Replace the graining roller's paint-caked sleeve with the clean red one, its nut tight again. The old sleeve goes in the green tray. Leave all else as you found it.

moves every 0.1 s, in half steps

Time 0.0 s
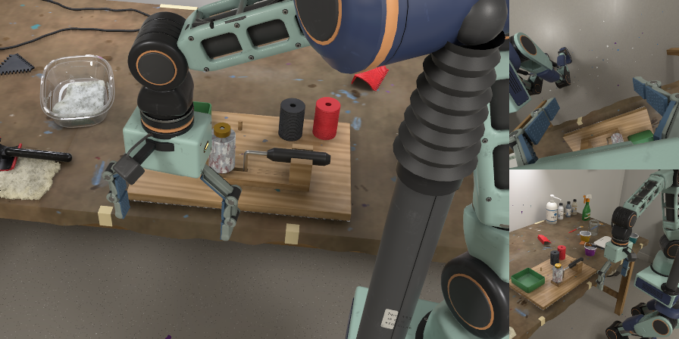C542 R476667409500600500403500525138e559570397

R500500500500500500482
R503500514500508500500
R506502536500520500466
R510502560500528500500
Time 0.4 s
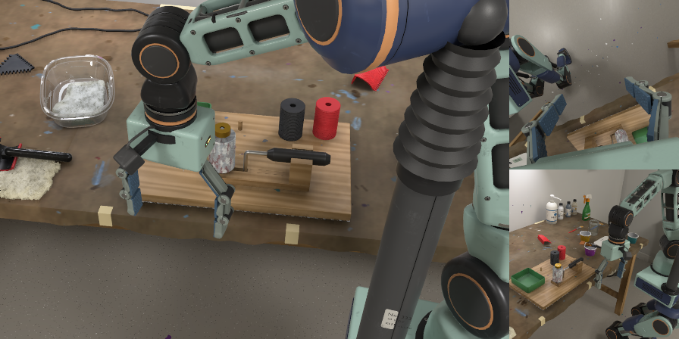C542 R477667414500600500406500534109e559570397

R513502580500530500469
R516502594500530500500
R518504600500530500472
R515504598502530499500
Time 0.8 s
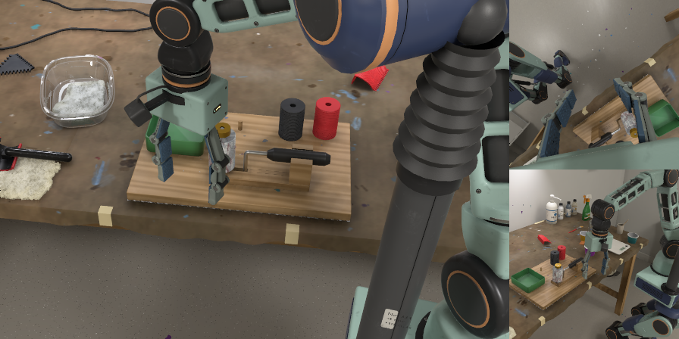C542 R481668435500600499416501555073e559572403

R515504598502530499473
R517502598501530502500
R518502600501530502500
R516504600502530499500
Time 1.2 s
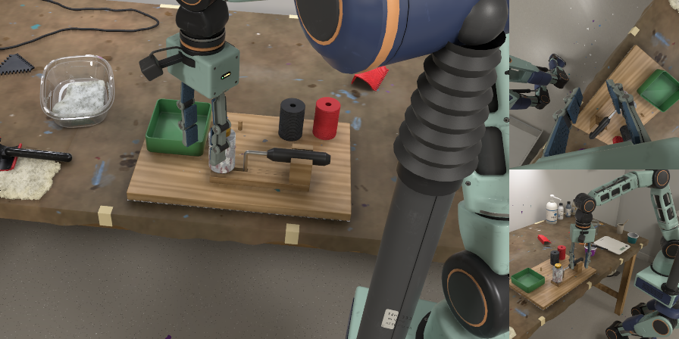C542 R485669457500600499431500573052e557575412

R515504598502530499500
R516504596502528499500
R517502598502528499500e492530549
R514512590502530499500e492534549
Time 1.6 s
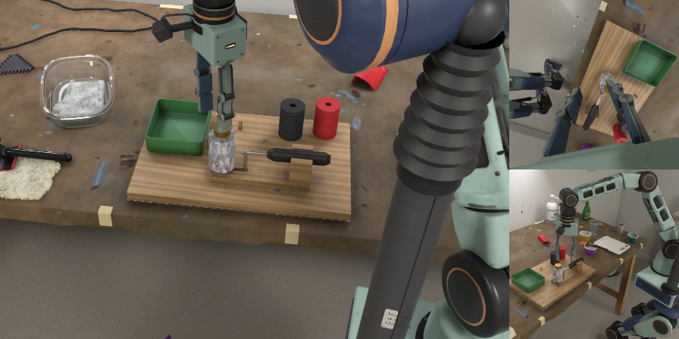C542 R488669478500600499449501586052e555582423

R514526582503530501500
R510536558503530501500
R503538527501528502500
R500528506502522499500
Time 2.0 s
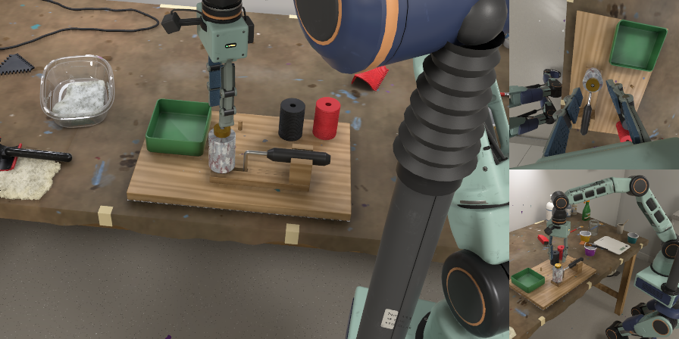C542 R490677489500600499470501595052e553588430

R500512500502510499500
hold
hold
R501518497500500500493
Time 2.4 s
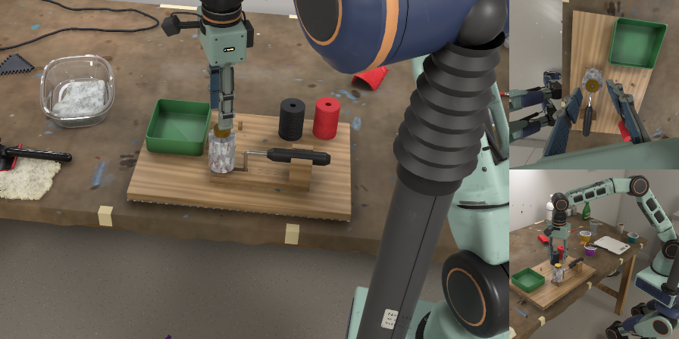C542 R490678489500600500472500596052e552588430

R502538495500500500490
R502538495
R503530497500498500480
R502516499
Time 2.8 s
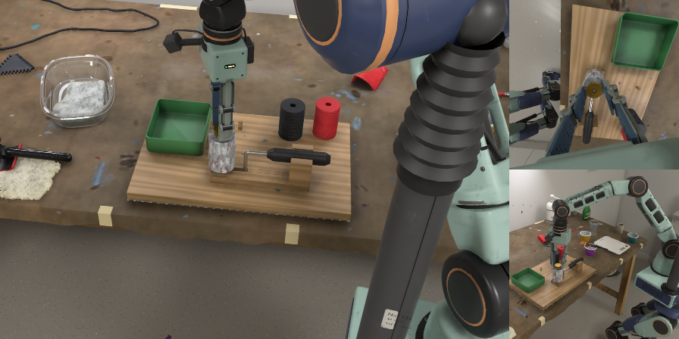C542 R491686488500600500471500596031e552589431

R500508500
R500502500500492500500
R500502500500478500500
R500502500500460500500
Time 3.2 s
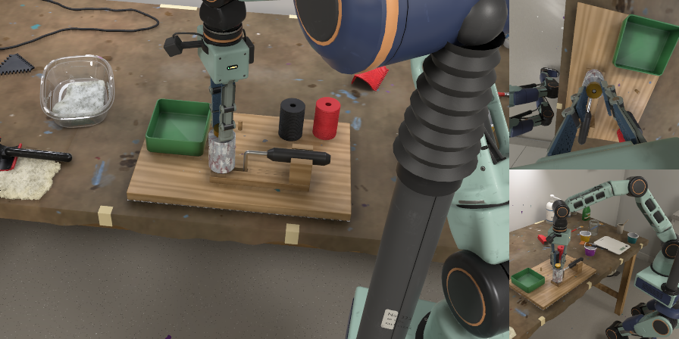C542 R491686488500600500461500592029e552589431

R500502500500440500490
R501502502500418500500
R499502503500400500500e520510521
R498502501500392500500
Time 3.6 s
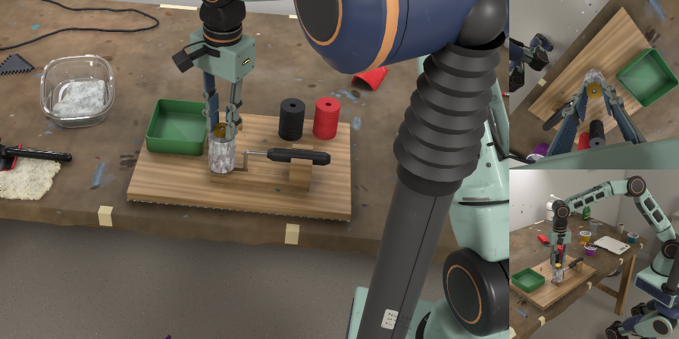C542 R491686488500600500413500549029e555590434

R500502500500394500500
R500502500500394500500
R500502500500392500500e522514522
R500502500500392500500
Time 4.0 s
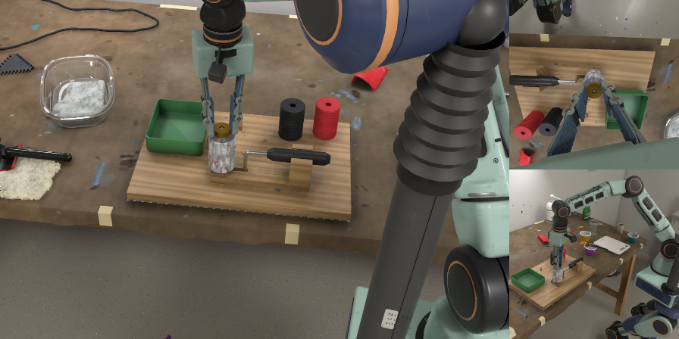C542 R491686488500600500404500472029e559592438

R501502502500394500500
R500502500500392500500
R500502500500396500500e519520523
R500502500500394500500
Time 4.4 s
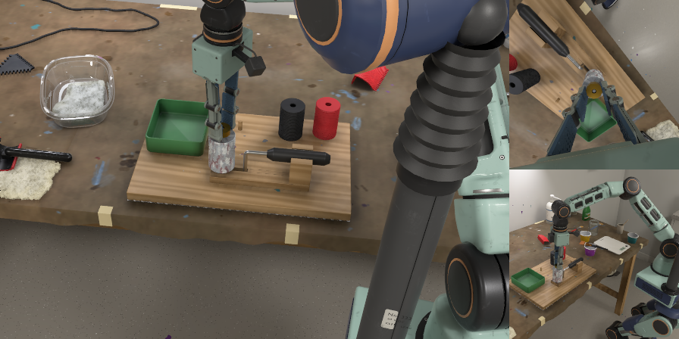C542 R491686487500600500454500411029e563596442

R501502502500392500500
R501502502500392500500
R500502500500394500500e519524523
R500502500500394500500
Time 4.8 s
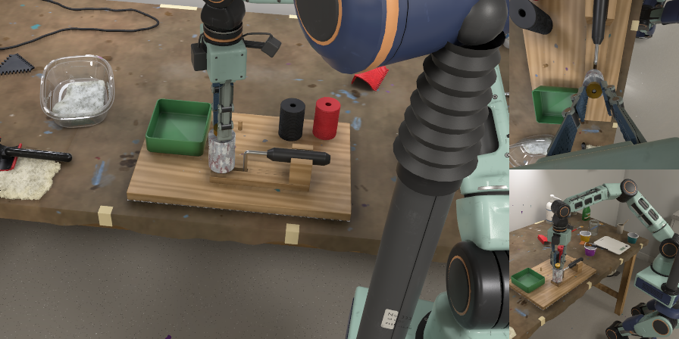C542 R491686488500600500534500406029e567600447

R500502500500394500500
R500502500500394500500
R500502500500394500500e514528521
R500502500500394500500
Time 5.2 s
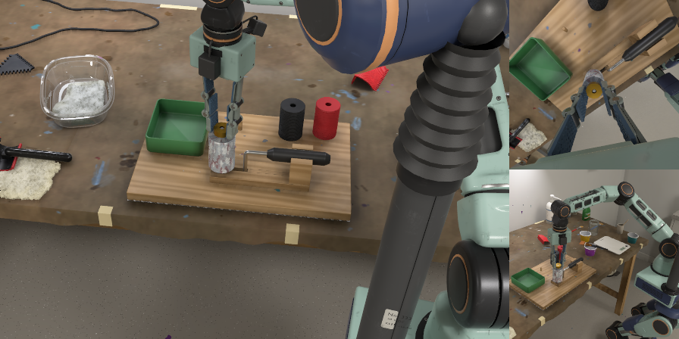C542 R491686488500600500591500459029e569605451

R501502502500394500500
R500502500500394500500e510526518
R500502500500402500500
R500502500500440500500
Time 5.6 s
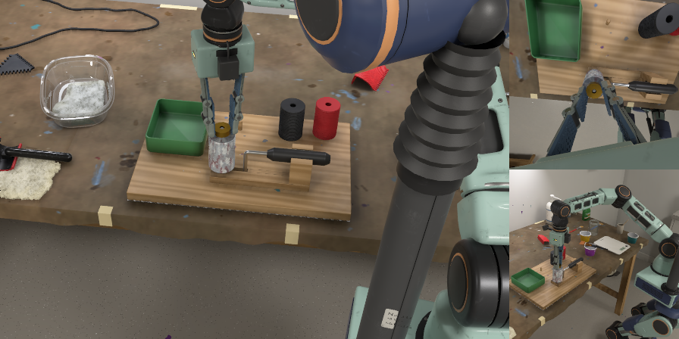C542 R491685488500600500595500531029e571611454

R500502500500478500500
hold
hold
R500502500500534500512
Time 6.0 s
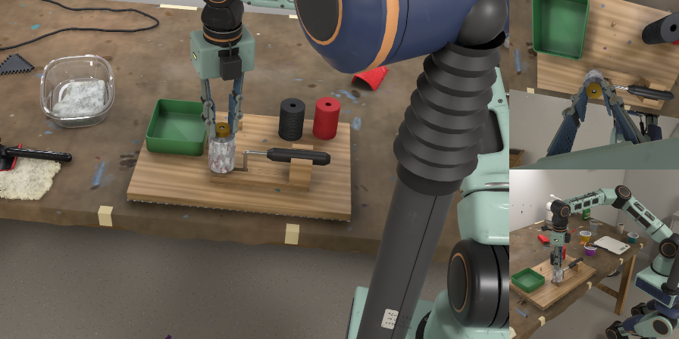C542 R491686488500600500595500533029e571611455

R500502500500572500500e499488492
R500500500501594502500
R500500500501604502500
R500498500500610500500
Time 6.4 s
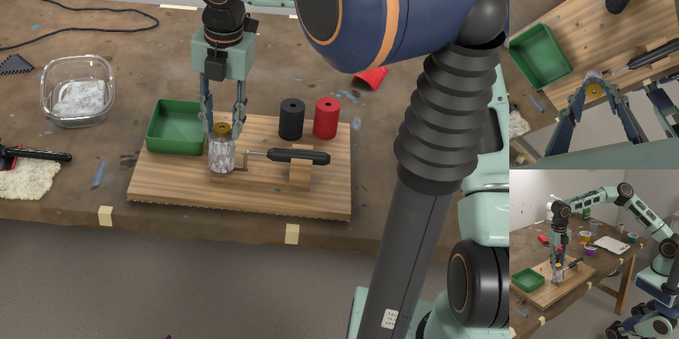C542 R491686488500600500592500461041e571607452

R500500500500610500500e488478483
R498500501500608500500
R500500500498608501500
R500498500501608502500
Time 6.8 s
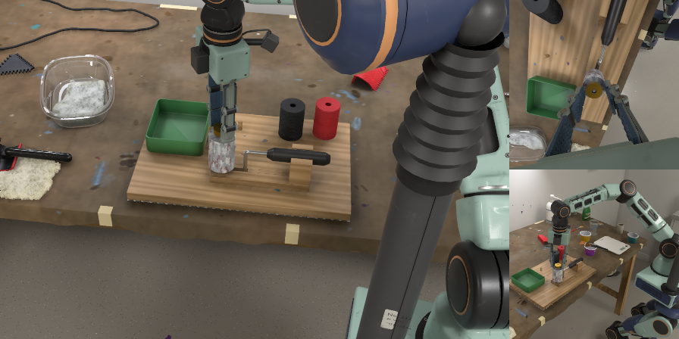C542 R491686488500600500533500406041e567602448

R502500499500608500500e488478483
R500500500500610500500
R498500501500608500500
R500500500500610500500
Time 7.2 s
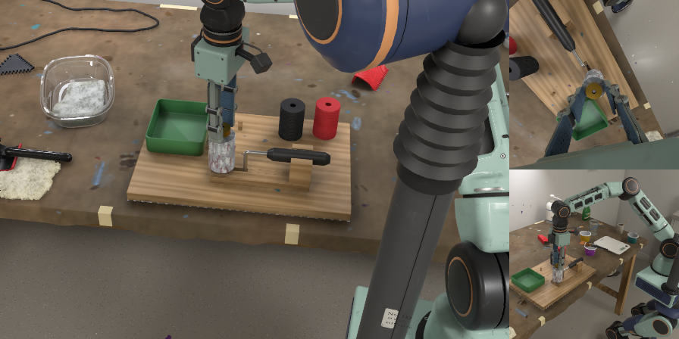C542 R491686488500600500452500412041e564597443

R500498500501608502500e487484481
R500500500501608502500
R502500499498610501500
R498498501500608500500
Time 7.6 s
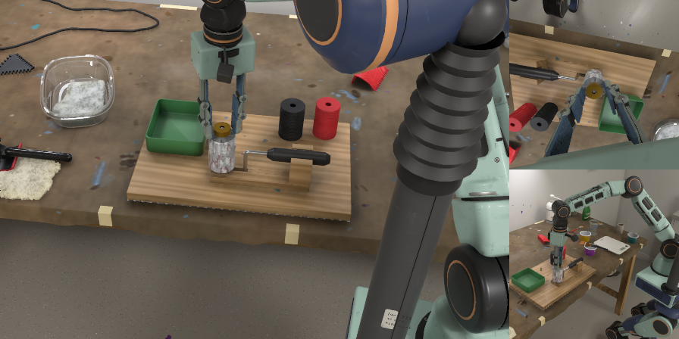C542 R491686488500600500406500467041e560593439

R500500500500608500500
R500500500500610500500
R500500500500606500500e487492486
R500500500500606500500
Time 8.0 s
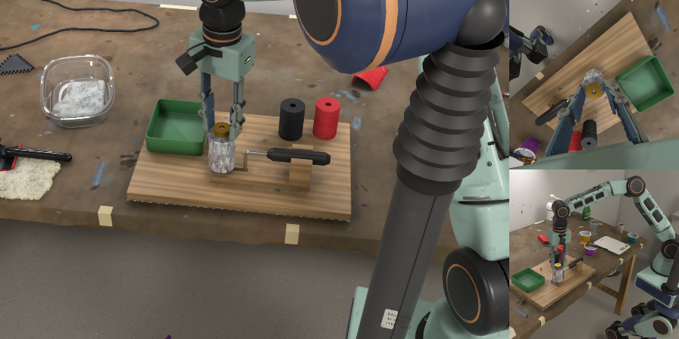C542 R491686488500600500417500556041e556591435

R502500499500608500500
R500500500501608502500
R500500500501610502500
R500500500500610500500
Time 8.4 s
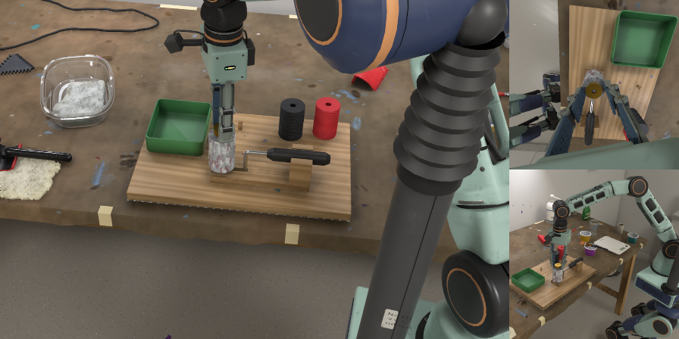C542 R491686488500600500486500599041e552588431

R499500498500606500500
R500500500500580500500e490498491
R500500500500552500483
R501500502500526500500
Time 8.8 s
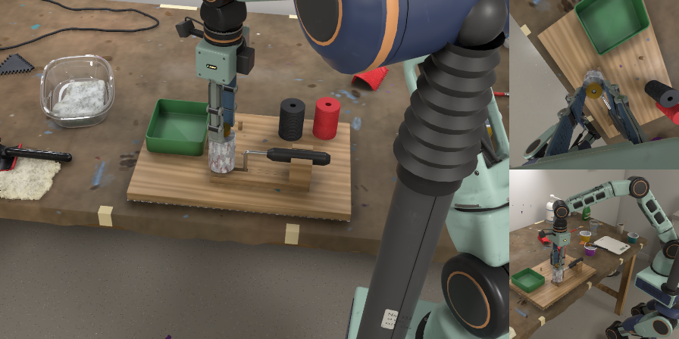C542 R491686488500600500538500592038e549588428

R499500498500504500500
R499500498500458500500
R500500500500414500500
R501500502500396500500
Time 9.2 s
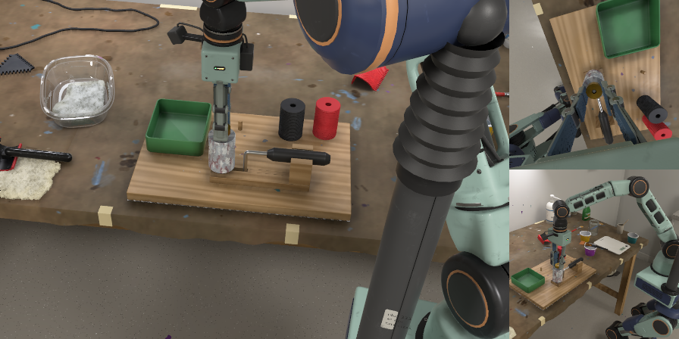C542 R491686488500600500498500600029e550588429

R501500502500392500493
R500500500500388500500e522508522
R500500500502390499500
R500500500500392500504
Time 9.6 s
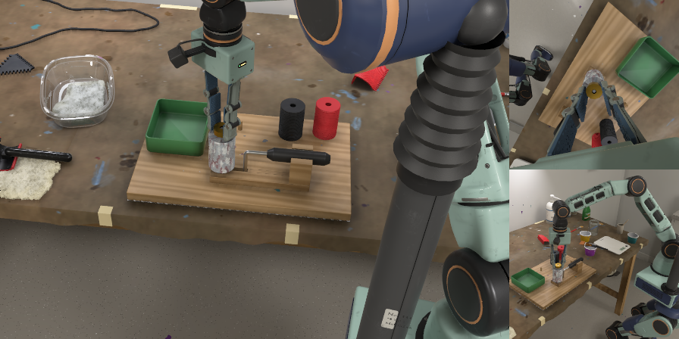C542 R491686487500600500424500565029e554589433

R501500502500392500500
R501500502500390500500e522512522
R500500500500392500500
R500500500500392500500
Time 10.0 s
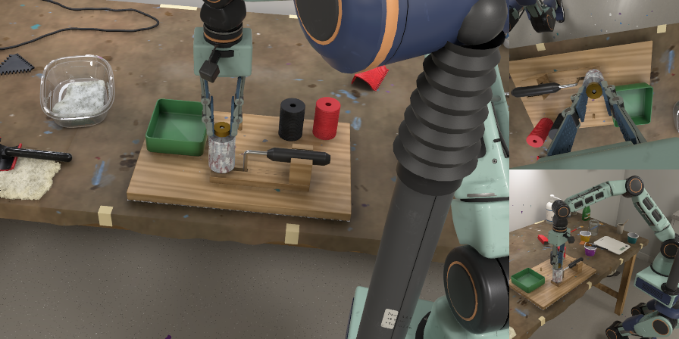C542 R491686488500600500401500488029e559592437

R500500500500392500500
R500500500500392500500e521516522
R500500500500392500500
R500500500500392500500
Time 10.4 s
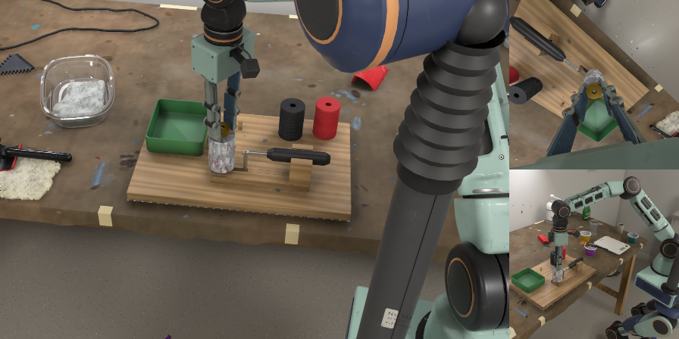C542 R491686488500600500443500418029e563595442

R500500500502390499500
R500500500502392499500e518522521
R498500501500390500500
R499500503500390500500
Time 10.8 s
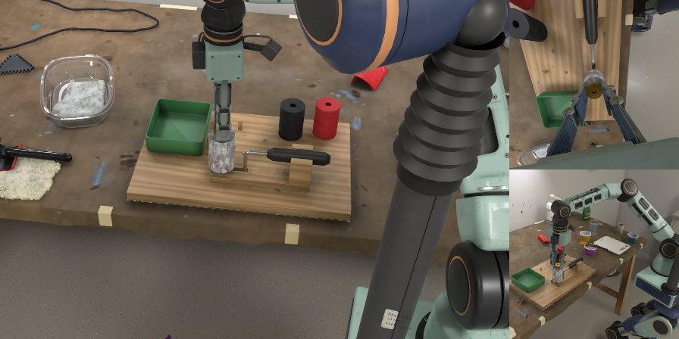C542 R491686488500600500522500402029e566600446

R500500500500390500500
R500500500502390499500e515524520
R500500500500390500500
R500500500500392500500
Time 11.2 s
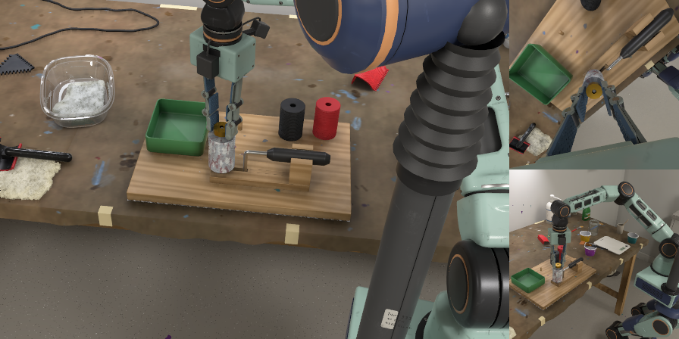C542 R491686488500600500587500451029e569605451

R500500500500392500500e512524517
R500500500500390500500
R500500500500400500500
R500500500500438500500e508516510
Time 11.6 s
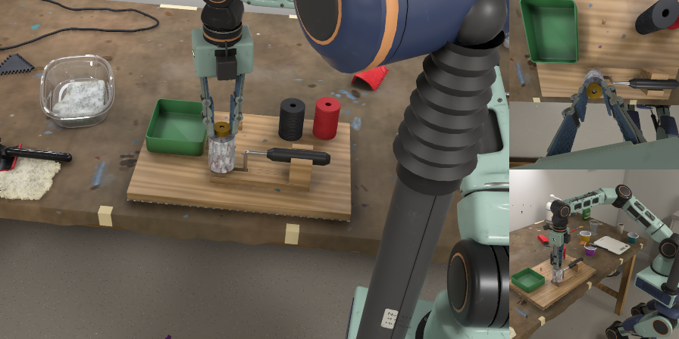C542 R491686488500600500597500525029e571610454

hold
hold
R500500500500500500500
hold
R500500500500506500512
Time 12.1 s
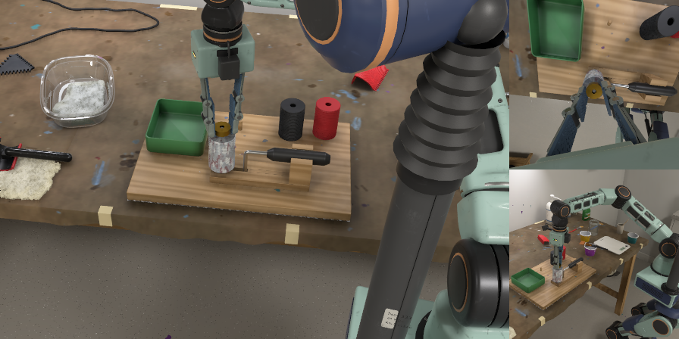C542 R491686488500600500596500528029e572611455

R500500500500534500500
R500500500500568500500
R499500498501592502500e495480487
R500498500501602502500
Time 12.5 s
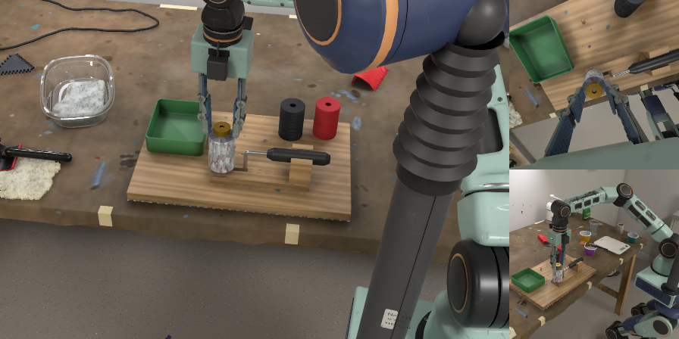C542 R491686488500600500596500474041e571608453

R500500500500606500500
R500498500500608500500e488476483
R500500500500608500500
R502500499498608501500
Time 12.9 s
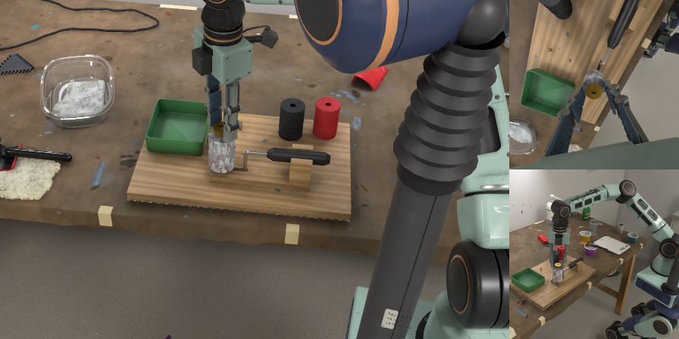C542 R491686488500600500546500411041e568602449

R498500501500608500500
R500500500500610500500e487480481
R500500500501610502500
R500500500500606500500
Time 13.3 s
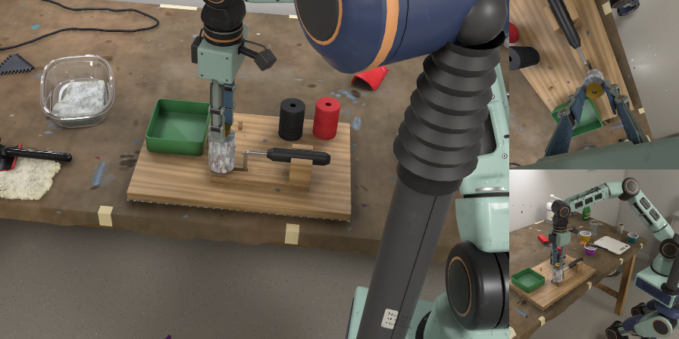C542 R491686488500600500464500407041e565598444

R499498498500606500500
R500500500500608500500e485484482
R500500500501610502500
R500500500499608503500
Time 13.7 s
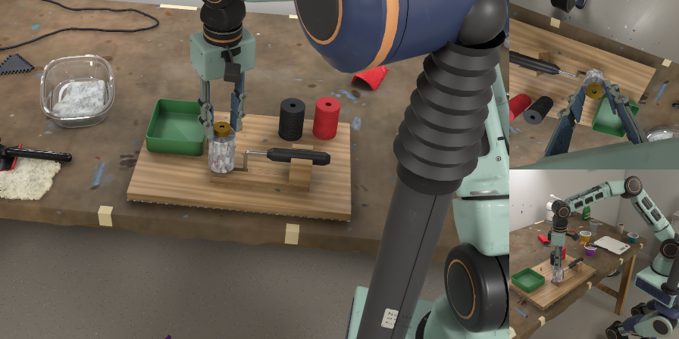C542 R491686488500600500407500463041e561594440

R499498498500608500500
R500500500500610500500
R498500501500606500500e486490484
R503500501500610500500
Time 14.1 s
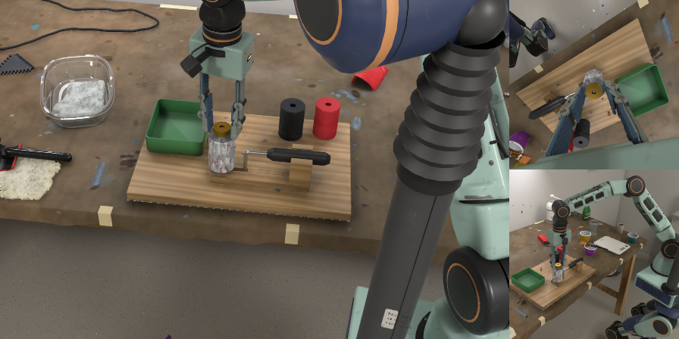C542 R491686488500600500410500544041e557591435

R500500500500608500500
R499500498501608502500
R500500500500608500500
R500500500500608500500
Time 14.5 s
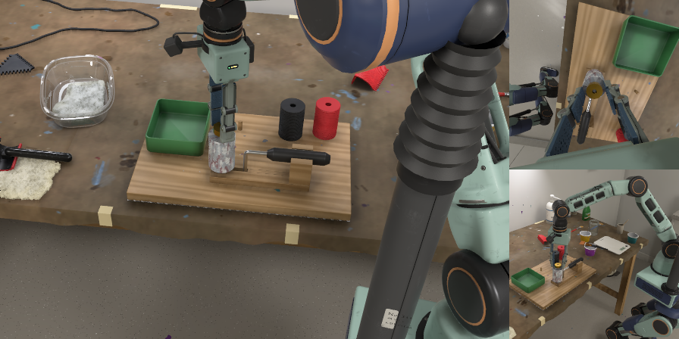C542 R491685488500600500473500596041e552589431

R500500500500608500500e487496486
R502500499500604500500
R501500502500580500500
R497500499500550500483
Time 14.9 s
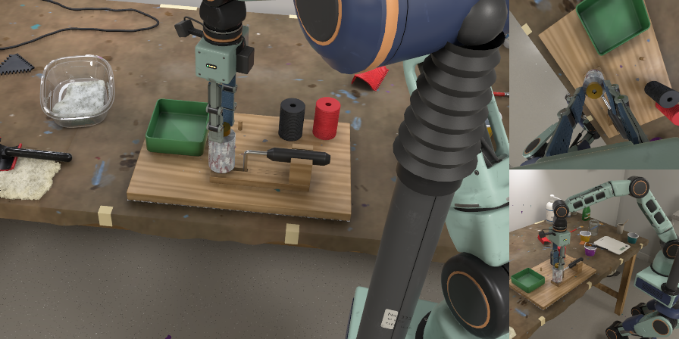C542 R491686488500600500539500592041e549588428

R500500500500528500500
R500500500500506500500
R503500501502458499500
R503500501502412499500
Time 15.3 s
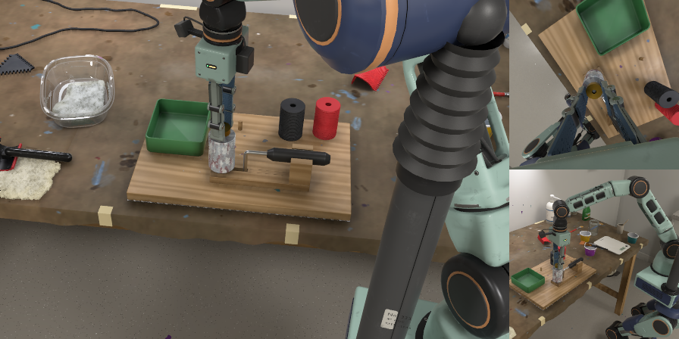C542 R491686488500600500525500597029e549588428

R500500500500392500500
R500500500500390500493e522508522
R500500500500392500500
R500500500500394500500
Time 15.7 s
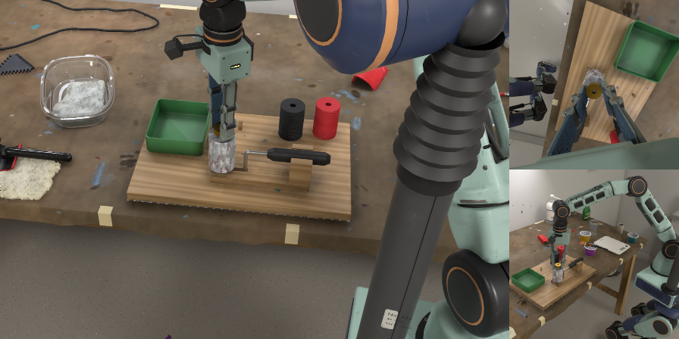C542 R491685488500600500445500584029e553589432

R500500500500392500504
R500500500500390500500
R501500502500390500500e521512522
R501500502500392500500
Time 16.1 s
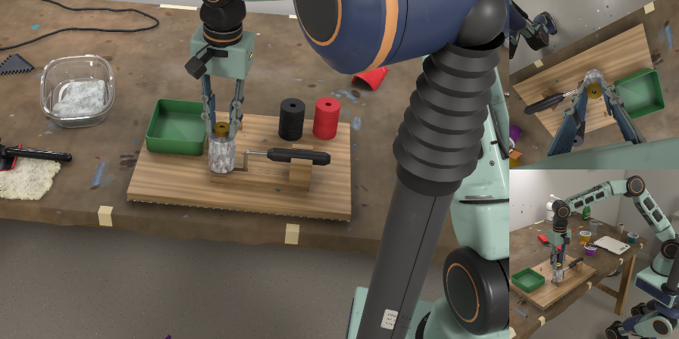C542 R491685488500600500401500516029e557591436

R500500500500390500500
R500500500500390500500
R498500501500390500500e521518522
R498500501500392500500
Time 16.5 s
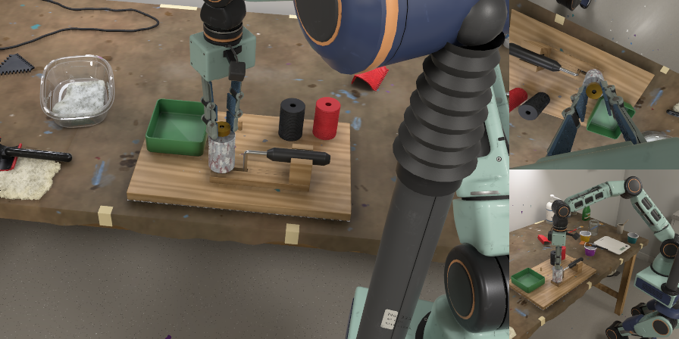C542 R491685488500600500422500437029e561594440

R500500500500390500500
R500500500502392499500e518518521
R500500500502390499500
R500500500500390500500
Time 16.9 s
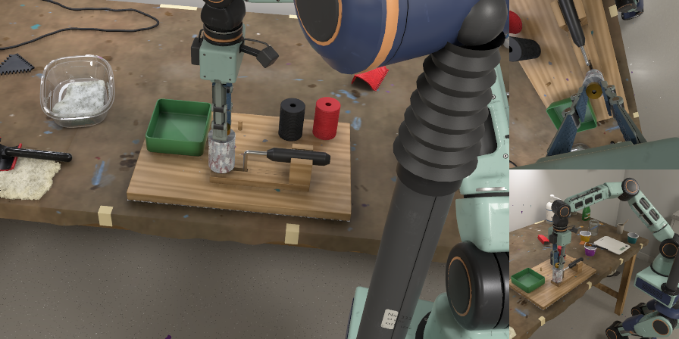C542 R491685488500600500495500400029e565598445

R501500502500392500500
R500500500500392500500e514524523
R500500500500390500500
R500500500500392500500
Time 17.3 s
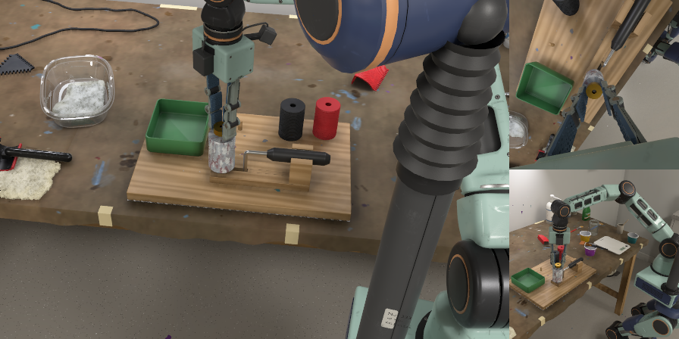C542 R491685488500600500571500429029e569603449

R500500500500392500500e513526519
R500500500500392500500
R500500500500392500500
R500500500500398500500e510526518
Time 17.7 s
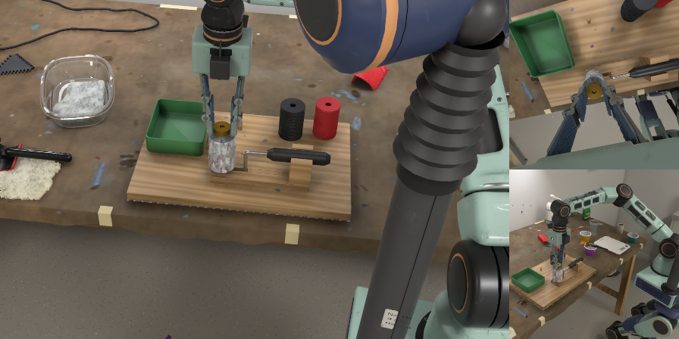C542 R491685488500600500600500503029e571608453

R500500500500436500500
R500500500501478502500
hold
R500500500500500500500
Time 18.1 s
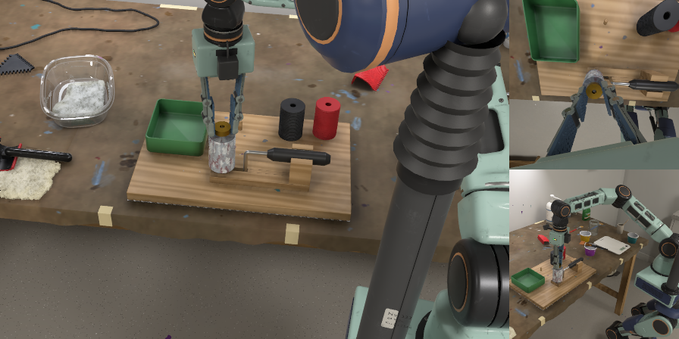C542 R491685488500600500598500522029e572611455

hold
hold
R500500500500534500512
R500500500500572500500
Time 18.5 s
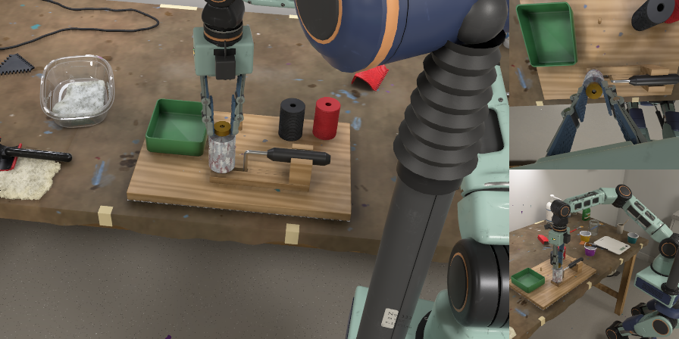C542 R491685488500600500600500504035e571610454

R499500498500594500500e493480486
R500498500500604500500
R500500500500608500500
R500498500500608500500e490476482
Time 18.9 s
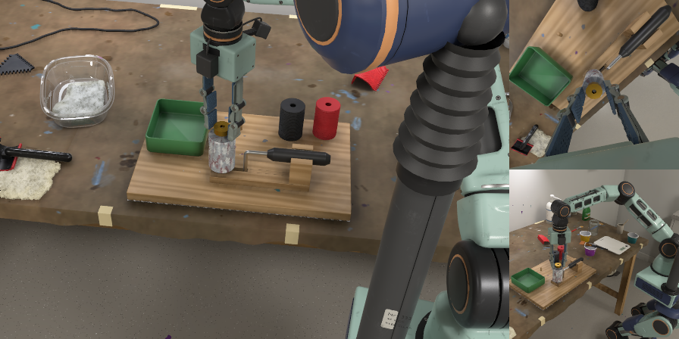C542 R491685488500600500573500432041e569605450

R500500500501610502500
R500500500501610502500
R499500498500610500500
R498498501498608501500e486484484
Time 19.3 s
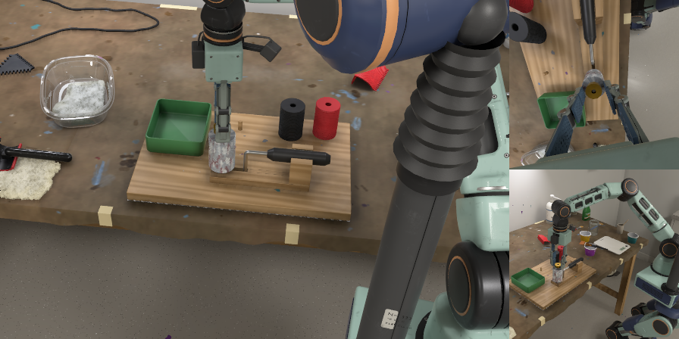C542 R491685488500600500498500400041e566599446

R501498502500608500500
R500500500500608500500
R499500498500608500500
R500500500500608500500e485484482
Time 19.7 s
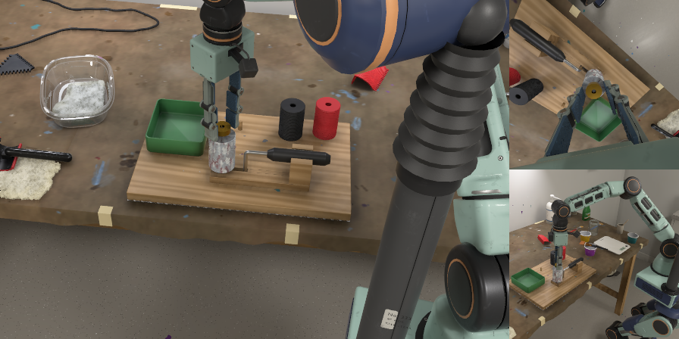C542 R491685488500600500425500434041e562595441

R500500500501608502500
R500500500500608500500
R500500500500608500500
R500500500500608500500
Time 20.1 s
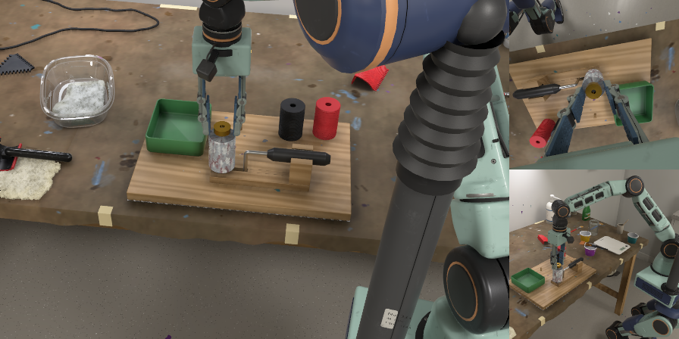C542 R491685488500600500401500512041e558592437

R500500500501608502500e486490484
R500500500501608502500
R502500499500608500500
R500498500500608500500
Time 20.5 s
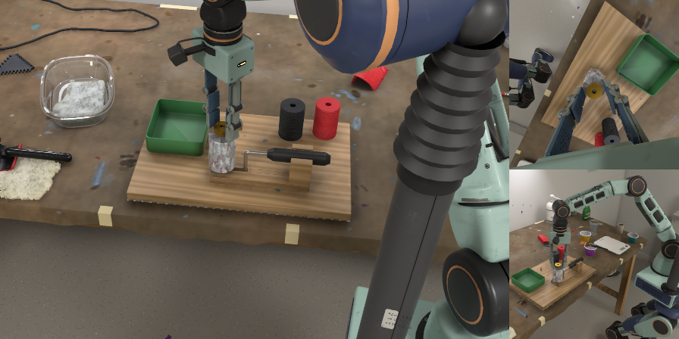C542 R491685488500600500442500582041e554589433

R498500501500606500500
R500500500500606500500
R500500500500606500500e487494488
R500500500500604500500
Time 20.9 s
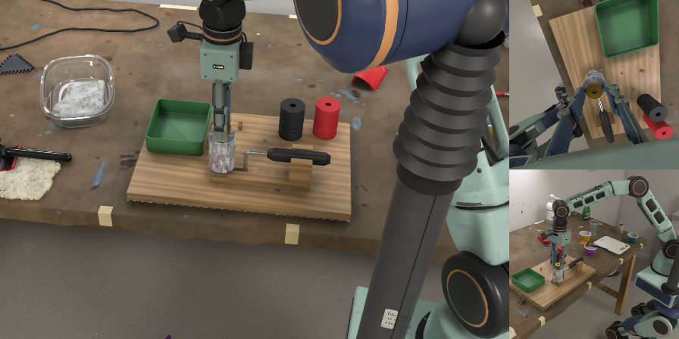C542 R491685488500600500520500598041e550588429

R500500500500580500500
R499500498500552500483
R500500500500528500500
R501500502500504500500
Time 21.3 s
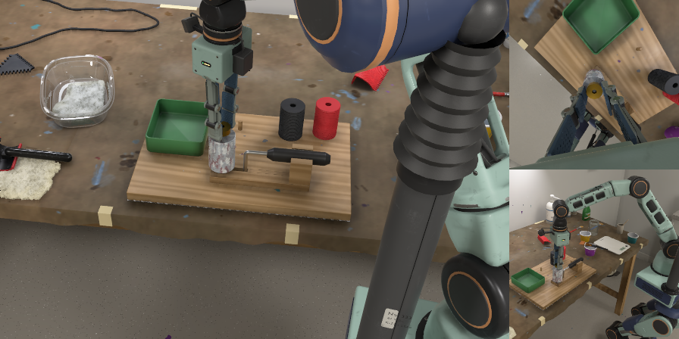C542 R491685488500600500552500585030e548587428

R500500500500458500500
R500500500502414499500
R500500500500392500500
R500500500500388500492e524508519
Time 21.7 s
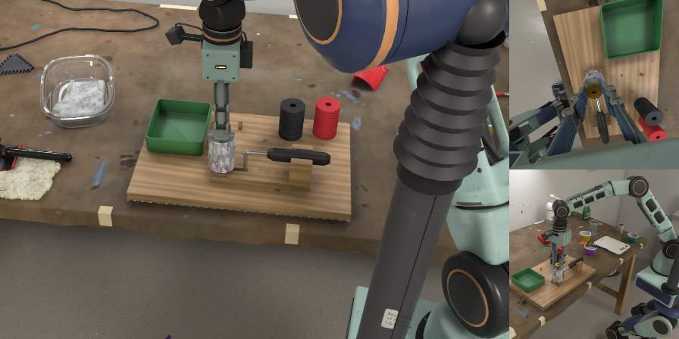C542 R491685488500600500490500600030e550588429

R500500500500390500500
R500500500500392500500
R500500500500390500500
R500500500500392500504
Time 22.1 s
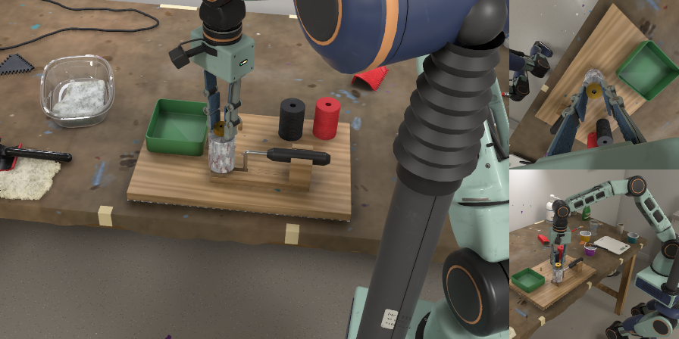C542 R491685488500600500420500560029e555590433

R500500500500392500500e522512522
R500500500500390500500
R501500502500390500500
R501500502500392500500
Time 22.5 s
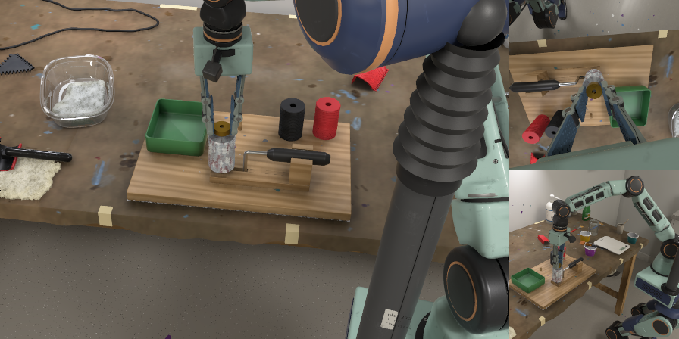C542 R491685488500600500400500491029e559592437

R500500500500392500500
R500500500500392500500e519518523
R500500500500390500500
R500500500500392500500
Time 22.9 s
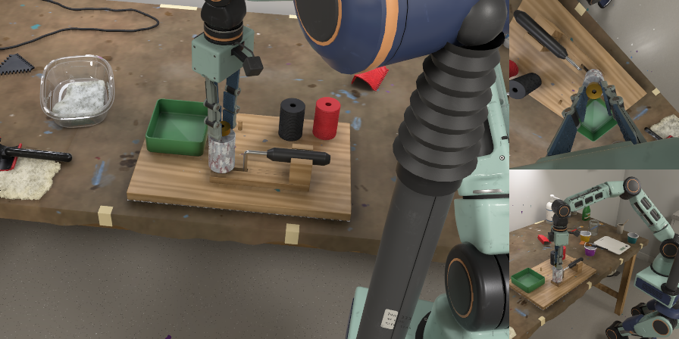C542 R491685488500600500448500415029e563596442

R500500500502390499500e517520524
R500500500502390499500
R501500502500392500500
R501500502500390500500
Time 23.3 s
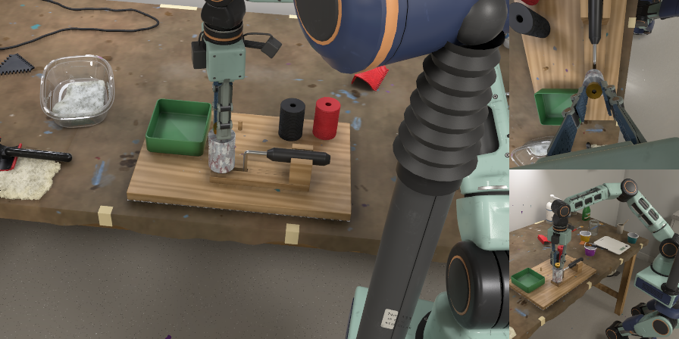C542 R491685488500600500529500404029e567600447

R500500500500390500500e514526523
R500500500502394499500
R500500500502390499500
R500500500500390500500e513526519
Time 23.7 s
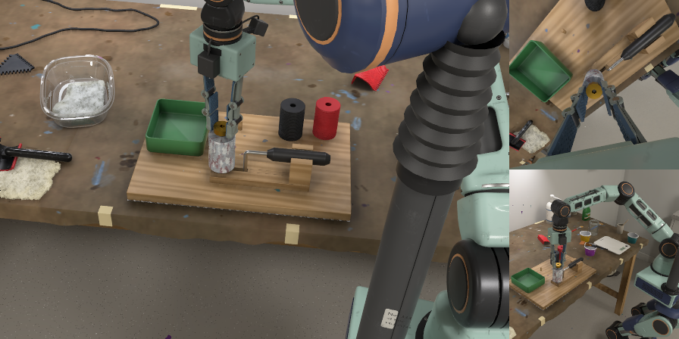C542 R491685488500600500590500457029e569605451

R500500500500390500500
R500500500500400500500
R500500500500438500500
hold
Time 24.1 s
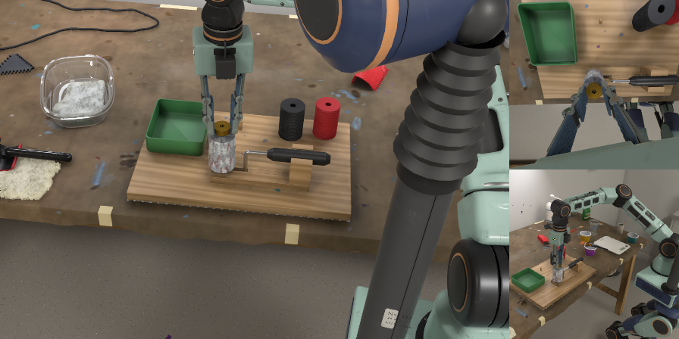C542 R491685488500600500599500515029e571609454

hold
hold
R500500500500534500512e501498497
R500500500500572500500
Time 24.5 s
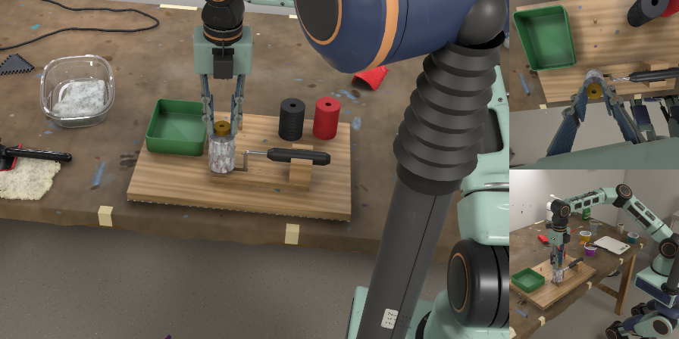C542 R491685488500600500600500496032e571609454

R500500500500592500500
R499498498500602500500
R500500500501608502500e492476484
R500500500500610500500
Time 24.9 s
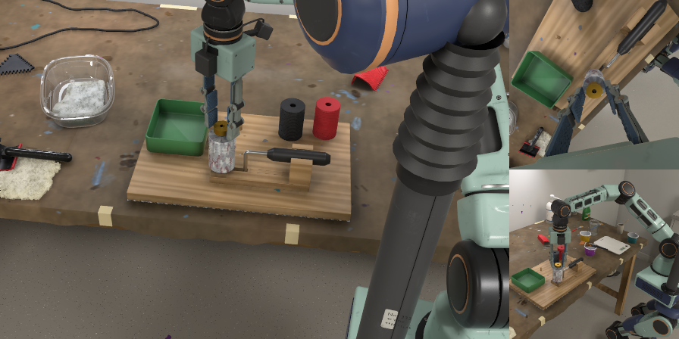C542 R491685488500600500568500426041e569604450

R500500500500610500500
R497498499500608500500e487478481
R500500500500608500500
R501500502500610500500
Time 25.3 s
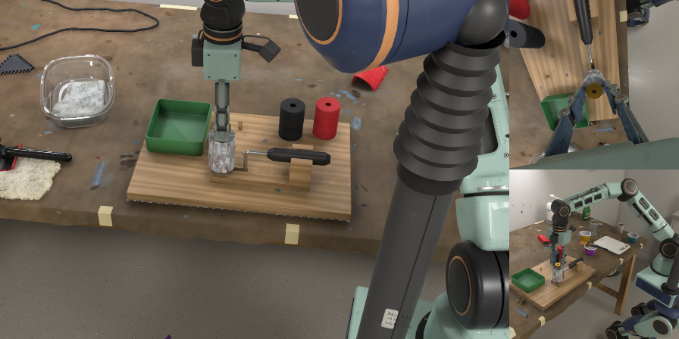C542 R491685488500600500491500400041e566599446

R500498500501606502500
R500500500501608502500e487482481
R500500500500608500500
R500500500500608500500
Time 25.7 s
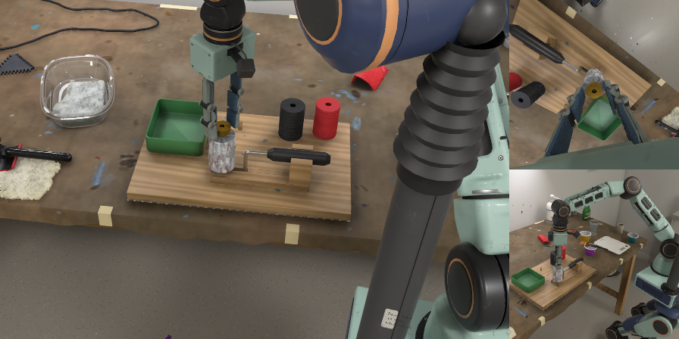C542 R491685488500600500420500439041e562595441

R499500498500610500500
R500500500498608501500e486488484
R500500500501610502500
R502500499500610500500
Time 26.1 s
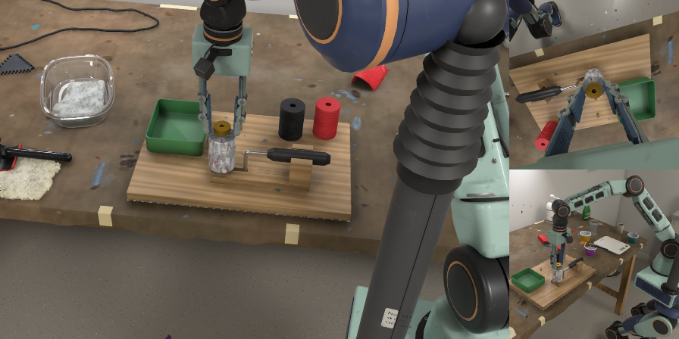C542 R491685488500600500402500519041e558591437

R499498498500608500500
R498500501500606500500e486492484
R500500500500610500500
R500500500500610500500
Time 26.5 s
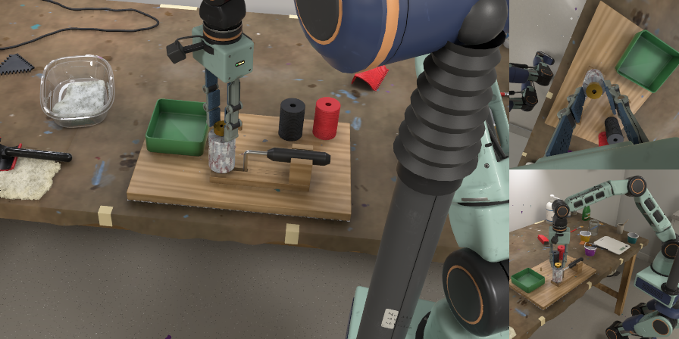C542 R491685488500600500448501585041e554589433

R500500500501610502500
R500500500501608502500
R500500500500608500500
R500500500500602500500e485498488
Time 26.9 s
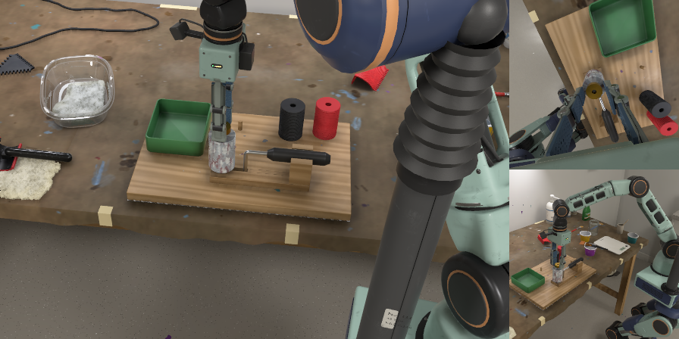C542 R490685488500600500528500596041e550588429

R500500500500580500500
R502500499500550500480
R499500498500528500500
R500500500500504500500e489498493
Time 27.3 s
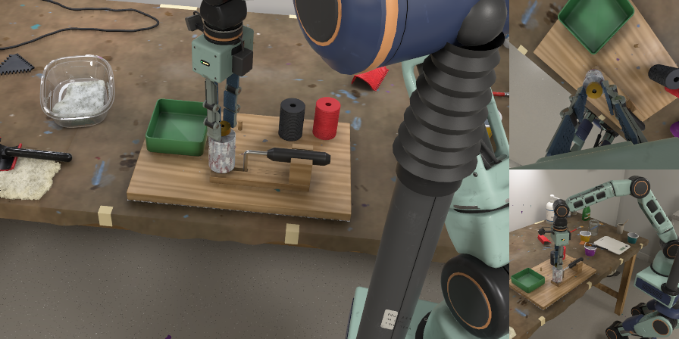C542 R491685488500600500558500581031e548587427

R500500500500460500500e494498496
R498500501500418500500
R500500500500400500500
R500500500500398500500
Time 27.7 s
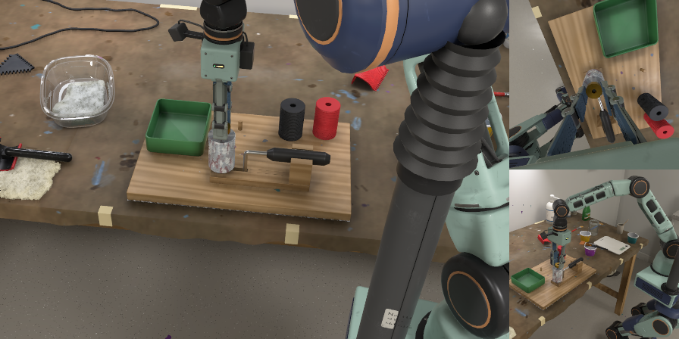C542 R491685488500600500502500600030e549587428

R500500500502398499500
R500500500500398500500
R500500500500396500500
R500500500500398500500e522508520
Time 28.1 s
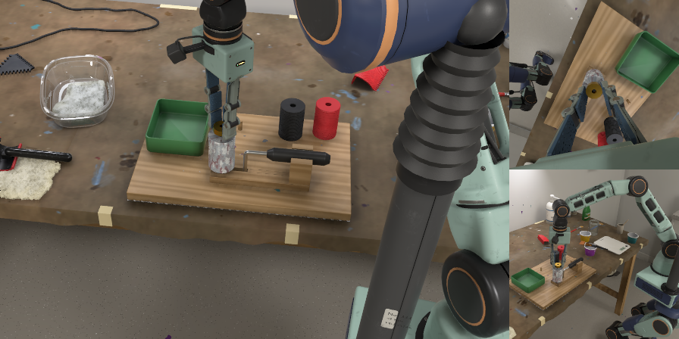C542 R491685488500600500431500572030e552588431

R500500500500398500500
R501500502500396500500
R501500502500398500500
R500500500500400500500
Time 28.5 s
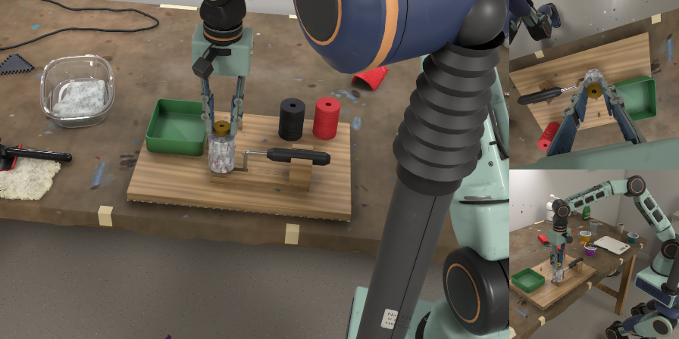C542 R491685488500600500400500501030e556590435

R500500500500398500500e520512521
R500500500500398500500
R500500500500396500500
R500500500500396500500
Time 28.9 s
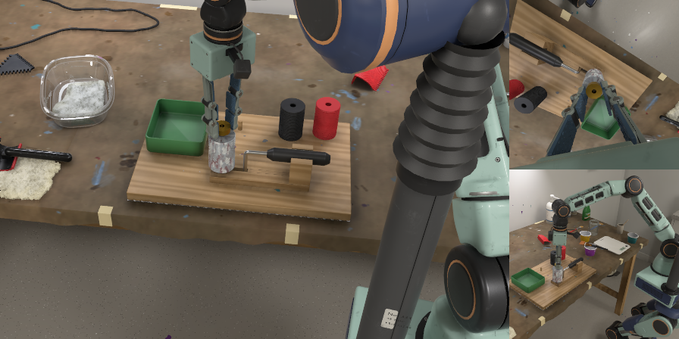C542 R491685488500600500429500430030e560593439

R500500500500398500500e519518523
R500500500500398500500
R500500500500396500500
R500500500502398499500
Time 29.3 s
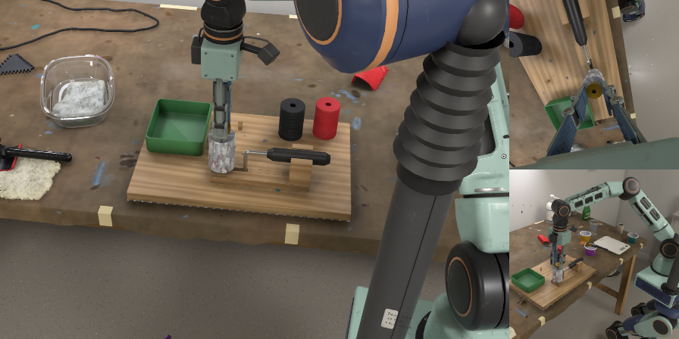C542 R491685488500600500499500400030e564596443

R500500500502398499500e516522522
R500500500500396500500
R501500502500398500500
R500500500500400500500
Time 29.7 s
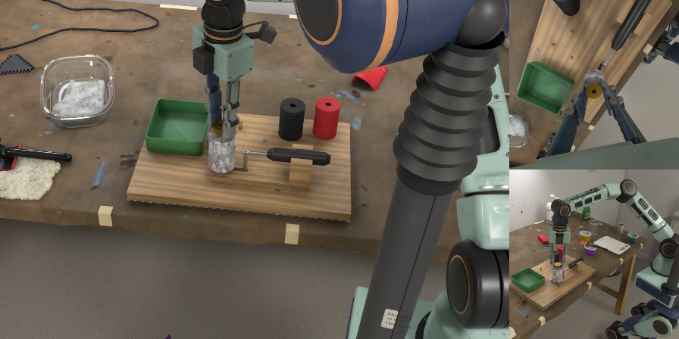C542 R491685488500600500570500429030e568601448

R500498500500398500500
R500498500500404500500e510522518
R500496500500442500500
R500494500500480500500
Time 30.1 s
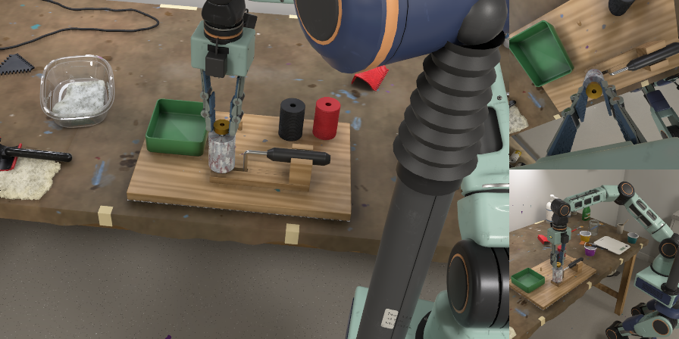C542 R491684488500600500597500476030e570605451

hold
hold
hold
R500480500500510500500
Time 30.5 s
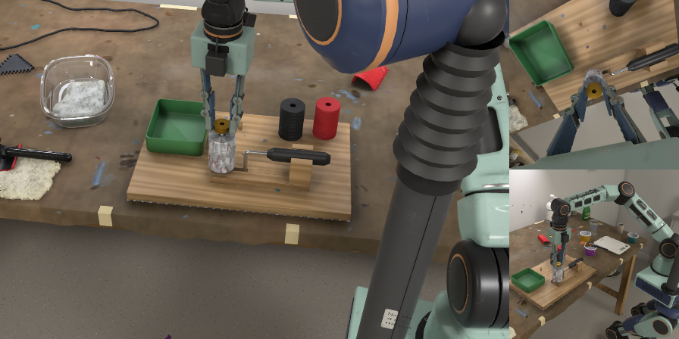C542 R491683488500600499597500475030e570605451

R501460502500524500500
R506456511500554500500
R513464519500582500500e495480485
R521480531500594500500
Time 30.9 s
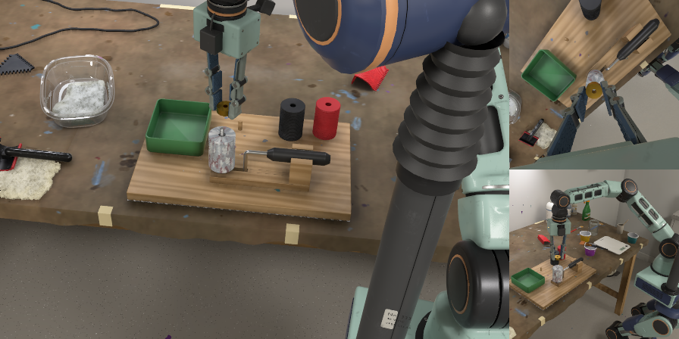C542 R493675491500600500575500434030e569601447

R526494539500594500500
R526502544500594500500
R526506544500594500500
R525512542500596500500e497504503
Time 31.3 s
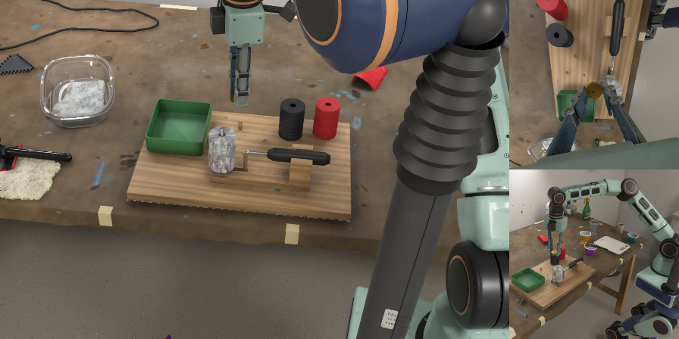C542 R499676500500600500511500401030e567599446

R524522538502596499500e498506505
R519534531502594499500
R514544523500596500500
R508550512501596502500
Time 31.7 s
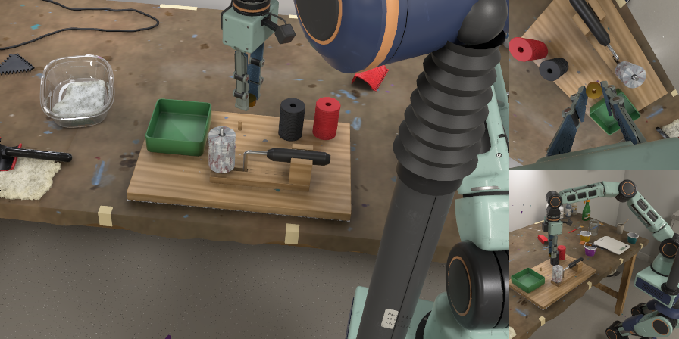C542 R502684506500600500442500418030e566601447

R504552505503596501500
R500550500502598499500
R497552499500588500500
R500568500500558500500e491518512
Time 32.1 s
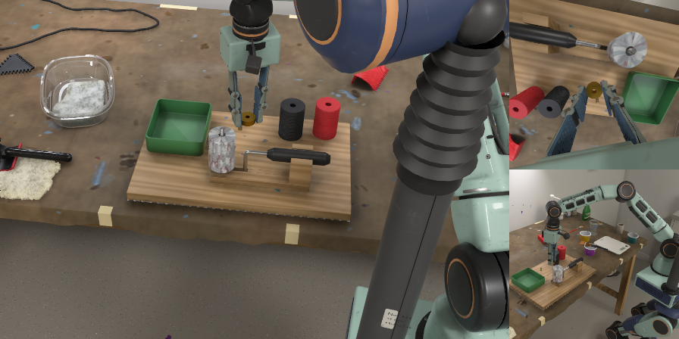C542 R502696507501600500404501473030e562601446

R502578499501522502500
R500566500
R500542500
R499528498500500500500
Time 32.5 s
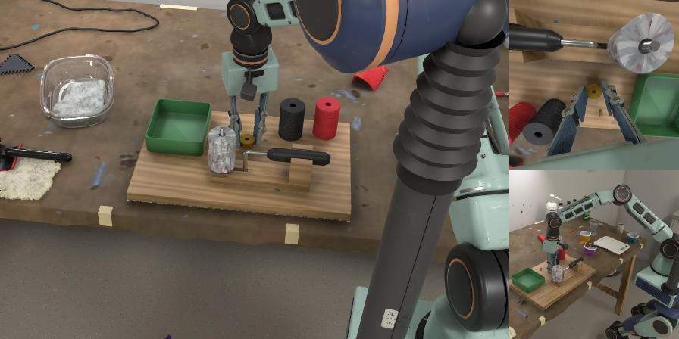C542 R503709506500600500403500477030e562606450

R500520500
R500510500
R500504500
R500500500
hold
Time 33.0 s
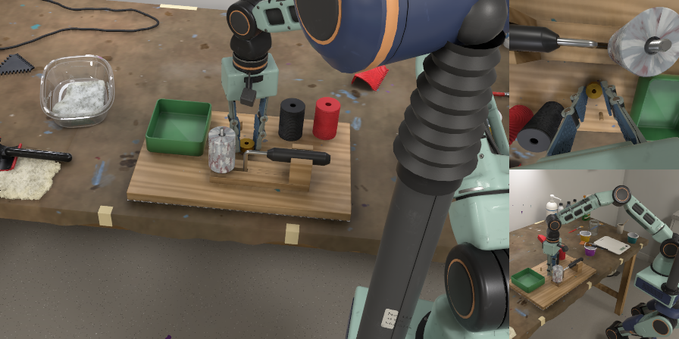C542 R503711506500600500403500477030e561607450

R500500500500500500514
hold
hold
hold
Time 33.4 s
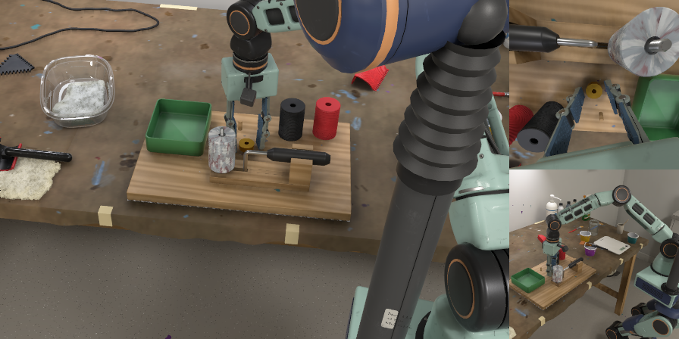C542 R503711506500600500403500477044e561607450

R500496500
R500476500
R500450500
R500422500
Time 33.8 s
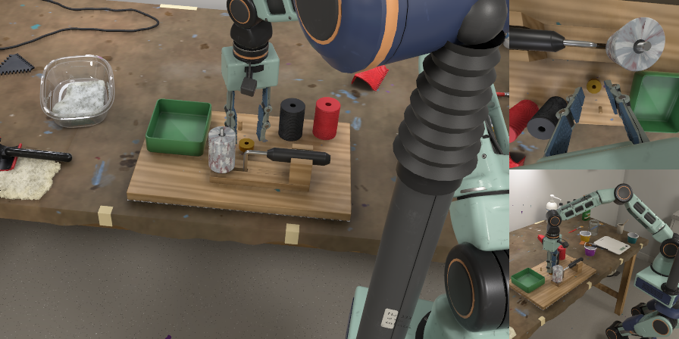C542 R503705506500600501403500477044e562604449

R500406500500498500508
R499396498500488500500
R495396491497476499518
R480418467497470499500e502478480
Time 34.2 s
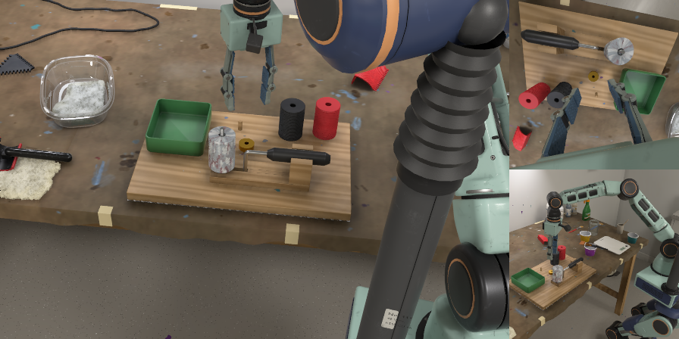C542 R502681505500600500406500465063e563597444

R463442441499470498508
R455472425499470498500
R452498423500470500500
R466522446500476500500
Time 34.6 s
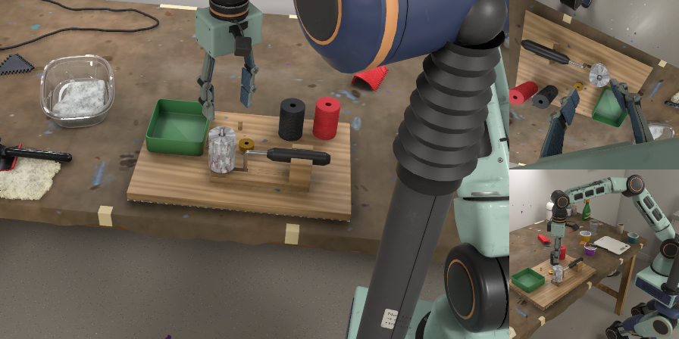C542 R493676491500600501415500447066e561592438

R482530472498486501500
R494524494498494501500
R500508500
hold
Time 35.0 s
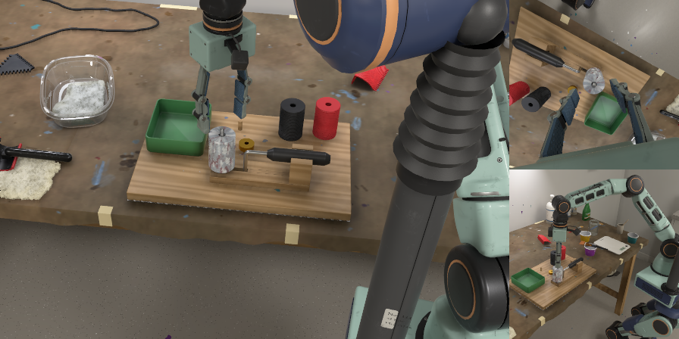C542 R491680488500600500419500441066e561592438

hold
R500518500500500500497
R500538500500500500494
R500550500
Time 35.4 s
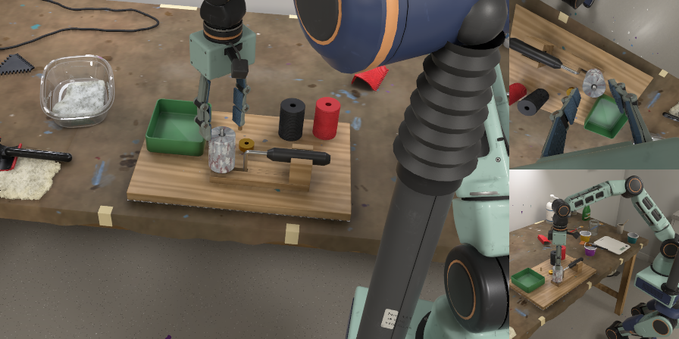C542 R491686488500600500419500441060e560593439

R500552500
R499542498
R500526500
R500510500e505506507
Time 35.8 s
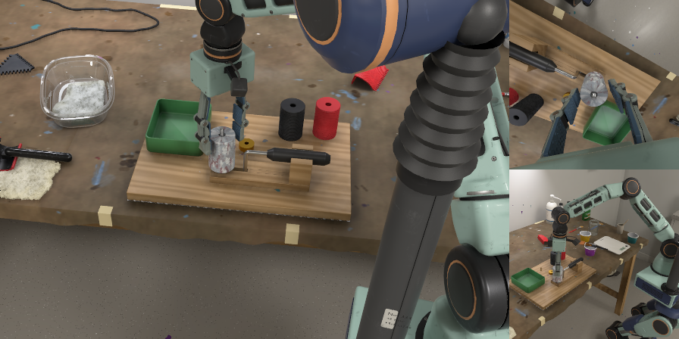C542 R491693488500600500419500442060e560595441

R500504500
hold
R500500500500500500484
hold
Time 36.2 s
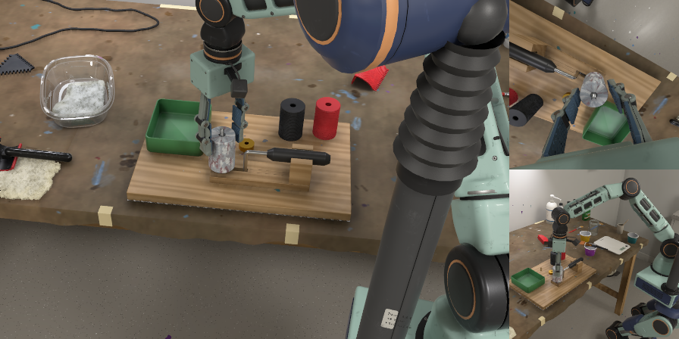C542 R491694488500600500419500441052e560596442

hold
hold
hold
R500500500500500500494
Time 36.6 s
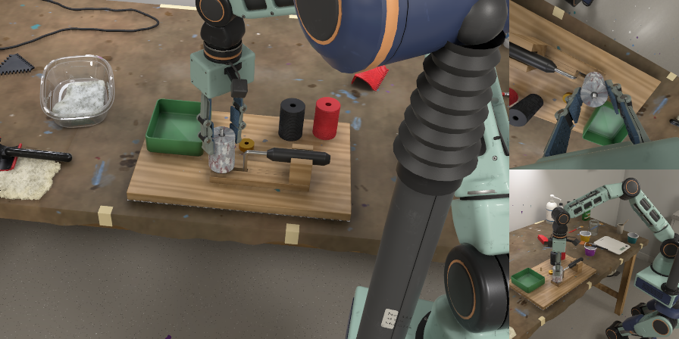C542 R491694488500600500419500441047e560596442

hold
hold
R500478500
R500454500
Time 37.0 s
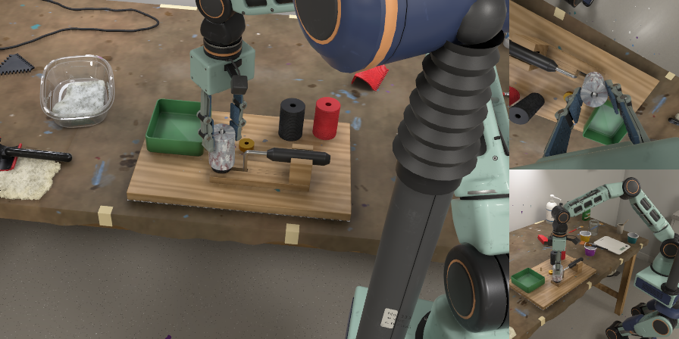C542 R491690488500600500419500441047e560595441

R500432500
R500420500
R500412500
R497412503
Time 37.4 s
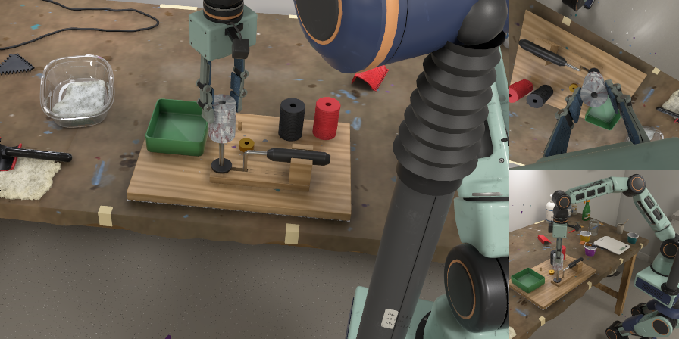C542 R491673488500600500419500441047e561591437

R481426524
R461450545
R446482563
R441512569
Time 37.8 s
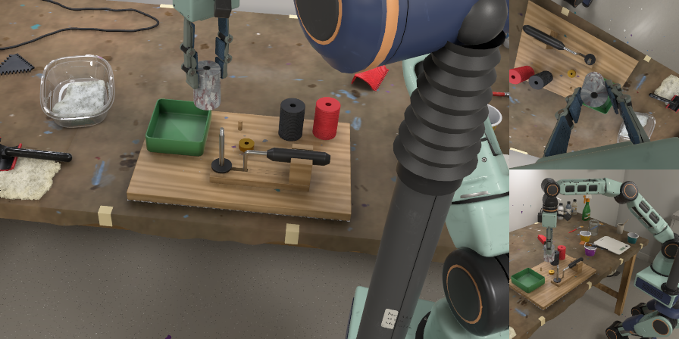C542 R482663498500600499419499441047e551598440

R446544563
R456570551502498499500
R467580539
R474578530
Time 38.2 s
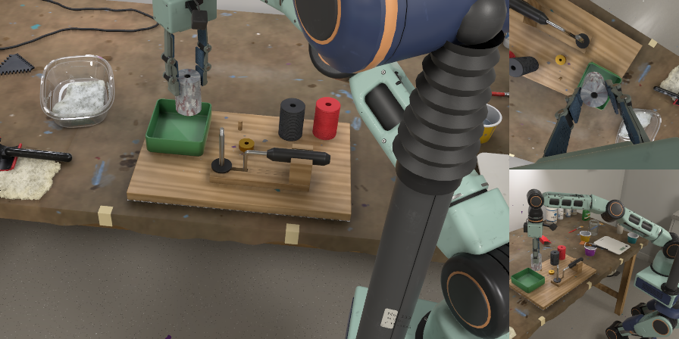C542 R473678508500600499420500441047e535618446

R482564521
R488544515
R494520508
hold
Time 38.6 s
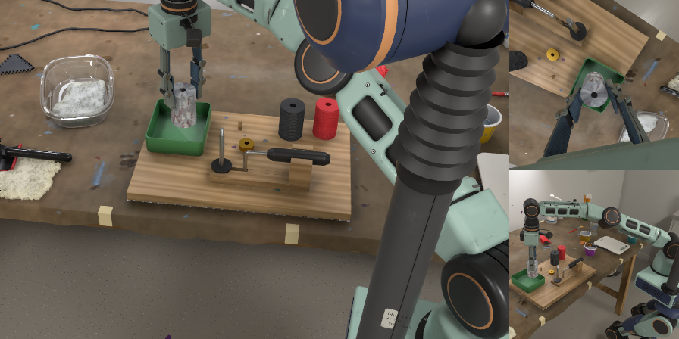C542 R471686511500600500420500441047e531626447

hold
hold
R500516500
R500534500
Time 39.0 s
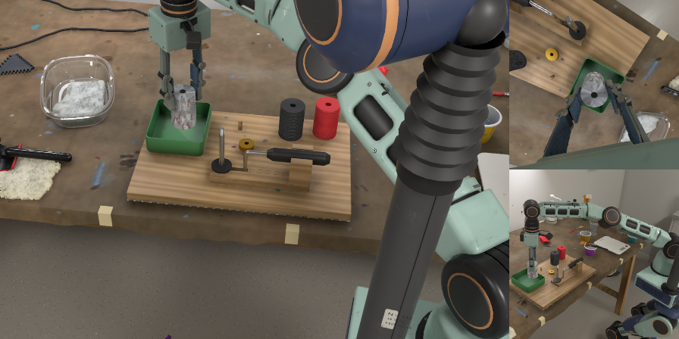C542 R471688511500600500420500441047e531626448

R500548500
R500550500
R499540498
R500524500e513504506
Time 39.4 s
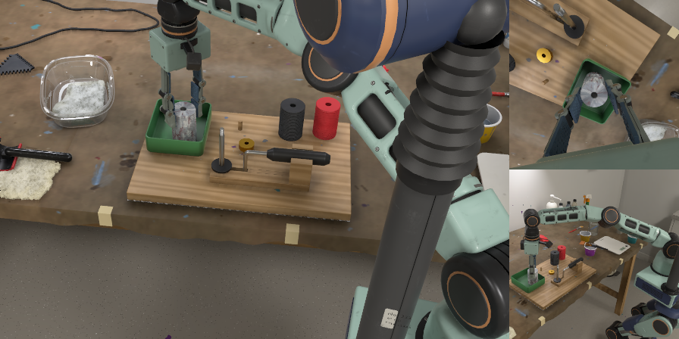C542 R471698511500600500420500441047e533626449

R500510500e510504505
R500504500
hold
hold
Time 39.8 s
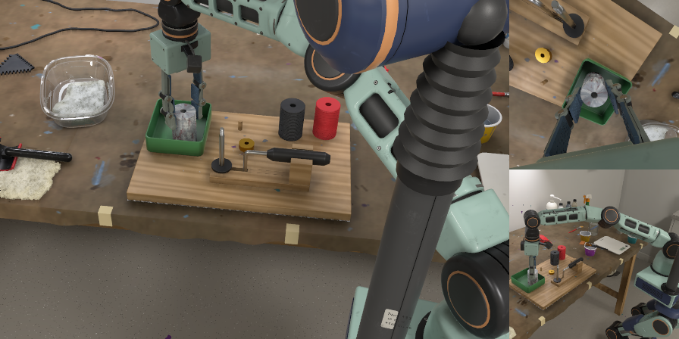C542 R471699511500600500420500441047e534627450

R500500500500500500517
hold
hold
hold
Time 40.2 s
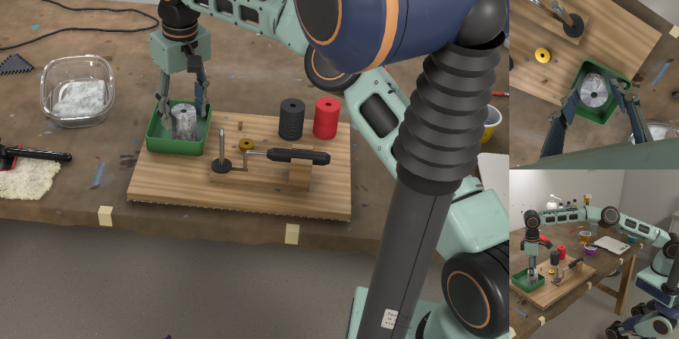C542 R471699511500600500420500441064e534627450

hold
hold
R500488500
R500466500
R501440497
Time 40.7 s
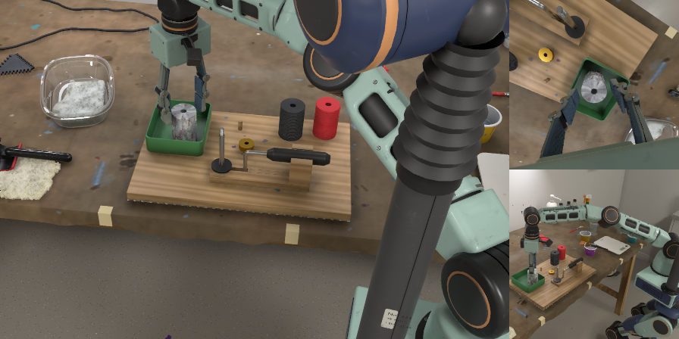C542 R471694511500600500420500441064e534626449

R504420494500496500500
R523416498500492500500
R549432508500488500500
R574456517500486500500
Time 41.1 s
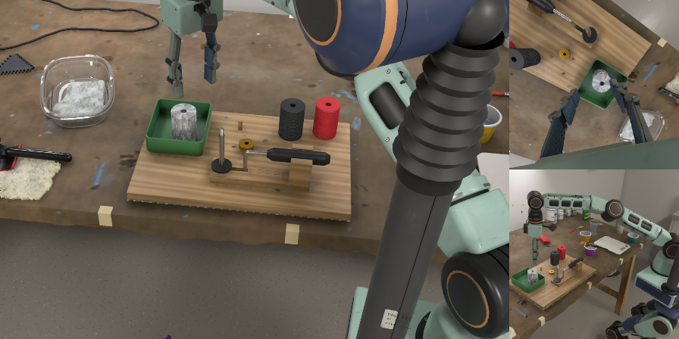C542 R479677512500600501424500435064e537619448

R590480515500486500500
R598496515498484501500
R600500514497484499500e589462505
R600500514499484498500
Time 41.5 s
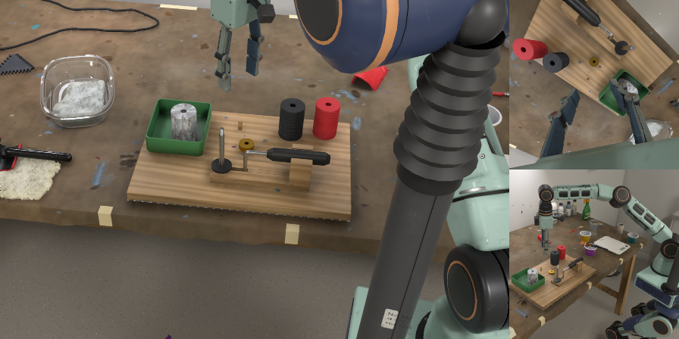C542 R498676515500600500431500427064e557607449

R600498514500486500500
R600498514500486500500
R601500516499484498500
R600500514497484499500
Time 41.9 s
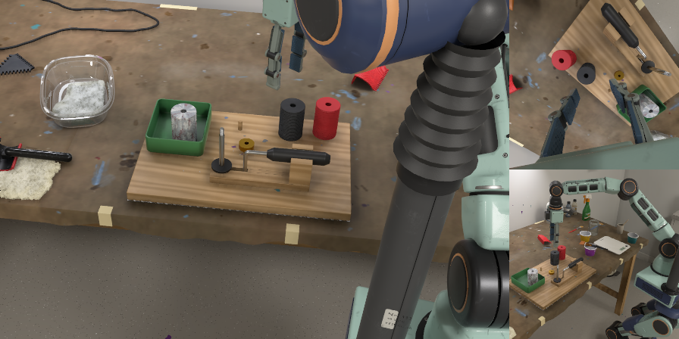C542 R522676518500600501441500419064e573600447

R602500513498484501500
R594514514500484500500e562496495
R579536513499486498500
R551550508499488498500
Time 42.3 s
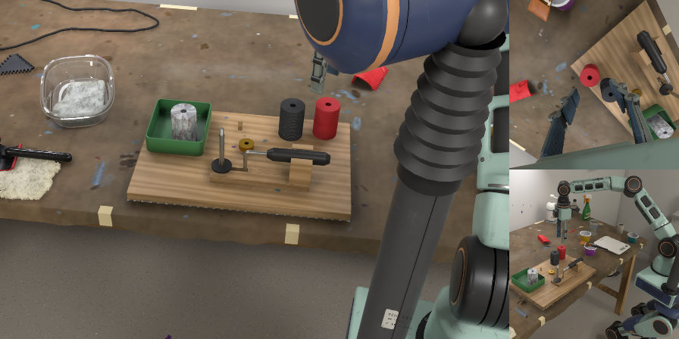C542 R541681520500600500451500413064e586599446

R527546503
R509532501500498500500
hold
hold
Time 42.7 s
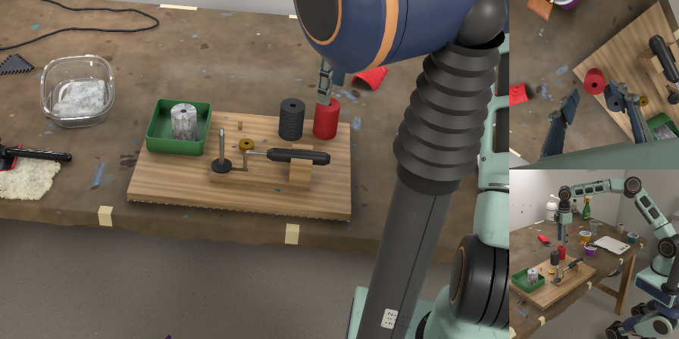C542 R544687521500600500453500412064e589600447

hold
hold
R497520499
R497538499500500500496
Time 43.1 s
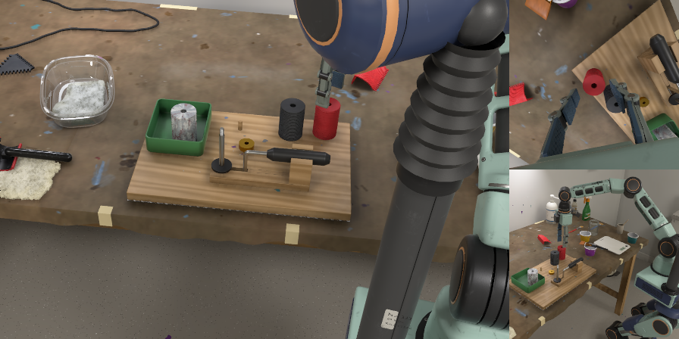C542 R543690520500600500453500412064e589601447

R498550501
R501548502
R502538499
R500526500
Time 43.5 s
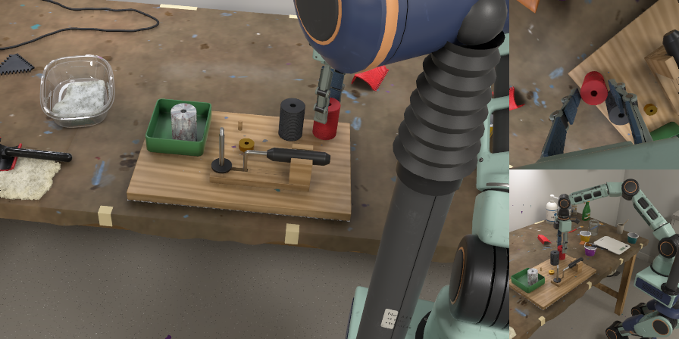C542 R543699521500600500453500412060e589604450

hold
hold
hold
R500500500500500500483
R500502500
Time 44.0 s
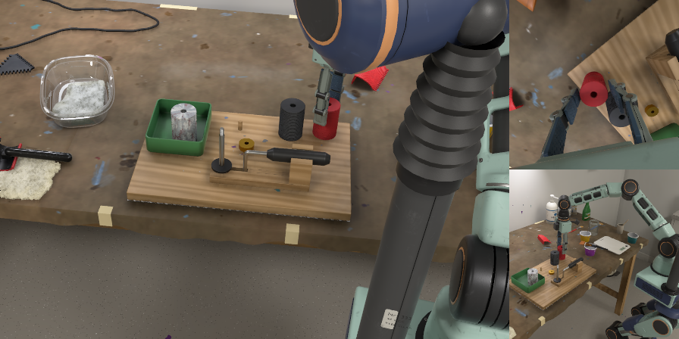C542 R543700521500600500453500412060e589604450

hold
hold
hold
hold
R500502500500500500495
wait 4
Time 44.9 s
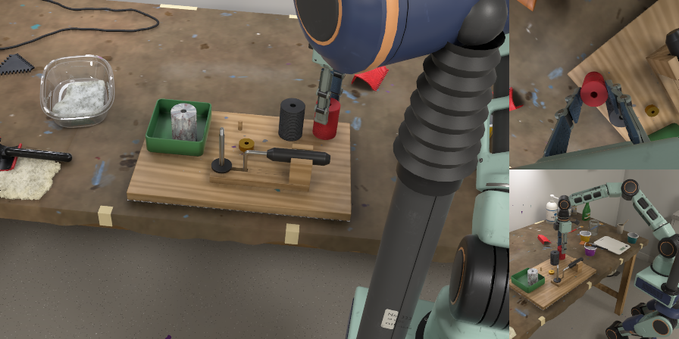C542 R543700521500600500453500412047e589604450

R499478498
R499450498
R500420500
R500406500500504500500e496476482
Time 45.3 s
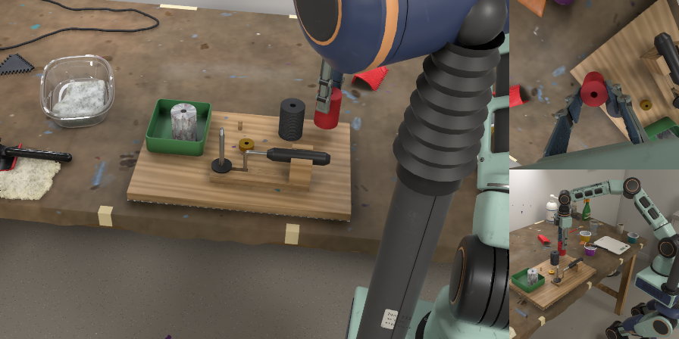C542 R543690521500600500453500412047e588600447

R492402496499510498500e490478484
R482410491499514498500
R450440477500516500500
R420472464500516500500
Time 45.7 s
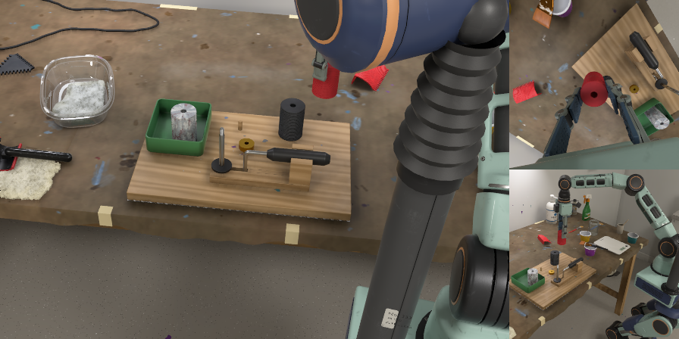C542 R538671518500600500444500417047e584595444

R407490458500516500500
R405494457498516501500
R404496455498516501500
R404496455501516502500
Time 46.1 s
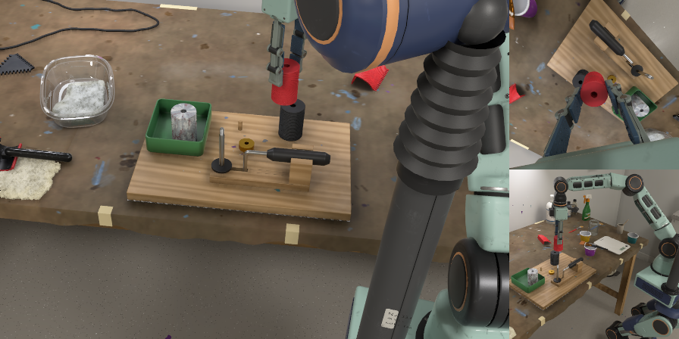C542 R517670509500600499435500424047e573594442

R406494456501516502500
R406494456501516502500
R412496459500516500500
R417494461500516500500e451514498
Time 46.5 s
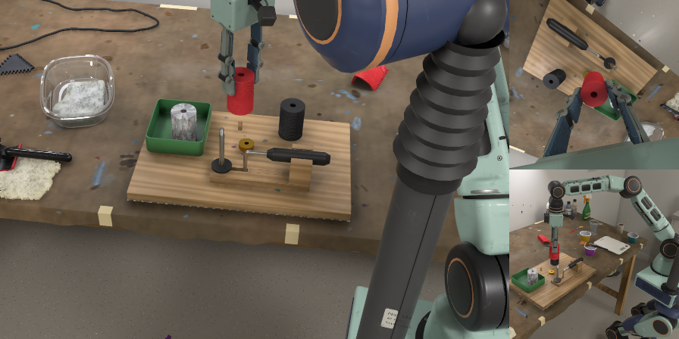C542 R496669499500600500426500433047e561594440

R435496472501516502500
R457498479499516503500
R480498490
hold
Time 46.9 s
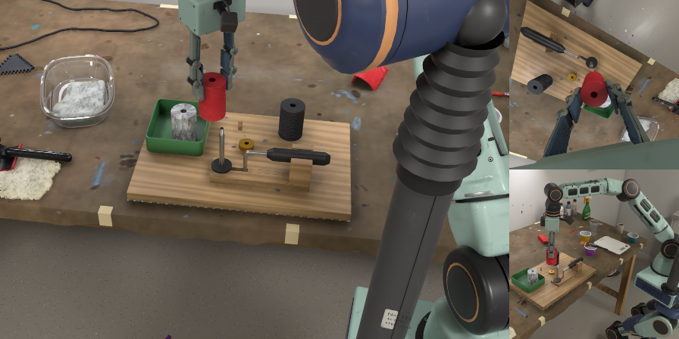C542 R486668494500600500419500441047e555596440

R500500500500500500500
hold
R501500497
R512502485
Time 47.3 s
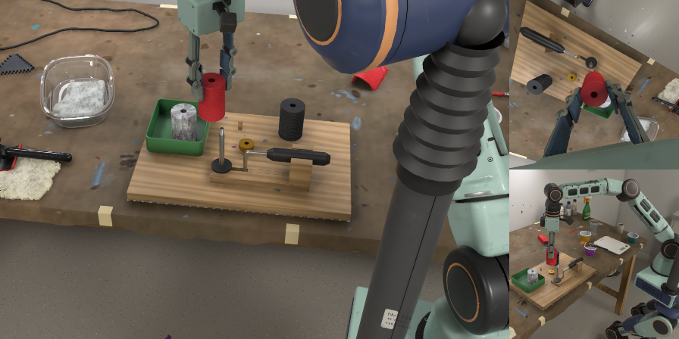C542 R486668494500600500419500441047e555596440

R522504471
R525508468
R521514474
R510520486
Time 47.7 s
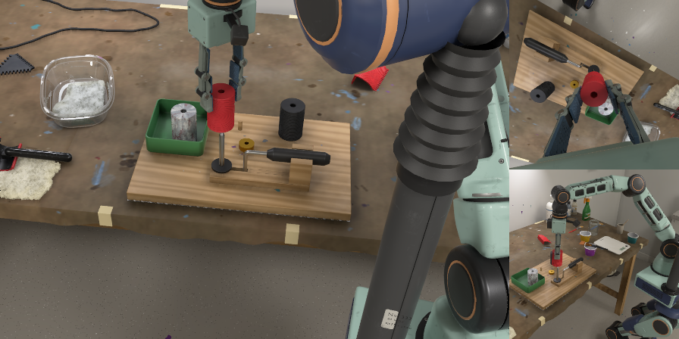C542 R490671488500600500419500441047e561590436

R502524495
R500534500
R500542500
R500556500
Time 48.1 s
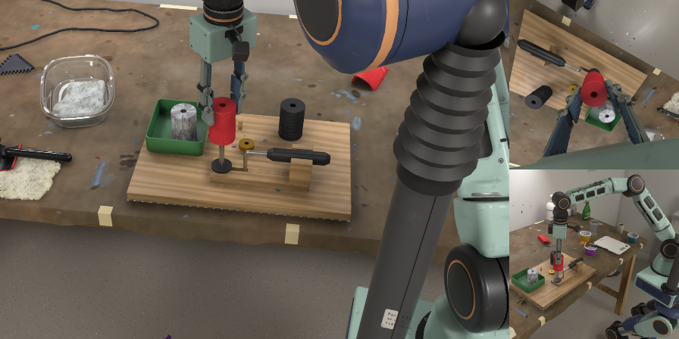C542 R491678487500600500419500441047e561591437

R501566502
R500562500
R500546500
R500532500
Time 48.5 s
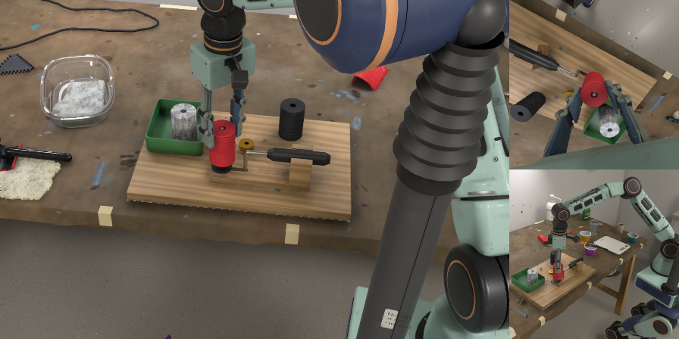C542 R491691488500600500419500441047e560595440

R500522500e501510510
hold
R500502500
hold
hold
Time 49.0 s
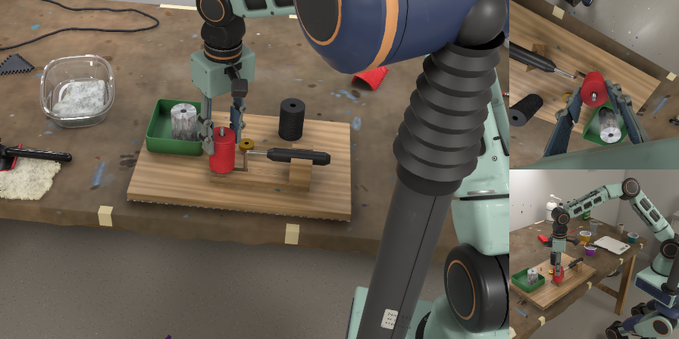C542 R491694488500600500419500441047e560596442

R500500500500500500515
hold
hold
hold
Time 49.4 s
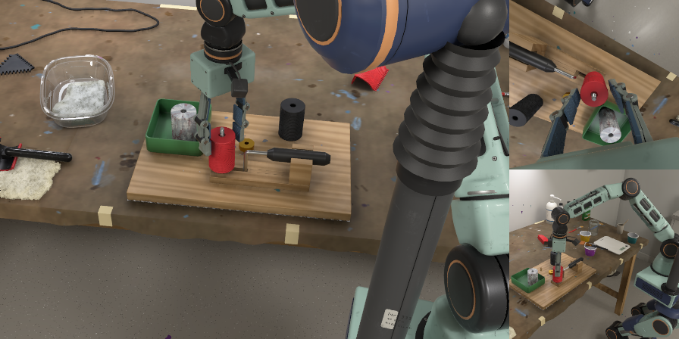C542 R491694488500600500419500441062e560596442

hold
hold
R500486500
R500462500
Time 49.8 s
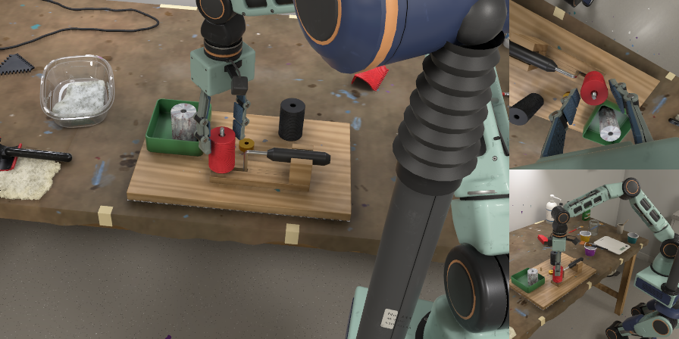C542 R491691488500600500419500441062e560596441

R505438507500506500500
R513420519500514500500
R527430541500520500489
R543464570500526500500
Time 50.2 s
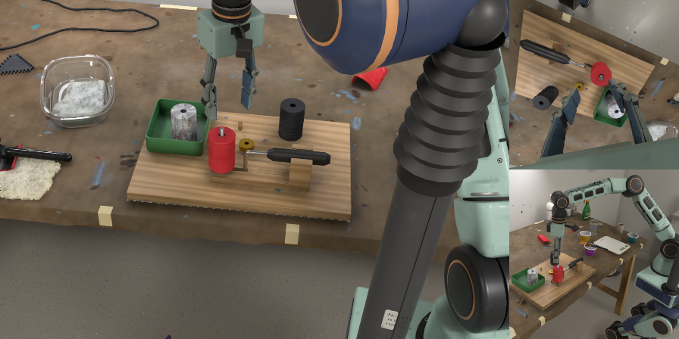C542 R495676494499600500413500451058e562592438

R548512578499530498486
R540556567499532498500
R525584542500528500500e505536532
R510596518502524499500e503530527
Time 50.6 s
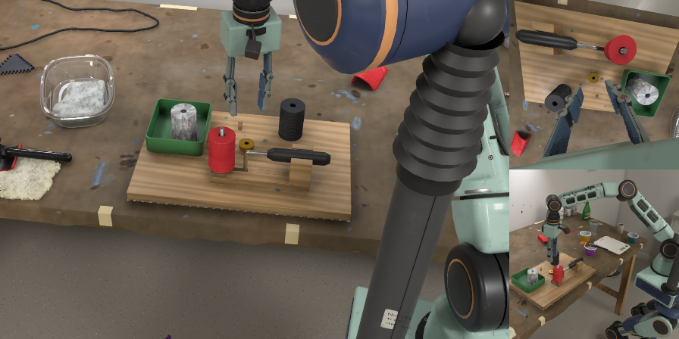C542 R503690506500600499404500472048e562599445

R503586503502518499500
R499564498
R500538500
R500516500
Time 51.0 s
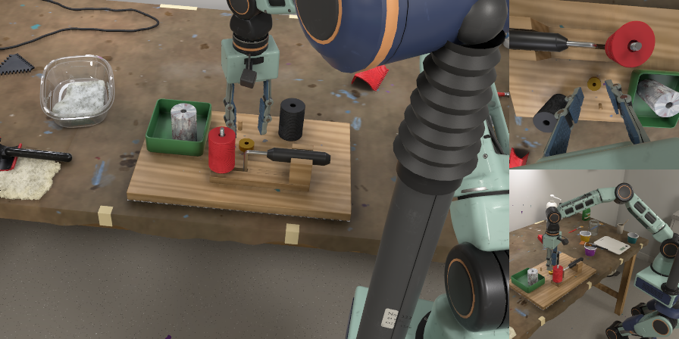C542 R503702506500600500403500478048e562603448

hold
hold
R500514500500500500497
R500528500
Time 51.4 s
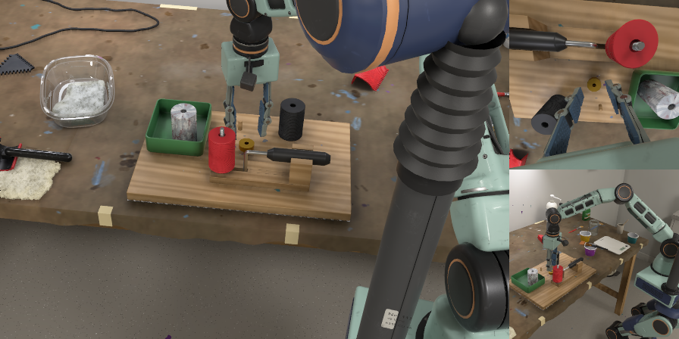C542 R503704506500600500403500477045e562604449

R500536500500500500494
R498534501
R499526498
R500516500
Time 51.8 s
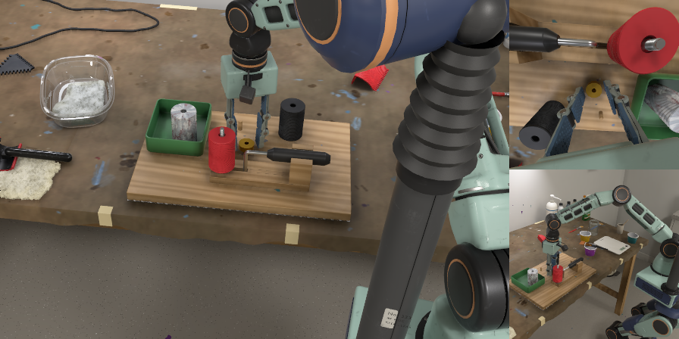C542 R503710506500600500403500477042e561606450

R500506500
hold
R499500498500500500479
R500500500
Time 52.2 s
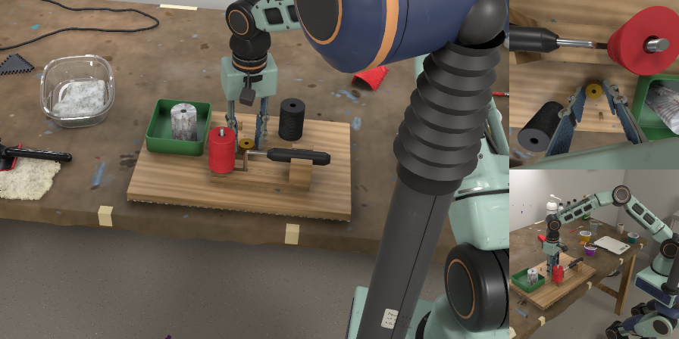C542 R503711506500600500403500477034e561607450

R500502500
hold
hold
hold
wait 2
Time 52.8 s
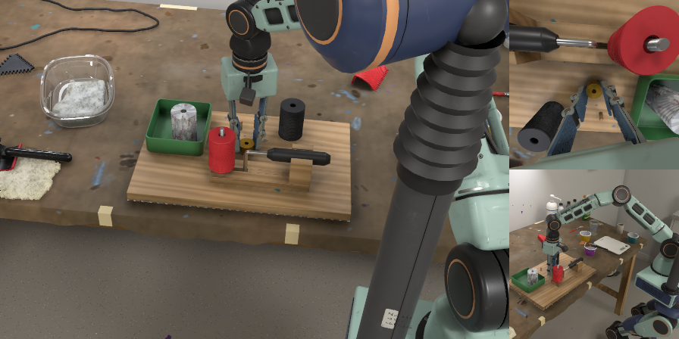C542 R503711506500600500403500477030e561607450

R500478500
R500454500500496500500
R500430500500474500500
R500422500500450500500
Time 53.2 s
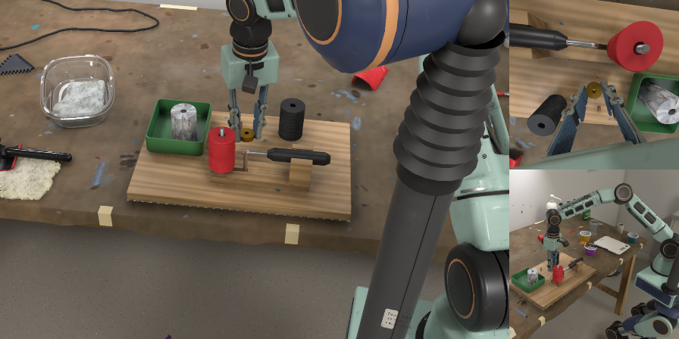C542 R502702506500600500405500469030e562603448

R501420502500428500500
R500422500500412500500e521494499
R495428493499408498500
R490434484499406498500
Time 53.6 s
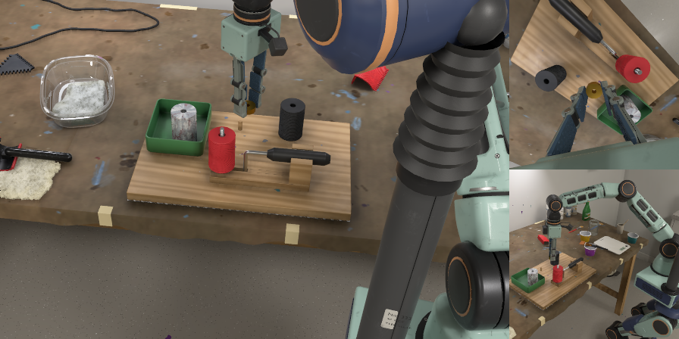C542 R502685506500600500441500419030e566601447

R479456463499406498500
R468482445500406500500
R461498437500406500500e506494498
R461502437500408500500e503502503
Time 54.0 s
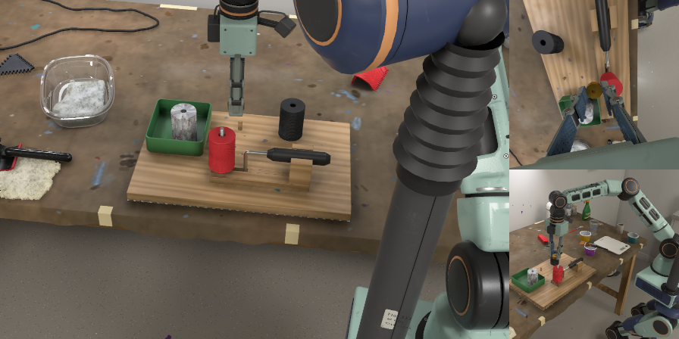C542 R496679495500600500510500400030e567598445

R465504442500408500500e501504504
R470502451498408501500e500508506
R479500463498406501500e501512510
R485502476500412500500e505514513
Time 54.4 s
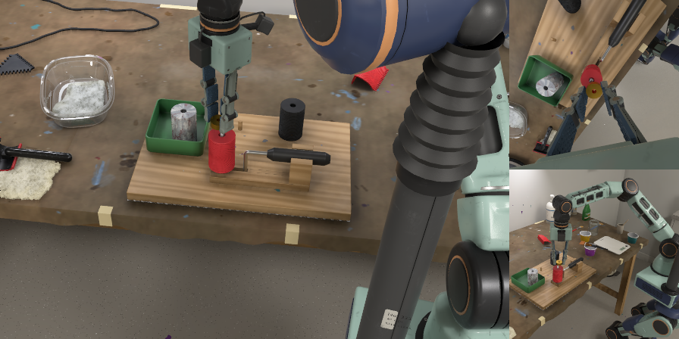C542 R489679484500600500572500431030e568600446

R493500486500444500500
R496500495
hold
R500500500500500500500
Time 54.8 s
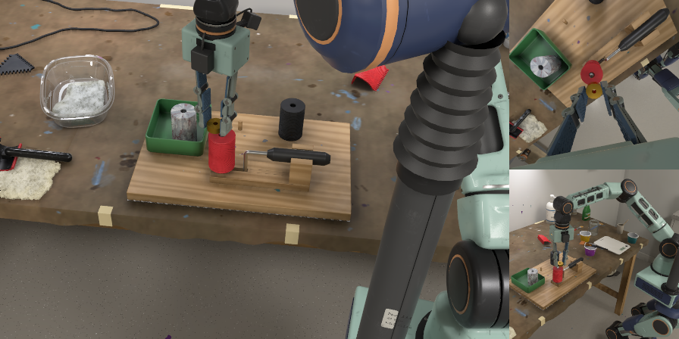C542 R488679483500600500587500451030e568601448

R503500501
R507502514
R514504527
R513510525
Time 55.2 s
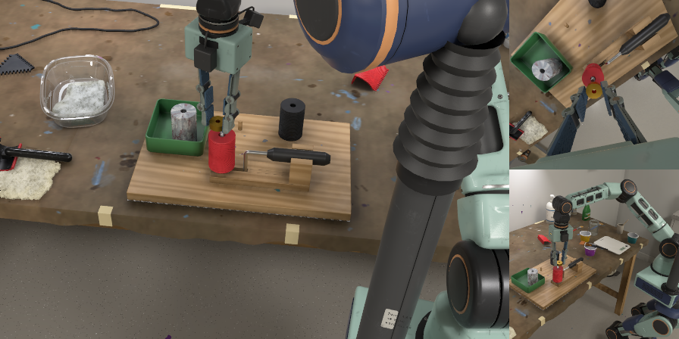C542 R489680486500600500587500451030e568602448

R510514516
R505516507
R501514502
R500508500
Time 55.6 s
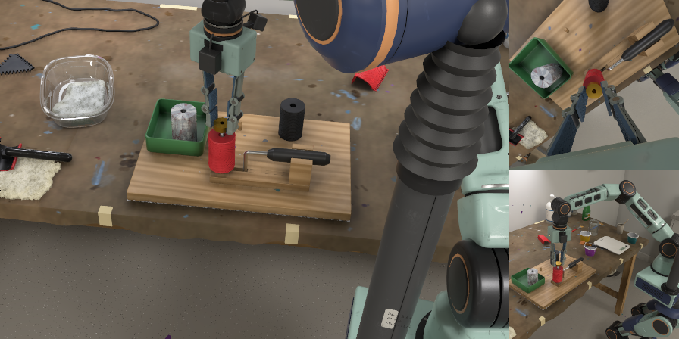C542 R491683488500600500587500451030e569603449

hold
hold
hold
R500502500
R500506500500502500500
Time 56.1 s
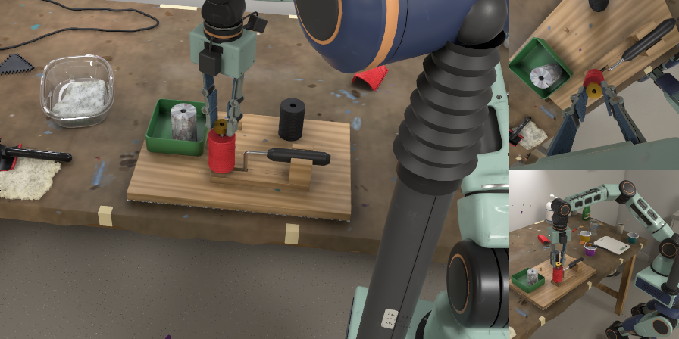C542 R491684488500600500587500451030e569603449

R500508500500516500500
R500506500500532500500
R500504500500550500500
R500504500500568500500e493490492
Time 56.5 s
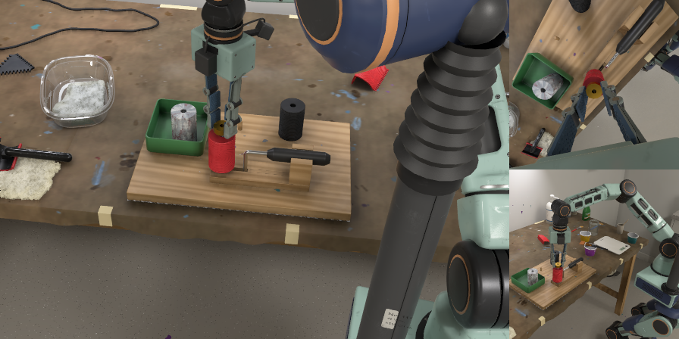C542 R491685488500600500569500427029e568602448

R500504500500586500504
R500504500500600500500
R500504500500606500500
R500504500500604500500
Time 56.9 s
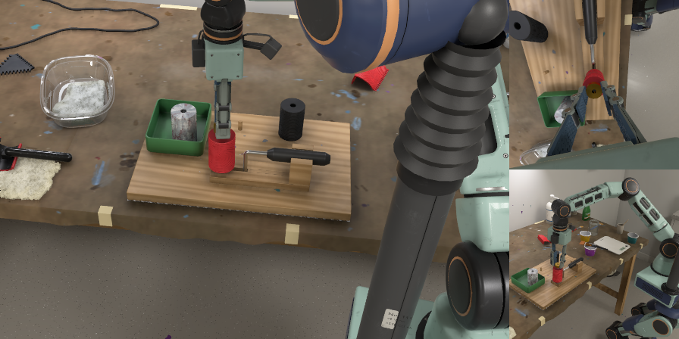C542 R491685488500600500500500400029e565598445

R500504500500606500500e486486484
R500504500500606500500
R500504500501606502500
R500504500501604502500
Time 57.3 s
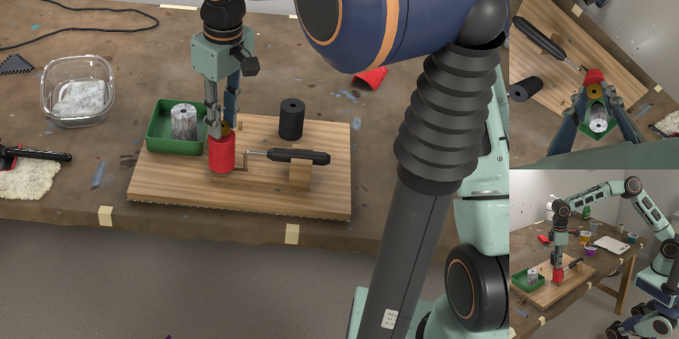C542 R491685488500600500427500431029e562594440

R500504500500606500500
R500504500498606501500
R500504500500604500500e486490484
R499504498500606500500
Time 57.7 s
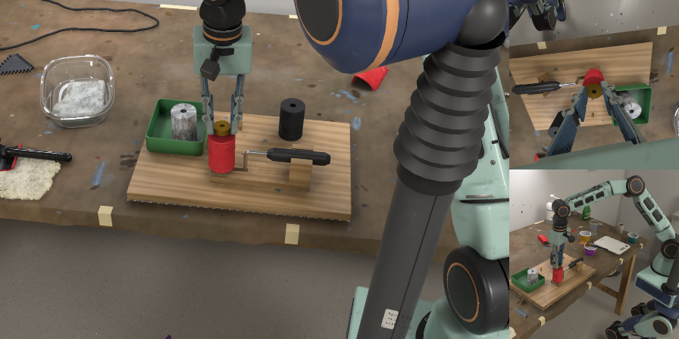C542 R491685488500600500400500505029e557591436

R499504498501606502500
R500504500500606500500
R500504500498608501500
R500504500501606502500
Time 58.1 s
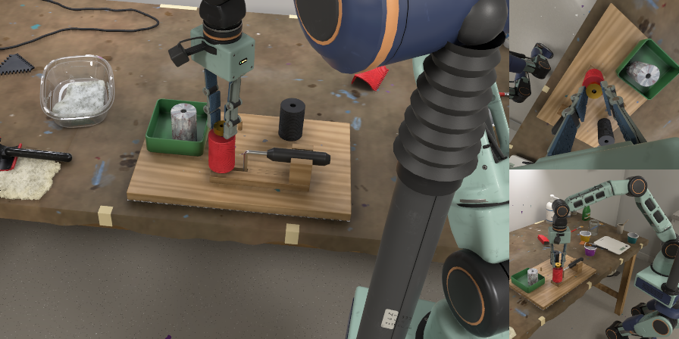C542 R491685488500600500436500577029e553589432

R499504498501606502500e487494486
R500504500500604500500
R500504500500606500500
R500504500500606500500
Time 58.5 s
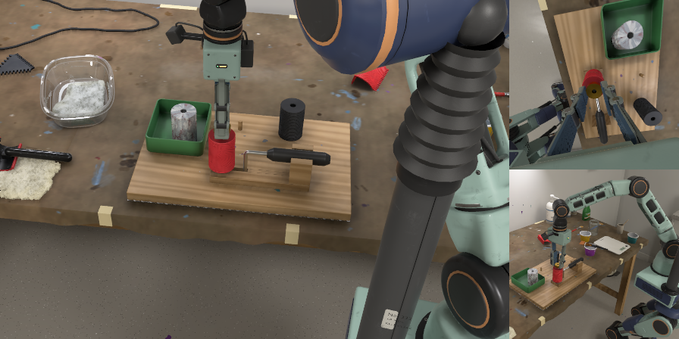C542 R491685488500600500511500599029e549588428

R500504500500606500500
R499504498500598500500
R499504498500560500500
R499504498500520500500
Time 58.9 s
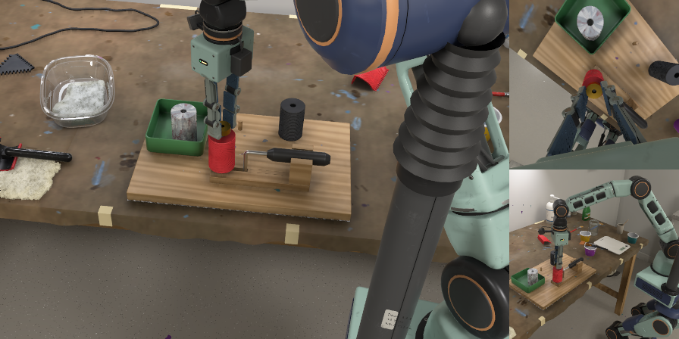C542 R491685488500600500563500577029e546587425

hold
hold
R500502500500464500512
R500502500500428500500
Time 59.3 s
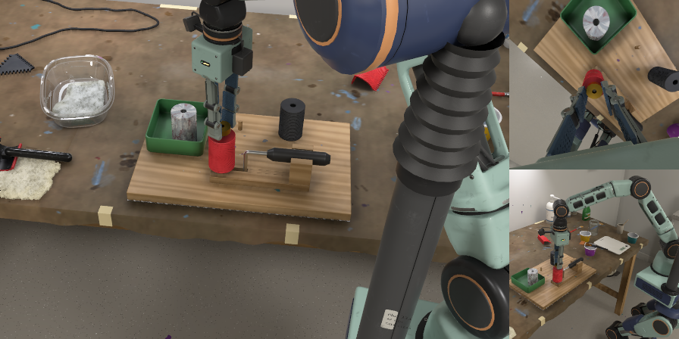C542 R491685488500600500548500588036e546587425

R500500500500406500500
R499500498500396500500
R500500500500392500500
R500500500500392500500
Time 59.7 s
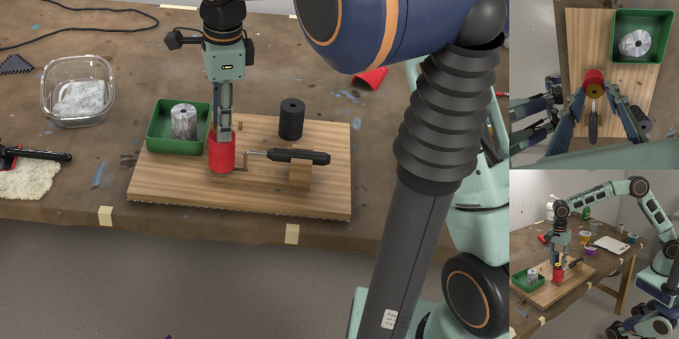C542 R491685488500600500471500596041e550588428

R500500500500392500500
R500500500500392500500
R500500500500392500500
R500500500499392498500e521510522
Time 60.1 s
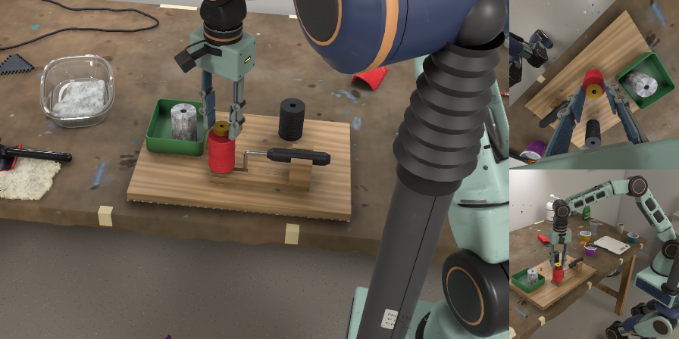C542 R491685487500600500410500544041e553589432

R500500500499392498500
R501500502500390500500
R500500500500394500500
R500500500500392500500
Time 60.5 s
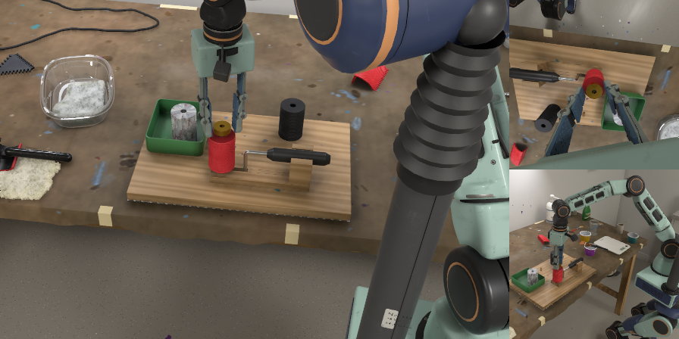C542 R491685488500600500407500462041e558591436

R500500500500392500500e522516522
R500502500500392500500
R500502500500390500500
R500500500500390500500
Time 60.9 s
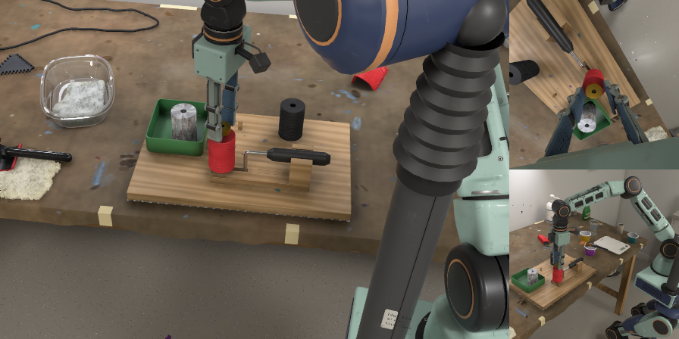C542 R491685488500600500466500406041e562594441

R500500500500392500500
R500500500500392500500e517522524
R500500500502394499500
R500500500502392499500
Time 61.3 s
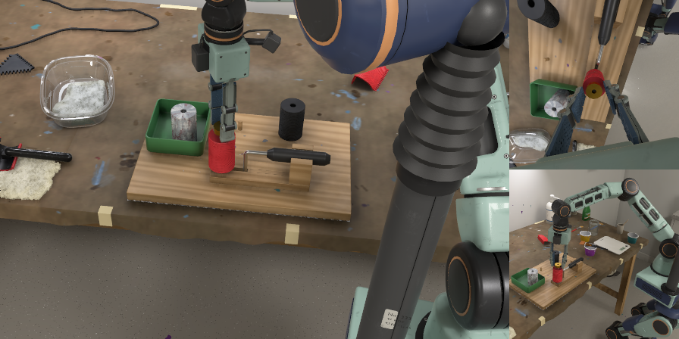C542 R491685488500600500545501411041e566598445

R500500500499390498500e515526524
R500502500499390498500
R501502502500392500500
R499500498500396500500
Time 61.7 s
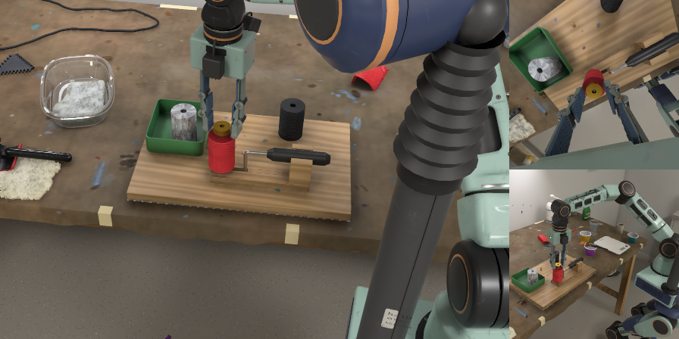C542 R491685488500600500597500475041e569604450

R500500500500422500500
R500500500500450500483e508516510
R500500500500472500500
R500500500500496500500
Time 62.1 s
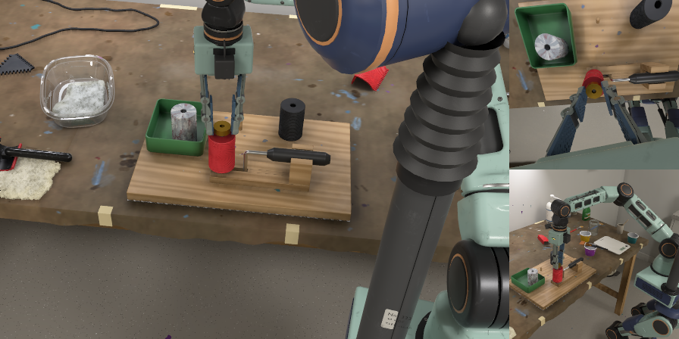C542 R491685488500600500600500508030e570607452

R500500500500542500500
R500500500500586500500
R500500500500606500500
R500500500500610500492e488478483
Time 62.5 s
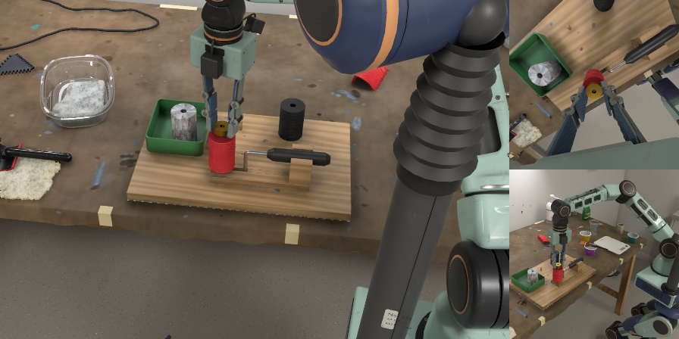C542 R491685488500600500585500448029e568603449

R500500500500610500500
R500500500500610500500
R500500500500610500504
R500500500500610500500e485482482
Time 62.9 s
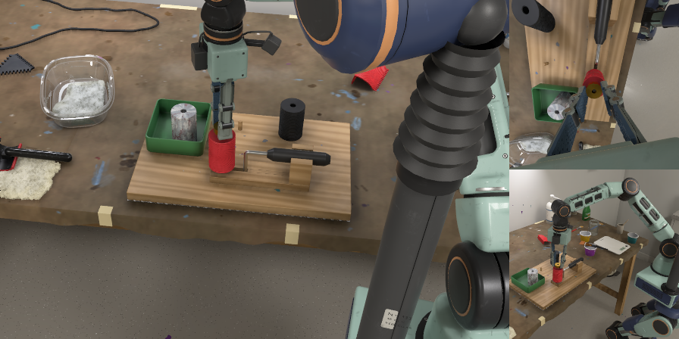C542 R491685488500600500517500402029e565598444

R500500500500608500500
R500500500500608500500
R500500500500608500500
R500500500500610500500
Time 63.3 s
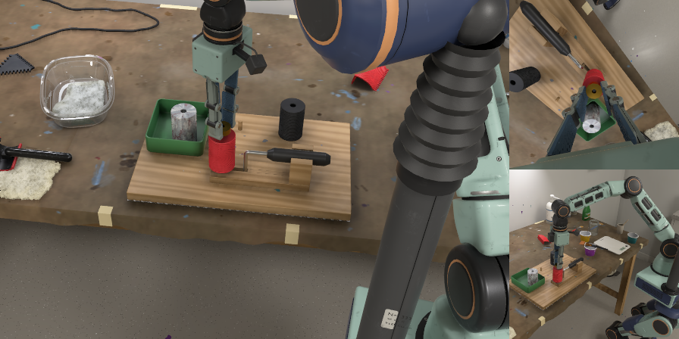C542 R491685488500600500439500421029e561594440

R500500500500608500500e485486482
R499500498501608502500
R500500500501608502500
R500500500500608500500
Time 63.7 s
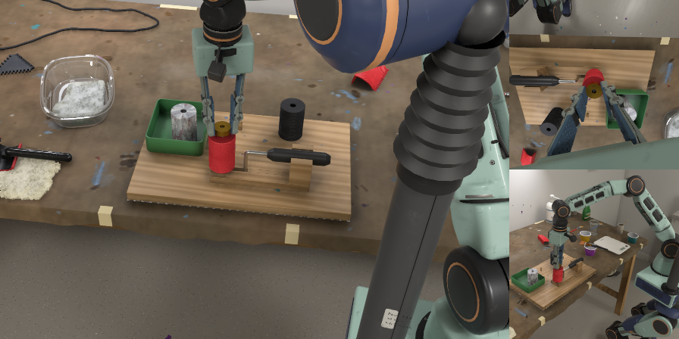C542 R491685488500600500400500492029e557591436

R500500500500608500500
R500500500501608502500
R499500498501608502500e487494486
R500500500500610500500
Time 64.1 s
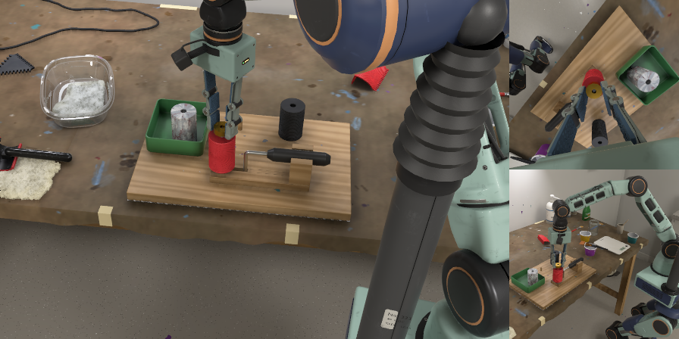C542 R491685488500600500427500568029e553589432

R500500500500608500500
R500502500500610500500
R500502500500608500500
R500502500500608500500
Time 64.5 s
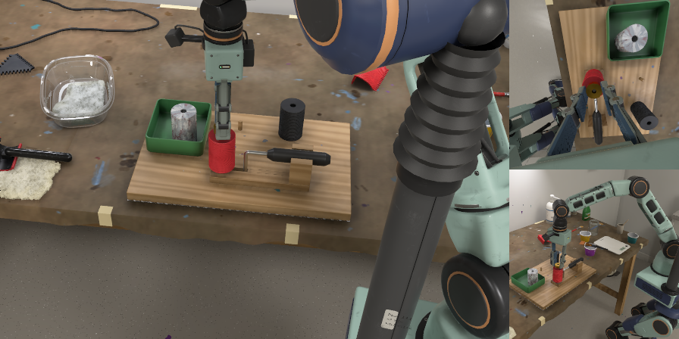C542 R491685488500600499502501600029e549588428

R500502500500608500500
R499502498500602500500
R500500500500562500500
R500500500500522500500
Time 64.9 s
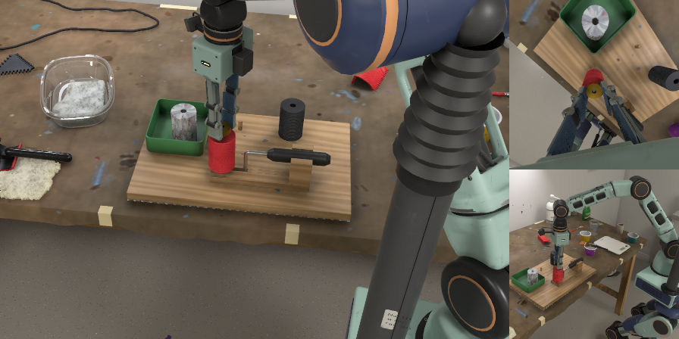C542 R491685488500600500557500582029e545587425

hold
hold
R498502501500464500512e510500509
R498502501500428500500
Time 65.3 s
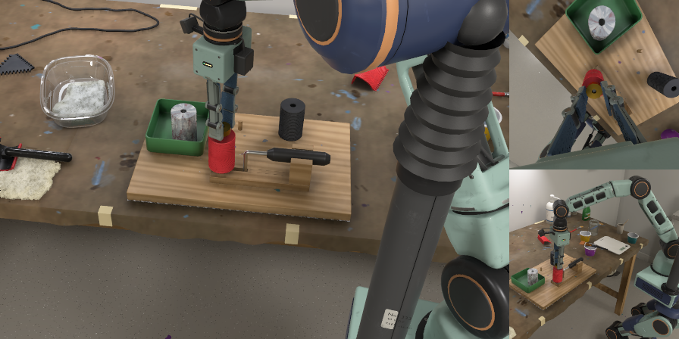C542 R491685488500600500541500591032e546587426

R500502500500408500500
R499500498500398500500
R500498500500394500500
R501498502500390500500e524506519
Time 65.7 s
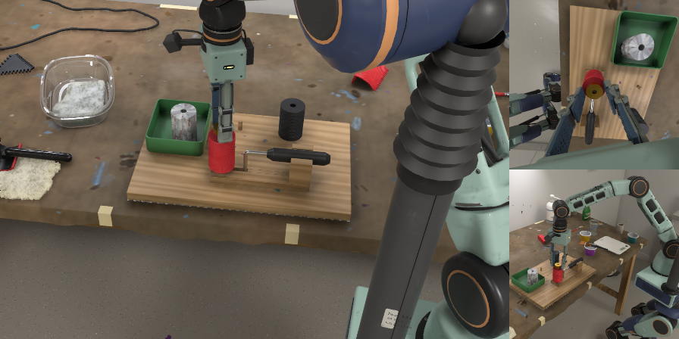C542 R490685488500600500465500594041e549588429

R500500500500392500500
R502500499500392500500
R500500500500392500500
R501500502500390500500
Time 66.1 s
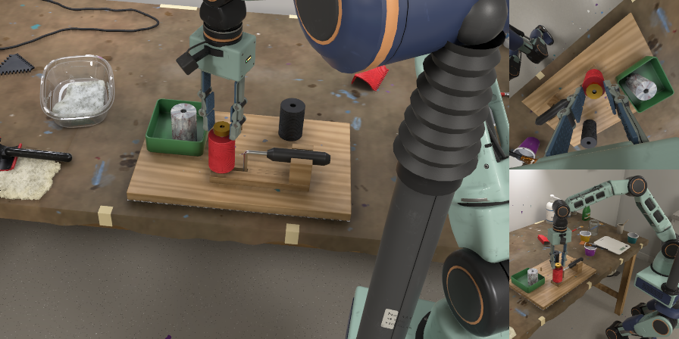C542 R491685488500600500407500537041e554589432

R500500500500392500500e522512522
R500500500500392500500
R500502500500394500500
R498500501500394500500
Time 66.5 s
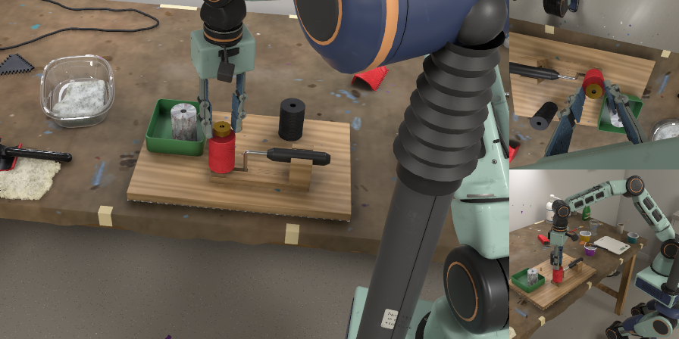C542 R491685488500600500410500456041e558591437

R500500500500392500500
R500500500500390500500
R500500500502392499500e519518523
R500502500502392499500
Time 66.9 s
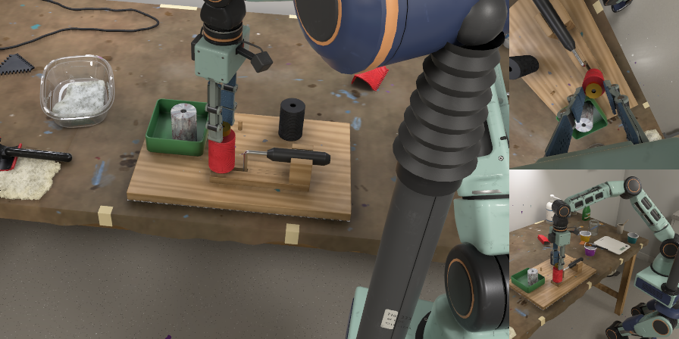C542 R490685488500600500471500404041e562595441

R502500499499392498500
R500500500499390498500
R501500502500390500500e517524524
R500500500500392500500
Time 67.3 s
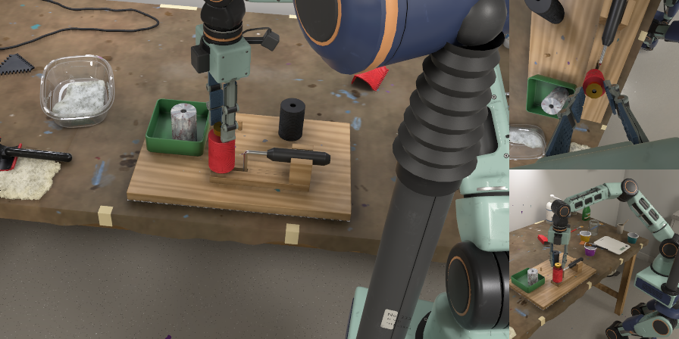C542 R491685488500600500552500415041e566599446

R500502500500392500500
R497502499500392500500
R500500500500392500500e514526523
R500500500500396500500
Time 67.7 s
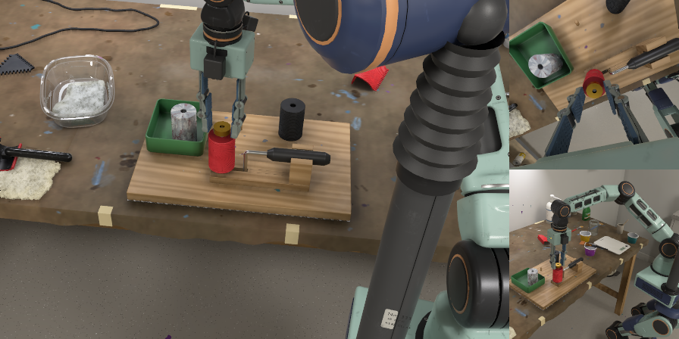C542 R491685488500600500598500481041e569604450

R503500501500420500500
R500500500502448499483
R499500498502474499500
R499502498500496500500
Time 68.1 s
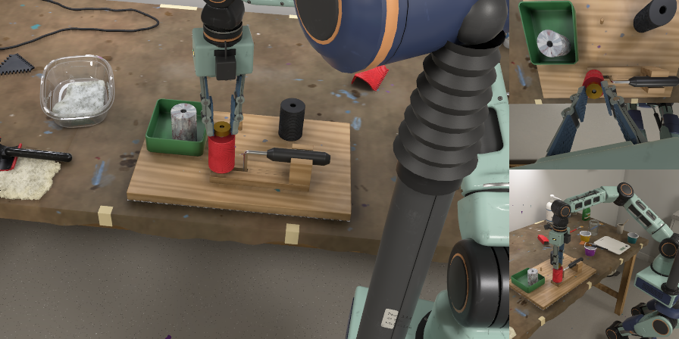C542 R491685487500600500599500515030e570607452

R500500500498542501500
R500500500498586501500e492486490
R500500500500606500500
R500500500500610500490
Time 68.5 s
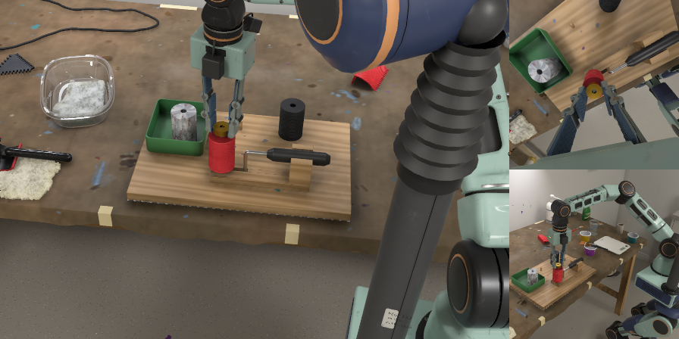C542 R491685488500600500588500453030e569604450

R500502500500610500500
R500502500500608500500e487480481
R500502500500608500500
R500502500500610500500
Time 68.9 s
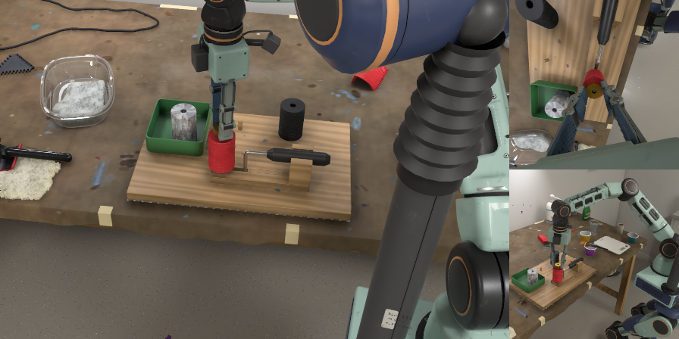C542 R491685488500600500525500403030e566599445

R500502500500608500500
R500502500500610500500e485484482
R500502500500610500500
R500502500500608500500
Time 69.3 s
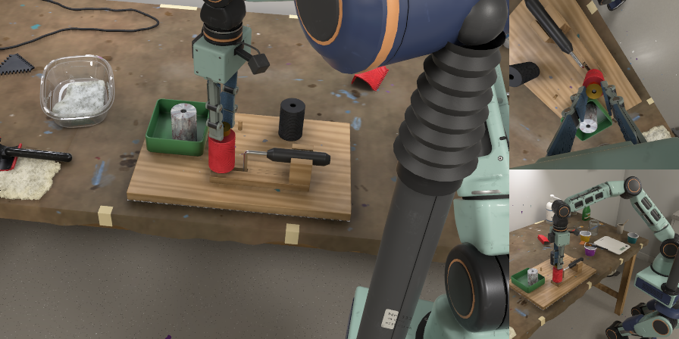C542 R491685488500600500444500417030e562594441

R500502500500608500500
R500502500500608500500
R500502500500608500500
R500502500501608502500e486490484
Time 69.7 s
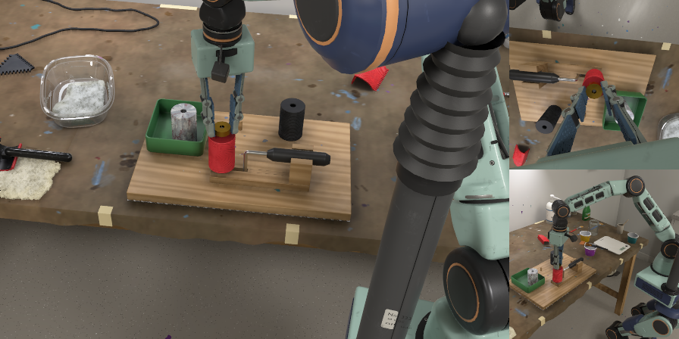C542 R491685488500600500401500485030e557591436

R500502500501608502500
R500502500500608500500
R500502500500610500500
R500502500500610500500
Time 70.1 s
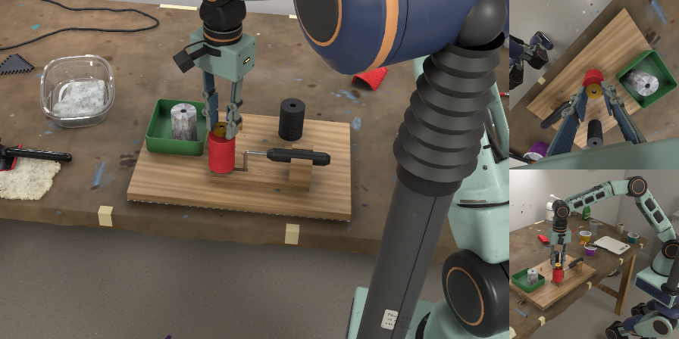C542 R491685488500600500423500563030e553589432

R500502500500608500500
R500502500500608500500e487494486
R499502498500610500500
R500502500500608500500
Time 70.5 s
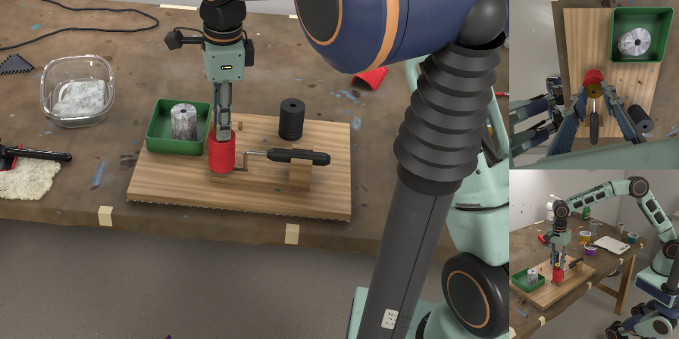C542 R491685488500600500495500600030e549588429

R500502500500610500500
R500502500500600500500
R499502498500562500500
hold
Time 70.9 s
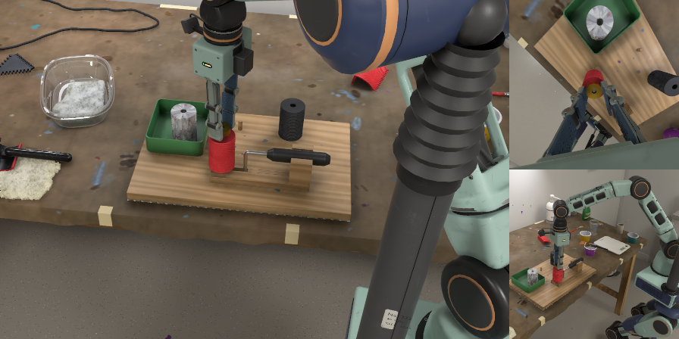C542 R491685488500600500552500586030e546587425

R500502500500502500500
hold
R500502500500494500511
R500502500500466500500
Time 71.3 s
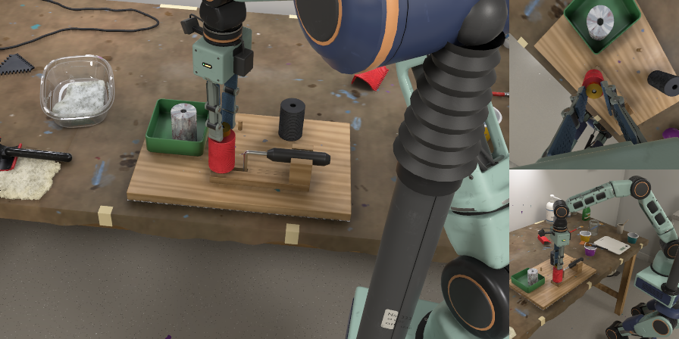C542 R491686487500600500547500588035e546587425

R500500500500432500500
R501498502500408500500
R500500500500398500500e522504520
R500500500500392500500
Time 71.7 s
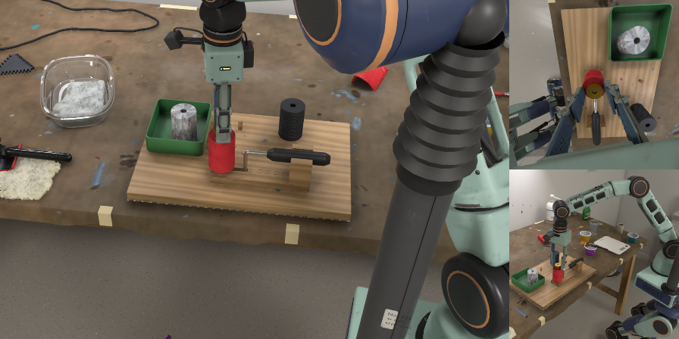C542 R491686487500600500478500597041e549588428

R500500500500392500500
R498500501500392500500
R500500500500392500500
R500500500500394500500
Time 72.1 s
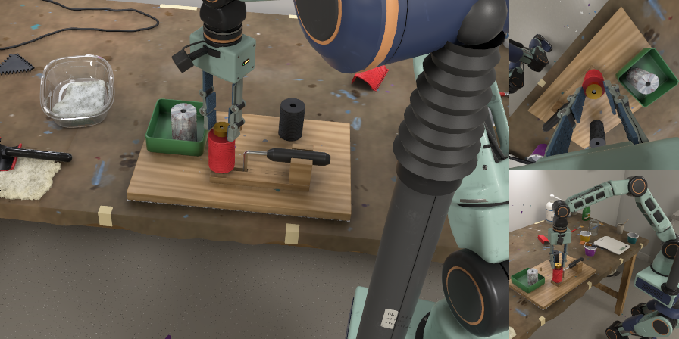C542 R491686488500600500413500550041e553589432

R500500500500390500500e522512522
R501500502500390500500
R501500502500394500500
R499500498499394498500
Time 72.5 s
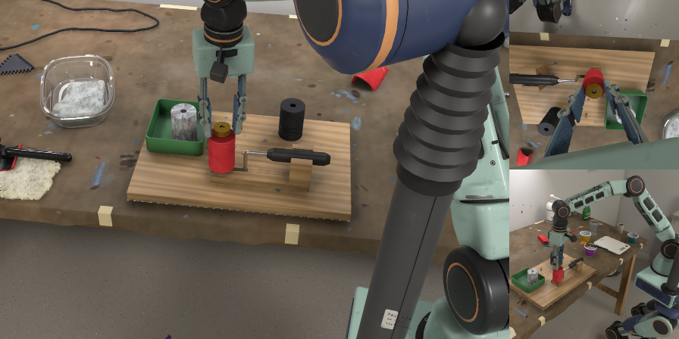C542 R491686488500600500405500469041e558591436

R500500500501390497500
R500500500500390500500e523516524
R500500500500392500500
R501500502500394500500
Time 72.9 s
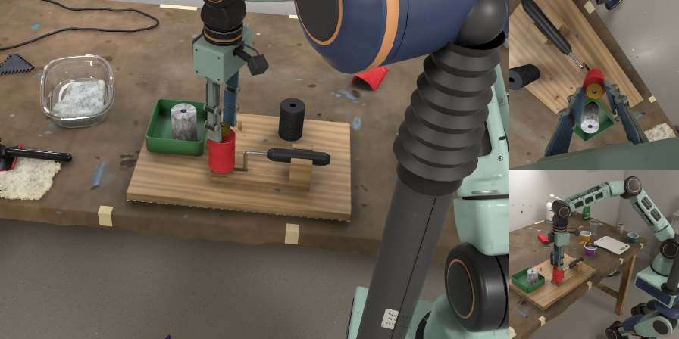C542 R491686488500600500460500409041e562594441

R499500498500392500500
R500502500500392500500
R500502500500392500500e517524524
R500500500499392498500
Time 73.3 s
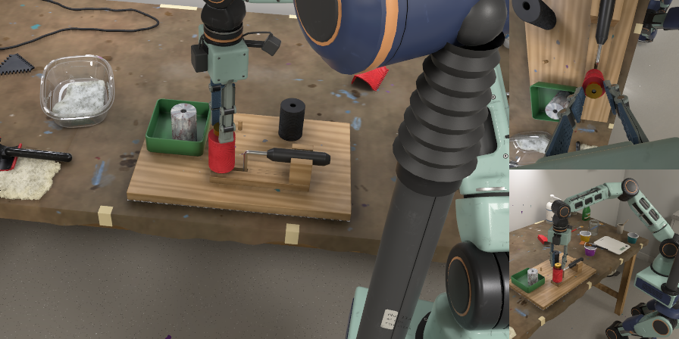C542 R491686488500600500541500409041e566599445

R500500500502394499500
R499500498500392500500e516524522
R500500500500392500500
R501500502500392500500
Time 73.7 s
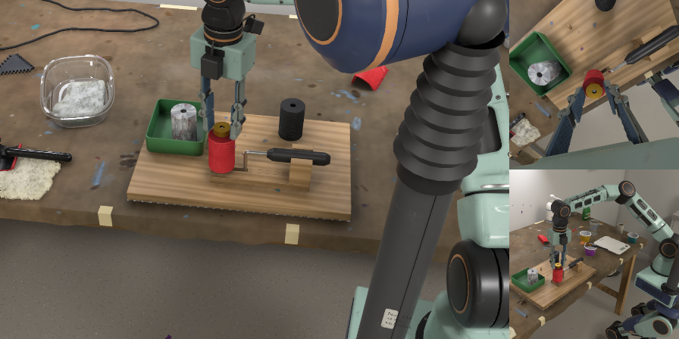C542 R491686488500600500595500468041e569604450

R500500500502396499500
R500502500500420500500e508522516
R500502500500450500483
R500500500500470500500
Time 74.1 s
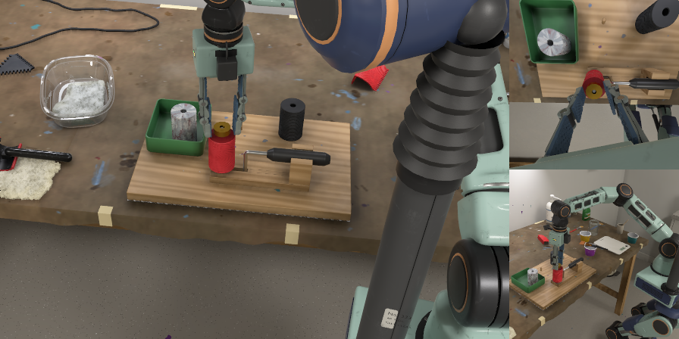C542 R491686488500600500598500521037e571608453

R500498500500494500500
R500500500500542500500
R500500500500588500500
R500500500500608500500e488478485
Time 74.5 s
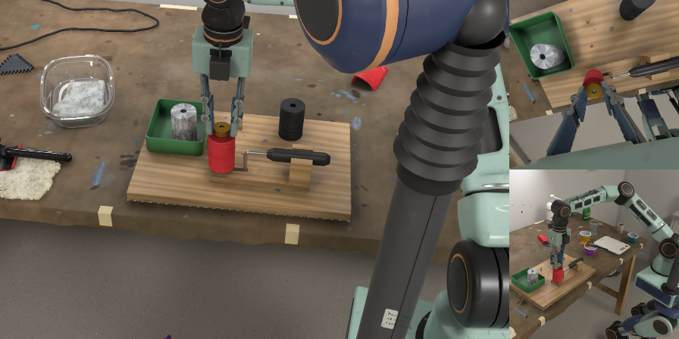C542 R491686488500600500598500479030e570605451

R500500500500610500500
R500500500500608500490
R500500500500610500500
R500500500500608500500e487480481
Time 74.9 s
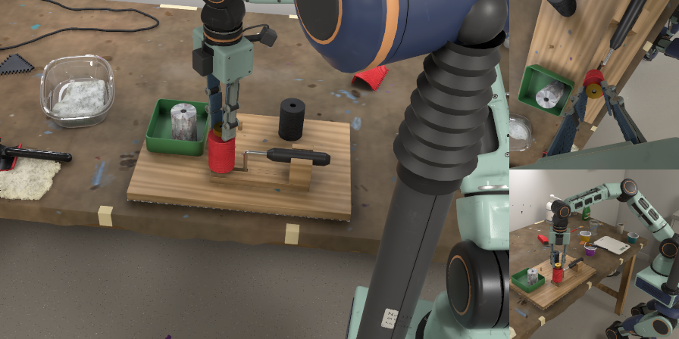C542 R491686488500600500550500413030e567600447

R500500500500608500500
R500500500500606500500
R500500500500608500500
R500500500500610500500
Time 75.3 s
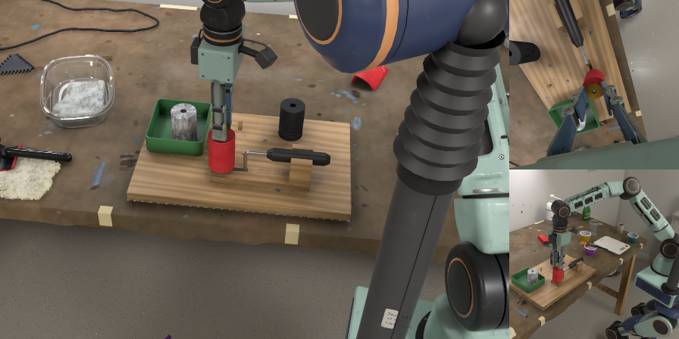C542 R491686488500600500469500405030e563596442

R500500500501608502500e487486481
R499500498501608502500
R499500498500610500500
R500500500498608501500
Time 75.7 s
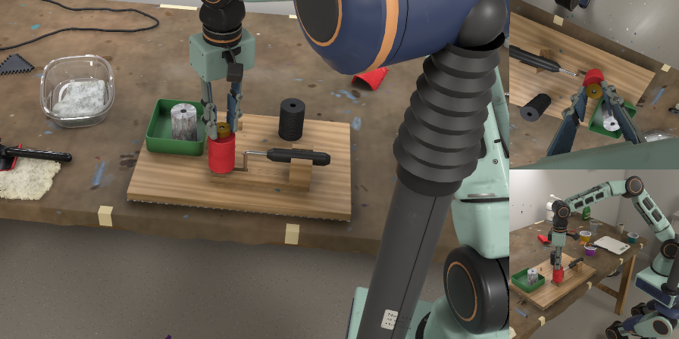C542 R491686488500600500409500458030e559592438

R500500500499610503500
R500500500501608502500
R500500500500608500500e486490484
R500500500500610500500
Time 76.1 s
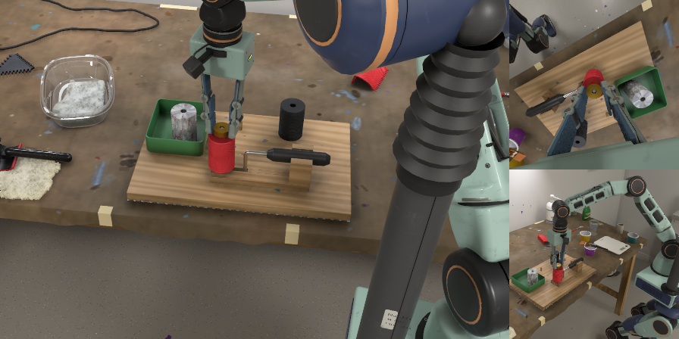C542 R491686488500600500408500540030e555590434

R500500500500608500500
R500500500500608500500
R500500500500608500500
R500502500500610500500
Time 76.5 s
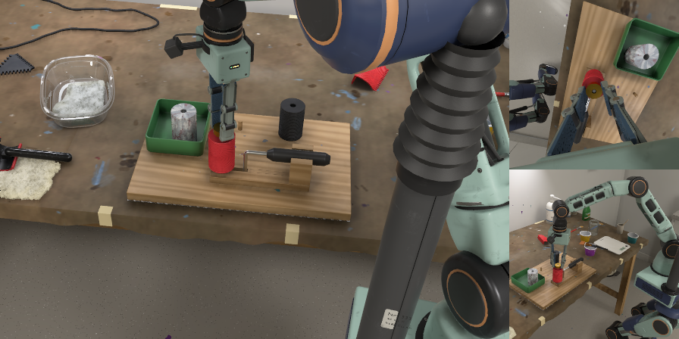C542 R491686488500600499468500595030e550588430

R500502500502610499500e485494486
R500502500502608499500
R500502500500600500500
R500500500500562500500
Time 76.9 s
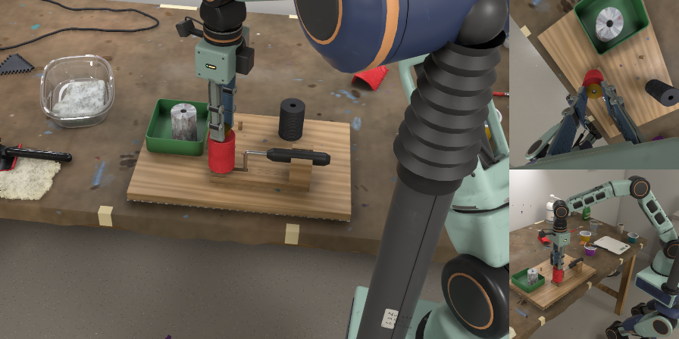C542 R491686488500600500537500593030e547587427

R500500500500520500500
hold
hold
R500500500500464500511
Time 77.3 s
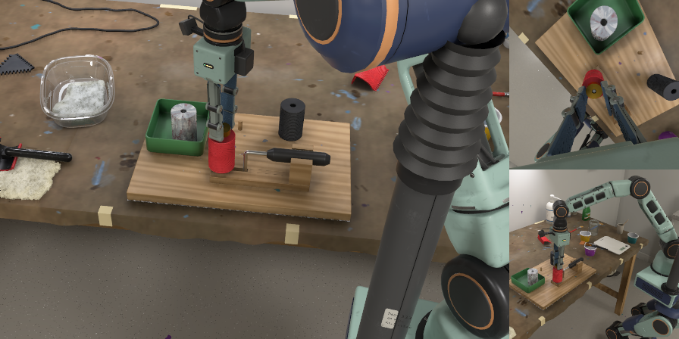C542 R491686488500600500542500591030e546587426

R500502500500428500500
R500502500500410500500
R500500500500404500500
R500498500500400500500
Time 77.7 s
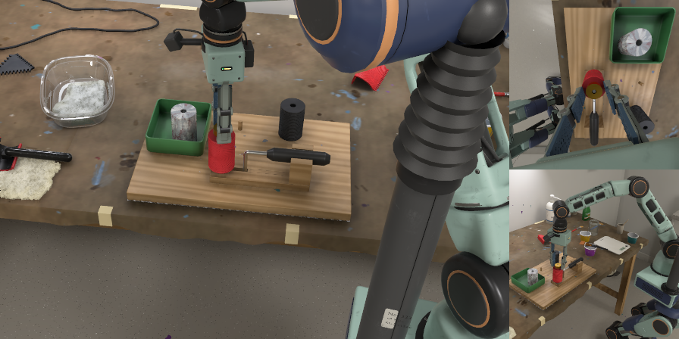C542 R491686488500600500475500597041e549588429

R500500500500400500500
R500500500500398500500e522508520
R500500500500400500500
R501500502500400500500
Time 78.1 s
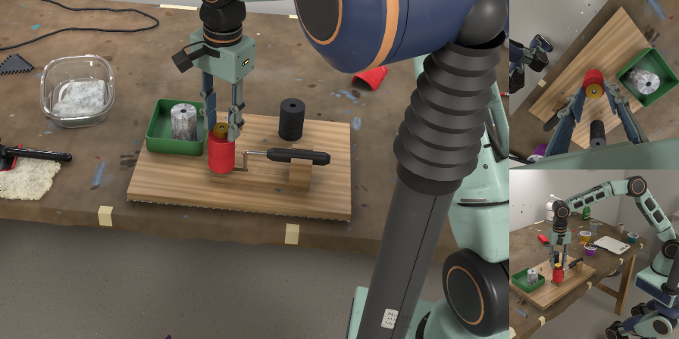C542 R491686488500600500414500551041e553589432

R500500500500400500500
R500500500500400500500
R500500500500400500500
R500500500500400500500e520514521
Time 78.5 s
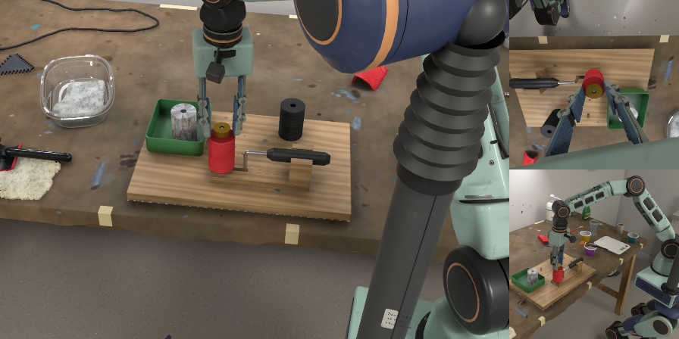C542 R491686488500600500403500476041e557591436

R500500500500400500500
R500502500500400500500
R500500500500398500500
R500500500502398499500e518516521
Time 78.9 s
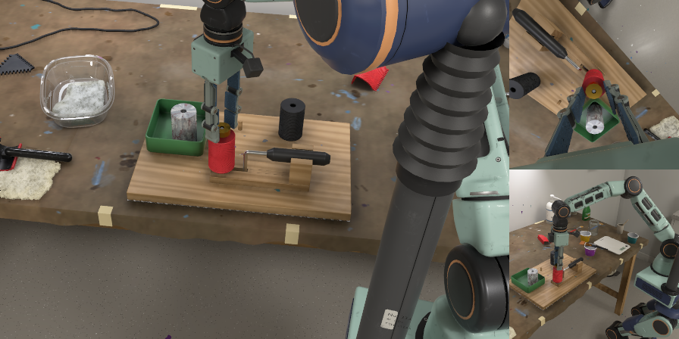C542 R491686488500600500448500414041e561594440

R501500502502402499500
R500500500499400498500
R500500500499398498500
R500502500500402500500
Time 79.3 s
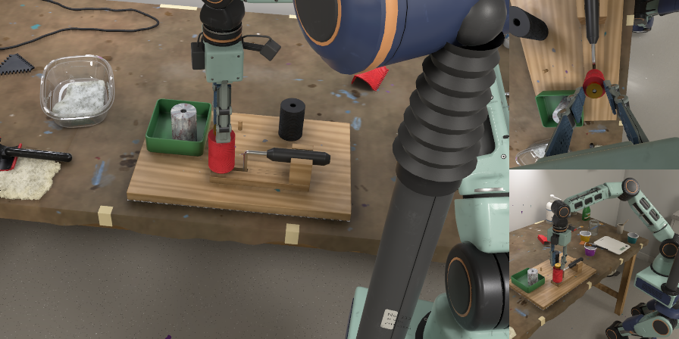C542 R491686488500600500522500403041e564598444

R502502499500400500500e518522521
R500500500500400500500
R500500500500400500500
R500500500500398500500
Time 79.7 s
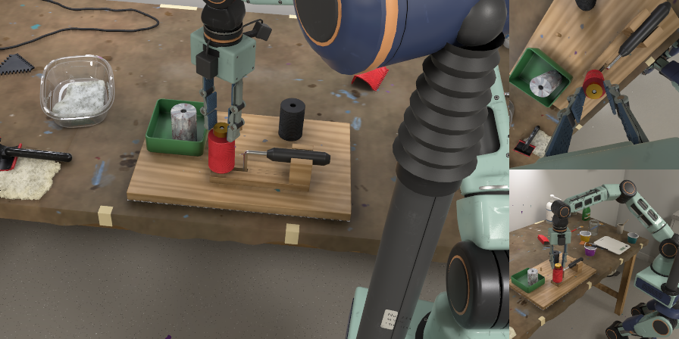C542 R491686488500600500584500446041e568602448

R500500500500402500500e513524519
R500500500500426500500
R500500500500450500481
R497500499500472500500
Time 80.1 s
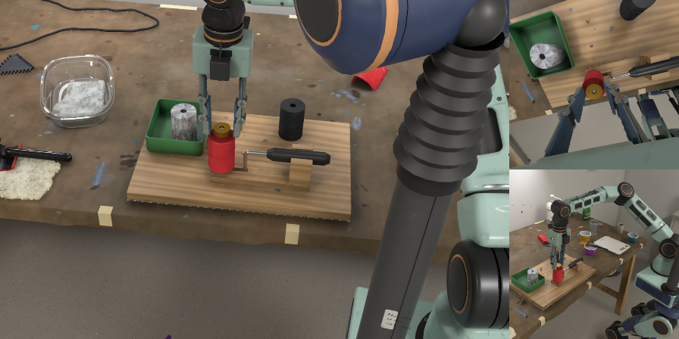C542 R491686488500600500600500494038e570606451

R500502500500488500500
hold
hold
hold
hold
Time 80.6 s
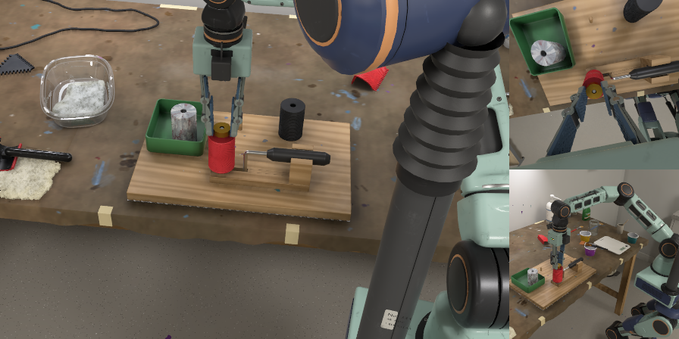C542 R491686488500600500600500496030e570606451

R500500500500544500500
R500500500500588500500e492482488
R500502500500602500500
R500502500500602500500
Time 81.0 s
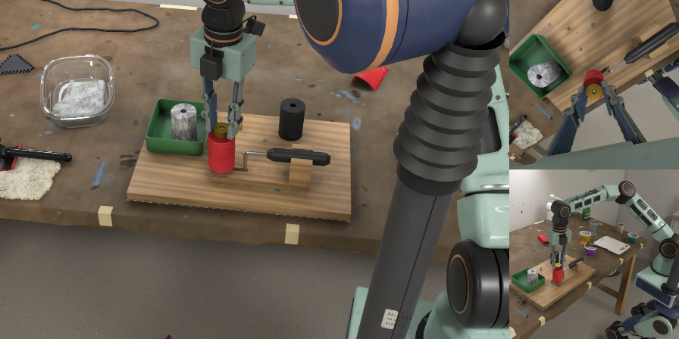C542 R491686488500600500585500447030e569603449

R500502500500604500500
R500502500500604500500
R500502500500604500500e486484484
R500502500500604500500
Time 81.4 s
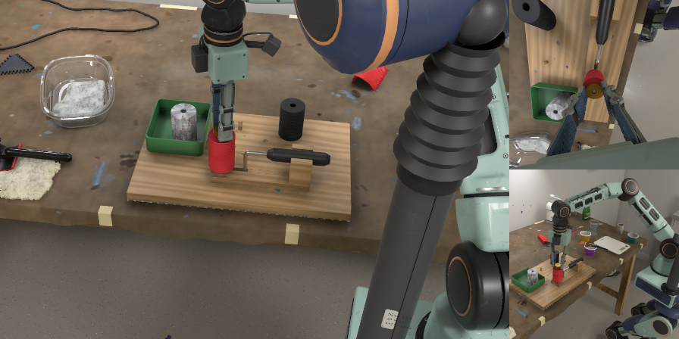C542 R491686488500600500521500402030e565598445

R500502500500604500500
R500502500500604500500
R500502500500602500500
R500502500500602500500e484488484
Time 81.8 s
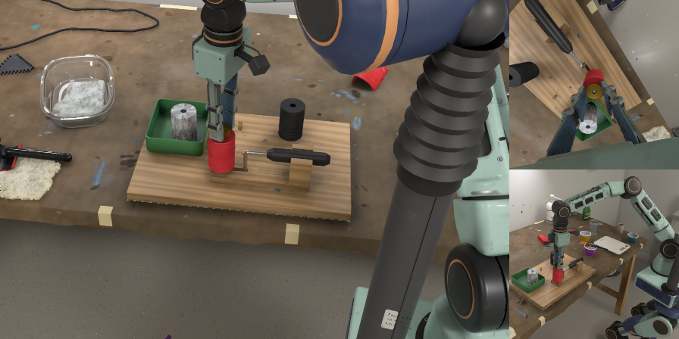C542 R491686488500600500446500416030e561594440

R500502500500606500500
R500502500500606500500
R500502500500606500500
R500502500500604500500
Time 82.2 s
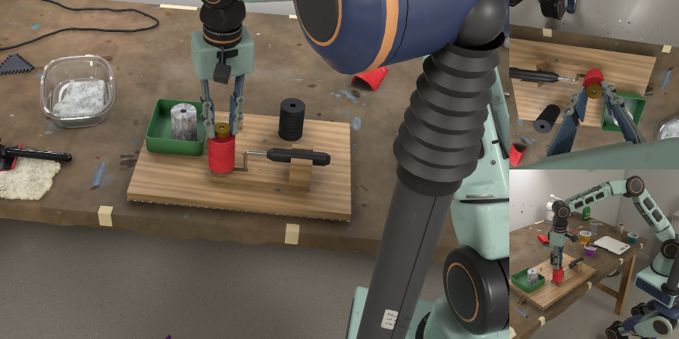C542 R491686488500600500404500472030e557591436

R500502500500602500500
R500502500500602500500e487492486
R500502500500588500500
R500502500500568500500
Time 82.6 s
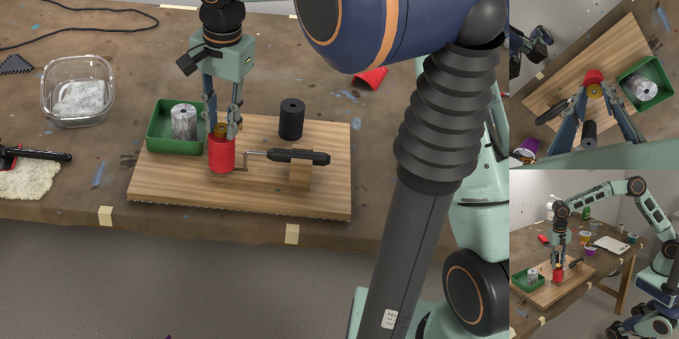C542 R491686488500600500415500553030e554590433

R500502500500552500500
R500500500500540500500
R500500500500534500500
R500500500500532500500
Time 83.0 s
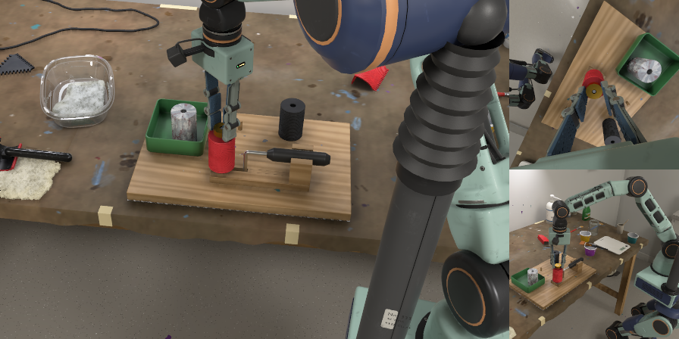C542 R491686488500600500438500578030e552589431

R500500500500532500500
R500500500500534500490
R500500500500534500500
R500500500500532500500
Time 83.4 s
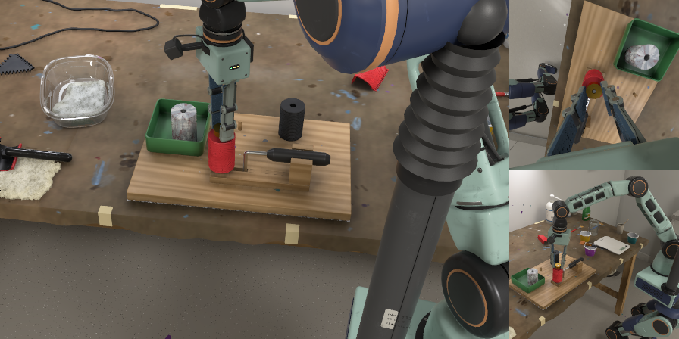C542 R491686488500600500459500591029e550588430

R500500500500534500500
R500500500500536500500
R499500498500534500500
R499500498500532500500
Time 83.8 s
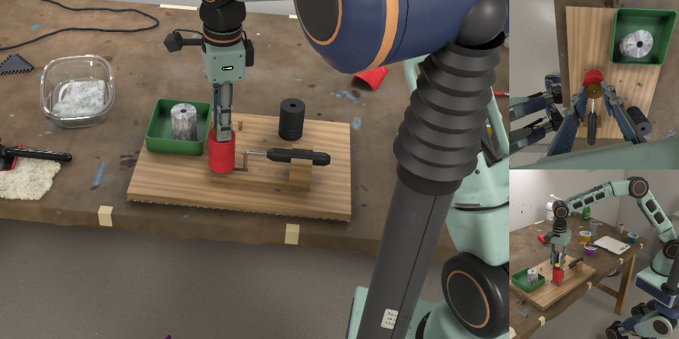C542 R491686488500600500483500599029e549588429

R499500498500526500500
R500500500500518500500
R500500500500496500500
hold
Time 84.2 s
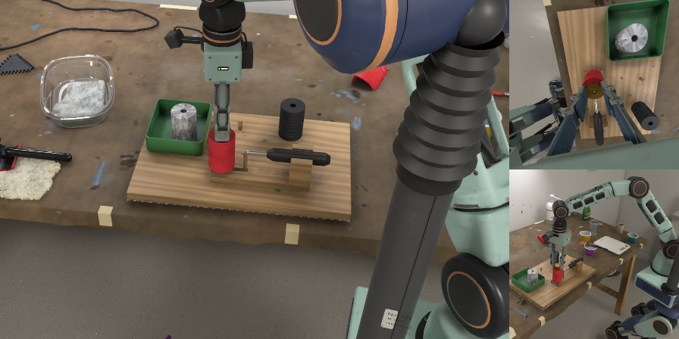C542 R491686488500600500491500600029e548588428

hold
hold
hold
R500500500500498500519
hold
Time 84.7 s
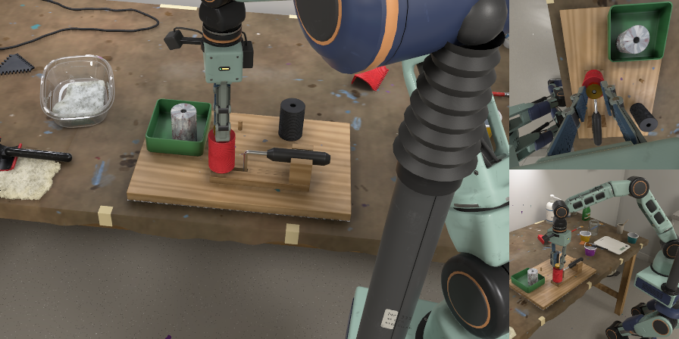C542 R491686488500600500489500599031e549588428

R500500500500500500500
hold
hold
hold
R500490500
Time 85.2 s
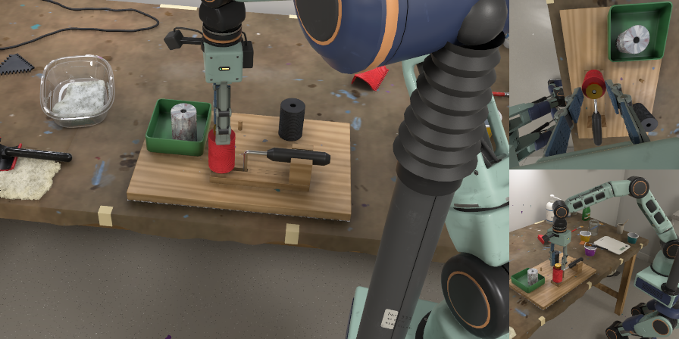C542 R491686488500600500490500599048e549588428

R500468500
R501442497500500500538
R504418494
R513408483500500500540
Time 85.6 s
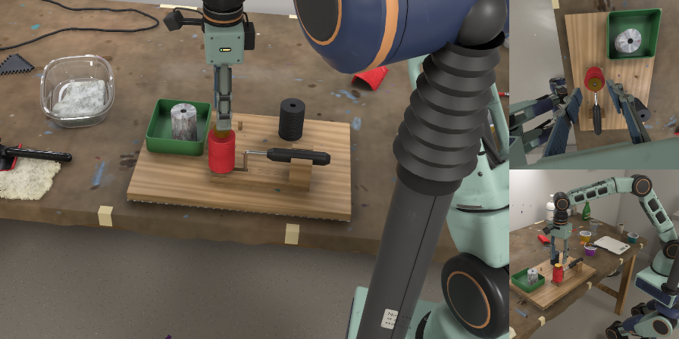C542 R491674487500600500490500599058e550585425

R526414465500500500540
R534432457500500500540
R529454462499500498540
R519474476499500498539
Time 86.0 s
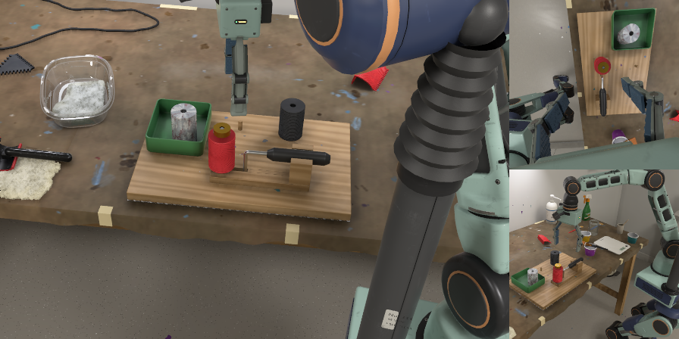C542 R497659479500600501490499599113e556577415

R509488488
hold
hold
hold
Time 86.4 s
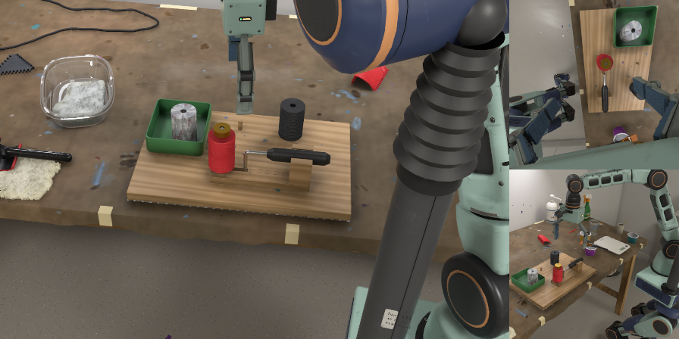C542 R498657478500600500490500599138e557576413

hold
hold
hold
hold
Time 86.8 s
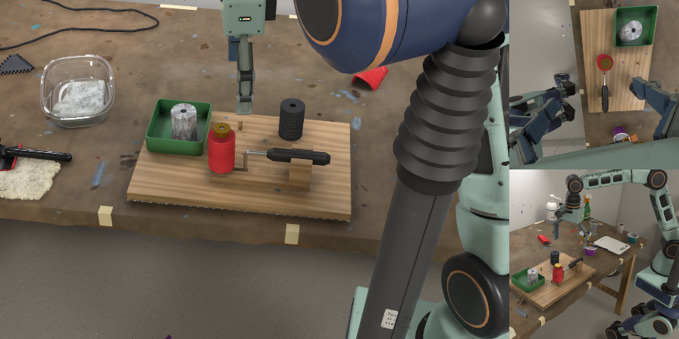C542 R498657478500600500490500599138e557576414

hold
hold
hold
hold
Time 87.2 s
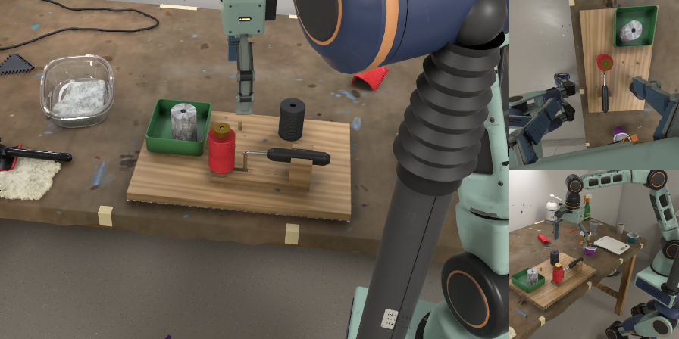C542 R498657478500600500490500599138e557576414

done
